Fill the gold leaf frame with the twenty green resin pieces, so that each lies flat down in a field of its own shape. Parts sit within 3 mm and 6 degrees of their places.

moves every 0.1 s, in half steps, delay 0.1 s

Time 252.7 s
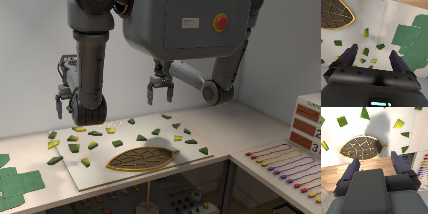C522 R502634603500600500587500549094e553592529 L413635553500600500413500451094e447591470

hold
B503499500
B512495500
B524489500
B535484500
B544480500
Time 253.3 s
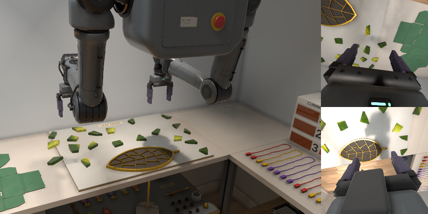C522 R501634613500600500587500549094e552592539 L412635563500600500413500451094e446591480

B551478500
B556476499
B557475499
B556475500
B553476500
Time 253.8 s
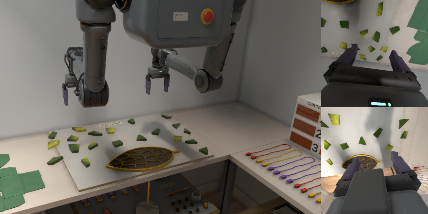C522 R498634646500600500587500549094e548592572 L409635596500600500413500451094e443591513

B548479500
B540483500
B530487500
B518492500
B507497500
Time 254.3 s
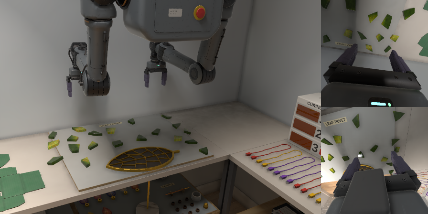C522 R496634668500600500587500549094e546592593 L406635618500600500413500451094e440591535

hold
hold
hold
hold
hold
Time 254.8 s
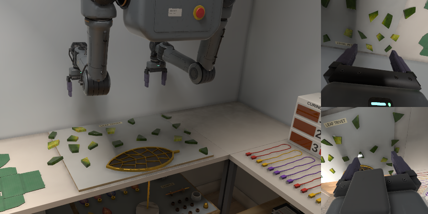C522 R496634668500600500587500549094e546592593 L406635618500600500413500451094e440591535

R500504500 L500504500
R500514500e500514500 L500514500e500514500
R500528500e500530500 L500528500e500530500
R500540498e500540500 L500540498e500540500
R500548500e500542498 L500548500e500542500
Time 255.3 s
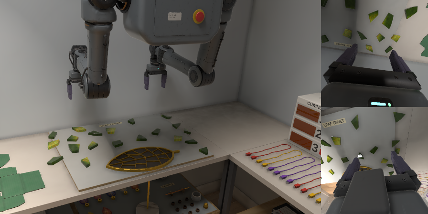C522 R496640668500600500587500549094e546597593 L406641618500600500413500451094e440597535

R500552500e500542498 L500552500e500542500
R500546500e500540500 L500546500e500542500
R500538500e500540500 L500538500e500540500
R500536500e500540500 L500536500e500540500
R500540500e500540500 L500540500e500540500
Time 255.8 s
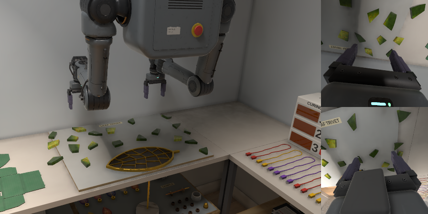C522 R496652668500600500587500549094e546606593 L406652618500600500413500451094e440606535

R500542500e500540500 L500540500e500540500
R500540500e500540500 L500540500e500540500
R500538500e500540500 L500538500e500540500
R500532500e500540502 L500534500e500540502
R500522500e500536502 L500522500e498536502
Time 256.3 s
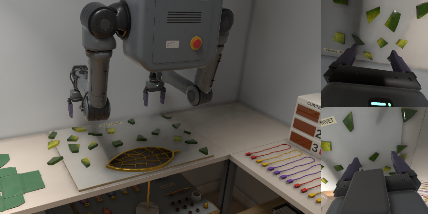C522 R496663668500600500587500549094e546617593 L406663618500600500413500451094e440617535

hold
hold
hold
hold
L500502500
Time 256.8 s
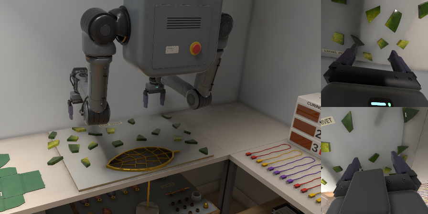C522 R496664668500600500587500549094e546622593 L406665618500600500413500451094e440622535

R502504500 L502502502500502500472
R510510502 L506508506500510500500
R528520503 L514516512500526500500
R568534508 L529532525500552500500
R602542513 L543548539500576500500
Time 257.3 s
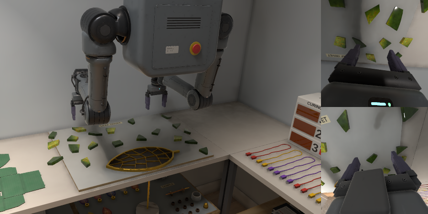C522 R500668669500600500587500549094e547622592 L408668620500600500407500464073e441621535

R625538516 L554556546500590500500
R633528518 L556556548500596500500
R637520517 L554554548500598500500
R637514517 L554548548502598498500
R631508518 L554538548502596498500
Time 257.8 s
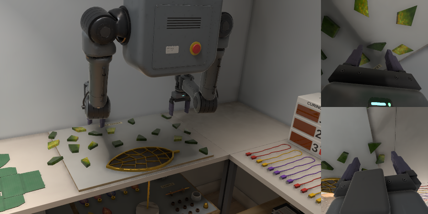C522 R536676673500600500587500549094e552623584 L423683633500600499413500550066e440619544

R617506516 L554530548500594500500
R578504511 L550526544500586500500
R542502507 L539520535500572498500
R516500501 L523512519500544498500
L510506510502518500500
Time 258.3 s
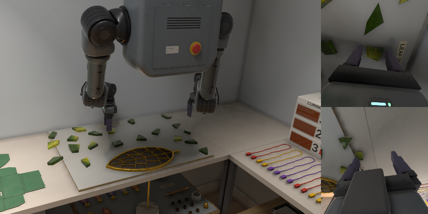C522 R559677675500600500587500549094e553623585 L436690644500600499476501597066e434612560

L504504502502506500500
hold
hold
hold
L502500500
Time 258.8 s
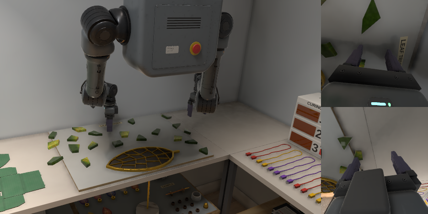C522 R559677675500600500587500549094e553623585 L437691644500600500479500598066e434612560

L510500496
L524500489
L547500478500502500500
L565500474500504500500
L557500476
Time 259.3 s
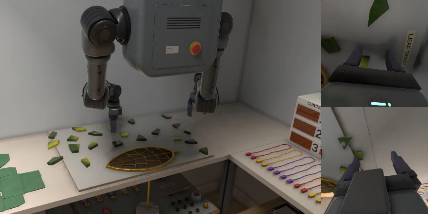C522 R559677675500600500587500549094e553623585 L446691640500600500480500598066e438615555

L534500485500502500500
L512500494
hold
hold
L504500498
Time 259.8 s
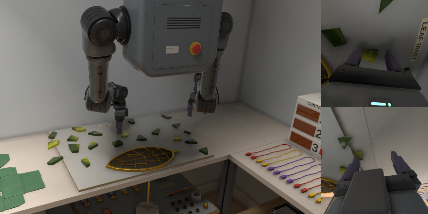C522 R559677675500600500587500549094e553623585 L451691638500600500481500598066e439616553

L510500496
L520500491
L526498489500502500500
L522500489
L514502494
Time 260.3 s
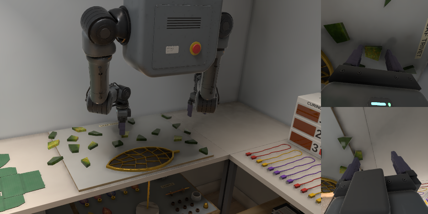C522 R559677675500600500587500549094e553623585 L455691636500600500482500598066e441617552

L504500498
hold
L500500500
hold
hold
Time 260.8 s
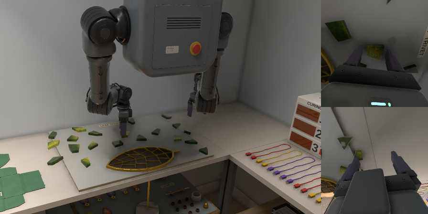C522 R559677675500600500587500549094e553623585 L456691635500600500482500598066e441617551

L500508500
L498516500
L498518502
L498516500498500500500
hold
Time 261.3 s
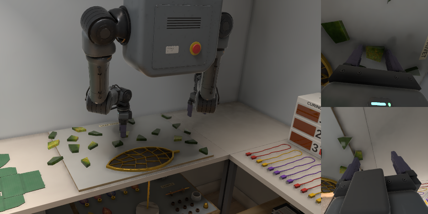C522 R559677675500600500587500549094e553623585 L456694635500600500482500598066e440616552

L500502500
hold
L500500500500500500481
L502502500
hold
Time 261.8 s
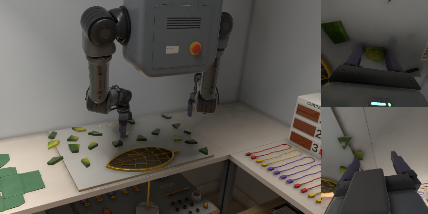C522 R559677675500600500587500549094e553623585 L456695635500600499482501598066e440616553

hold
hold
hold
hold
hold
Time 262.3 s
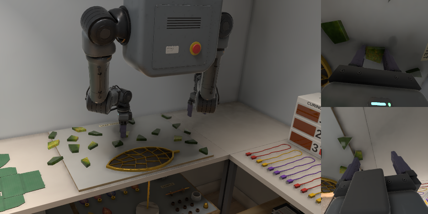C522 R559677675500600500587500549094e553623585 L456695635500600499482501598051e440616553

L504490496500504500500
L510480486500510500500
L530472455500528500500
L553470422500546500500
L573480397500560500500
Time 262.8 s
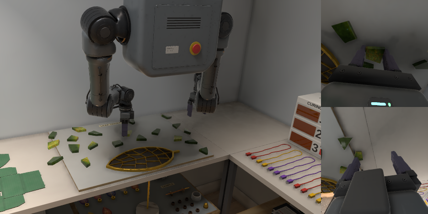C522 R559677675500600500587500549094e553623585 L463689626500600500503500600051e443620543

L580494387498570500500
L580500383498572500500
L580502385498572500500
L574504393498566498500
L565504410498556498500
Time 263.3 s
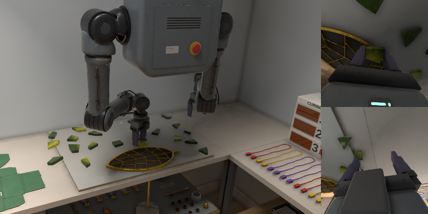C522 R559677675500600500587500549094e553623585 L482688598499600500558500581051e444623526

L542504443500536500500
L519504473500516500500
hold
hold
hold
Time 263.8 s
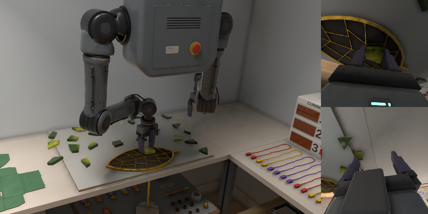C522 R559677675500600500587500549094e553623585 L489689587500600500575500566051e442623521

L500506500500502500500
L502512500
L500516500
L500518500
L500514500
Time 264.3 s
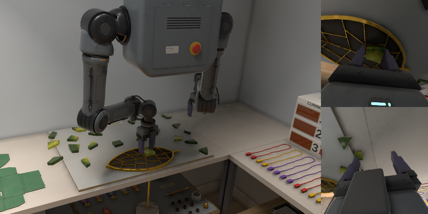C522 R559677675500600500587500549094e553623585 L489692587500600500576500565051e439623524

L500508500500500500510
L502506498500500500508
hold
hold
hold
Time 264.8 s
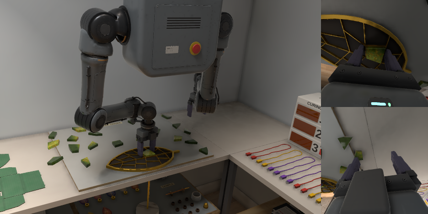C522 R559677675500600500587500549094e553623585 L489694587500600500576500565061e437622525

hold
hold
hold
hold
L494490502
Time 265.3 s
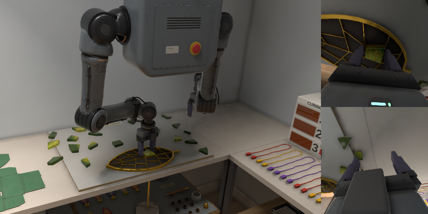C522 R559677675500600500587500549094e553623585 L490694587500600500576500565059e437622525

L484478503500502498500
L454464506502504496500
L420458509504508494512e542502441
L394470512504512492500e540498439
L382488512504514492500e532496453
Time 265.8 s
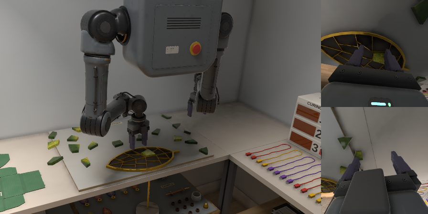C522 R559677675500600500587500549094e553623585 L474685589505600502579495561063e446623513

L376496514506514494500e533496475
L376498516508512494500e548500496
L378498516508512492500e561498522
L378498514508512492500e562496552
L380500514506512494500e541496581
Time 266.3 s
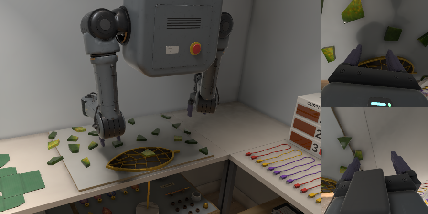C522 R559677675500600500587500549094e553623585 L440685593514599507585485550071e460622515

L420500511504510498500e514500566
L470498507e499500528
Le494500502
hold
hold
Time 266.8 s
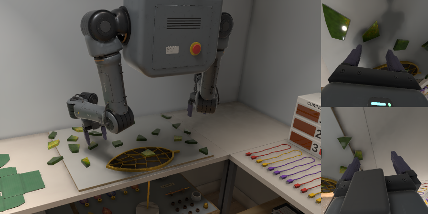C522 R559677675500600500587500549094e553623585 L430685594515599508587483546071e462622524

hold
hold
L498500506502508502480
L494500512500520506500e482502495
L487504522498544512500e456506493
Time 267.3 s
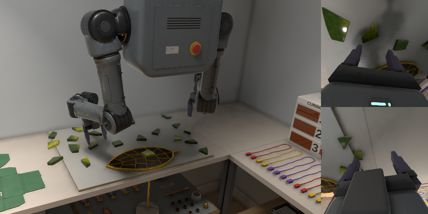C522 R559677675500600500587500549094e553623585 L429685596513599507591485540071e460622523

L483510537501566518500e416508499
L479518541499572518500e390504508
L481526533497564516500e392496516
L489522520496542510500e424494511
L494514508498518504500e462496505
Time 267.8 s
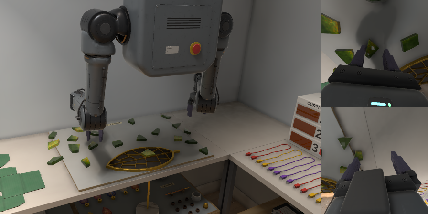C522 R558677675500600500587500549094e553623585 L424690604500600500599500485051e436622525

hold
hold
hold
L500508498
L498516498
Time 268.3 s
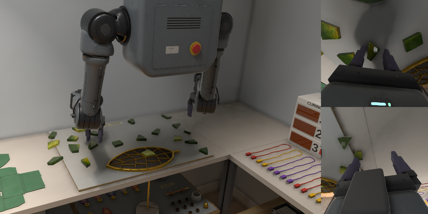C522 R559677675500600500587500549094e553623585 L425691605500600500599500483051e433622525

L498520498
L500516500
L500508500
hold
hold
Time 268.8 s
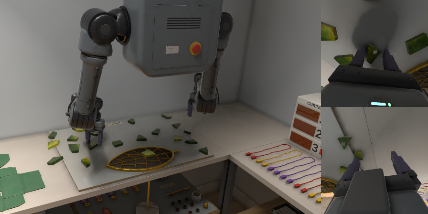C522 R559677675500600500587500549094e553623585 L424694604500600500599500483051e429621524

L500500500500500500481
L500502500
hold
hold
hold
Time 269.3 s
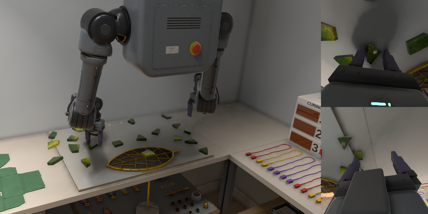C522 R559677675500600500587500549094e553623585 L424695604500600500599500483041e429621524

hold
hold
hold
hold
hold
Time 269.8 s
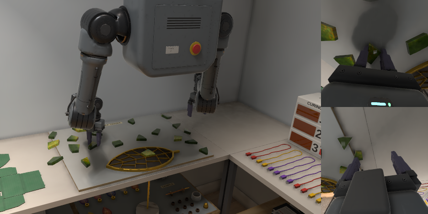C522 R559677675500600500587500549094e553623585 L424695604500600500599500483036e429621524

L506490498500502500500
L514480492500506500500
L539472471500520500500
L566466450500534500500e581510461
L586478435498542500500e578506437
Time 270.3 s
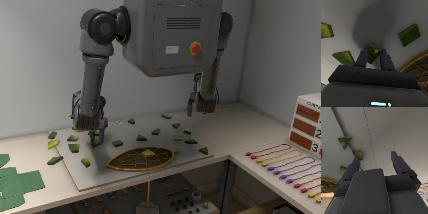C522 R558677675500600500587500549094e553623585 L432689598500600501595500469036e439623520

L596492429498548500500e538498427
L596498427500550500500e494492428
L596500427500550500500e470490439
L600502427500550500500e452488454
L600502429500550498500e441488470
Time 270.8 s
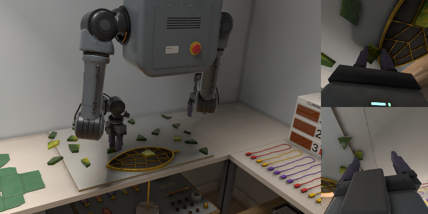C522 R559677675500600500587500549094e553623585 L456687580500600501574501433036e440621504

L590504433500546498500e438488494
L576506441498540498500e442492512
L547506462498524498500e464494513
L519504483500510500500e484498509
L506504496500504500500e494500502
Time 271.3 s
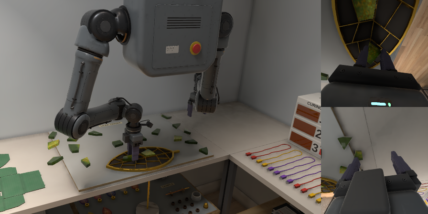C522 R559677675500600500587500549094e553623585 L475688565501600500547500412036e425618503

hold
L500500500
hold
L498502500
L500506500
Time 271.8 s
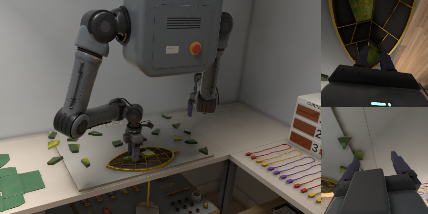C522 R559677675500600500587500549094e553623585 L476688565501600500546500411036e425618503

L498512500
L498516502
L498518502
L500514500
L500510498500500500510
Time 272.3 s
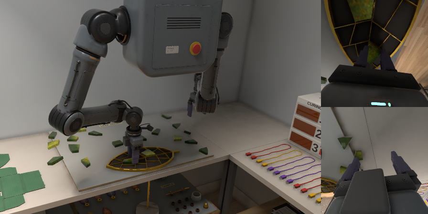C522 R559677675500600500587500549094e553623585 L475692565500600500547500412036e419617508

L500506500500500500508
hold
hold
hold
hold
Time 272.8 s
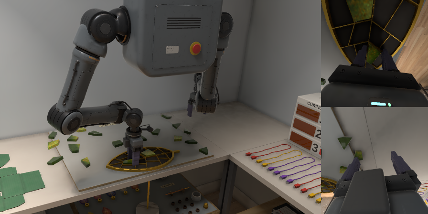C522 R559677675500600500587500549094e553623585 L475693565500600500547500412044e418617508

hold
hold
L496490502500498500500
L484478507500494498500
L457466517502482496500
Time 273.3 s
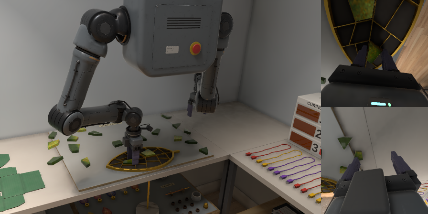C522 R559677675500600500587500549094e553623585 L474691566501600500548500413044e420618506

L425458527504470494527e549504456
L397470532504462492500
L383488536502458490500e482494495
L377498540502456488500e427480517
L377500542502454488500e389464524
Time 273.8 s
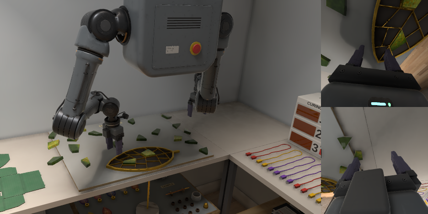C522 R559677675500600500587500549094e553623585 L447685575510599505576496435071e419616501

L375498542500454488500e381450526
L379498542500456486500e389442526
L379500542500456486500e413448523
L379500540500456486500e445464522
L381498542498456486500e455468530
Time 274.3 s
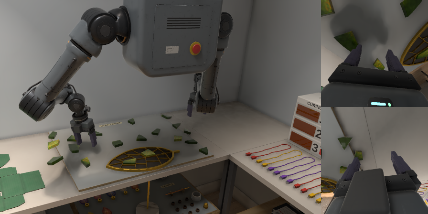C522 R559677675500600500587500549094e553623585 L413685587519598510595484473071e393603508

L381500540497456484500e463472537
L377500542495456484500e474482547
L379504540493456484500
L391508538496460486500
L407512531496466488500
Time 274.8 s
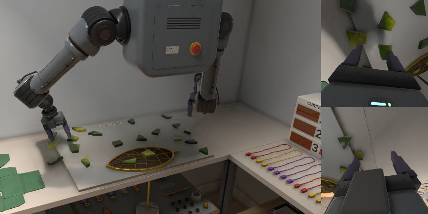C522 R559677675500600500587500549094e553623585 L384685598528595515595471510071e387599519

L439514518496478492500
L472510509498490496500
L492506500
hold
hold
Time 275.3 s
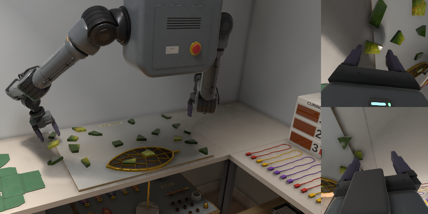C522 R559677675500600500587500549094e553623585 L372687601531594517591466524071e385596531

hold
hold
hold
L500502500
hold
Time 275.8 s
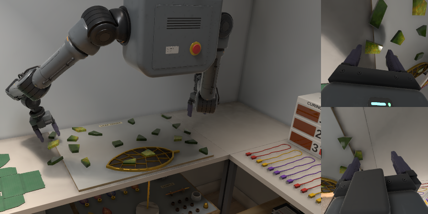C522 R559677675500600500587500549094e553623585 L372687601531594517591466524071e385596531

L500500500
hold
hold
L502508500498500502500
L504516502
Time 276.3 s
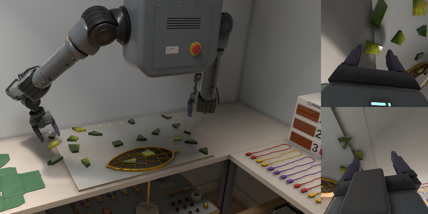C522 R559677675500600500587500549094e553623585 L372688601530594517591466524071e385596531

L508524504
L508526506
L508526506
L506520504498498502481
L504512502
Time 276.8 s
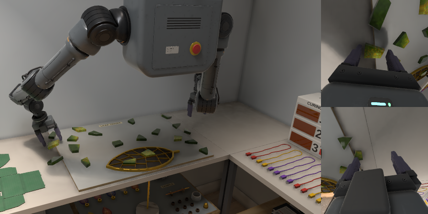C522 R559677675500600500587500549094e553623585 L374695602529594516591467525071e387597534

L502506502500500500500
hold
hold
hold
hold
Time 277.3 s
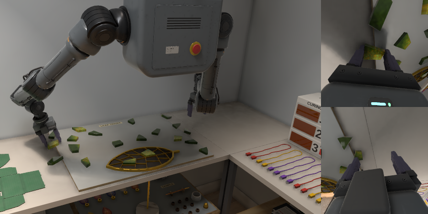C522 R559677675500600500587500549094e553623585 L375695602529594516591467525056e387598535

hold
L506490498498496500500
L518478495496488500500
L548464488490468498500
L579458481482444495500
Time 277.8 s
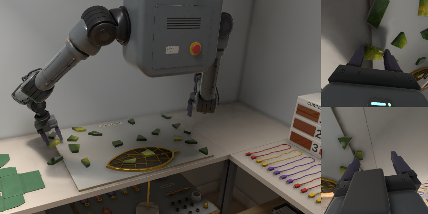C522 R559677675500600500587500549094e553623585 L378692602528595516589468533056e387598532

L605470476476426495500e544540436
L621486474474414495500e560548446
L629498472474410495500e566548454
L629500472474408495500e567542464
L625500474476408497500e555530472
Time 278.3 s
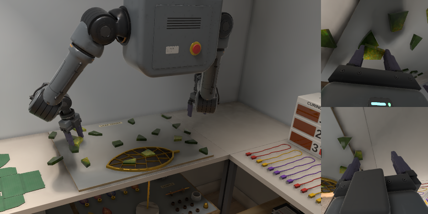C522 R559677675500600500587500549094e553623585 L412686594520597512531482593056e403611513

L623500474478410497500e555526478
L623500474480410497500e553524482
L627500474482408499500e568526486
L627500474482406501500e595532483
L629502474484406501500e627530472
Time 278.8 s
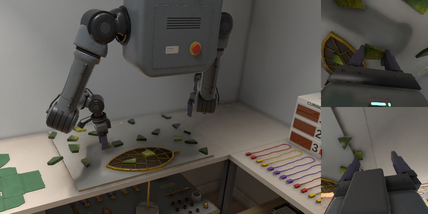C522 R558677675500600500587500549094e553623585 L443686587513599509456498590056e416617508

L627502472486406500500
L627500472486404502500
L623498474488406504500
L625500474490406504500
L613506474494414504500
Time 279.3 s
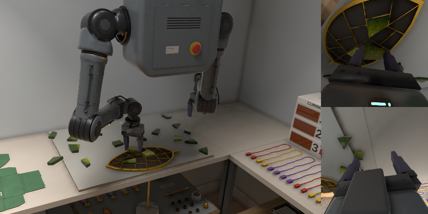C522 R559677675500600500587500549094e553623585 L481686578504600503401504511056e436620502

L601512477496424504500
L567512484498448502500
L534508493498474500500
L510504498
hold
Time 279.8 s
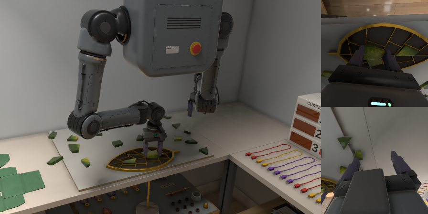C522 R559677675500600500587500549094e553623585 L497689574500600501405501470056e435622510

hold
hold
hold
L498506500
L498512500
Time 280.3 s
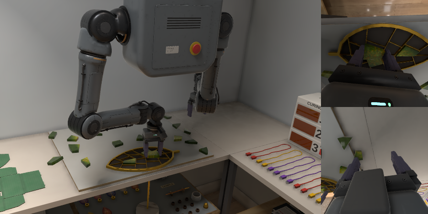C522 R559677675500600500587500549094e553623585 L497689574501600502405501470056e435622510

L498516500
L498518500
L498514500
L500508500500500500510
L500506500500500500508
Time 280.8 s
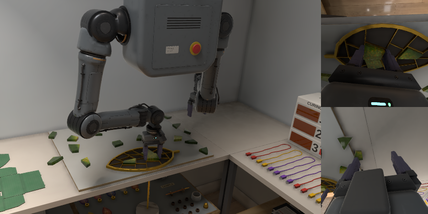C522 R559677675500600500587500549094e553623585 L497693574501600502405501470056e434622511

hold
hold
hold
hold
hold
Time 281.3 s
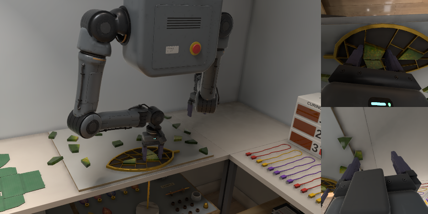C522 R559677675500600500587500549094e553623585 L497693574501600502404501470064e434622511

hold
L500492500
L498484500
L490478506500504500500
L475476517500512500489
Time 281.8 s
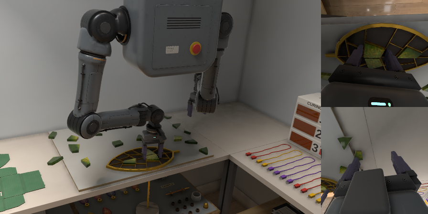C522 R559677675500600500587500549094e553623585 L496690575501600502404501472064e434622510

L447484538500526500500
L420494555500540502500
L402500565500548502500
L398500569500550502500
L396500570500550502500e525506541
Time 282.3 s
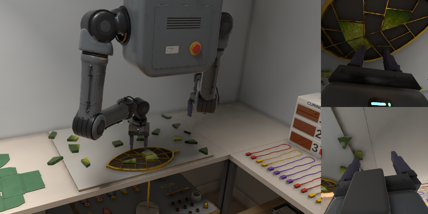C522 R559677675500600500587500549094e553623585 L474688590501600501400501508053e441622509

L394500570500552502500e516506557
L394500572500552500500e504504568
L394500572500550500500
L396500572500550502500
L396498570500552502500
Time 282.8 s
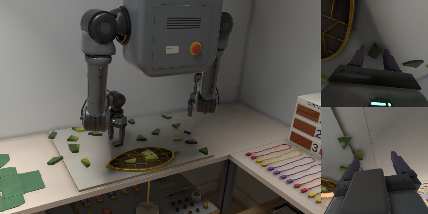C522 R559677675500600500587500549094e553623585 L446689609501600501416500554053e440622528

L394498570500552502500
L394500570500550502500
L394500570500550500500
L396498570500552500500
L396500572500552500500
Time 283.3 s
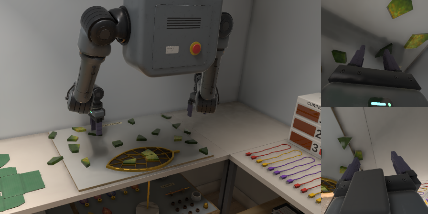C522 R559677675500600500587500549094e553623585 L417688629501600500452500588053e418612552

L400502567500550500500
L414506557502542500500
L433510542502532502500
L463512523500518502500
L488508508
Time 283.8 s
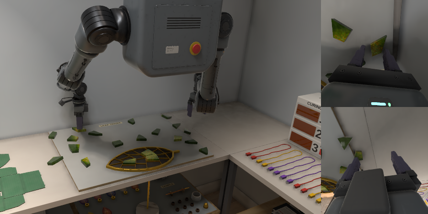C522 R559677675500600500587500549094e553623585 L397690643501600500484500599053e409597569

hold
hold
hold
hold
L500508500
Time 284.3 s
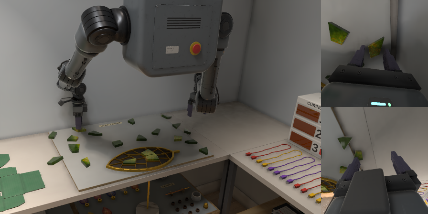C522 R559677675500600500587500549094e553623585 L397690643500600500485500599053e409595571

L500516498
L500518500
L500516500
hold
hold
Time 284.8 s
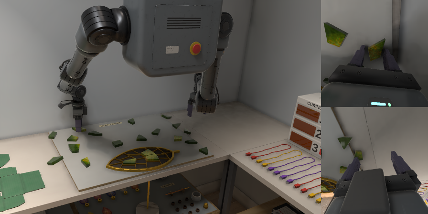C522 R559677675500600500587500549094e553623585 L397694643501600500485500599053e410594573

L500500500
L500500500500502500481
L500502500
hold
hold
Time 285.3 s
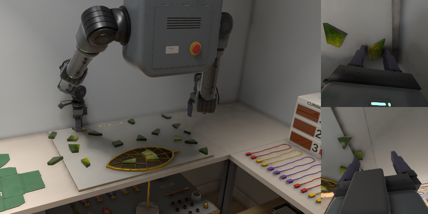C522 R559677675500600500587500549094e553623585 L397695643500600500486500599045e411594573

hold
hold
hold
hold
L506490498
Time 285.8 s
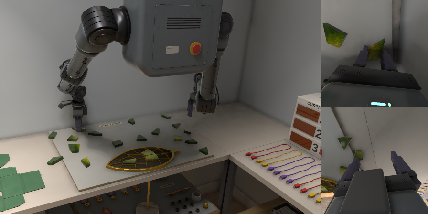C522 R559677675500600500587500549094e553623585 L397695643500600500486500599039e411594573

L514478490
L539466471500498500500
L564460450
L584472433
L594488427
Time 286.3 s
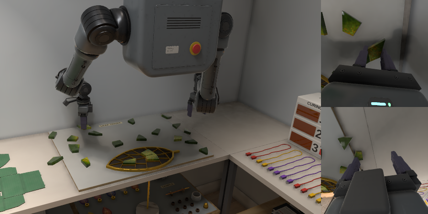C522 R559677675500600500587500549094e553623585 L407687635500600501485499599039e409602561

L598496425500498498500
L598500427e528536441
L588502435e499514460
L578500443e467492479
L576500441498498498500e460484487
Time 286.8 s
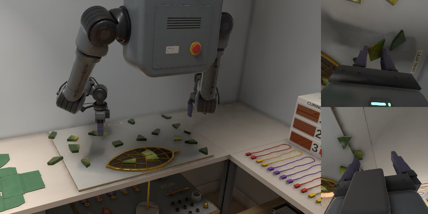C522 R559677675500600500587500549094e553623585 L434686614500600502484498599039e412612543

L586502431e470488487
L598502425e484496489
L599502425e496500494
R500500500 L598502427500498500500e506504500
L598502427e514506504
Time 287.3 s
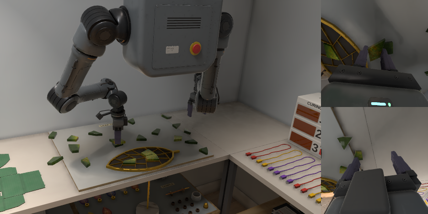C522 R559677675500600500587500549094e553623585 L456686597501600501483499599039e408611541

L596504429e516506511
L586508435500498498500e515500524
L566510450e509496530
L537508471e505494524
L516504489e502496514
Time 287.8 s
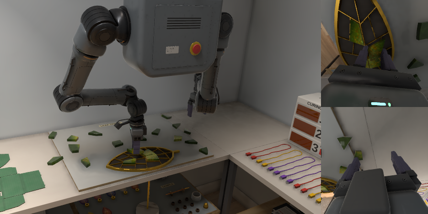C522 R559677675500600500587500549094e553623585 L479688579501600502482498598039e411611546

Le500498506
L500502500
hold
hold
L498504500498500500500
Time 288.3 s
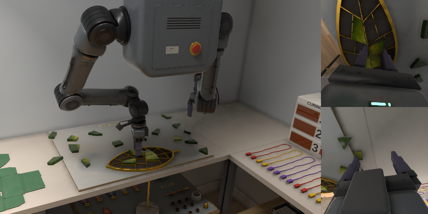C522 R559677675500600500587500549094e553623585 L479688579501600502482499598039e411611546

L498508498498500502500e498494514
L500512500e497490518
L500514500e496492514
L500510500
L500506500500500500510
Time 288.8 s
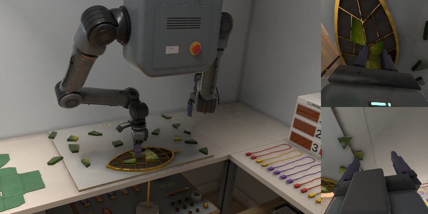C522 R559677675500600500587500549094e553623585 L479691579500600501481499598038e411610549

L500504500500500500508
hold
hold
hold
hold
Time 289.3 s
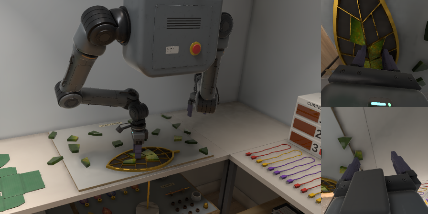C522 R559677675500600500587500549094e553623585 L479692579500600501481499598046e411610549

hold
hold
L500494500
L496488504
L481484519500504500500e485484517
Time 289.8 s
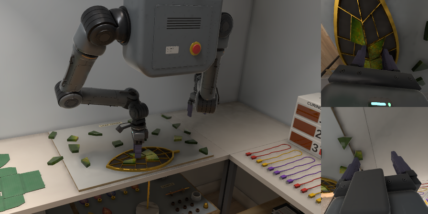C522 R559677675500600500587500549094e553623585 L479690579500600501482499598046e411609550

L459484537500508500500e467466533
L436490558500510500500e457458533
L420498573500512500500
L413500579500514500500
L411500579500516500500
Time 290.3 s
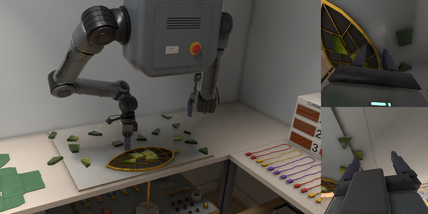C522 R559677675500600500587500549094e553623585 L461688595500600501492499600046e400599557

L413500579500516500500
L413500579500514500500
L413498581500514500500
L413498581500514500500
L415500579500516500500
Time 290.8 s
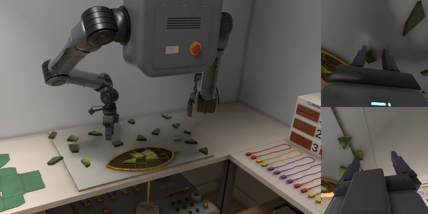C522 R559677675500600500587500549094e553623585 L437688618501600500506500600046e395590563

L415502577500516500500
L422506571502514500500
L434510560502510500500
L457510537500506502500
L481506519500504502500
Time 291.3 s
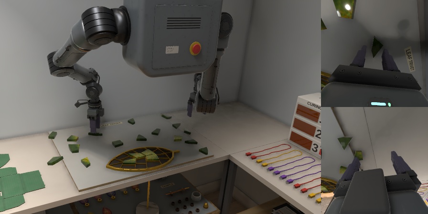C522 R559677675500600500587500549094e553623585 L418690635501600500517500598046e399585573

hold
hold
hold
hold
L500510500
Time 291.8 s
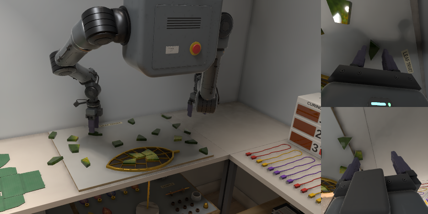C522 R559677675500600500587500549094e553623585 L418690635500600500518500598046e400585573

L500518500500498500500
L502520500
L500518500
hold
L498504500
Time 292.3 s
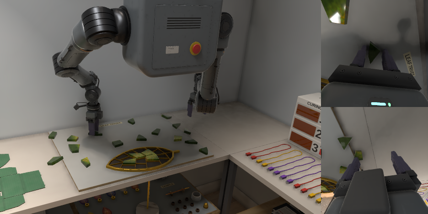C522 R559677675500600500587500549094e553623585 L418695635500600500517500598046e402587574

hold
L502500500500500500481
L502500500
hold
hold
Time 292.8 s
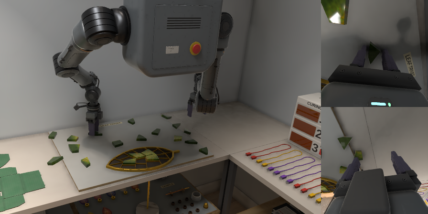C522 R559677675500600500587500549094e553623585 L418695636500600500517500598046e402587574

hold
hold
hold
L500500500500500500495
hold
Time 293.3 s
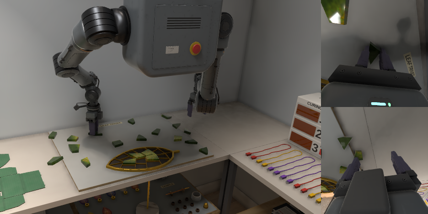C522 R559677675500600500587500549094e553623585 L418695636500600500517500598031e402587574

hold
L506492498500496500500
L516480493500488500500
L543464481500464500500
L573456470500440500500
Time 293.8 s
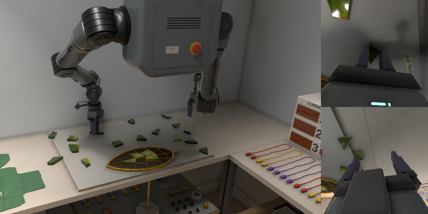C522 R558677675500600500587500549094e553623585 L423690634500600501504499600031e400587571

L597470461498422500500
L609486456498412500500
L615496454500406500500
L613500454500406500500
L611502454500406498500
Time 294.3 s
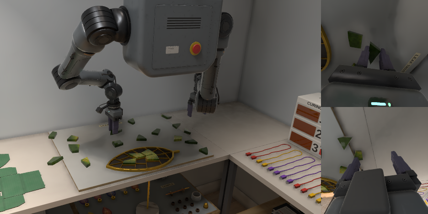C522 R559677675500600500587500549094e553623585 L448686623500600501436499577031e405596566

L611500454500406498500
L613500454500406500500
L613500454500406500500
L613500454500406500500e576530489
L613500454500408500500e564512508
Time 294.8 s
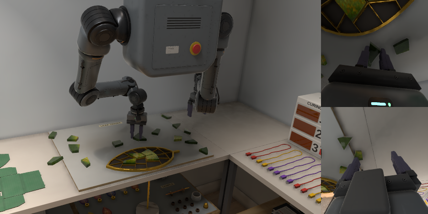C522 R559677675500600500587500549094e553623585 L479686610500600501400500499031e424610559

L613500456500408500500e566508510
L609502456500408498500e578516491
L601508457500414498500e587530457
L587510463500428498500e580532433
L553508476500454500500e548520446
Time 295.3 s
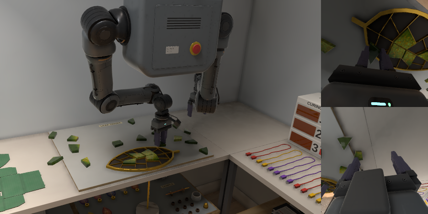C522 R559677675500600500587500549094e553623585 L508687598500600500434500425031e445615556

L522506489500478500500e517508473
L504504500e502504490
hold
hold
L498506500
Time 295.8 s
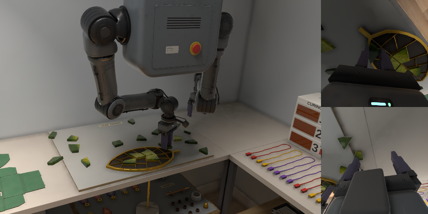C522 R559677675500600500587500549094e553623585 L513688595500600500446500416031e451618548

L498514500
L498518500e492502498
L500518500e494502494
L502516498e494502496
L500510500502500502510e496502496
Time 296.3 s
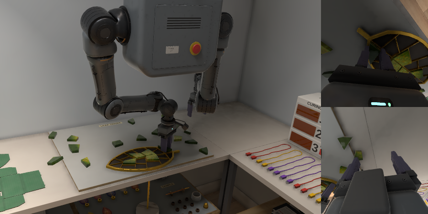C522 R559677675500600500587500549094e553623585 L513693595500600500446500416031e449618548

L500506502502500502508e498502494
L500502500500500500500e500502492
hold
hold
hold
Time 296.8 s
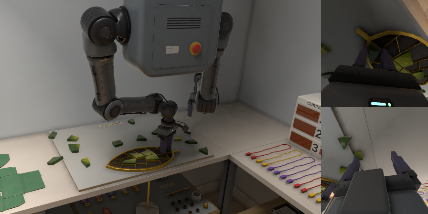C522 R559677675500600500587500549094e553623585 L513693595499600500446500416039e449619547

hold
hold
L502492500
L500482500e511506482
L500476500e515508469
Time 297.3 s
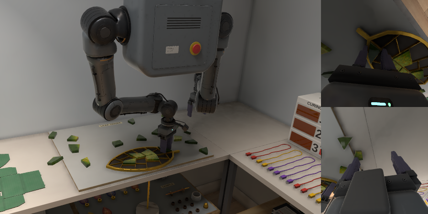C522 R559677675500600500587500549094e553623585 L513692595500600501446500416039e450619546

L496476498e517508463
L498484500e511508464
Le505508466
Le499508468
Le497506470
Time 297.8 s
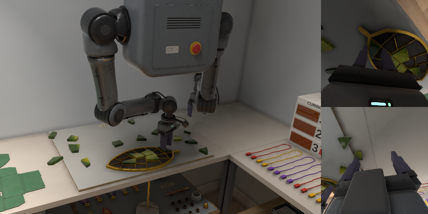C522 R559677675500600500587500549094e553623585 L513688595499600500446500416039e453621535

hold
Le495504478
hold
Le497502482
hold
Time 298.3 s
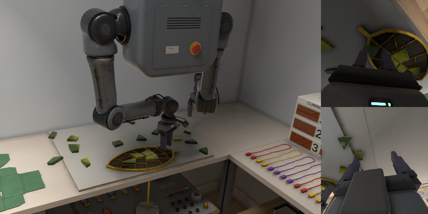C522 R559677675500600500587500549094e553623585 L513688595499600500446500416039e453622530

L500500498e500502486
Le502502488
hold
hold
Le508500498
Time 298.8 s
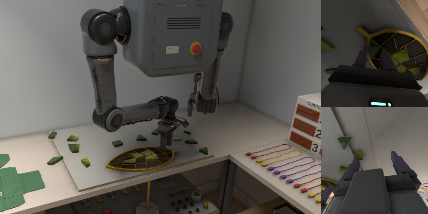C522 R559677675500600500587500549094e553623585 L513688595499600500446500416039e453623528

hold
Le516498499
hold
Le520496503
Le526496505
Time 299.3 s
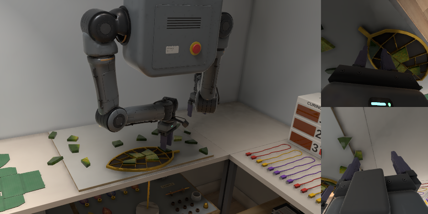C522 R559677675500600500587500549094e553623585 L512688595500600500446500416039e457622528

Le528496505
L486500496500506500523
L458500491500516498500
L423502485500526496500
L401502477500536494500
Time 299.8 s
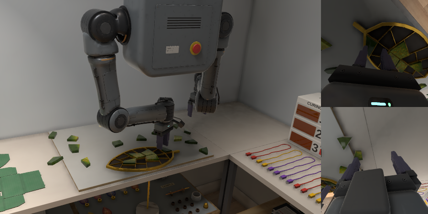C522 R559677675500600500587500549094e553623585 L504688593502600500437501422049e454623523

L387500474500540492500
L383500474500542492500
L383502476502542492500
L383502476502542492500
L383500476502542494500
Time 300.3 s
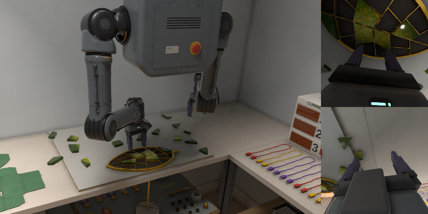C522 R559677675500600500587500549094e553623585 L472688587510599499412508453062e452620500

L381500476504542494500
L379502476504542492500
L381502474504542492500
L381500476506542494500
L381500476506542494500
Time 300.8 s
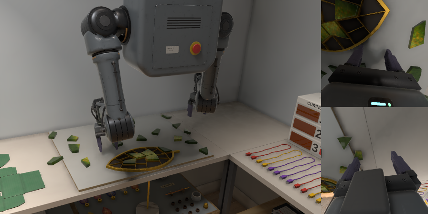C522 R559677675500600500587500549094e553623585 L443688580516599497402516488062e466618498

L381502476506542492500e506512566
L381502476506542492500e480516567
L381500478508542492500e460516565
L379498478508542492500e444516564
L383500480508540492500e434514560
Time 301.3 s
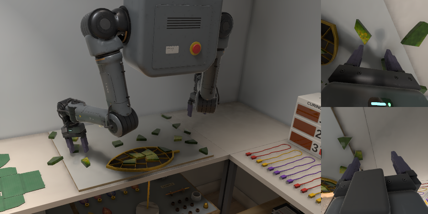C522 R559677675500600500587500549094e553623585 L407689573524597496408524532062e464621519

L387500480508538492500
L407504483508532494500
L442512490506520496500
L474516493502510498500
L490512498
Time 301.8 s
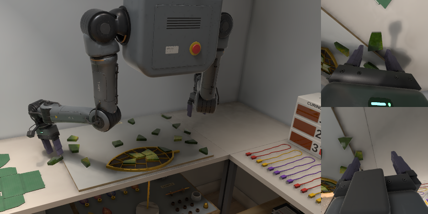C522 R559677675500600500587500549094e553623585 L386691569529596495421527555062e449623529

L496506500
hold
hold
L506510502498500502500
L510518502
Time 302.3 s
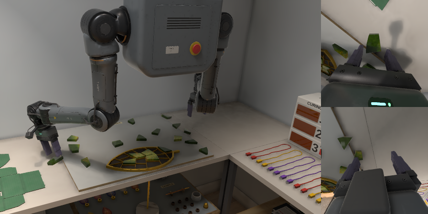C522 R559677675500600500587500549094e553623585 L386692569528596494421526555062e448623529

L512520500498500502500
L508518500
L502510500
hold
hold
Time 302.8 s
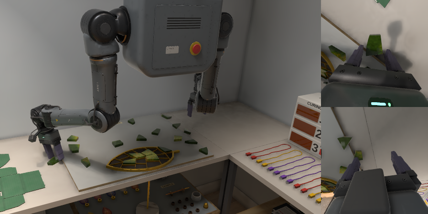C522 R559677675500600500587500549094e553623585 L388696569527596494420526555062e449623527

L500500500500498500481
L500502500
L500502500500500500500
hold
hold
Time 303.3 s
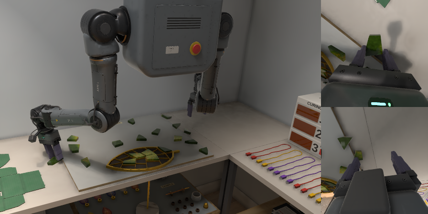C522 R559677675500600500587500549094e553623585 L388696569527596494420526554048e449623527

hold
hold
hold
L506490502498496500500
L518476505496486502500
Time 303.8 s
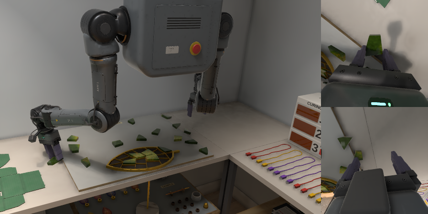C522 R559677675500600500587500549094e553623585 L388695569527596493419526553048e449623527

L548460512492462506500
L583452519484434511500
L607466526480414513500
L619484530480404515500
L623494532482400515500
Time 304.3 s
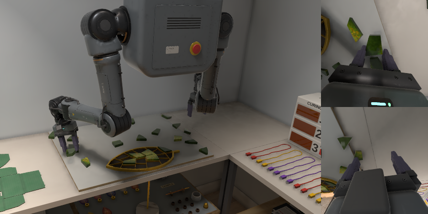C522 R559677675500600500587500549094e553623585 L411686575519598495402519490048e463621513

L625498530484398513500
L625500532488396512500
L623500534490396512500
L623498532490396510500
L623498532492396510500
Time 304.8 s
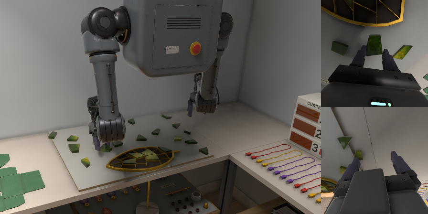C522 R559677675500600500587500549094e553623585 L445686583510599498453503412048e456620499

L623500532494396510500
L621502530496398510500
L611506528498406508500
L595510525500420508500e516506565
L563508516500450504500e515502538
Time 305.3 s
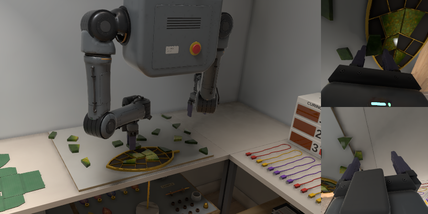C522 R559677675500600500587500549094e553623585 L477687590501600501541500409048e449623516

L526506507500476502500e510500512
L506502502
hold
hold
hold
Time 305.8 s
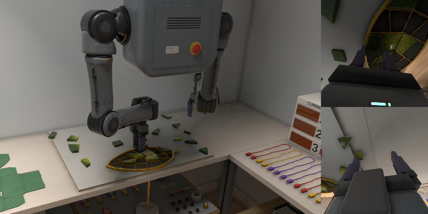C522 R559677675500600500587500549094e553623585 L480688591500600501550501413048e450623517

hold
hold
L500504500
L498510498
L500512498
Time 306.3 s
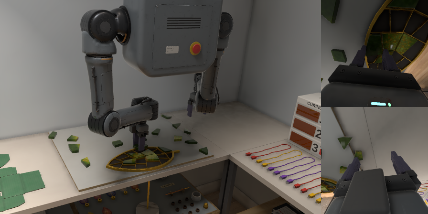C522 R559677675500600500587500549094e553623585 L480689591500600501550501413048e452623516

L500512500
L500510500
L500508500500500500510
L500504500500500500508
L500502500
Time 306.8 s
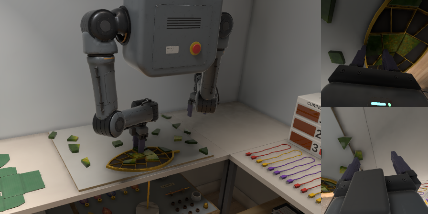C522 R559677675500600500587500549094e553623585 L480692591500600500550500413048e456622515

hold
hold
hold
hold
hold
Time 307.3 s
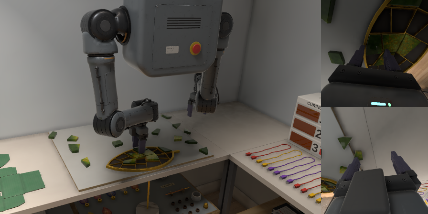C522 R559677675500600500587500549094e553623585 L480692591500600501550500413056e456622514

L494494502500504500500
L484486505500512500500
L454484512500534500500
L425484521500558500503
L401490527500576500500
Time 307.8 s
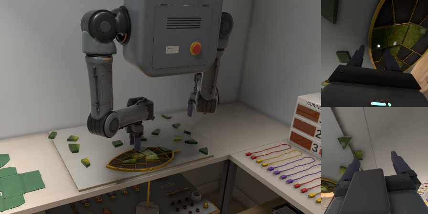C522 R559677675500600500587500549094e553623585 L470688594500600501526501404056e448623514

L391498532500586500500
L389500532500588500500
L387500532500588500500
L385500532500588500500
L387502532500588500500
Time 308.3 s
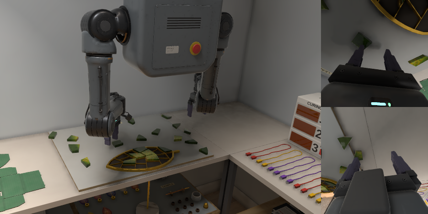C522 R559677675500600500587500549094e553623585 L439688603501600500446500416059e448623515

L387500534502590500500
L385500534502590502500
L387502532502588502500
L389502532500588500500
L397506530500580500500
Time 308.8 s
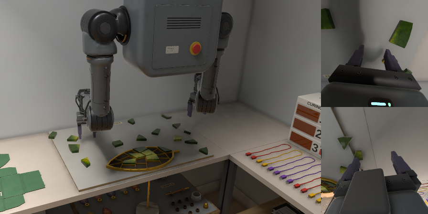C522 R559677675500600500587500549094e553623585 L408689612501600500401501485059e443623529

L413510525502568502500
L444510514502544502500
L476506505500520500500
L494502500
L498500500
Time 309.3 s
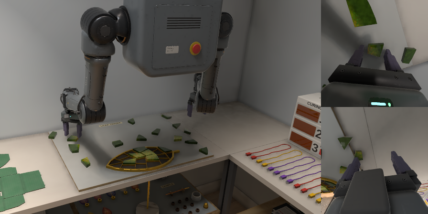C522 R559677675500600500587500549094e553623585 L395691616501600500402501520059e435621537

hold
hold
L500508500
L500514500500500502500
L500516500
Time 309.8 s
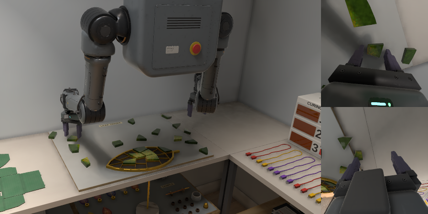C522 R559677675500600500587500549094e553623585 L395692616500600500402500520059e435621536

L500514500
L500508500
hold
hold
L500500500500500500481
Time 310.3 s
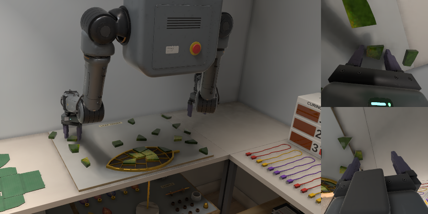C522 R559677675500600500587500549094e553623585 L395694616500600500402500520059e434621536

L500502500
hold
hold
hold
hold
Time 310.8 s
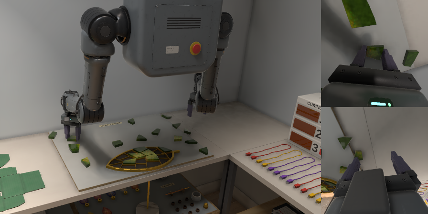C522 R559677675500600500587500549094e553623585 L395694616500600500402500520044e434621536

hold
hold
hold
hold
L506490500500504500500
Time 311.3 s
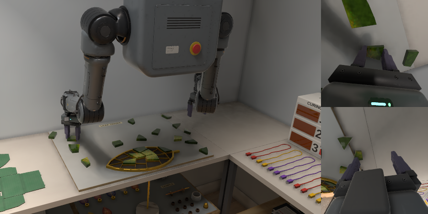C522 R559677675500600500587500549094e553623585 L395694616500600500402500520044e434621536

L518478497500510500500
L550466490500530500500
L583460481498550500500
L609472476498564500500
L621488474500574498500
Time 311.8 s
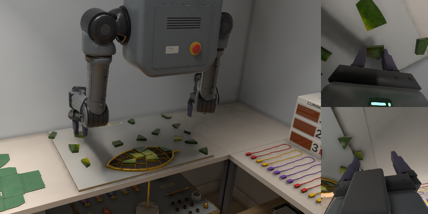C522 R559677675500600500587500549094e553623585 L408687613499600500412499547044e439622531

L625498474500578498500
L627500474500576498500
L627500476500576498500
L625500476500576498500
L625500474500578498500
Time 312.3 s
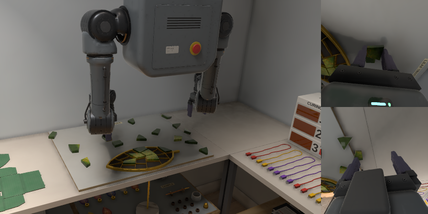C522 R559677675500600500587500549094e553623585 L446686605500600500472500596044e447623518

L627500474500578498500
L627502474500576500500
L625502476500576500500
L625502476500576498500
L625502476500576498500
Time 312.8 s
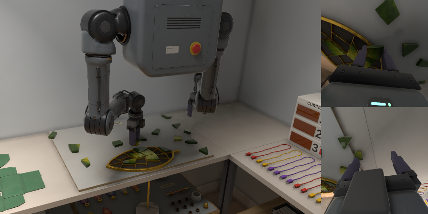C522 R559677675500600500587500549094e553623585 L481686597500600500544499590044e446623520

L613506478500568498500
L595510481500558498500
L560510488500538500500
L528508495500518500500
hold
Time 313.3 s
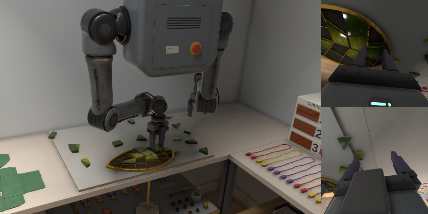C522 R559677675500600500587500549094e553623585 L503688593501600500579499561044e448623529

L500500500
hold
hold
hold
hold
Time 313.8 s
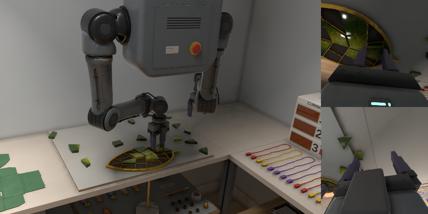C522 R559677675500600500587500549094e553623585 L503688592501600500579499561044e448623529

hold
L500500502
hold
hold
hold
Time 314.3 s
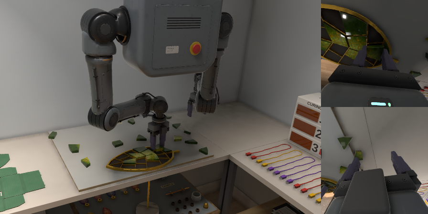C522 R559677675500600500587500549094e553623585 L503688593501600500579499561044e448623529

L500504498
L500510498
L500514498498502500500
L500514500
L500510502500500500500
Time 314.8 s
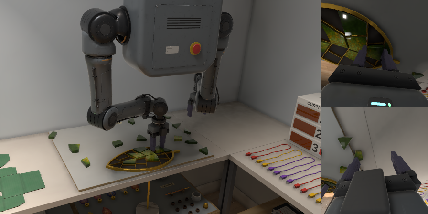C522 R559677675500600500587500549094e553623585 L503690592501600499580500561044e447622530

L498508500500498500510
L500506498500500500508
hold
hold
hold
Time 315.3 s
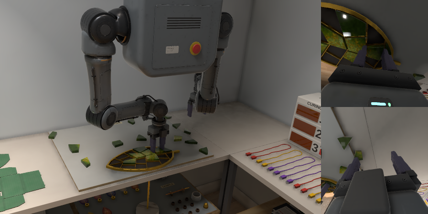C522 R559677675500600500587500549094e553623585 L503692592501600499579500561052e446622531

hold
hold
hold
L494494502500498500500
L482486505500496500500
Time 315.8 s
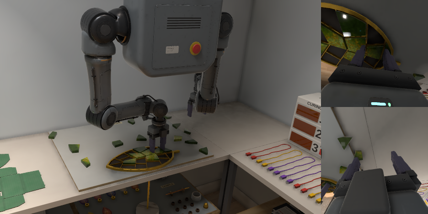C522 R559677675500600500587500549094e553623585 L502691593501600500579500561052e446622531

L450484510500492500500
L417484517500486500521
L391490524500480500500
L379498526500478502500
L373502528500478502500
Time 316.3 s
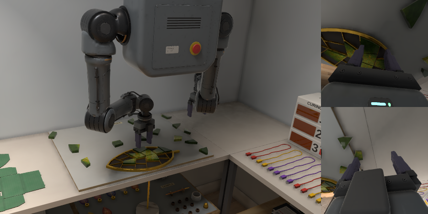C522 R559677675500600500587500549094e553623585 L479688598501600500569500572073e445623523

L373500528500476500500
L373500528500476500500
L375500528500476502500
L373500528500478502500
L373500528500478502500
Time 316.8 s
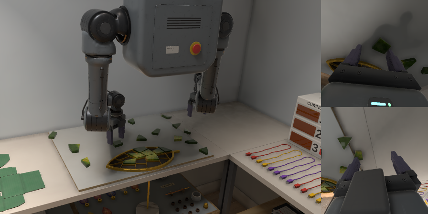C522 R559677675500600500587500549094e553623585 L444688606501600500552500586073e442623525

L373500528500476500500
L373500528500476500500
L375500528500478502500e451488536
L373498528500478502500
L373500526502476502500
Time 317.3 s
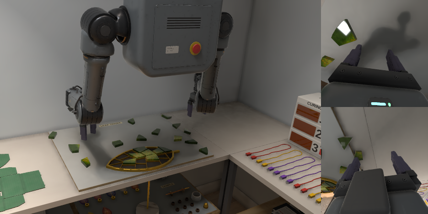C522 R559677675500600500587500549094e553623585 L409689614501600499532500595073e430620536

L373500528502476502500
L373500528500478500500
L375500528500478500500
L385506524500478502500
L403512519500482502500
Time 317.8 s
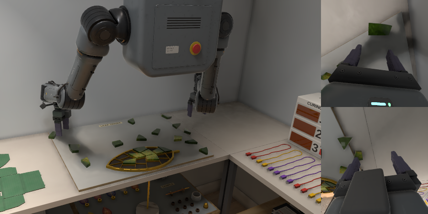C522 R559677675500600500587500549094e553623585 L378689621501600500512500599073e413612547

L440510512500490502500
L474506507502496502500
L496506502500498500500
L500502500
hold
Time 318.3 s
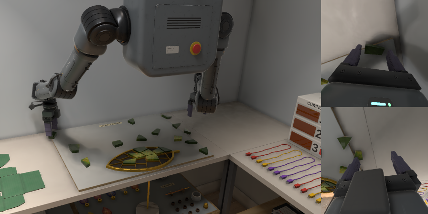C522 R559677675500600500587500549094e553623585 L366691623501600500505500600073e404604554

hold
hold
hold
hold
L502500500
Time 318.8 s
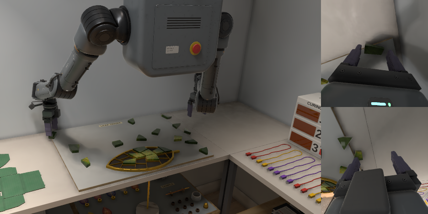C522 R559677675500600500587500549094e553623585 L366691624501600500505500600073e404604554

hold
hold
hold
L500508500
L502516498500500502500
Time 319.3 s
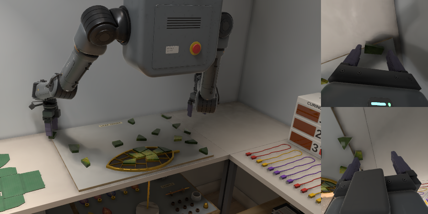C522 R559677675500600500587500549094e553623585 L366691624501600500505500600073e404604554

L502518498
L500516500
L498508502
hold
hold
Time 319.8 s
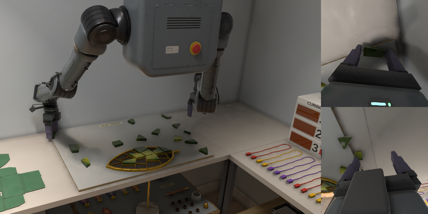C522 R559677675500600500587500549094e553623585 L366695624500600500505500600073e404603555

L502500498500500500481
L500500500
L500502500
hold
hold
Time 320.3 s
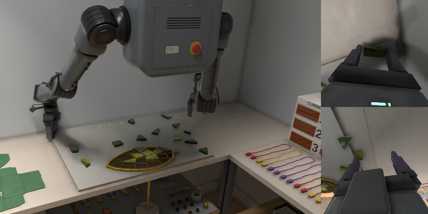C522 R559677675500600500587500549094e553623585 L367695623500600500505500600059e404603554

hold
hold
hold
hold
hold
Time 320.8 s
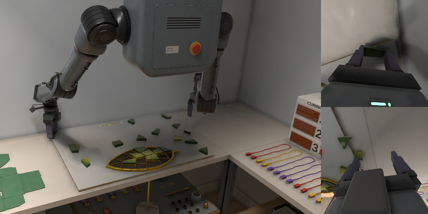C522 R559677675500600500587500549094e553623585 L367695623500600500505500600058e404603554

L506490498500498500500
L516478491500494500500
L543468475502482498500e546548452
L573462456500468498500
L596474437498458500500
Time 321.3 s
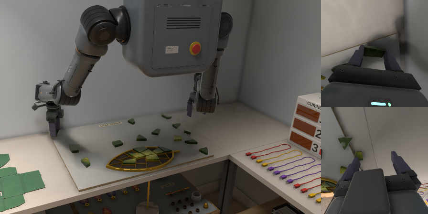C522 R558677675500600500587500549094e553623585 L373689620500600501495499600058e409609549

L604488430500452500500
L608498428500450498500
L610502428498452498500
L612502430498452500500
L612500432500450500500
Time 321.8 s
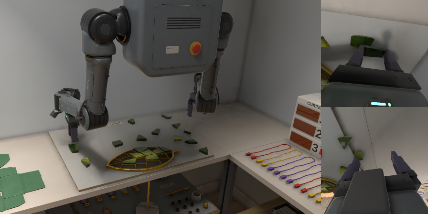C522 R559677675500600500587500549094e553623585 L405686599500600500448499586058e443623522

L610500430500450498500
L608502432500452498500
L608502432500452498500
L608500430500452498500
L608500430500452500500
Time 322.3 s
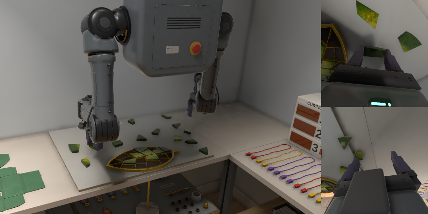C522 R559677675500600500587500549094e553623585 L435686579500600501415500552058e453619493

L608500434500452500500
L608502434500452498500
L608504434500454498500
L598508439500456498500
L580510447500462498500
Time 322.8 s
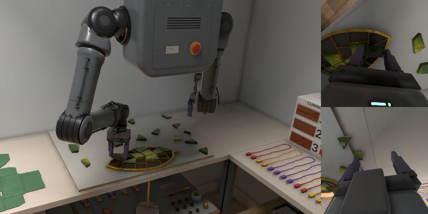C522 R559677675500600500587500549094e553623585 L464687560500600500401500510058e428611480

L551510466500476498500
L524508485500490500500
L508504496
hold
hold
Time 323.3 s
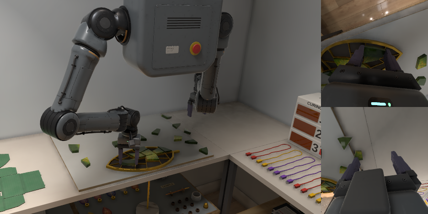C522 R559677675500600500587500549094e553623585 L471689555500600501400500499058e421610483

hold
hold
hold
L498500504
hold
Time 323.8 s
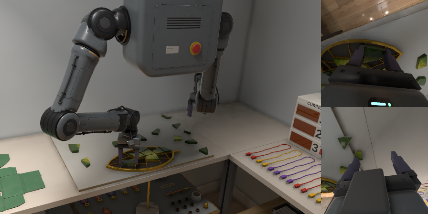C522 R559677675500600500587500549094e553623585 L471689556500600501400500499058e421610483

hold
hold
hold
L498502498498500500500
L498508498
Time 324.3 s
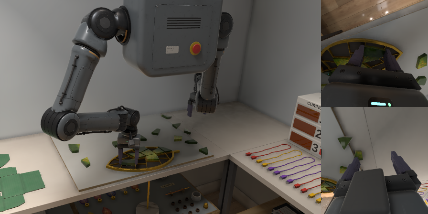C522 R559677675500600500587500549094e553623585 L471689556500600501400500499058e422610483

L500514498
L500516498
L500514498
L500512500
L500510500500498500510
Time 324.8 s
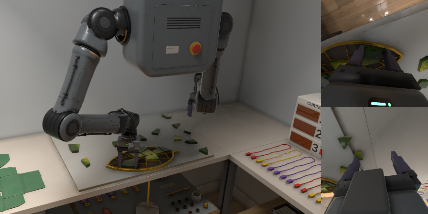C522 R559677675500600500587500549094e553623585 L471693555500600500400500499058e423611483

L500504500500498500508
L500502500500500500500
hold
hold
hold
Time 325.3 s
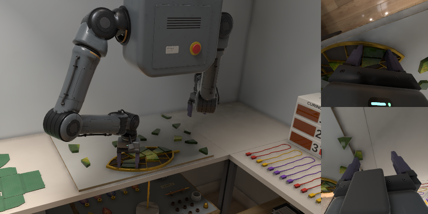C522 R559677675500600500587500549094e553623585 L471693555500600500400500499066e423611483

hold
hold
hold
hold
hold
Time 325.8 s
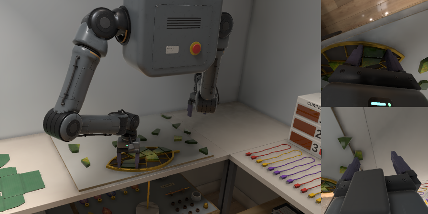C522 R559677675500600500587500549094e553623585 L471693555500600500400500499066e423611483

L500500498
hold
hold
hold
L500492500
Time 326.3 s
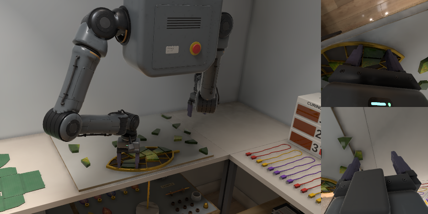C522 R559677675500600500587500549094e553623585 L471693555500600500400500499066e423611483

L498482500
L488476502500498500500
L472476505500494500480
L440486514500484500500
L409496521500476500500
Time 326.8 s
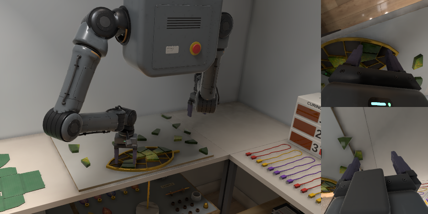C522 R559677675500600500587500549094e553623585 L463688557500600500400500493061e428609477

L391500524502472500500
L381500522502470500500
L377502522500470502500
L383504522500470502500
L399506521500474500500
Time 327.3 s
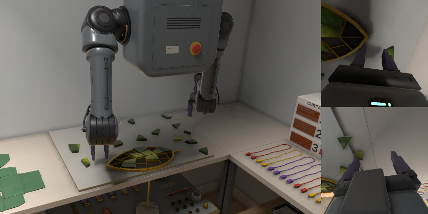C522 R559677675500600500587500549094e553623585 L432689563501600501406501466046e460612480

L424512515500482500500
L456510511500490502500
L482506507
L496502502
L500500502
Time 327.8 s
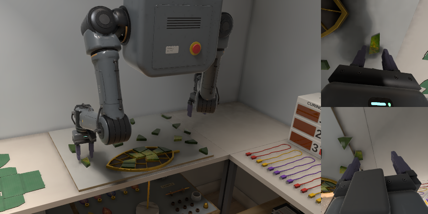C522 R559677675500600500587500549094e553623585 L421691565501600500410501457046e463615488

hold
hold
L500508500
L498514500500498500500
L498516500
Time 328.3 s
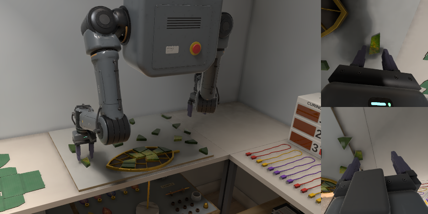C522 R559677675500600500587500549094e553623585 L421692565500600500410500457046e462615488

L500514500
L500508500
hold
hold
L500500500500500500481
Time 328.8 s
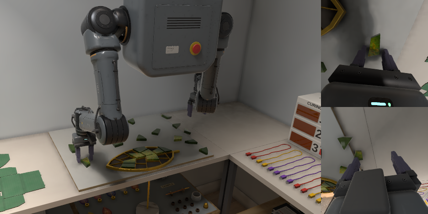C522 R559677675500600500587500549094e553623585 L421694565500600500410500457046e462615488

hold
hold
hold
hold
hold
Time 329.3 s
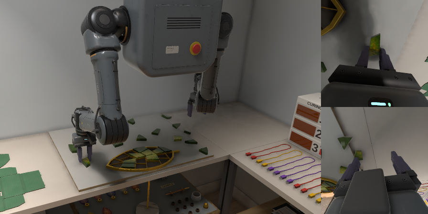C522 R559677675500600500587500549094e553623585 L421694565500600500410500457031e462615488

hold
hold
L506492502500506500500
L516480503500514500500
L548464508500540500500
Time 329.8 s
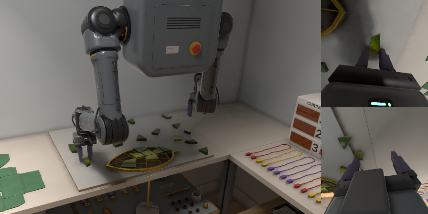C522 R559677675500600500587500549094e553623585 L422693565500600500409500460031e462615488

L581456515500570500500
L605470520500592500500
L617488524500602498500
L623496524500606498500
L623502524500606498500
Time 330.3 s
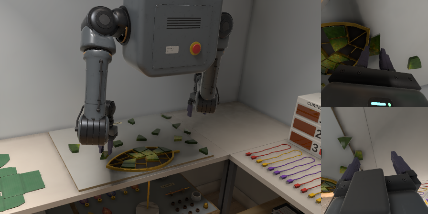C522 R559677675500600500587500549094e553623585 L451685571500600500410500543031e444615483

L611508520502598498500
L595510519502582498500
L560510512500552498500
L528508507500524498500
L510504502500508498500
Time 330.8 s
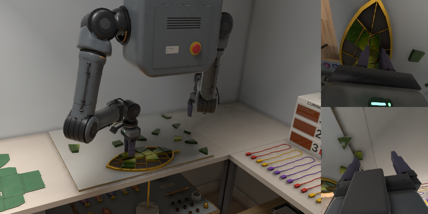C522 R559677675500600500587500549094e553623585 L471688574501600500452500588031e435618495

hold
L500500502500500500500
hold
hold
hold
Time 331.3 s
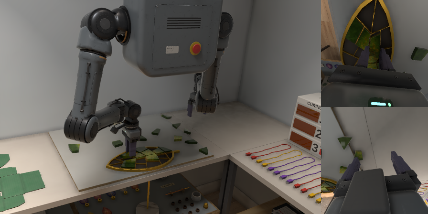C522 R559677675500600500587500549094e553623585 L472688574501600500453500588031e435619495

L498504500
L498510500500500502500
L498514500
L498514500
L500512500
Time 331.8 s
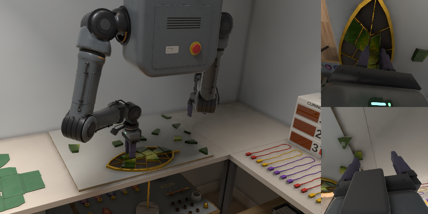C522 R559677675500600500587500549094e553623585 L471690574500600500453500588031e432619497

L500508500500500500510
L500504500500500500508
hold
hold
hold
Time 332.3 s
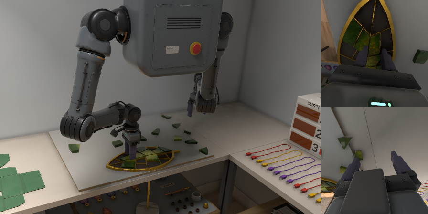C522 R559677675500600500587500549094e553623585 L471692574500600500453500588041e432619497

hold
hold
hold
L496494502
L484488505500504500500
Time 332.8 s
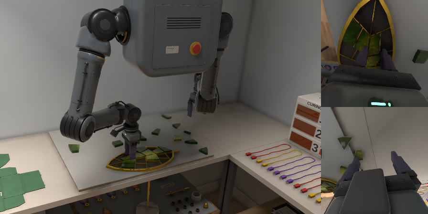C522 R559677675500600500587500549094e553623585 L471691574500600500453500588039e431619497

L450484514500508500500
L413484523500514500539
L385490528500518500500
L373498530500520500500
L367502533500520500500
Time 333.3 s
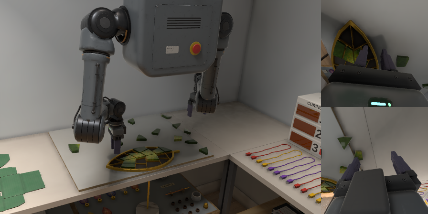C522 R559677675500600500587500549094e553623585 L447688580501600500465500594039e445620497

L367500533500520502500
L367500533500520502500
L369502532500520502500
L381506532500518502500
L397508528500514502500
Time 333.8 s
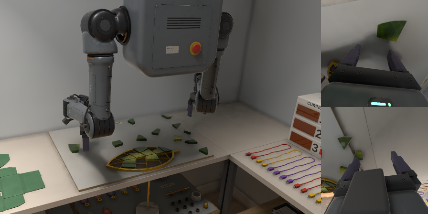C522 R559677675500600500587500549094e553623585 L412689589501600500484500599078e443623516

L432508514500508500500
L470506505500504500500
L494504502
hold
hold
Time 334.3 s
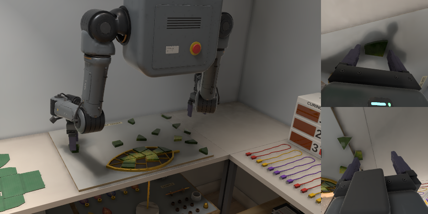C522 R559677675500600500587500549094e553623585 L402691592501600500488500599078e436622520

hold
L500508500
L500516500500500502500
L500518500
L500516500
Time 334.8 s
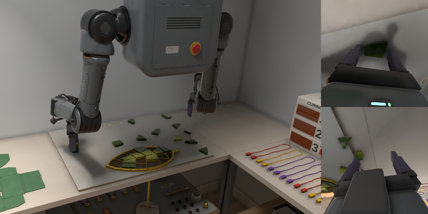C522 R559677675500600500587500549094e553623585 L402693592500600500488500599078e433622517

L500508500
hold
L500500500
L500500500500500500481
hold
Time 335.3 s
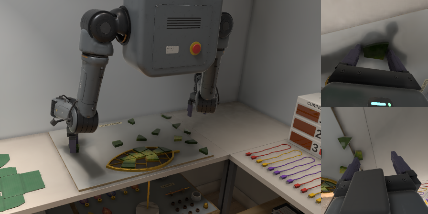C522 R559677675500600500587500549094e553623585 L402695592500600500488500599078e432622517

hold
L500502500
hold
hold
hold
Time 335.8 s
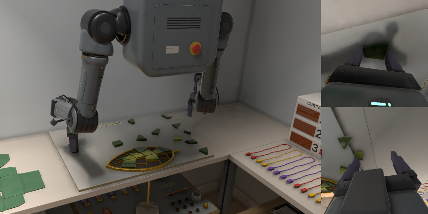C522 R559677675500600500587500549094e553623585 L402695592500600500488500599063e431622517

hold
L506492500500498500500
L518480495500492500500
L552464486500476500500
L587458475500460500500
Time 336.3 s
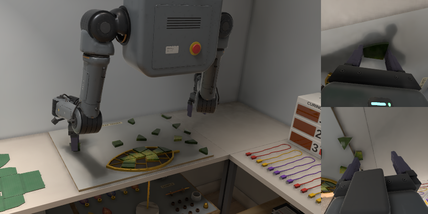C522 R558677675500600500587500549094e553623585 L407690590500600500479500598063e440623516

L615472468500448500500
L625488466500442500500
L627496466500440500500
L631498468500440498500
L633500467502440498500
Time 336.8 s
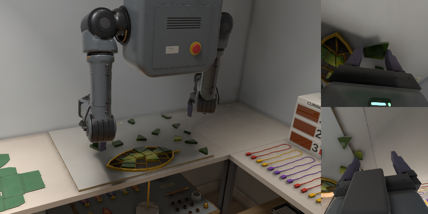C522 R559677675500600500587500549094e553623585 L437686582499600500436499577063e450621500

L633500465502440498500
L631500464500440496500
L631500468500440496500
L631502468500440498500
L627504466500440500500
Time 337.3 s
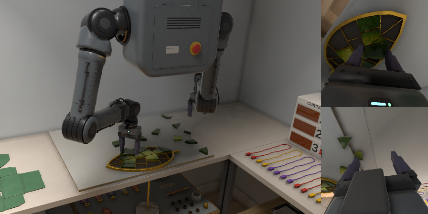C522 R559677675500600500587500549094e553623585 L474686572500600501405500530064e435617492

L617508470500444498500
L599510475500454498500
L564508486500470498500
L528506495500486500500
L508504500
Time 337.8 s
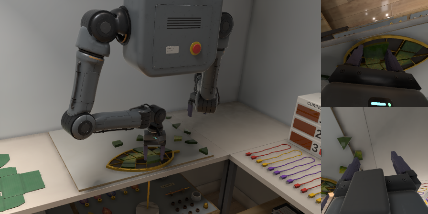C522 R559677675500600500587500549094e553623585 L499688565500600501401500488063e430620506

hold
hold
hold
L500506500
L500512498
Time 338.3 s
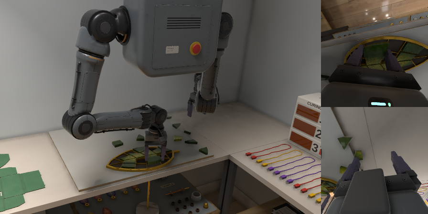C522 R559677675500600500587500549094e553623585 L499689565500600501401500488063e431621507

L500516498
L498518500
L500516502
L500510500500500500510
L500506500500500500508
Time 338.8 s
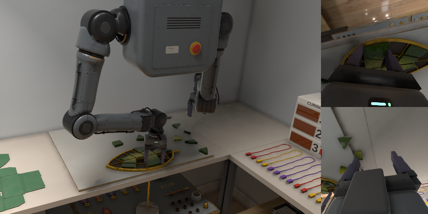C522 R559677675500600500587500549094e553623585 L499693565500600501401500488064e431621507

hold
hold
L500500500
hold
hold
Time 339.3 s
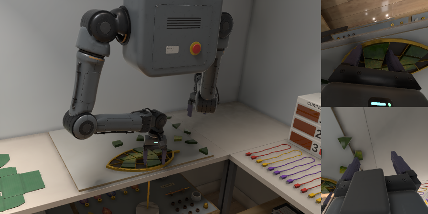C522 R559677675500600500587500549094e553623585 L499693565500600501401500488071e431621507

hold
hold
L500492500
L498484502500502500500
L490478508500506500500
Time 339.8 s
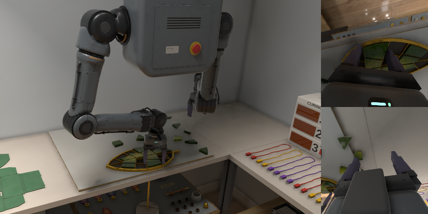C522 R559677675500600500587500549094e553623585 L499692565500600501401500489071e431621507

L479476521500514500484
L453484544500532500500
L430496566500548500500
L417500579500556500500
L413500585500560500500
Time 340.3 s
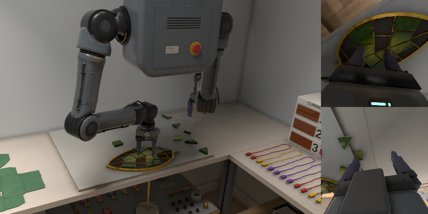C522 R559677675500600500587500549094e553623585 L485688579501600500403501523055e436621503

L409500585502562502500
L409500585502562502500
L407500585500562502500
L413502585500560502500
L426506573500550500500
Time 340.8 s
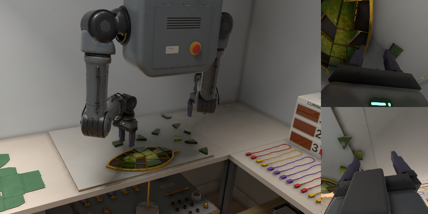C522 R559677675500600500587500549094e553623585 L461688602501600500432500573055e445623517

L442510554500538500500
L467508529502522500500
L486506510502508502500
hold
hold
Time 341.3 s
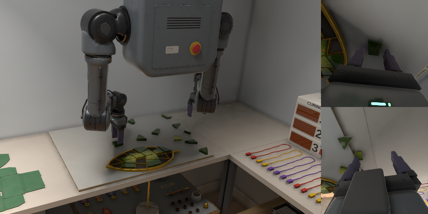C522 R559677675500600500587500549094e553623585 L452690610500600500447500585055e442623525

L500500500500500500500
hold
hold
L502508500
L502516500
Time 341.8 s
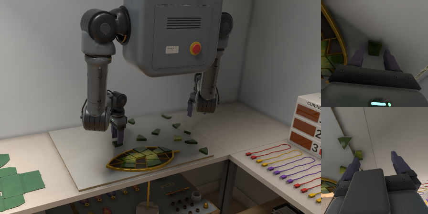C522 R559677675500600500587500549094e553623585 L452691610500600501447500585055e442623525

L500518500
L500518500498500500500
hold
hold
L500500500
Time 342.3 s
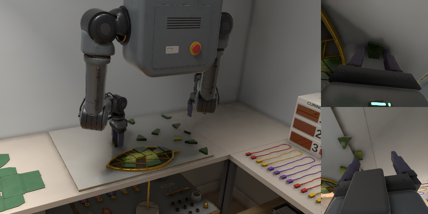C522 R559677675500600500587500549094e553623585 L452695610500600499447501585055e440623526

L500502500500500500481
hold
L500500500
hold
hold
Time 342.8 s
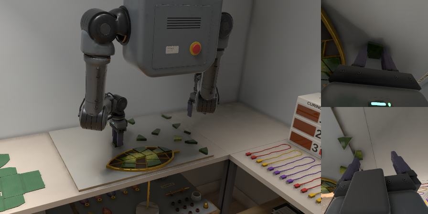C522 R559677675500600500587500549094e553623585 L453695610500600499447501585041e440623526

hold
hold
L500500500500500500495
hold
hold
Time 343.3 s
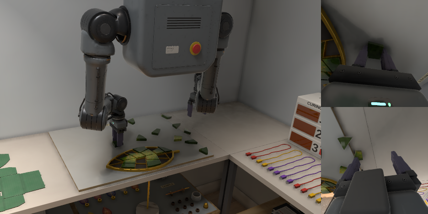C522 R559677675500600500587500549094e553623585 L453695610500600499447501585040e440623526

L504490496500502500500
L510478488500504500500
L525464461500510500500
L542458435500516500500
L555470416500522500500
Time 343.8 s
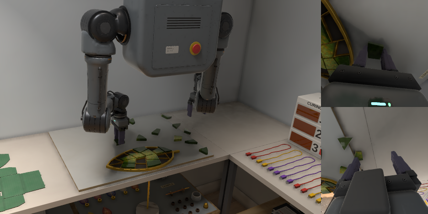C522 R559677675500600500587500549094e553623585 L456689604500600500452500588040e443623521

L559488408500526500500
L561496404500526500500
L563500402498526498500
L565502404498526498500
L563504408500526500500
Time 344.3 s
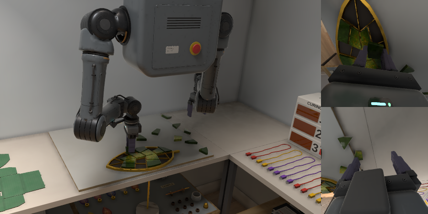C522 R559677675500600500587500549094e553623585 L475686575500600500477500597040e438620499

L555508414500524500500
L548512426500520498500
L530510453500512498500
L513508480
L504504496498502500500
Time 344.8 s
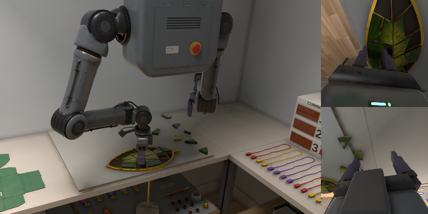C522 R559677675500600500587500549094e553623585 L485688559500600500492500600040e424617500

hold
hold
hold
hold
hold
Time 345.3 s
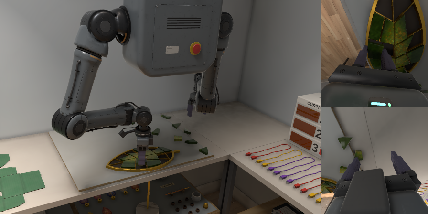C522 R559677675500600500587500549094e553623585 L485688559500600499492501600040e424618500

L498506500
L496512500
L498518502
L502518502e483502529
L500514500e485500523
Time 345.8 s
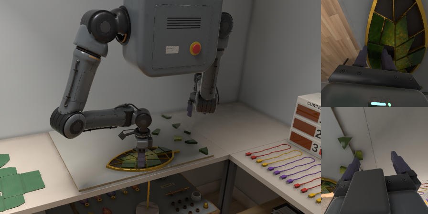C522 R559677675500600500587500549094e553623585 L485691559500600499492501600040e422618502

L498510500500500500510e490500510
L500508502500500500508
hold
hold
hold
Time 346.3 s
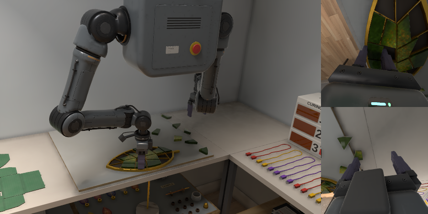C522 R559677675500600500587500549094e553623585 L485693559500600499492501600041e420618505

hold
hold
hold
hold
hold
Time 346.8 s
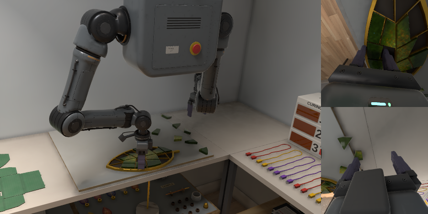C522 R559677675500600500587500549094e553623585 L485693559500600499492501600048e420618505

hold
Le499496482
Le503494470
Le507494462
Le505494472
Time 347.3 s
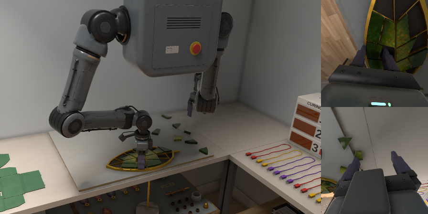C522 R559677675500600500587500549094e553623585 L485693559500600499492501600048e422617501

Le501496480
Le503496482
hold
Le506498488
Le510500486
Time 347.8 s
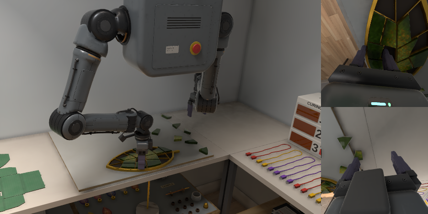C522 R559677675500600500587500549094e553623585 L484693559500600499492501600048e424616496

Le512500488
R498500500500502500460 L500498500
R486504500500512500460 L500490500
R468512499500528500460 L496476500
R432528494500562500500 L486452498
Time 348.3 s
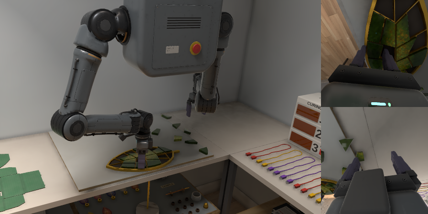C522 R555678675500600500592500539083e554623584 L484690559500600499492501600048e424616494

R400544491500592500468 L470432497
R388550492500600500500 L434436494e480476453
R400546493500590500500 L404454493e501466420
R436532496500560500500 L388476492500500500500e543462400
R472518497500528500500 L382492492e587466405
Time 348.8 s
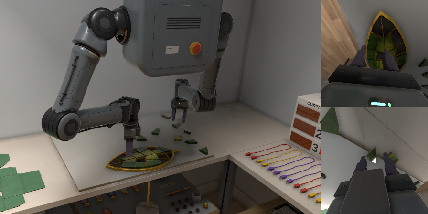C522 R531689674500600500594500466051e551623587 L468677558501600500492500600048e422611484

R494506498 L382500492502500500500e626476430
L378502492e651486467
R500500502500500500500 L372504490e657498513
L368504488500498504500e640514555
L369504486e605526586
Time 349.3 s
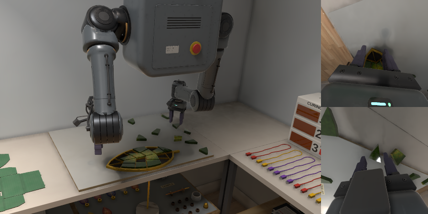C522 R529691674500600500591499459051e549623588 L431676556501600501492499600048e467607475

L371504486e562536606
L372502488e520540609
L374502488e483542603
L374502488e457540596
L374502488
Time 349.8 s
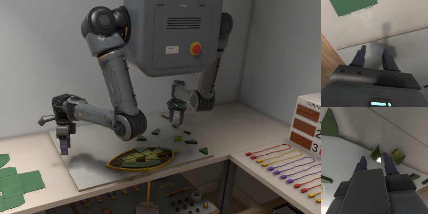C522 R529691674500600500591500459051e549623588 L397677553501600501492499600048e472617504

L378502490
L386502492
L416500493
L450500496
L480502497
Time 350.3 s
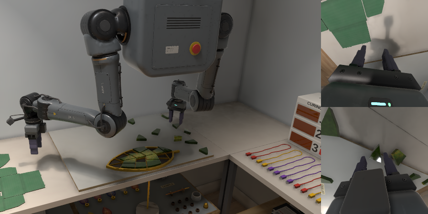C522 R529691674500600500591500459051e549623588 L371677551501600501492499600048e455623518

hold
hold
R500506500
R500514500502500502500
R498516500
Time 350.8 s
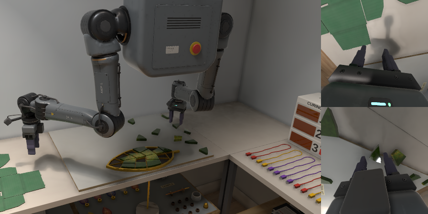C522 R529692674500600500591500459051e549623588 L370677551500600500492500600048e454623518

R498516500 L500500500
R500508502
hold
R500500500500500500481
hold
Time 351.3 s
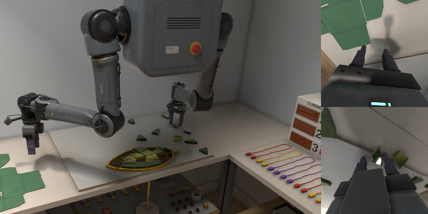C522 R529694674500600500591501459051e547623587 L370677551500600500492500600048e454623518

hold
hold
hold
hold
hold
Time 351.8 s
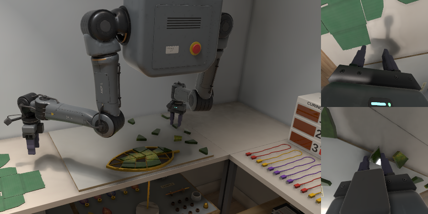C522 R529694674499600500591501459036e547623588 L370677551500600500492500600048e454623518

hold
R498492496500498500500
R491480484500492500500
R477466457500474500500
R458458427500456500500
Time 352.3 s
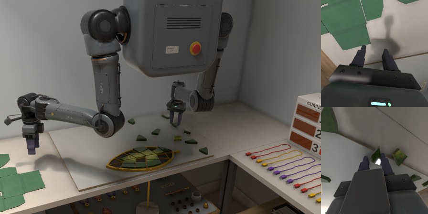C522 R527690670500600501595501468036e550623584 L370677551500600501492499600048e454623518

R445470404500444500500
R438488394498438500500
R436498390498434500500
R434500390500432500500
R434500390500432500500
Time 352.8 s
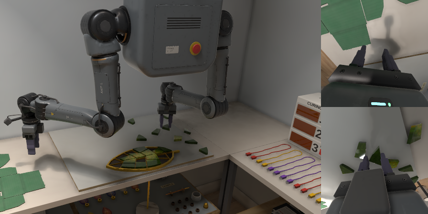C522 R510686641500600501597500526036e563622569 L370677551500600500492500600048e454623518

R434500390498434500500
R436502390498434500500
R434500390498434502500
R434500390498434502500
R434500392498434502500
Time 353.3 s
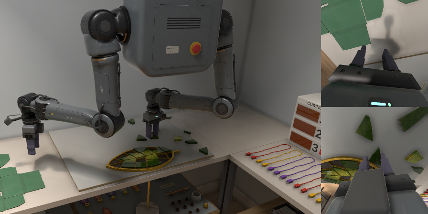C522 R493686614500600500567500574036e572620570 L370677551500600500492500600048e454623518

R434500392500432500500
R434500392500432500500
R434502392498434502500
R432500390498434502500
R432500390500434500500
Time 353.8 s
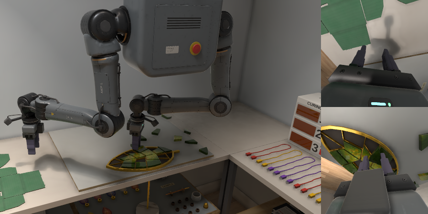C522 R475686584500600499510501599036e567622579 L370677551500600500492500600048e454623518

R434502396500436500500
R441506404498440500500
R451510416498448502500
R468510447498468502500
R485506478500486500500
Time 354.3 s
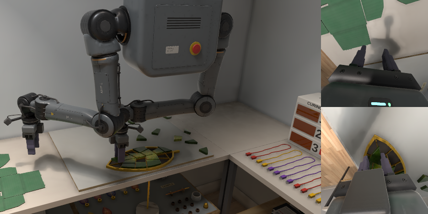C522 R459688557500600499455500589036e547623579 L370677551500600500492500600048e454623518

R496504496500496500500
hold
R500500500
hold
R500500500
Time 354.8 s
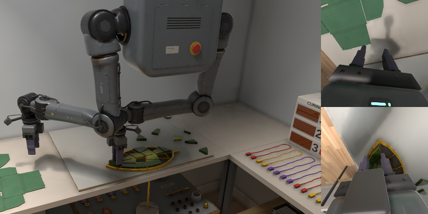C522 R459688557500600499454501589036e546623579 L370677551500600500492500600048e454623518

R500504500
R502510500
R502512502
R502514502
R500512500
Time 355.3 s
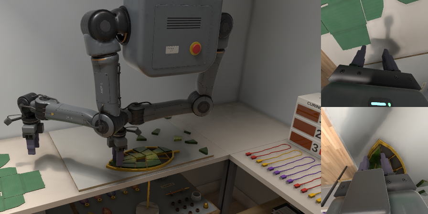C522 R459690557500600499454501589036e546623579 L370677551500600500492500600048e454623518

R500508498500502500510
R500504500500502500508
hold
hold
R500500500
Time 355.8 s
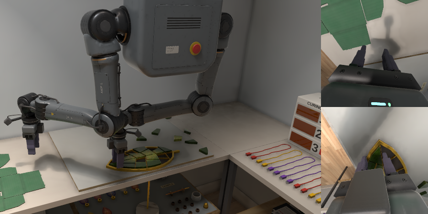C522 R459692557500600499455500589044e546623579 L370677551500600500492500600048e454623518

hold
hold
hold
hold
R504494502
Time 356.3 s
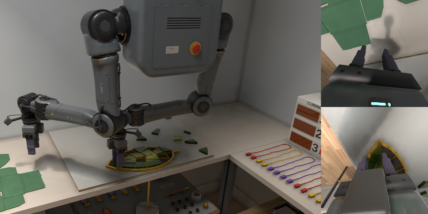C522 R459692557500600499455501589044e546623579 L370677551500600500492500600048e454623518

R516488507
R549486522500498500500
R581486535500496500517
R606492546500496500500
R618498552500496500500
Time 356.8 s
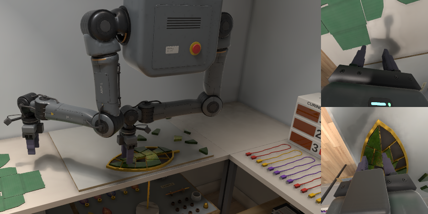C522 R472688562499600499453500588044e557623581 L370677551500600501492500600048e454623518

R622500556
R622502554500496498500
R620502554
R620500554502496500500
R622500554502496500500
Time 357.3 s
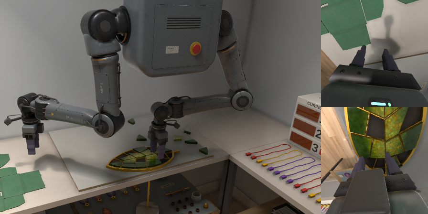C522 R509688578500600499450500586061e596612584 L370677551500600500492500600048e454623518

R620502556500496500500
R620502552500496500500
R620500552e578426493
R620500558502496500500
R620504554
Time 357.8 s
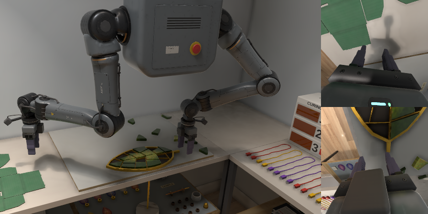C522 R543689593499600500446500584061e620591583 L370677551500600500492500600048e454623518

R608508550500496498500e549424542
R591510541e533438535
R557510526
R526508513
R508504502
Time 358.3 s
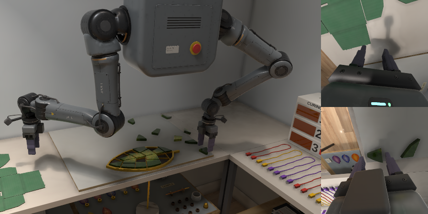C522 R563691602500600500445500583061e628577591 L370677551500600500492500600048e454623518

hold
R500500500
hold
R500502500
R500508502
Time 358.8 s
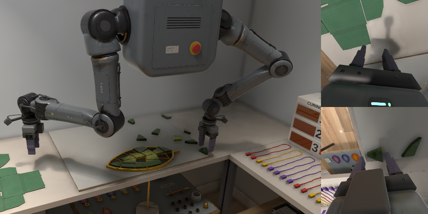C522 R563691602500600500445500583061e628577591 L370677551500600500492500600048e454623518

R498512502
R498514502
R500514502
R502508500500498500500
R500502500
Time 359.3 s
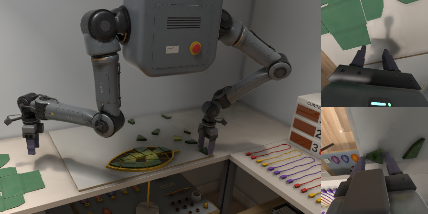C522 R563694603500600500444500583061e627579590 L370677551500600500492500600048e454623518

hold
R500500500500500500481
hold
R500502500
hold
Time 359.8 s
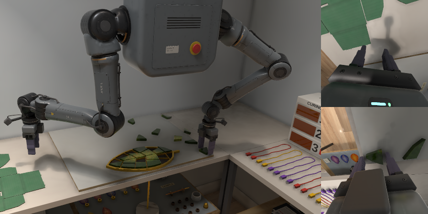C522 R563694603500600500444500583049e627579590 L370677551500600500492500600048e454623518

hold
hold
hold
R500500500500500502496
hold
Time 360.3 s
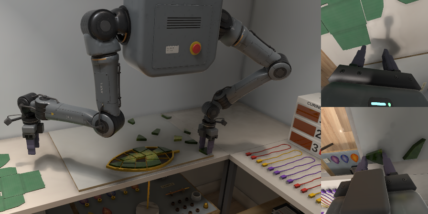C522 R563694603500600500444500583046e627579590 L370677551500600500492500600048e454623518

hold
R494490500500496498500
R482478499502488500500
R450466498500464500500
R418460495500438500500
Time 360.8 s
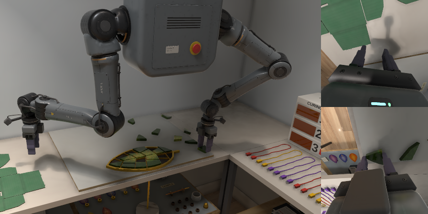C522 R558690602500600500434500575046e627580592 L371677551500600500492500600048e454623518

R390472496500420500500
R378488492498412500500
R372498492498408500500
R378500494500410500500e378606506
R404500495500428500500e394578504
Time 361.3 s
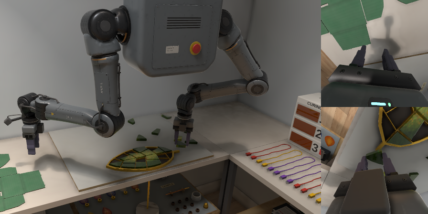C522 R526686601500600500400500502046e603606595 L370677551500600500492500600048e454623518

R430500496500448500500
R444502496500456500500
R444502496500458500500e429524534
R434504494498452500500e417508583
R422508497498444500500e403498601
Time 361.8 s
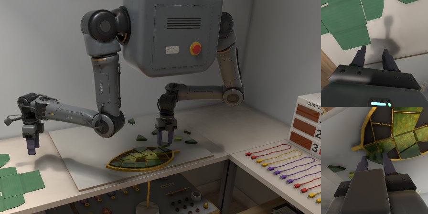C522 R507687600500600500410500456046e581615605 L370677551500600500492500600048e454623518

R432510500500448498500e414496573
R460508497500468500500e449496538
R484504495498488500500e481496519
hold
R498500500500500500500
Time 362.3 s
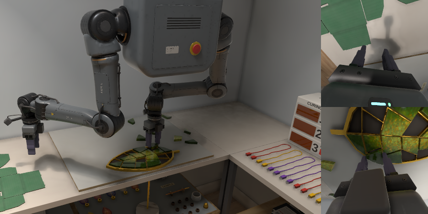C522 R497688600501600499425500434046e568614616 L370677551500600500492500600048e454623518

R500500500
hold
R500502500
R498506500e500496510
R498510500498498500500e501492516
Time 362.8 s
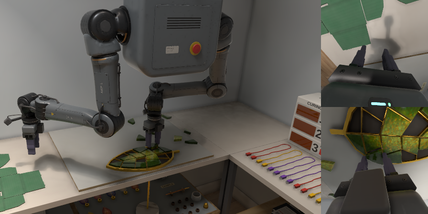C522 R497689599501600500425500434046e568614617 L370677551500600500492500600048e454623518

R498512502e501492516
R500512500e502494512
R500510500e502496508
R500506500500500502510e504498502
R500502500500500500508
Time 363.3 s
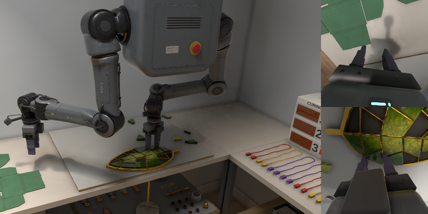C522 R496692600500600499425499434046e568612620 L370677551500600500492500600048e454623518

R500500498500500500500
hold
hold
hold
R500500500
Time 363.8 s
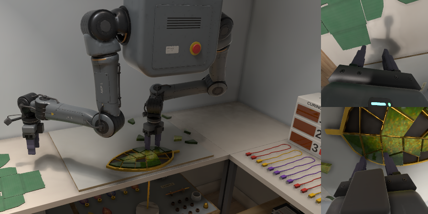C522 R496692600500600499425499434054e568612620 L370677551500600500492500600048e454623518

hold
hold
hold
hold
R498494506500502500500
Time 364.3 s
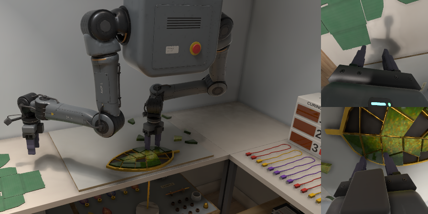C522 R496692600500600499425499434054e568612620 L370677551500600500492500600048e454623518

R495488518500508500500
R480486549500524500500e477484535
R467486583500540500504e462468563
R456490612502552500500e453454578
R452496620500558498500e450454568
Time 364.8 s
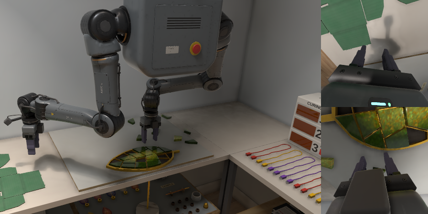C522 R491689613500600499412500452054e564609627 L370677551500600500492500600048e454623518

R450500624500562500500e451468544
R450500626500562500500e453480524
R450500624500560500500
R450498624502560500500
R450500624502560500500
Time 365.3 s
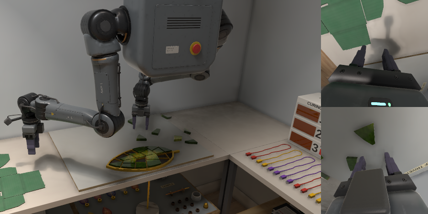C522 R476689651500600499401500514058e546599639 L370677551500600500492500600048e454623518

R450502624502560500500
R456506612502554500500
R463510593502546500500e412468495
R478510561502530500500e434478490
R491510526502514500500
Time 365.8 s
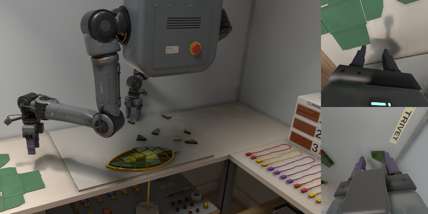C522 R466690677500600499417500556058e527592641 L370677551500600500492500600048e454623518

R498506510
R500502504
hold
hold
R500508500
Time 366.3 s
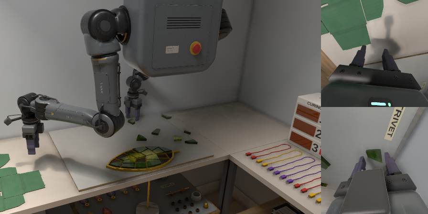C522 R466691679500600500419500558058e522590640 L370677551500600500492500600048e454623518

R500514500
R498516498
R498514500
R500508500
hold
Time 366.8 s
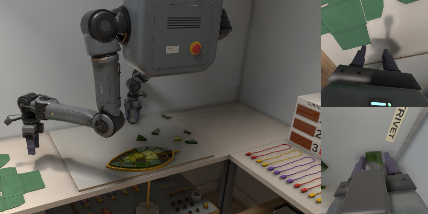C522 R465694679500600500419500558058e519589639 L370677551500600500492500600048e454623518

hold
R500500500500500498481
hold
R498500500
hold
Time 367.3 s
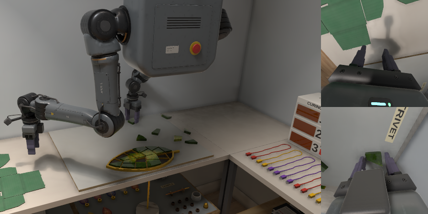C522 R465694679501600500419500558058e518589638 L370677551500600500492500600048e454623518

hold
hold
hold
hold
hold
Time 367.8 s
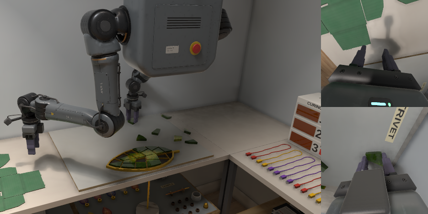C522 R465694679501600500419500558043e518589638 L370677551500600500492500600048e454623518

hold
hold
hold
R500492494500504500500
R499480484500508500500
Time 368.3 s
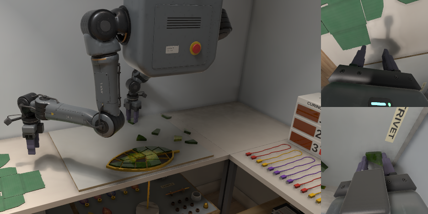C522 R465694679501600500419500559043e518589638 L370677551500600500492500600048e454623518

R503470460500520500500
R506464436498534500500
R509470412498544500500
R508484392500554500500
R508496378500562500500
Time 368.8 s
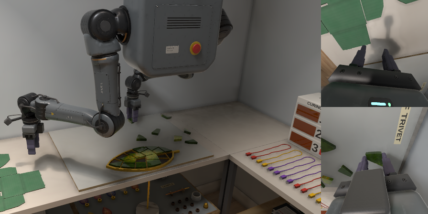C522 R467686660500600500444500583043e535602634 L370677551500600501492499600048e454623518

R508500372500564500500
R508500384498558500500
R507500404498550500500
R503500418500544500500e509514482
R503500412500544500500e509488528
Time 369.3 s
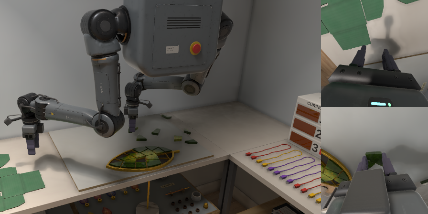C522 R468686630500600500492500600043e541613619 L370677551500600500492500600048e454623518

R509502400498552500500e503480538
R512502386498558498500e495486522
R512504376498562498500e484494505
R508504380498562500500e476498495
R508508392498556500500e474500491
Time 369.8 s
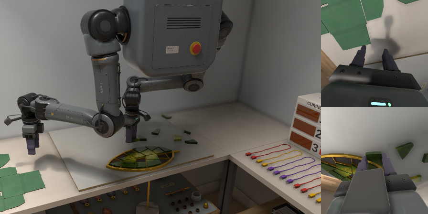C522 R470686602500600500539500592043e541610623 L370677551500600500492500600048e454623518

R507510414498544500500e474500491
R504508450500526500500e482498497
R501506480500512500500e490496500
hold
hold
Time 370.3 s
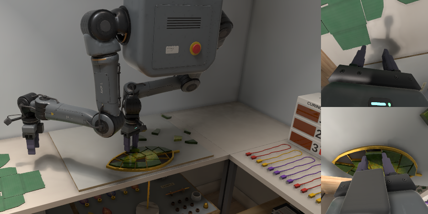C522 R471688586500600500564500577043e535610622 L370677551500600500492500600048e454623518

hold
R500504502
R500508502
R500512500
R498512500500502500500
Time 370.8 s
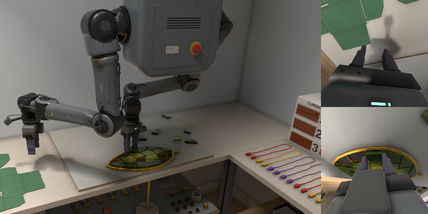C522 R471690587500600500564500577043e535610622 L370677551500600500492500600048e454623518

R500510500
R500508500500500500510
R500504500500500500508
hold
R500500500
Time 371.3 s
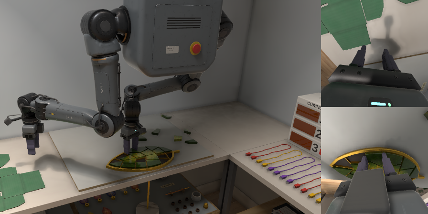C522 R471692587500600500564500577047e536610622 L370677551500600500492500600048e454623518

hold
hold
hold
hold
R500494502
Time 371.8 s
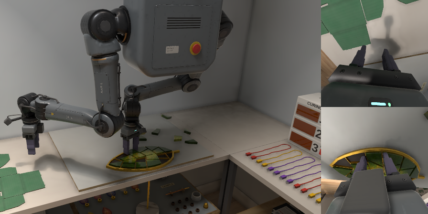C522 R471692587500600500564500577051e536610622 L370677551500600500492500600048e454623518

R502488506498498500500
R511484526498494500500
R520486553498488502503e526478545
R533492583498482504500e548466566
R542498605498476506500
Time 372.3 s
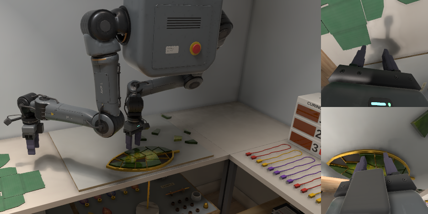C522 R475689598498600499557502582051e542606631 L370677551500600500492500600048e454623518

R546500611496474506500
R546500613496474506500
R544500613498474508500
R544500615498474508500
R546500615498474506500
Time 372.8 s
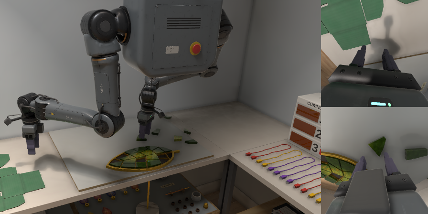C522 R488689629492600495535507593054e563594644 L370677551500600501492499600048e454623518

R544500615500474508500e547454528
R544500613500474508500e539456525
R546500613498474508500e531462521
R544500613498474508500
R544500613500476508500
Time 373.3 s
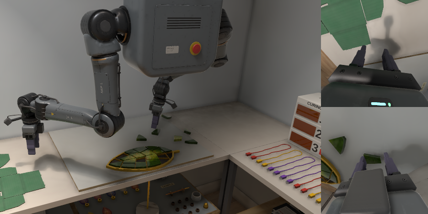C522 R501688660487599491510510599054e572583650 L370677551500600501492500600048e454623518

R544500613502476508500
R546500613502474508500
R546502613502474508500
R544504611500474508500
R537510597500478508500
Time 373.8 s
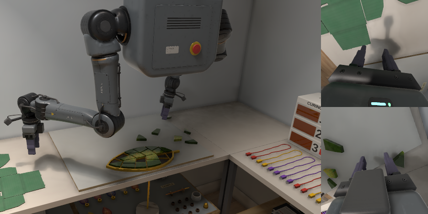C522 R513689691481598488485509598054e567578654 L370677551500600500492500600048e454623518

R533516583502482508500e416496511
R524516557502488504500e424498505
R511506534502494502500e452504498
R504504512502498500500e480506497
R504504502
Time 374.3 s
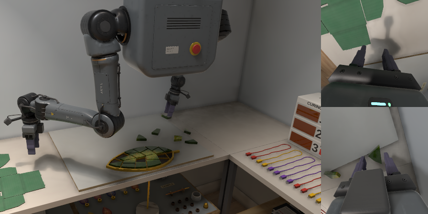C522 R518691704478597487475507597054e551579655 L370677551500600500492500600048e454623518

hold
hold
R498506498
R498514496502502498500
R496516494
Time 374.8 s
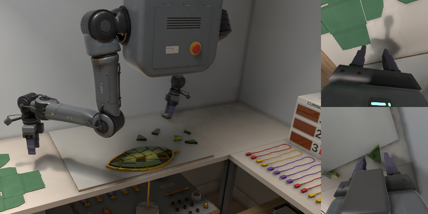C522 R519693704479597488475507597054e551579655 L370677551500600500492500600048e454623518

R496514496
hold
hold
R500500500
R500502500500500500481
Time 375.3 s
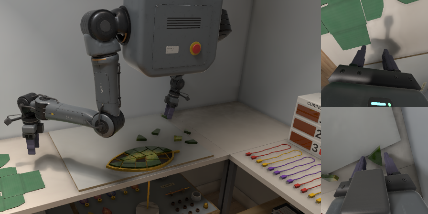C522 R518695703479597489476506597054e549581654 L370677551500600500492500600048e454623518

hold
hold
R500500500
hold
hold
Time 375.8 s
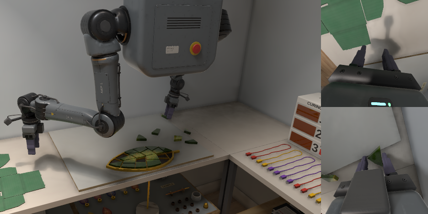C522 R518695703479597489476506597039e548581654 L370677551500600500492500600048e454623518

hold
hold
R500500500500500500495
hold
hold
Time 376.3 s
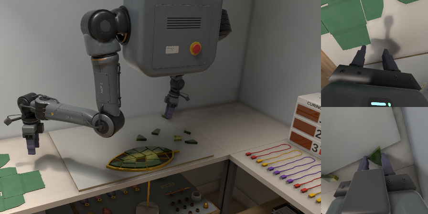C522 R518695703479597489476506597039e548581654 L370677551500600500492500600048e454623518

R498492494500496500500
R493480484502490500500
R485470466504476502500e576480507
R476462447508464504500e586488503
R470462431510452504500e578488497
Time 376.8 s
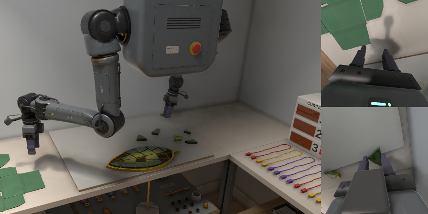C522 R515689696481597489460502592039e563578655 L370677551500600501492499600048e454623518

R459474409514436504500e554488498
R448490392516424503500
R444498380514420504500
R446500382514420504500
R446500384514420504500
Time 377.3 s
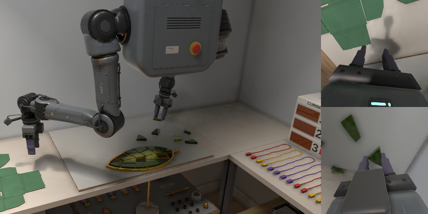C522 R501686668485598491411490544039e570576655 L370677551500600500492500600048e454623518

R448500384512420502500
R448500384512420502500
R446500386512420502500e438506504
R448500386510420502500
R448500384510420500500
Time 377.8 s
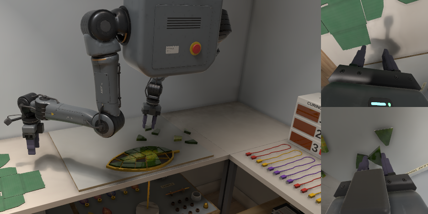C522 R486686636489599493406488468039e556579655 L370677551500600500492500600048e454623518

R448500384510418500500
R446500384510418500500
R448500386508420500500
R448500386506420498500
R448500386506420498500
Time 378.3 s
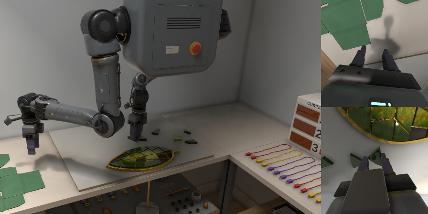C522 R472686604495600496457494410039e528583648 L370677551500600500492500600048e454623518

R446500384506420498500e378500434
R448500384506418498500
R448502390506420498500e399502411
R452506398504428498500e433524408
R463510415502442498500e463536419
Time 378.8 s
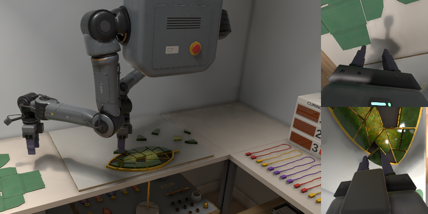C522 R457687573499600499530499405039e499585626 L370677551500600500492500600048e454623518

R478508451500466498500e486528448
R491504480500486500500e497514478
R498502498500496500500e502506494
hold
hold
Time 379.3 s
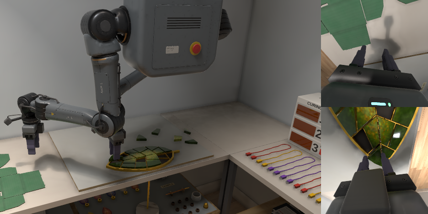C522 R454688567500600499546499411039e497589619 L370677551500600500492500600048e454623518

hold
R500506498
R500510496
R500512496
R500514500e512516496
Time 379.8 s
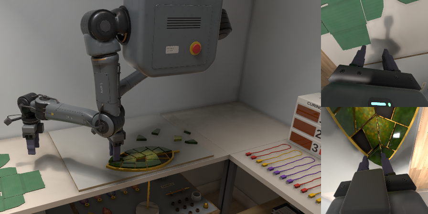C522 R454690566500600499546499411039e497589618 L370677551500600500492500600048e454623518

R500512500e514520496
R502508500500500500510e512514498
R500504500500500500508
hold
R500502500
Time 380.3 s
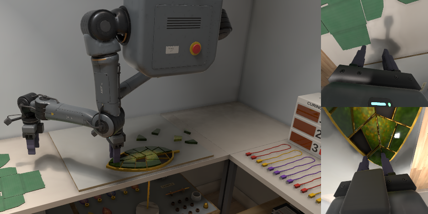C522 R454692566500600499546499411048e500593617 L370677551500600500492500600048e454623518

hold
hold
hold
hold
R502496506
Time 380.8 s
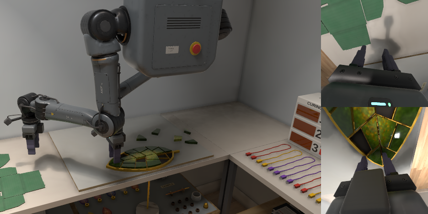C522 R454692566500600499546499411047e500593617 L370677551500600500492500600048e454623518

R507488518500502500500
R520484549500508500500
R531484581500514500516
R544492607500518500500
R548498618500518500500
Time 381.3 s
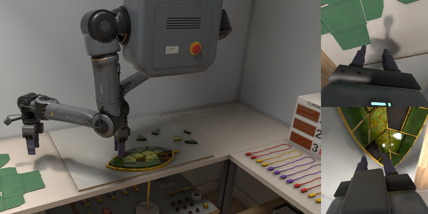C522 R461689582500600499537499407047e509590631 L370677551500600501492499600048e454623518

R548500620500520500500
R548500620502520500500
R550502622502520500500
R548502620500518500500
R544508611500516500500
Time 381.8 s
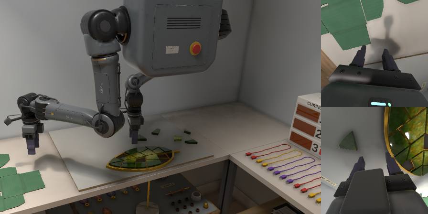C522 R474689613500600500521500402063e526584646 L370677551500600501492499600048e454623518

R537512593500516500500
R524510557500510500500
R511506526502504500500
hold
R500502502
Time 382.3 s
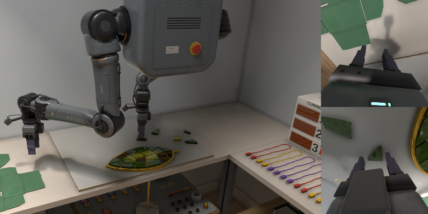C522 R481691630500600500512500401063e539581653 L370677551500600501492500600048e454623518

hold
hold
R498506498
R498512498498502500500
R498516498
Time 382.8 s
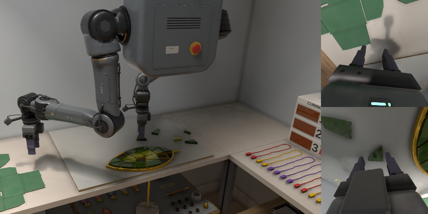C522 R480692630500600500511500401063e538581652 L370677551500600500492500600048e454623518

R500514500500500500500
hold
hold
R500500500500500500481
hold
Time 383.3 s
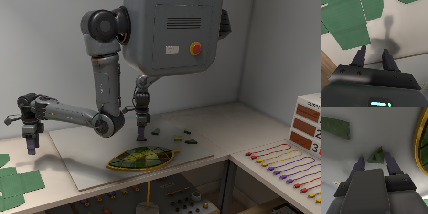C522 R480694630500600500511500401063e538582652 L370677551500600500492500600048e454623518

hold
hold
hold
hold
hold
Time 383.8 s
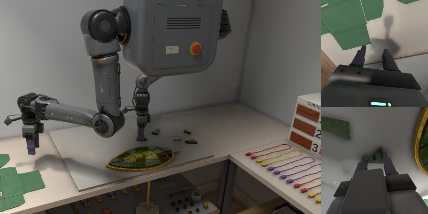C522 R480694630500600500511500401048e538582652 L370677551500600500492500600048e454623518

R500502500500500500495
hold
hold
R502492494500504500500
R508480486500510500500
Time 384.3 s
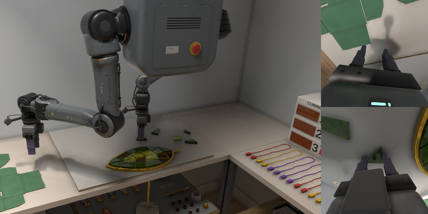C522 R481694629500600500510500400048e538582652 L370677551500600500492500600048e454623518

R525466459500528500500
R542458431500550500500
R555472408500564500500
R559488398500572500500
R560498392500576498500
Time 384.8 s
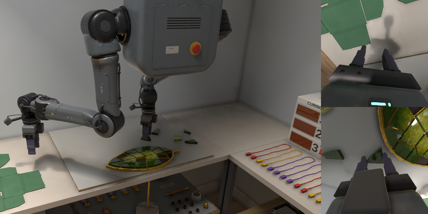C522 R490686613499600500470500405048e546585651 L370677551500600501492500600048e454623518

R562500392500576498500
R562502394500576500500
R561504396500576500500
R555506404500570500500
R545510418500558500500
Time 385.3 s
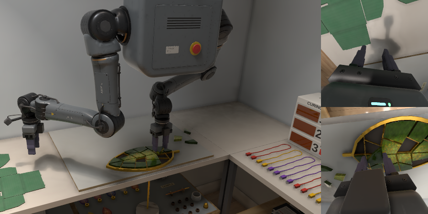C522 R508687581499600500411500454048e558602636 L370677551500600500492500600048e454623518

R530510449500536500500
R515506477500516500500
R504502496500506500500
hold
hold
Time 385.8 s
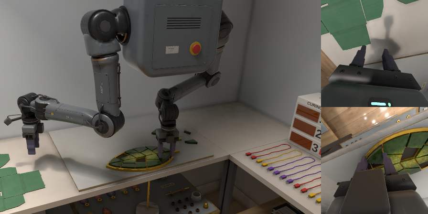C522 R512688574499600500405500470048e561606632 L370677551500600500492500600048e454623518

R498506500
R496510500500502500500
R496512500
R498514500
R500510500
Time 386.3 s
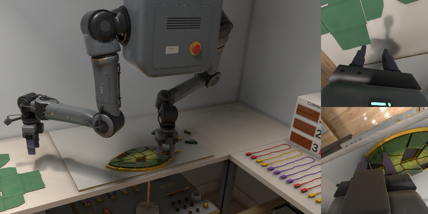C522 R511691574500600500404500471048e561606632 L370677551500600500492500600048e454623518

R500506500498500500510
R500504500500500500508
hold
hold
hold
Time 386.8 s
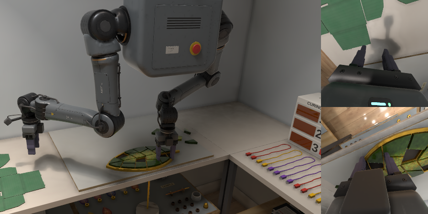C522 R511692574500600500404500471058e561606632 L370677551500600500492500600048e454623518

hold
hold
hold
R502494506498504500500
R507488516498510502500
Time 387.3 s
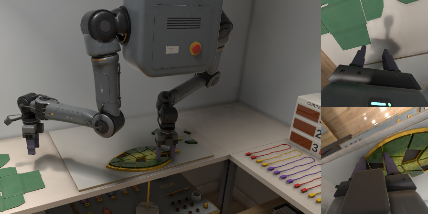C522 R512691574500600500404499472056e562605632 L370677551500600500492500600048e454623518

R520486547498524504500
R533486579496540508505
R542490603492554510500
R546496615490560512500
R544500619488562514500
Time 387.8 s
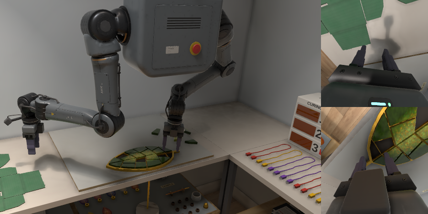C522 R521689596491600496401492512056e586589640 L370677551500600501492499600048e454623518

R544500621488564512500
R546498621486562510500e574428497
R546498619484562511500e558434496
R546500619482562511500
R546500617480560511500
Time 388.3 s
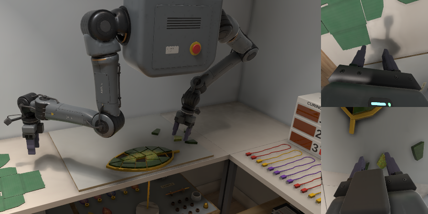C522 R532688626479597493423488562061e604573640 L370677551500600501492499600048e454623518

R546500617478560509500
R546502617478558507500
R542506605478552507500
R533510589480544507500
R520508555488528502500
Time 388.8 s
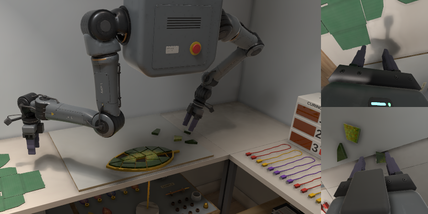C522 R546689659465593488470501595061e609566639 L370677551500600501492500600048e454623518

R509506524494514500500
R502504508
hold
hold
hold
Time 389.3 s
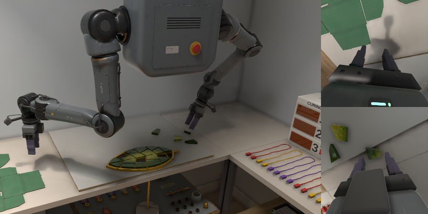C522 R547690662464592488476504597061e608567639 L370677551500600500492500600048e454623518

hold
R496506498502500492500
R494512496504498486500
R490516494504498488500
R492518496504498492500
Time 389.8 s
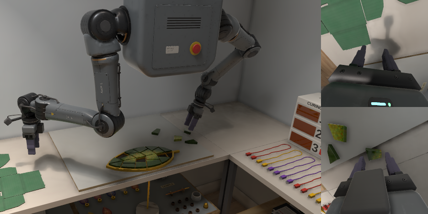C522 R546692661471595489476504597061e606569640 L370677551500600500492500600048e454623518

R494518498
R494516498500500498500
hold
hold
R500500500500500500481
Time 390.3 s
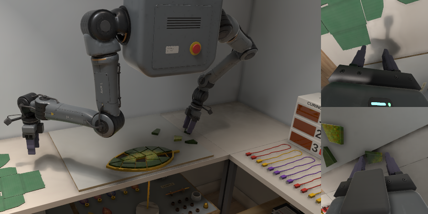C522 R544695661473596490475504597061e603571641 L370677551500600500492500600048e454623518

hold
R500502500
hold
hold
hold
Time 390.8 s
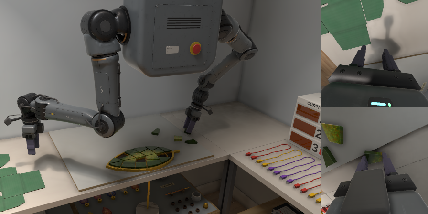C522 R545696661473596490475504597046e603572641 L370677551500600500492500600048e454623518

hold
R500500500500500500495
hold
hold
R498490494502498500500
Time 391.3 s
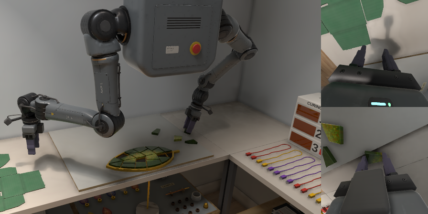C522 R545696661473596490475504597045e603572641 L370677551500600500492500600048e454623518

R494476486504492500500
R481460461508476498500
R470452431512458498500
R459464409516444497500e504486504
R456484397518438495500
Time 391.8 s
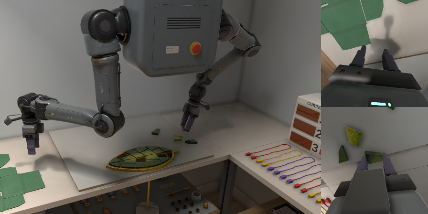C522 R538686647478597492448495585045e607567641 L370677551500600500492500600048e454623518

R450496396516436495500
R452500394514436494500
R452500394514434494500
R452500396514434494500
R454502395512436494500e424554513
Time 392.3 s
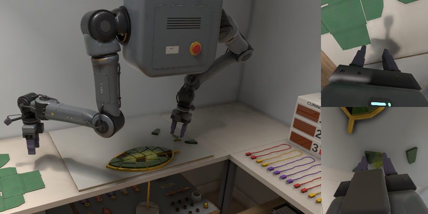C522 R525686618488599495408490537045e596577643 L370677551500600500492500600048e454623518

R452502396510436492500e406558513
R452500398510434492500e392564504
R454502397508434492500e380568492
R459508405506440492500
R463510421504450492500
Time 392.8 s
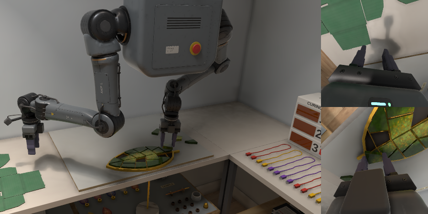C522 R512687590497600499403497477045e566594643 L370677551500600500492500600048e454623518

R478508449504470494500
R491506476502486498500
R500504494
hold
R498500500
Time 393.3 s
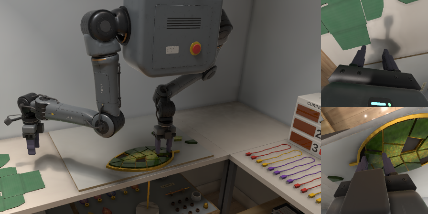C522 R509688583500600500408500462045e557599640 L370677551500600500492500600048e454623518

hold
hold
hold
R498504500
R498510502500502498500
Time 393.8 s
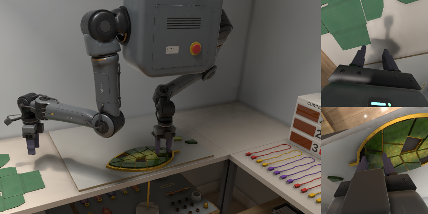C522 R509689583499600500407499462045e557599640 L370677551500600500492500600048e454623518

R498512500
R498512500
R500510500
R502506502500500500510
R500504500500500500508
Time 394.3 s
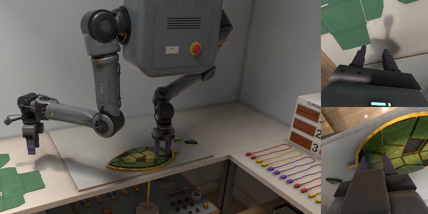C522 R508691583500600500407500463045e556600639 L370677551500600500492500600048e454623518

R500502500
hold
hold
hold
hold
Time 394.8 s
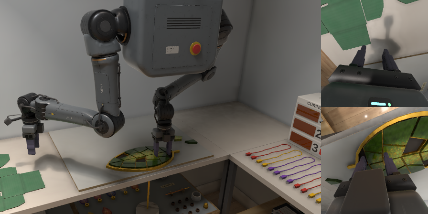C522 R508692583500600500407500463053e556600639 L370677551500600500492500600048e454623518

hold
R502494504500504500500
R504488514500512500500
R515484540500534500500
R524486565500560500506
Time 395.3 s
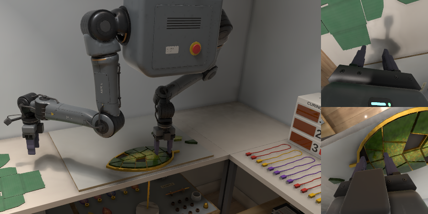C522 R509690585500600500405500470053e558599639 L370677551500600500492500600048e454623518

R533492583500578500500
R537498593500588500500
R539500595500590500500e580458509
R539500597502590500500
R535500599502590500500
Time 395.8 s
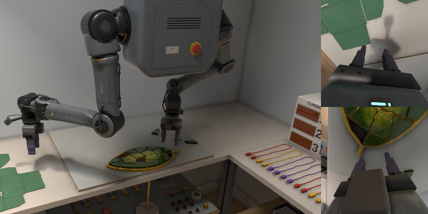C522 R519688609500600500411500546059e579590643 L370677551500600501492500600048e454623518

R537504595500588500500
R535508587500582500500
R528510573500570500500
R518510545500544500500
R507506522500520500500
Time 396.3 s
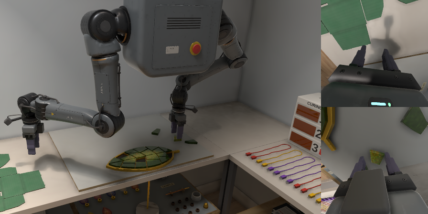C522 R528690633500600500468500595059e593583641 L370677551500600501492499600048e454623518

hold
hold
hold
hold
hold
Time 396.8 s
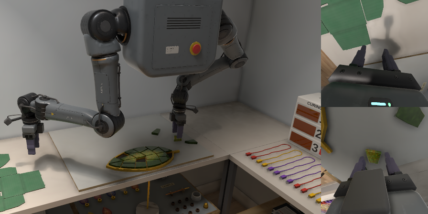C522 R529691634500600500471500596059e593583641 L370677551500600500492500600048e454623518

R500502498
hold
R500500498
hold
hold
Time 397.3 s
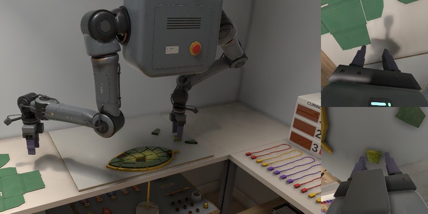C522 R529691634500600500471500596059e593583641 L370677551500600500492500600048e454623518

R500506500
R500514502
R500516500
R500514500
R498508500502500502500
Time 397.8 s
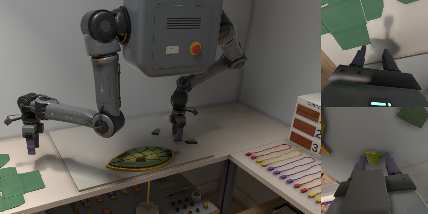C522 R529693634500600500471500596059e593584641 L370677551500600500492500600048e454623518

hold
R502500500
R500500500500502500481
hold
hold
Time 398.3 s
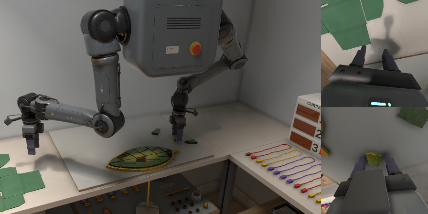C522 R528694634500600500471499596059e593584640 L370677551500600500492500600048e454623518

hold
hold
hold
hold
hold
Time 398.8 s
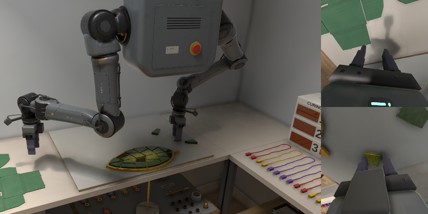C522 R528694634500600500472499596044e593584640 L370677551500600500492500600048e454623518

hold
Re507514482
Re517526465
Re517530461
Re515530461
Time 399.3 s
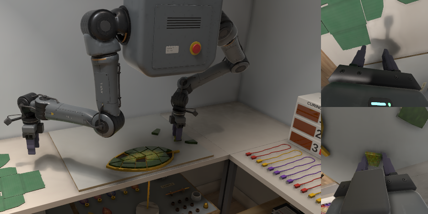C522 R528694634500600500472500596044e596589635 L370677551500600500492500600048e454623518

Re513530458
Re511530456
Re509532456
Re506532454
R498500500e502532450
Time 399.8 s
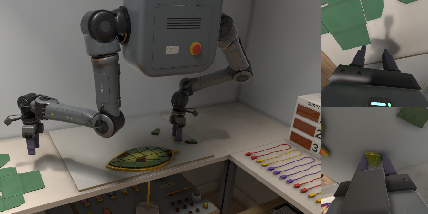C522 R528694634500600500472500596044e599597623 L370677551500600500492500600048e454623518

Re500532448
Re498534446
Re494534442
Re490532440
Re486532440
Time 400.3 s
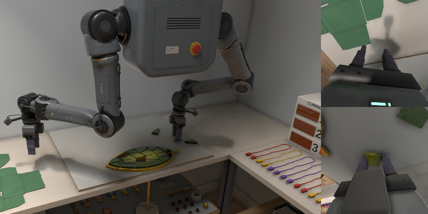C522 R528694634499600500472500596044e598606607 L370677551500600500492500600048e454623518

Re482532439
Re476530437
Re472528435
Re468526437
Re466524437
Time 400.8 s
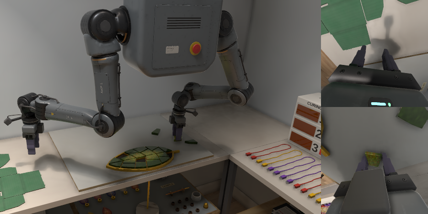C522 R528694634500600500472500596044e591614590 L370677551500600500492500600048e454623518

Re464522439
Re462518443
Re462514445
Re466508451
R496490498500504500500
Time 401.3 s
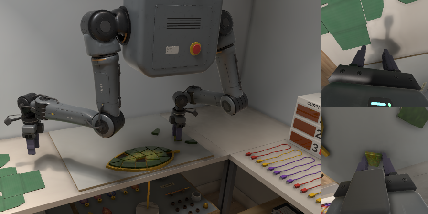C522 R528694634500600500472500596044e582618577 L370677551500600500492500600048e454623518

R492478490500512500500
R481466473500538500500
R468460449500566500500
R456470431500586498500
R454486428500594498500
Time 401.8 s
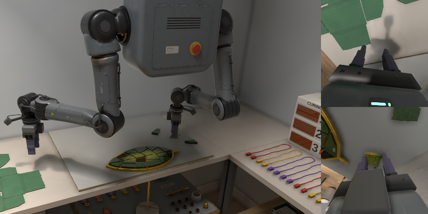C522 R521686623500600500518500598044e572618558 L370677551500600500492500600048e454623518

R456496427500598500500
R453500426500600502500
R449502424500600502500
R449500424500600500500
R451500426500600500500
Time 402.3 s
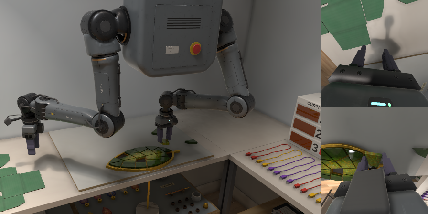C522 R508686603501600500590499543044e587615565 L370677551500600500492500600048e454623518

R451500424500600500500
R451500424500600500500
R451500424500600500500
R451502422500600500500
R453502424500598500500
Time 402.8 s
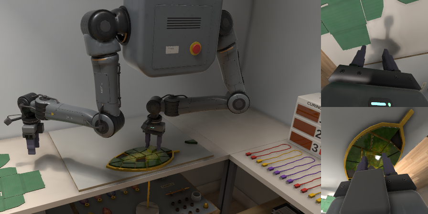C522 R496686584501600500592499460044e586617578 L370677551500600500492500600048e454623518

R458506429500592500500
R462510441500578500500
R477508463500550500500
R489506482500522500500
hold
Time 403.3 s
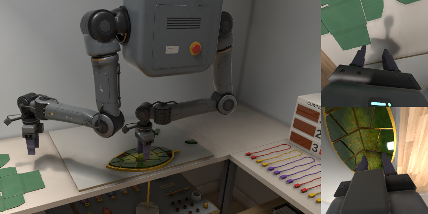C522 R487688569501600500546499411044e572621584 L370677551500600500492500600048e454623518

hold
R500500500500500502500
hold
hold
hold
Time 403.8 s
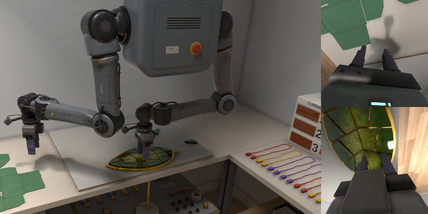C522 R487688569500600500545500411044e572621583 L370677551500600500492500600048e454623518

hold
hold
R500500502
hold
hold
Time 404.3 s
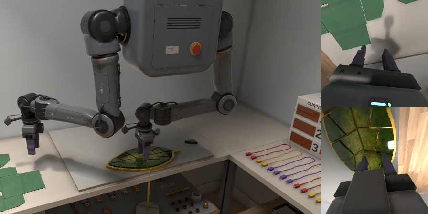C522 R486688570500600500545500411044e572621583 L370677551500600500492500600048e454623518

hold
R498504502500500498500
R498508502500502498500
R498512502
R500514500
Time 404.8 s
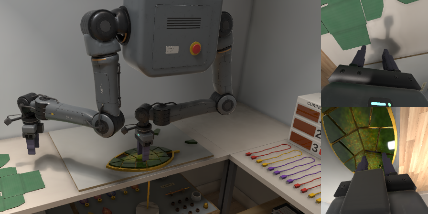C522 R486690570501600500544499410044e572621582 L370677551500600500492500600048e454623518

R500512500
R500506500500500500510
R500502500500500500508
R500502500
hold
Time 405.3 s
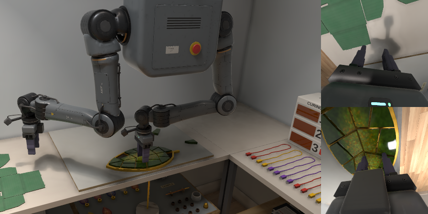C522 R486692570501600500545499410050e572621581 L370677551500600500492500600048e454623518

hold
hold
hold
hold
hold
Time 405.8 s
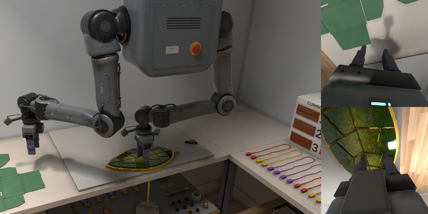C522 R486692570501600500545499410052e572621581 L370677551500600500492500600048e454623518

hold
hold
R500494506
R503488518500504500500
R510484550500510500500
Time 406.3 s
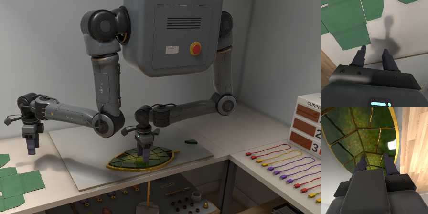C522 R486690572501600500543499410052e572621581 L370677551500600500492500600048e454623518

R517486581500516500522
R520492607500522500500
R522498621500526500500
R524500625502526500500
R524500625502526500500
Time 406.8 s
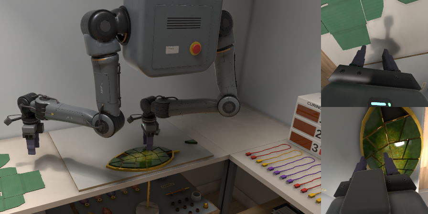C522 R492688597501600499526499403058e576620575 L370677551500600501492500600048e454623518

R524500625502526502500
R524500625502526502500
R524502625502526500500
R522502625500524500500
R520506615500522500500
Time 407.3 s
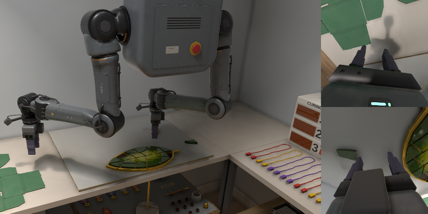C522 R499689632500600500502500400074e565622570 L370677551500600500492500600048e454623518

R515510596502520500500
R510510562502512500500
R505506528502506500500
hold
hold
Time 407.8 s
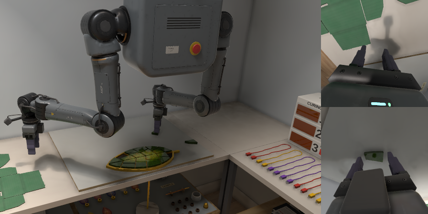C522 R503691649500600500489500401074e553623577 L370677551500600500492500600048e454623518

R500500500
hold
R500502500
R500508502
R500514502
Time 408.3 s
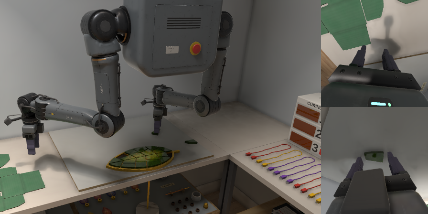C522 R503691650500600500489500401074e553623577 L370677551500600500492500600048e454623518

R500516500
R502514500
R502508502
hold
hold
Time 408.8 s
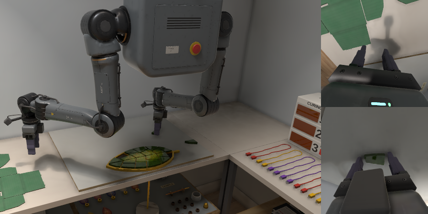C522 R503694650500600500489500401074e552623577 L370677551500600500492500600048e454623518

R498500498498500500481
hold
R500500500
hold
hold
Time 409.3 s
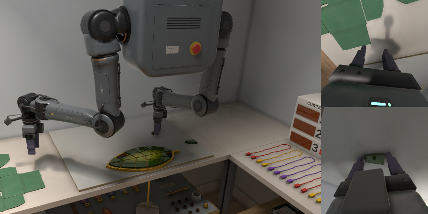C522 R503694650500600499489499401062e551623577 L370677551500600500492500600048e454623518

hold
hold
R500500500500500500495
hold
hold
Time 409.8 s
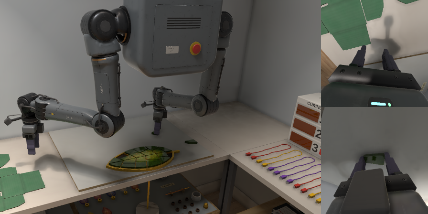C522 R503694650500600500489500401059e551623577 L370677551500600500492500600048e454623518

R498492496500496500500
R492480488500486500500
R479464463502458500500
R464458435500430500500
R453472416500410500500
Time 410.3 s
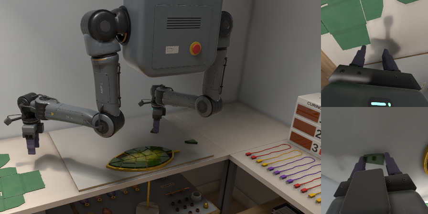C522 R499689644500600501512501401059e555623576 L370677551500600501492499600048e454623518

R447486408500398500500
R443496402498394500500
R443500402498394500500
R443500402498394500500
R445500404498394500500
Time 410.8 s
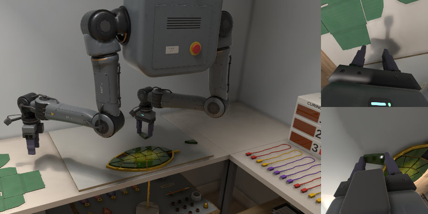C522 R483686615501600501593500463059e564622577 L370677551500600500492500600048e454623518

R443500404498394500500
R443500404500394500500
R443500402500394502500
R443504404498396500500
R447508414498404500500
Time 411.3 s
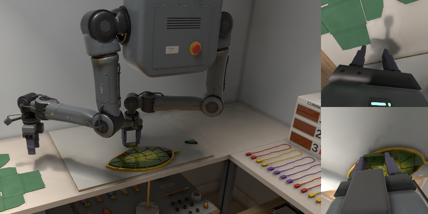C522 R468686589501600501580499559059e557623581 L370677551500600500492500600048e454623518

R454510428498418500500e444500506
R472508453498448500500
R487504480498476500500
R498504494
hold
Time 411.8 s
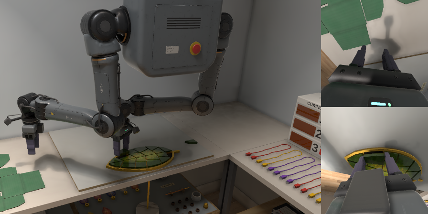C522 R461688578500600500548500588059e548623582 L370677551500600500492500600048e454623518

hold
hold
R500504500
R498508500502500500500
R498512500
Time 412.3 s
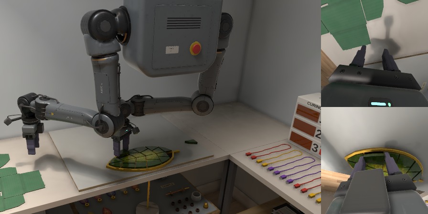C522 R460689578500600501548499588059e548623583 L370677551500600500492500600048e454623518

R500514500
R502510500
R500506500500500500510
R500504500500500500508
hold
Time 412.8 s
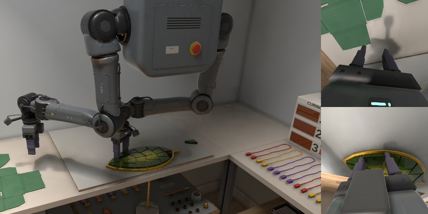C522 R460692577500600501548499588059e548623584 L370677551500600500492500600048e454623518

hold
hold
hold
hold
hold
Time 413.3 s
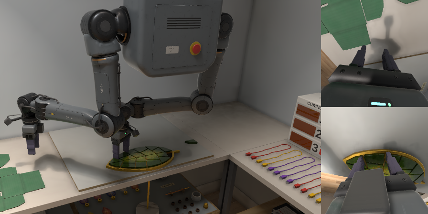C522 R461692577500600501548499588067e548623584 L370677551500600500492500600048e454623518

hold
R504494502
R514488508500498500500
R541486523500492500500
R569488540500488500478
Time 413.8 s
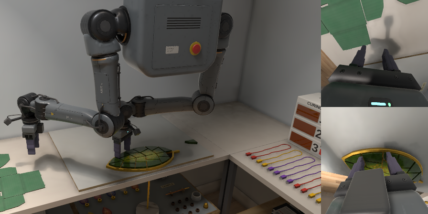C522 R465689580500600501546499589067e552623583 L370677551500600500492500600048e454623518

R590492551500484500500
R600498557500482500500
R602500557500482500500
R604500559500482498500
R602502559500482498500
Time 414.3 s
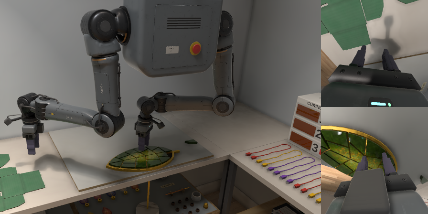C522 R489688593500600501532499595045e572621580 L370677551500600501492500600048e454623518

R602502559500482500500e559478470
R602500559500484500500e551478470
R604500559500484500500e543478471
R602500557500482500500e537480479
R602500559500482498500e536482493
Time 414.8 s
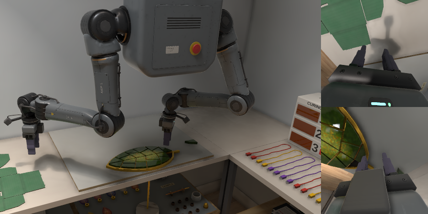C522 R520688610499600500514500599045e590614570 L370677551500600500492500600048e454623518

R604502559500482498500e542478511
R602504557500482500500e555472524
R594508553500484500500
R580510545500486500500
R549510528
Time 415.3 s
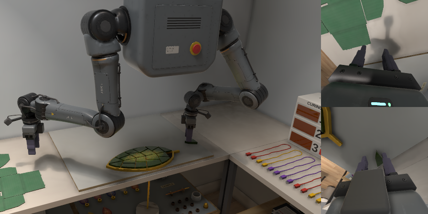C522 R545690624500600500499500600045e601608574 L370677551500600501492500600048e454623518

R522506511500496498500
R504504504
hold
R500500500
hold
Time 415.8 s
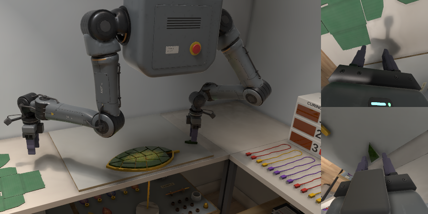C522 R550691627500600500496500600045e606605577 L370677551500600500492500600048e454623518

hold
R500506500
R500514500500502502500
R500516500
R500514500
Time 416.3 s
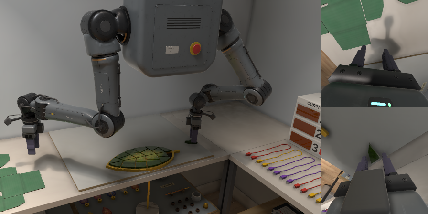C522 R550693626500600500497500600045e606605577 L370677551500600500492500600048e454623518

hold
R500502500
hold
R500500500500500500481
hold
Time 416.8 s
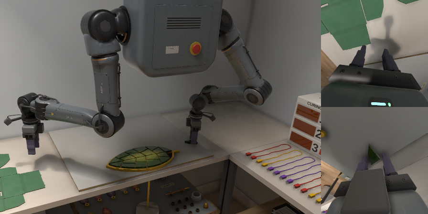C522 R550694626499600500497500600045e606605577 L370677551500600500492500600048e454623518

hold
R500502500
hold
R500500500
hold
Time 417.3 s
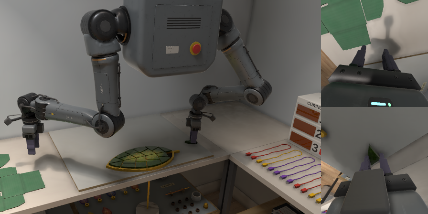C522 R550694627499600500497500600030e606605577 L370677551500600500492500600048e454623518

R500500500500500500495
hold
hold
R496490496500496500500
R490478488500486500500
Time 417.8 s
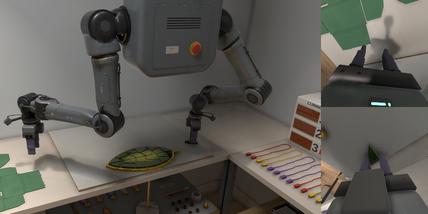C522 R549693626499600500496500600030e606605577 L370677551500600500492500600048e454623518

R471466465500458500500
R448460440500430500500
R431472422500410500500e495504520
R425488412498400500500
R421498407498396500500
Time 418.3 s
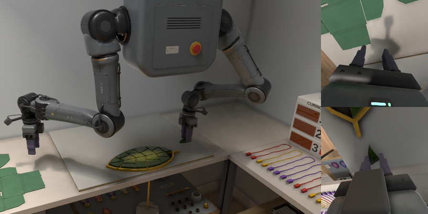C522 R535686609500600500434500575030e606605582 L370677551500600500492500600048e454623518

R423502411500398500500
R429508418498406500500
R442512430498418502500
R462510455498448502500
R485506480498476500500
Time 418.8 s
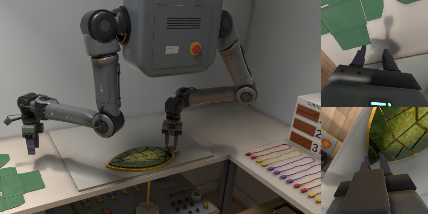C522 R518688591500600500400500508030e598610592 L370677551500600500492500600048e454623518

R496504490
hold
hold
hold
R500504500500502500500
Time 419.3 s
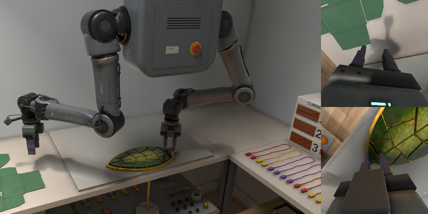C522 R517688589500600499400500502030e596611594 L370677551500600500492500600048e454623518

R500508498500504500500
R500512498
R502514500
R502510500
R500506500500500502510
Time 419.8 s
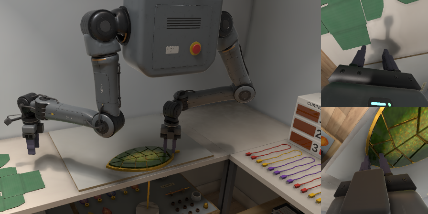C522 R517691589500600499400500504030e596610597 L370677551500600500492500600048e454623518

R500504500500500500508
hold
hold
hold
hold
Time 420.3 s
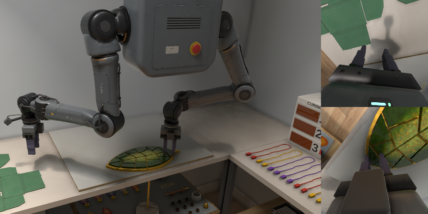C522 R517692589500600499400500504030e596610598 L370677551500600500492500600048e454623518

hold
hold
hold
hold
R498490498
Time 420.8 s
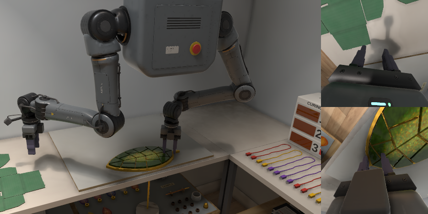C522 R517692589500600499400500504038e596610598 L370677551500600500492500600048e454623518

R498478500
R502468504
R506462510500502500500
R502458512500502502500e482516397
R506466510e473512365
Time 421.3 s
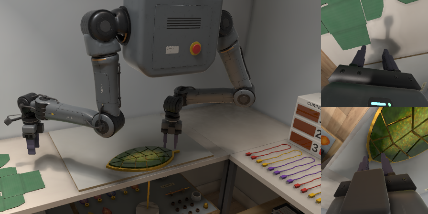C522 R517683591499600499400499505038e594613581 L370677551500600501492499600048e454623518

R512484504502500498500e486500396
R508496500e506490450
Re517486479
Re522484489
Re524484493
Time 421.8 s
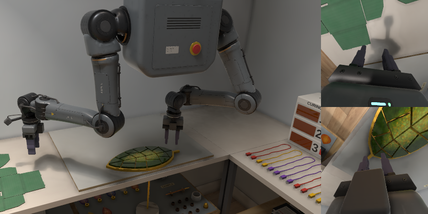C522 R519681591500600499400500505038e595611565 L370677551500600501492500600048e454623518

Re522484495
Re522484497
Re524482495
Re520486497
Re520486499
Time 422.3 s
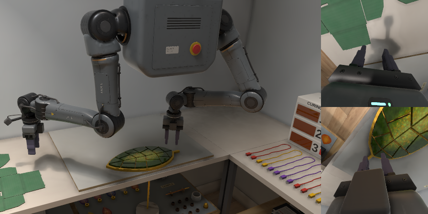C522 R519680591500600499400500505038e599608564 L370677551500600500492500600048e454623518

Re524482495
Re526480493
Re530478495
Re532476495
Re532476495
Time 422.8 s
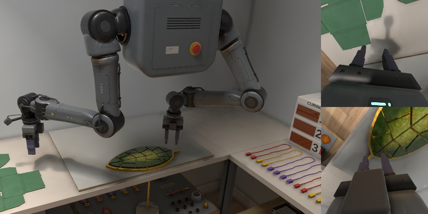C522 R519680591500600500400500505038e599608564 L370677551500600500492500600048e454623518

Re532476497
Re530478499
Re528480501
R506500498500500500540e516488505
R521492523500502500540e503494474
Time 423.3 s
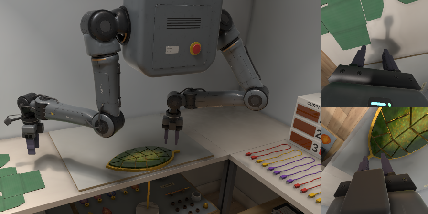C522 R519680591500600499400500505038e602606564 L370677551500600500492500600048e454623518

R544478561500506500540e483484411
R567478580500510500540e443484366
R579490589500510500540e396498373
R579498595502508500540e369512412
R587500597502508500534e356524451
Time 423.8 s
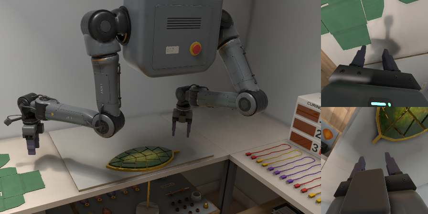C522 R535677612500600500401500512075e580605535 L370677551500600501492499600048e454623518

R568502570500508498500e398524491
R537500541e454518512
R521500521502502498500e488508508
Re502502504
hold
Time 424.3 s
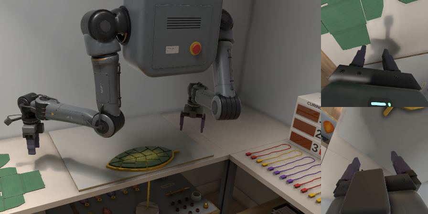C522 R546677622500600500401500516094e564609534 L370677551500600500492500600048e454623518

hold
hold
hold
hold
hold
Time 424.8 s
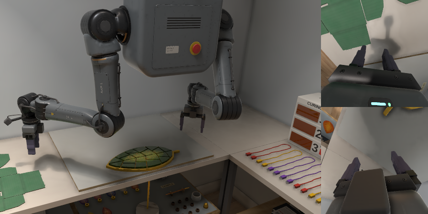C522 R546677622500600500401500516094e565609534 L370677551500600500492500600048e454623518

hold
hold
hold
hold
hold
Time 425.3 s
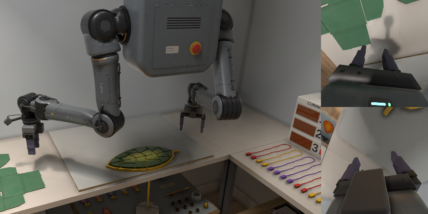C522 R546677622500600500401500516094e565609534 L370677551500600500492500600048e454623518

hold
hold
hold
hold
hold
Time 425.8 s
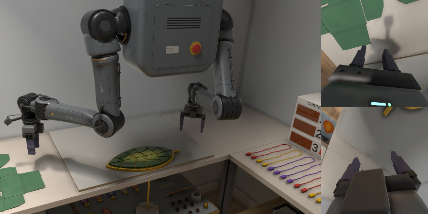C522 R546677622500600500401500516094e565609534 L370677551500600500492500600048e454623518

done
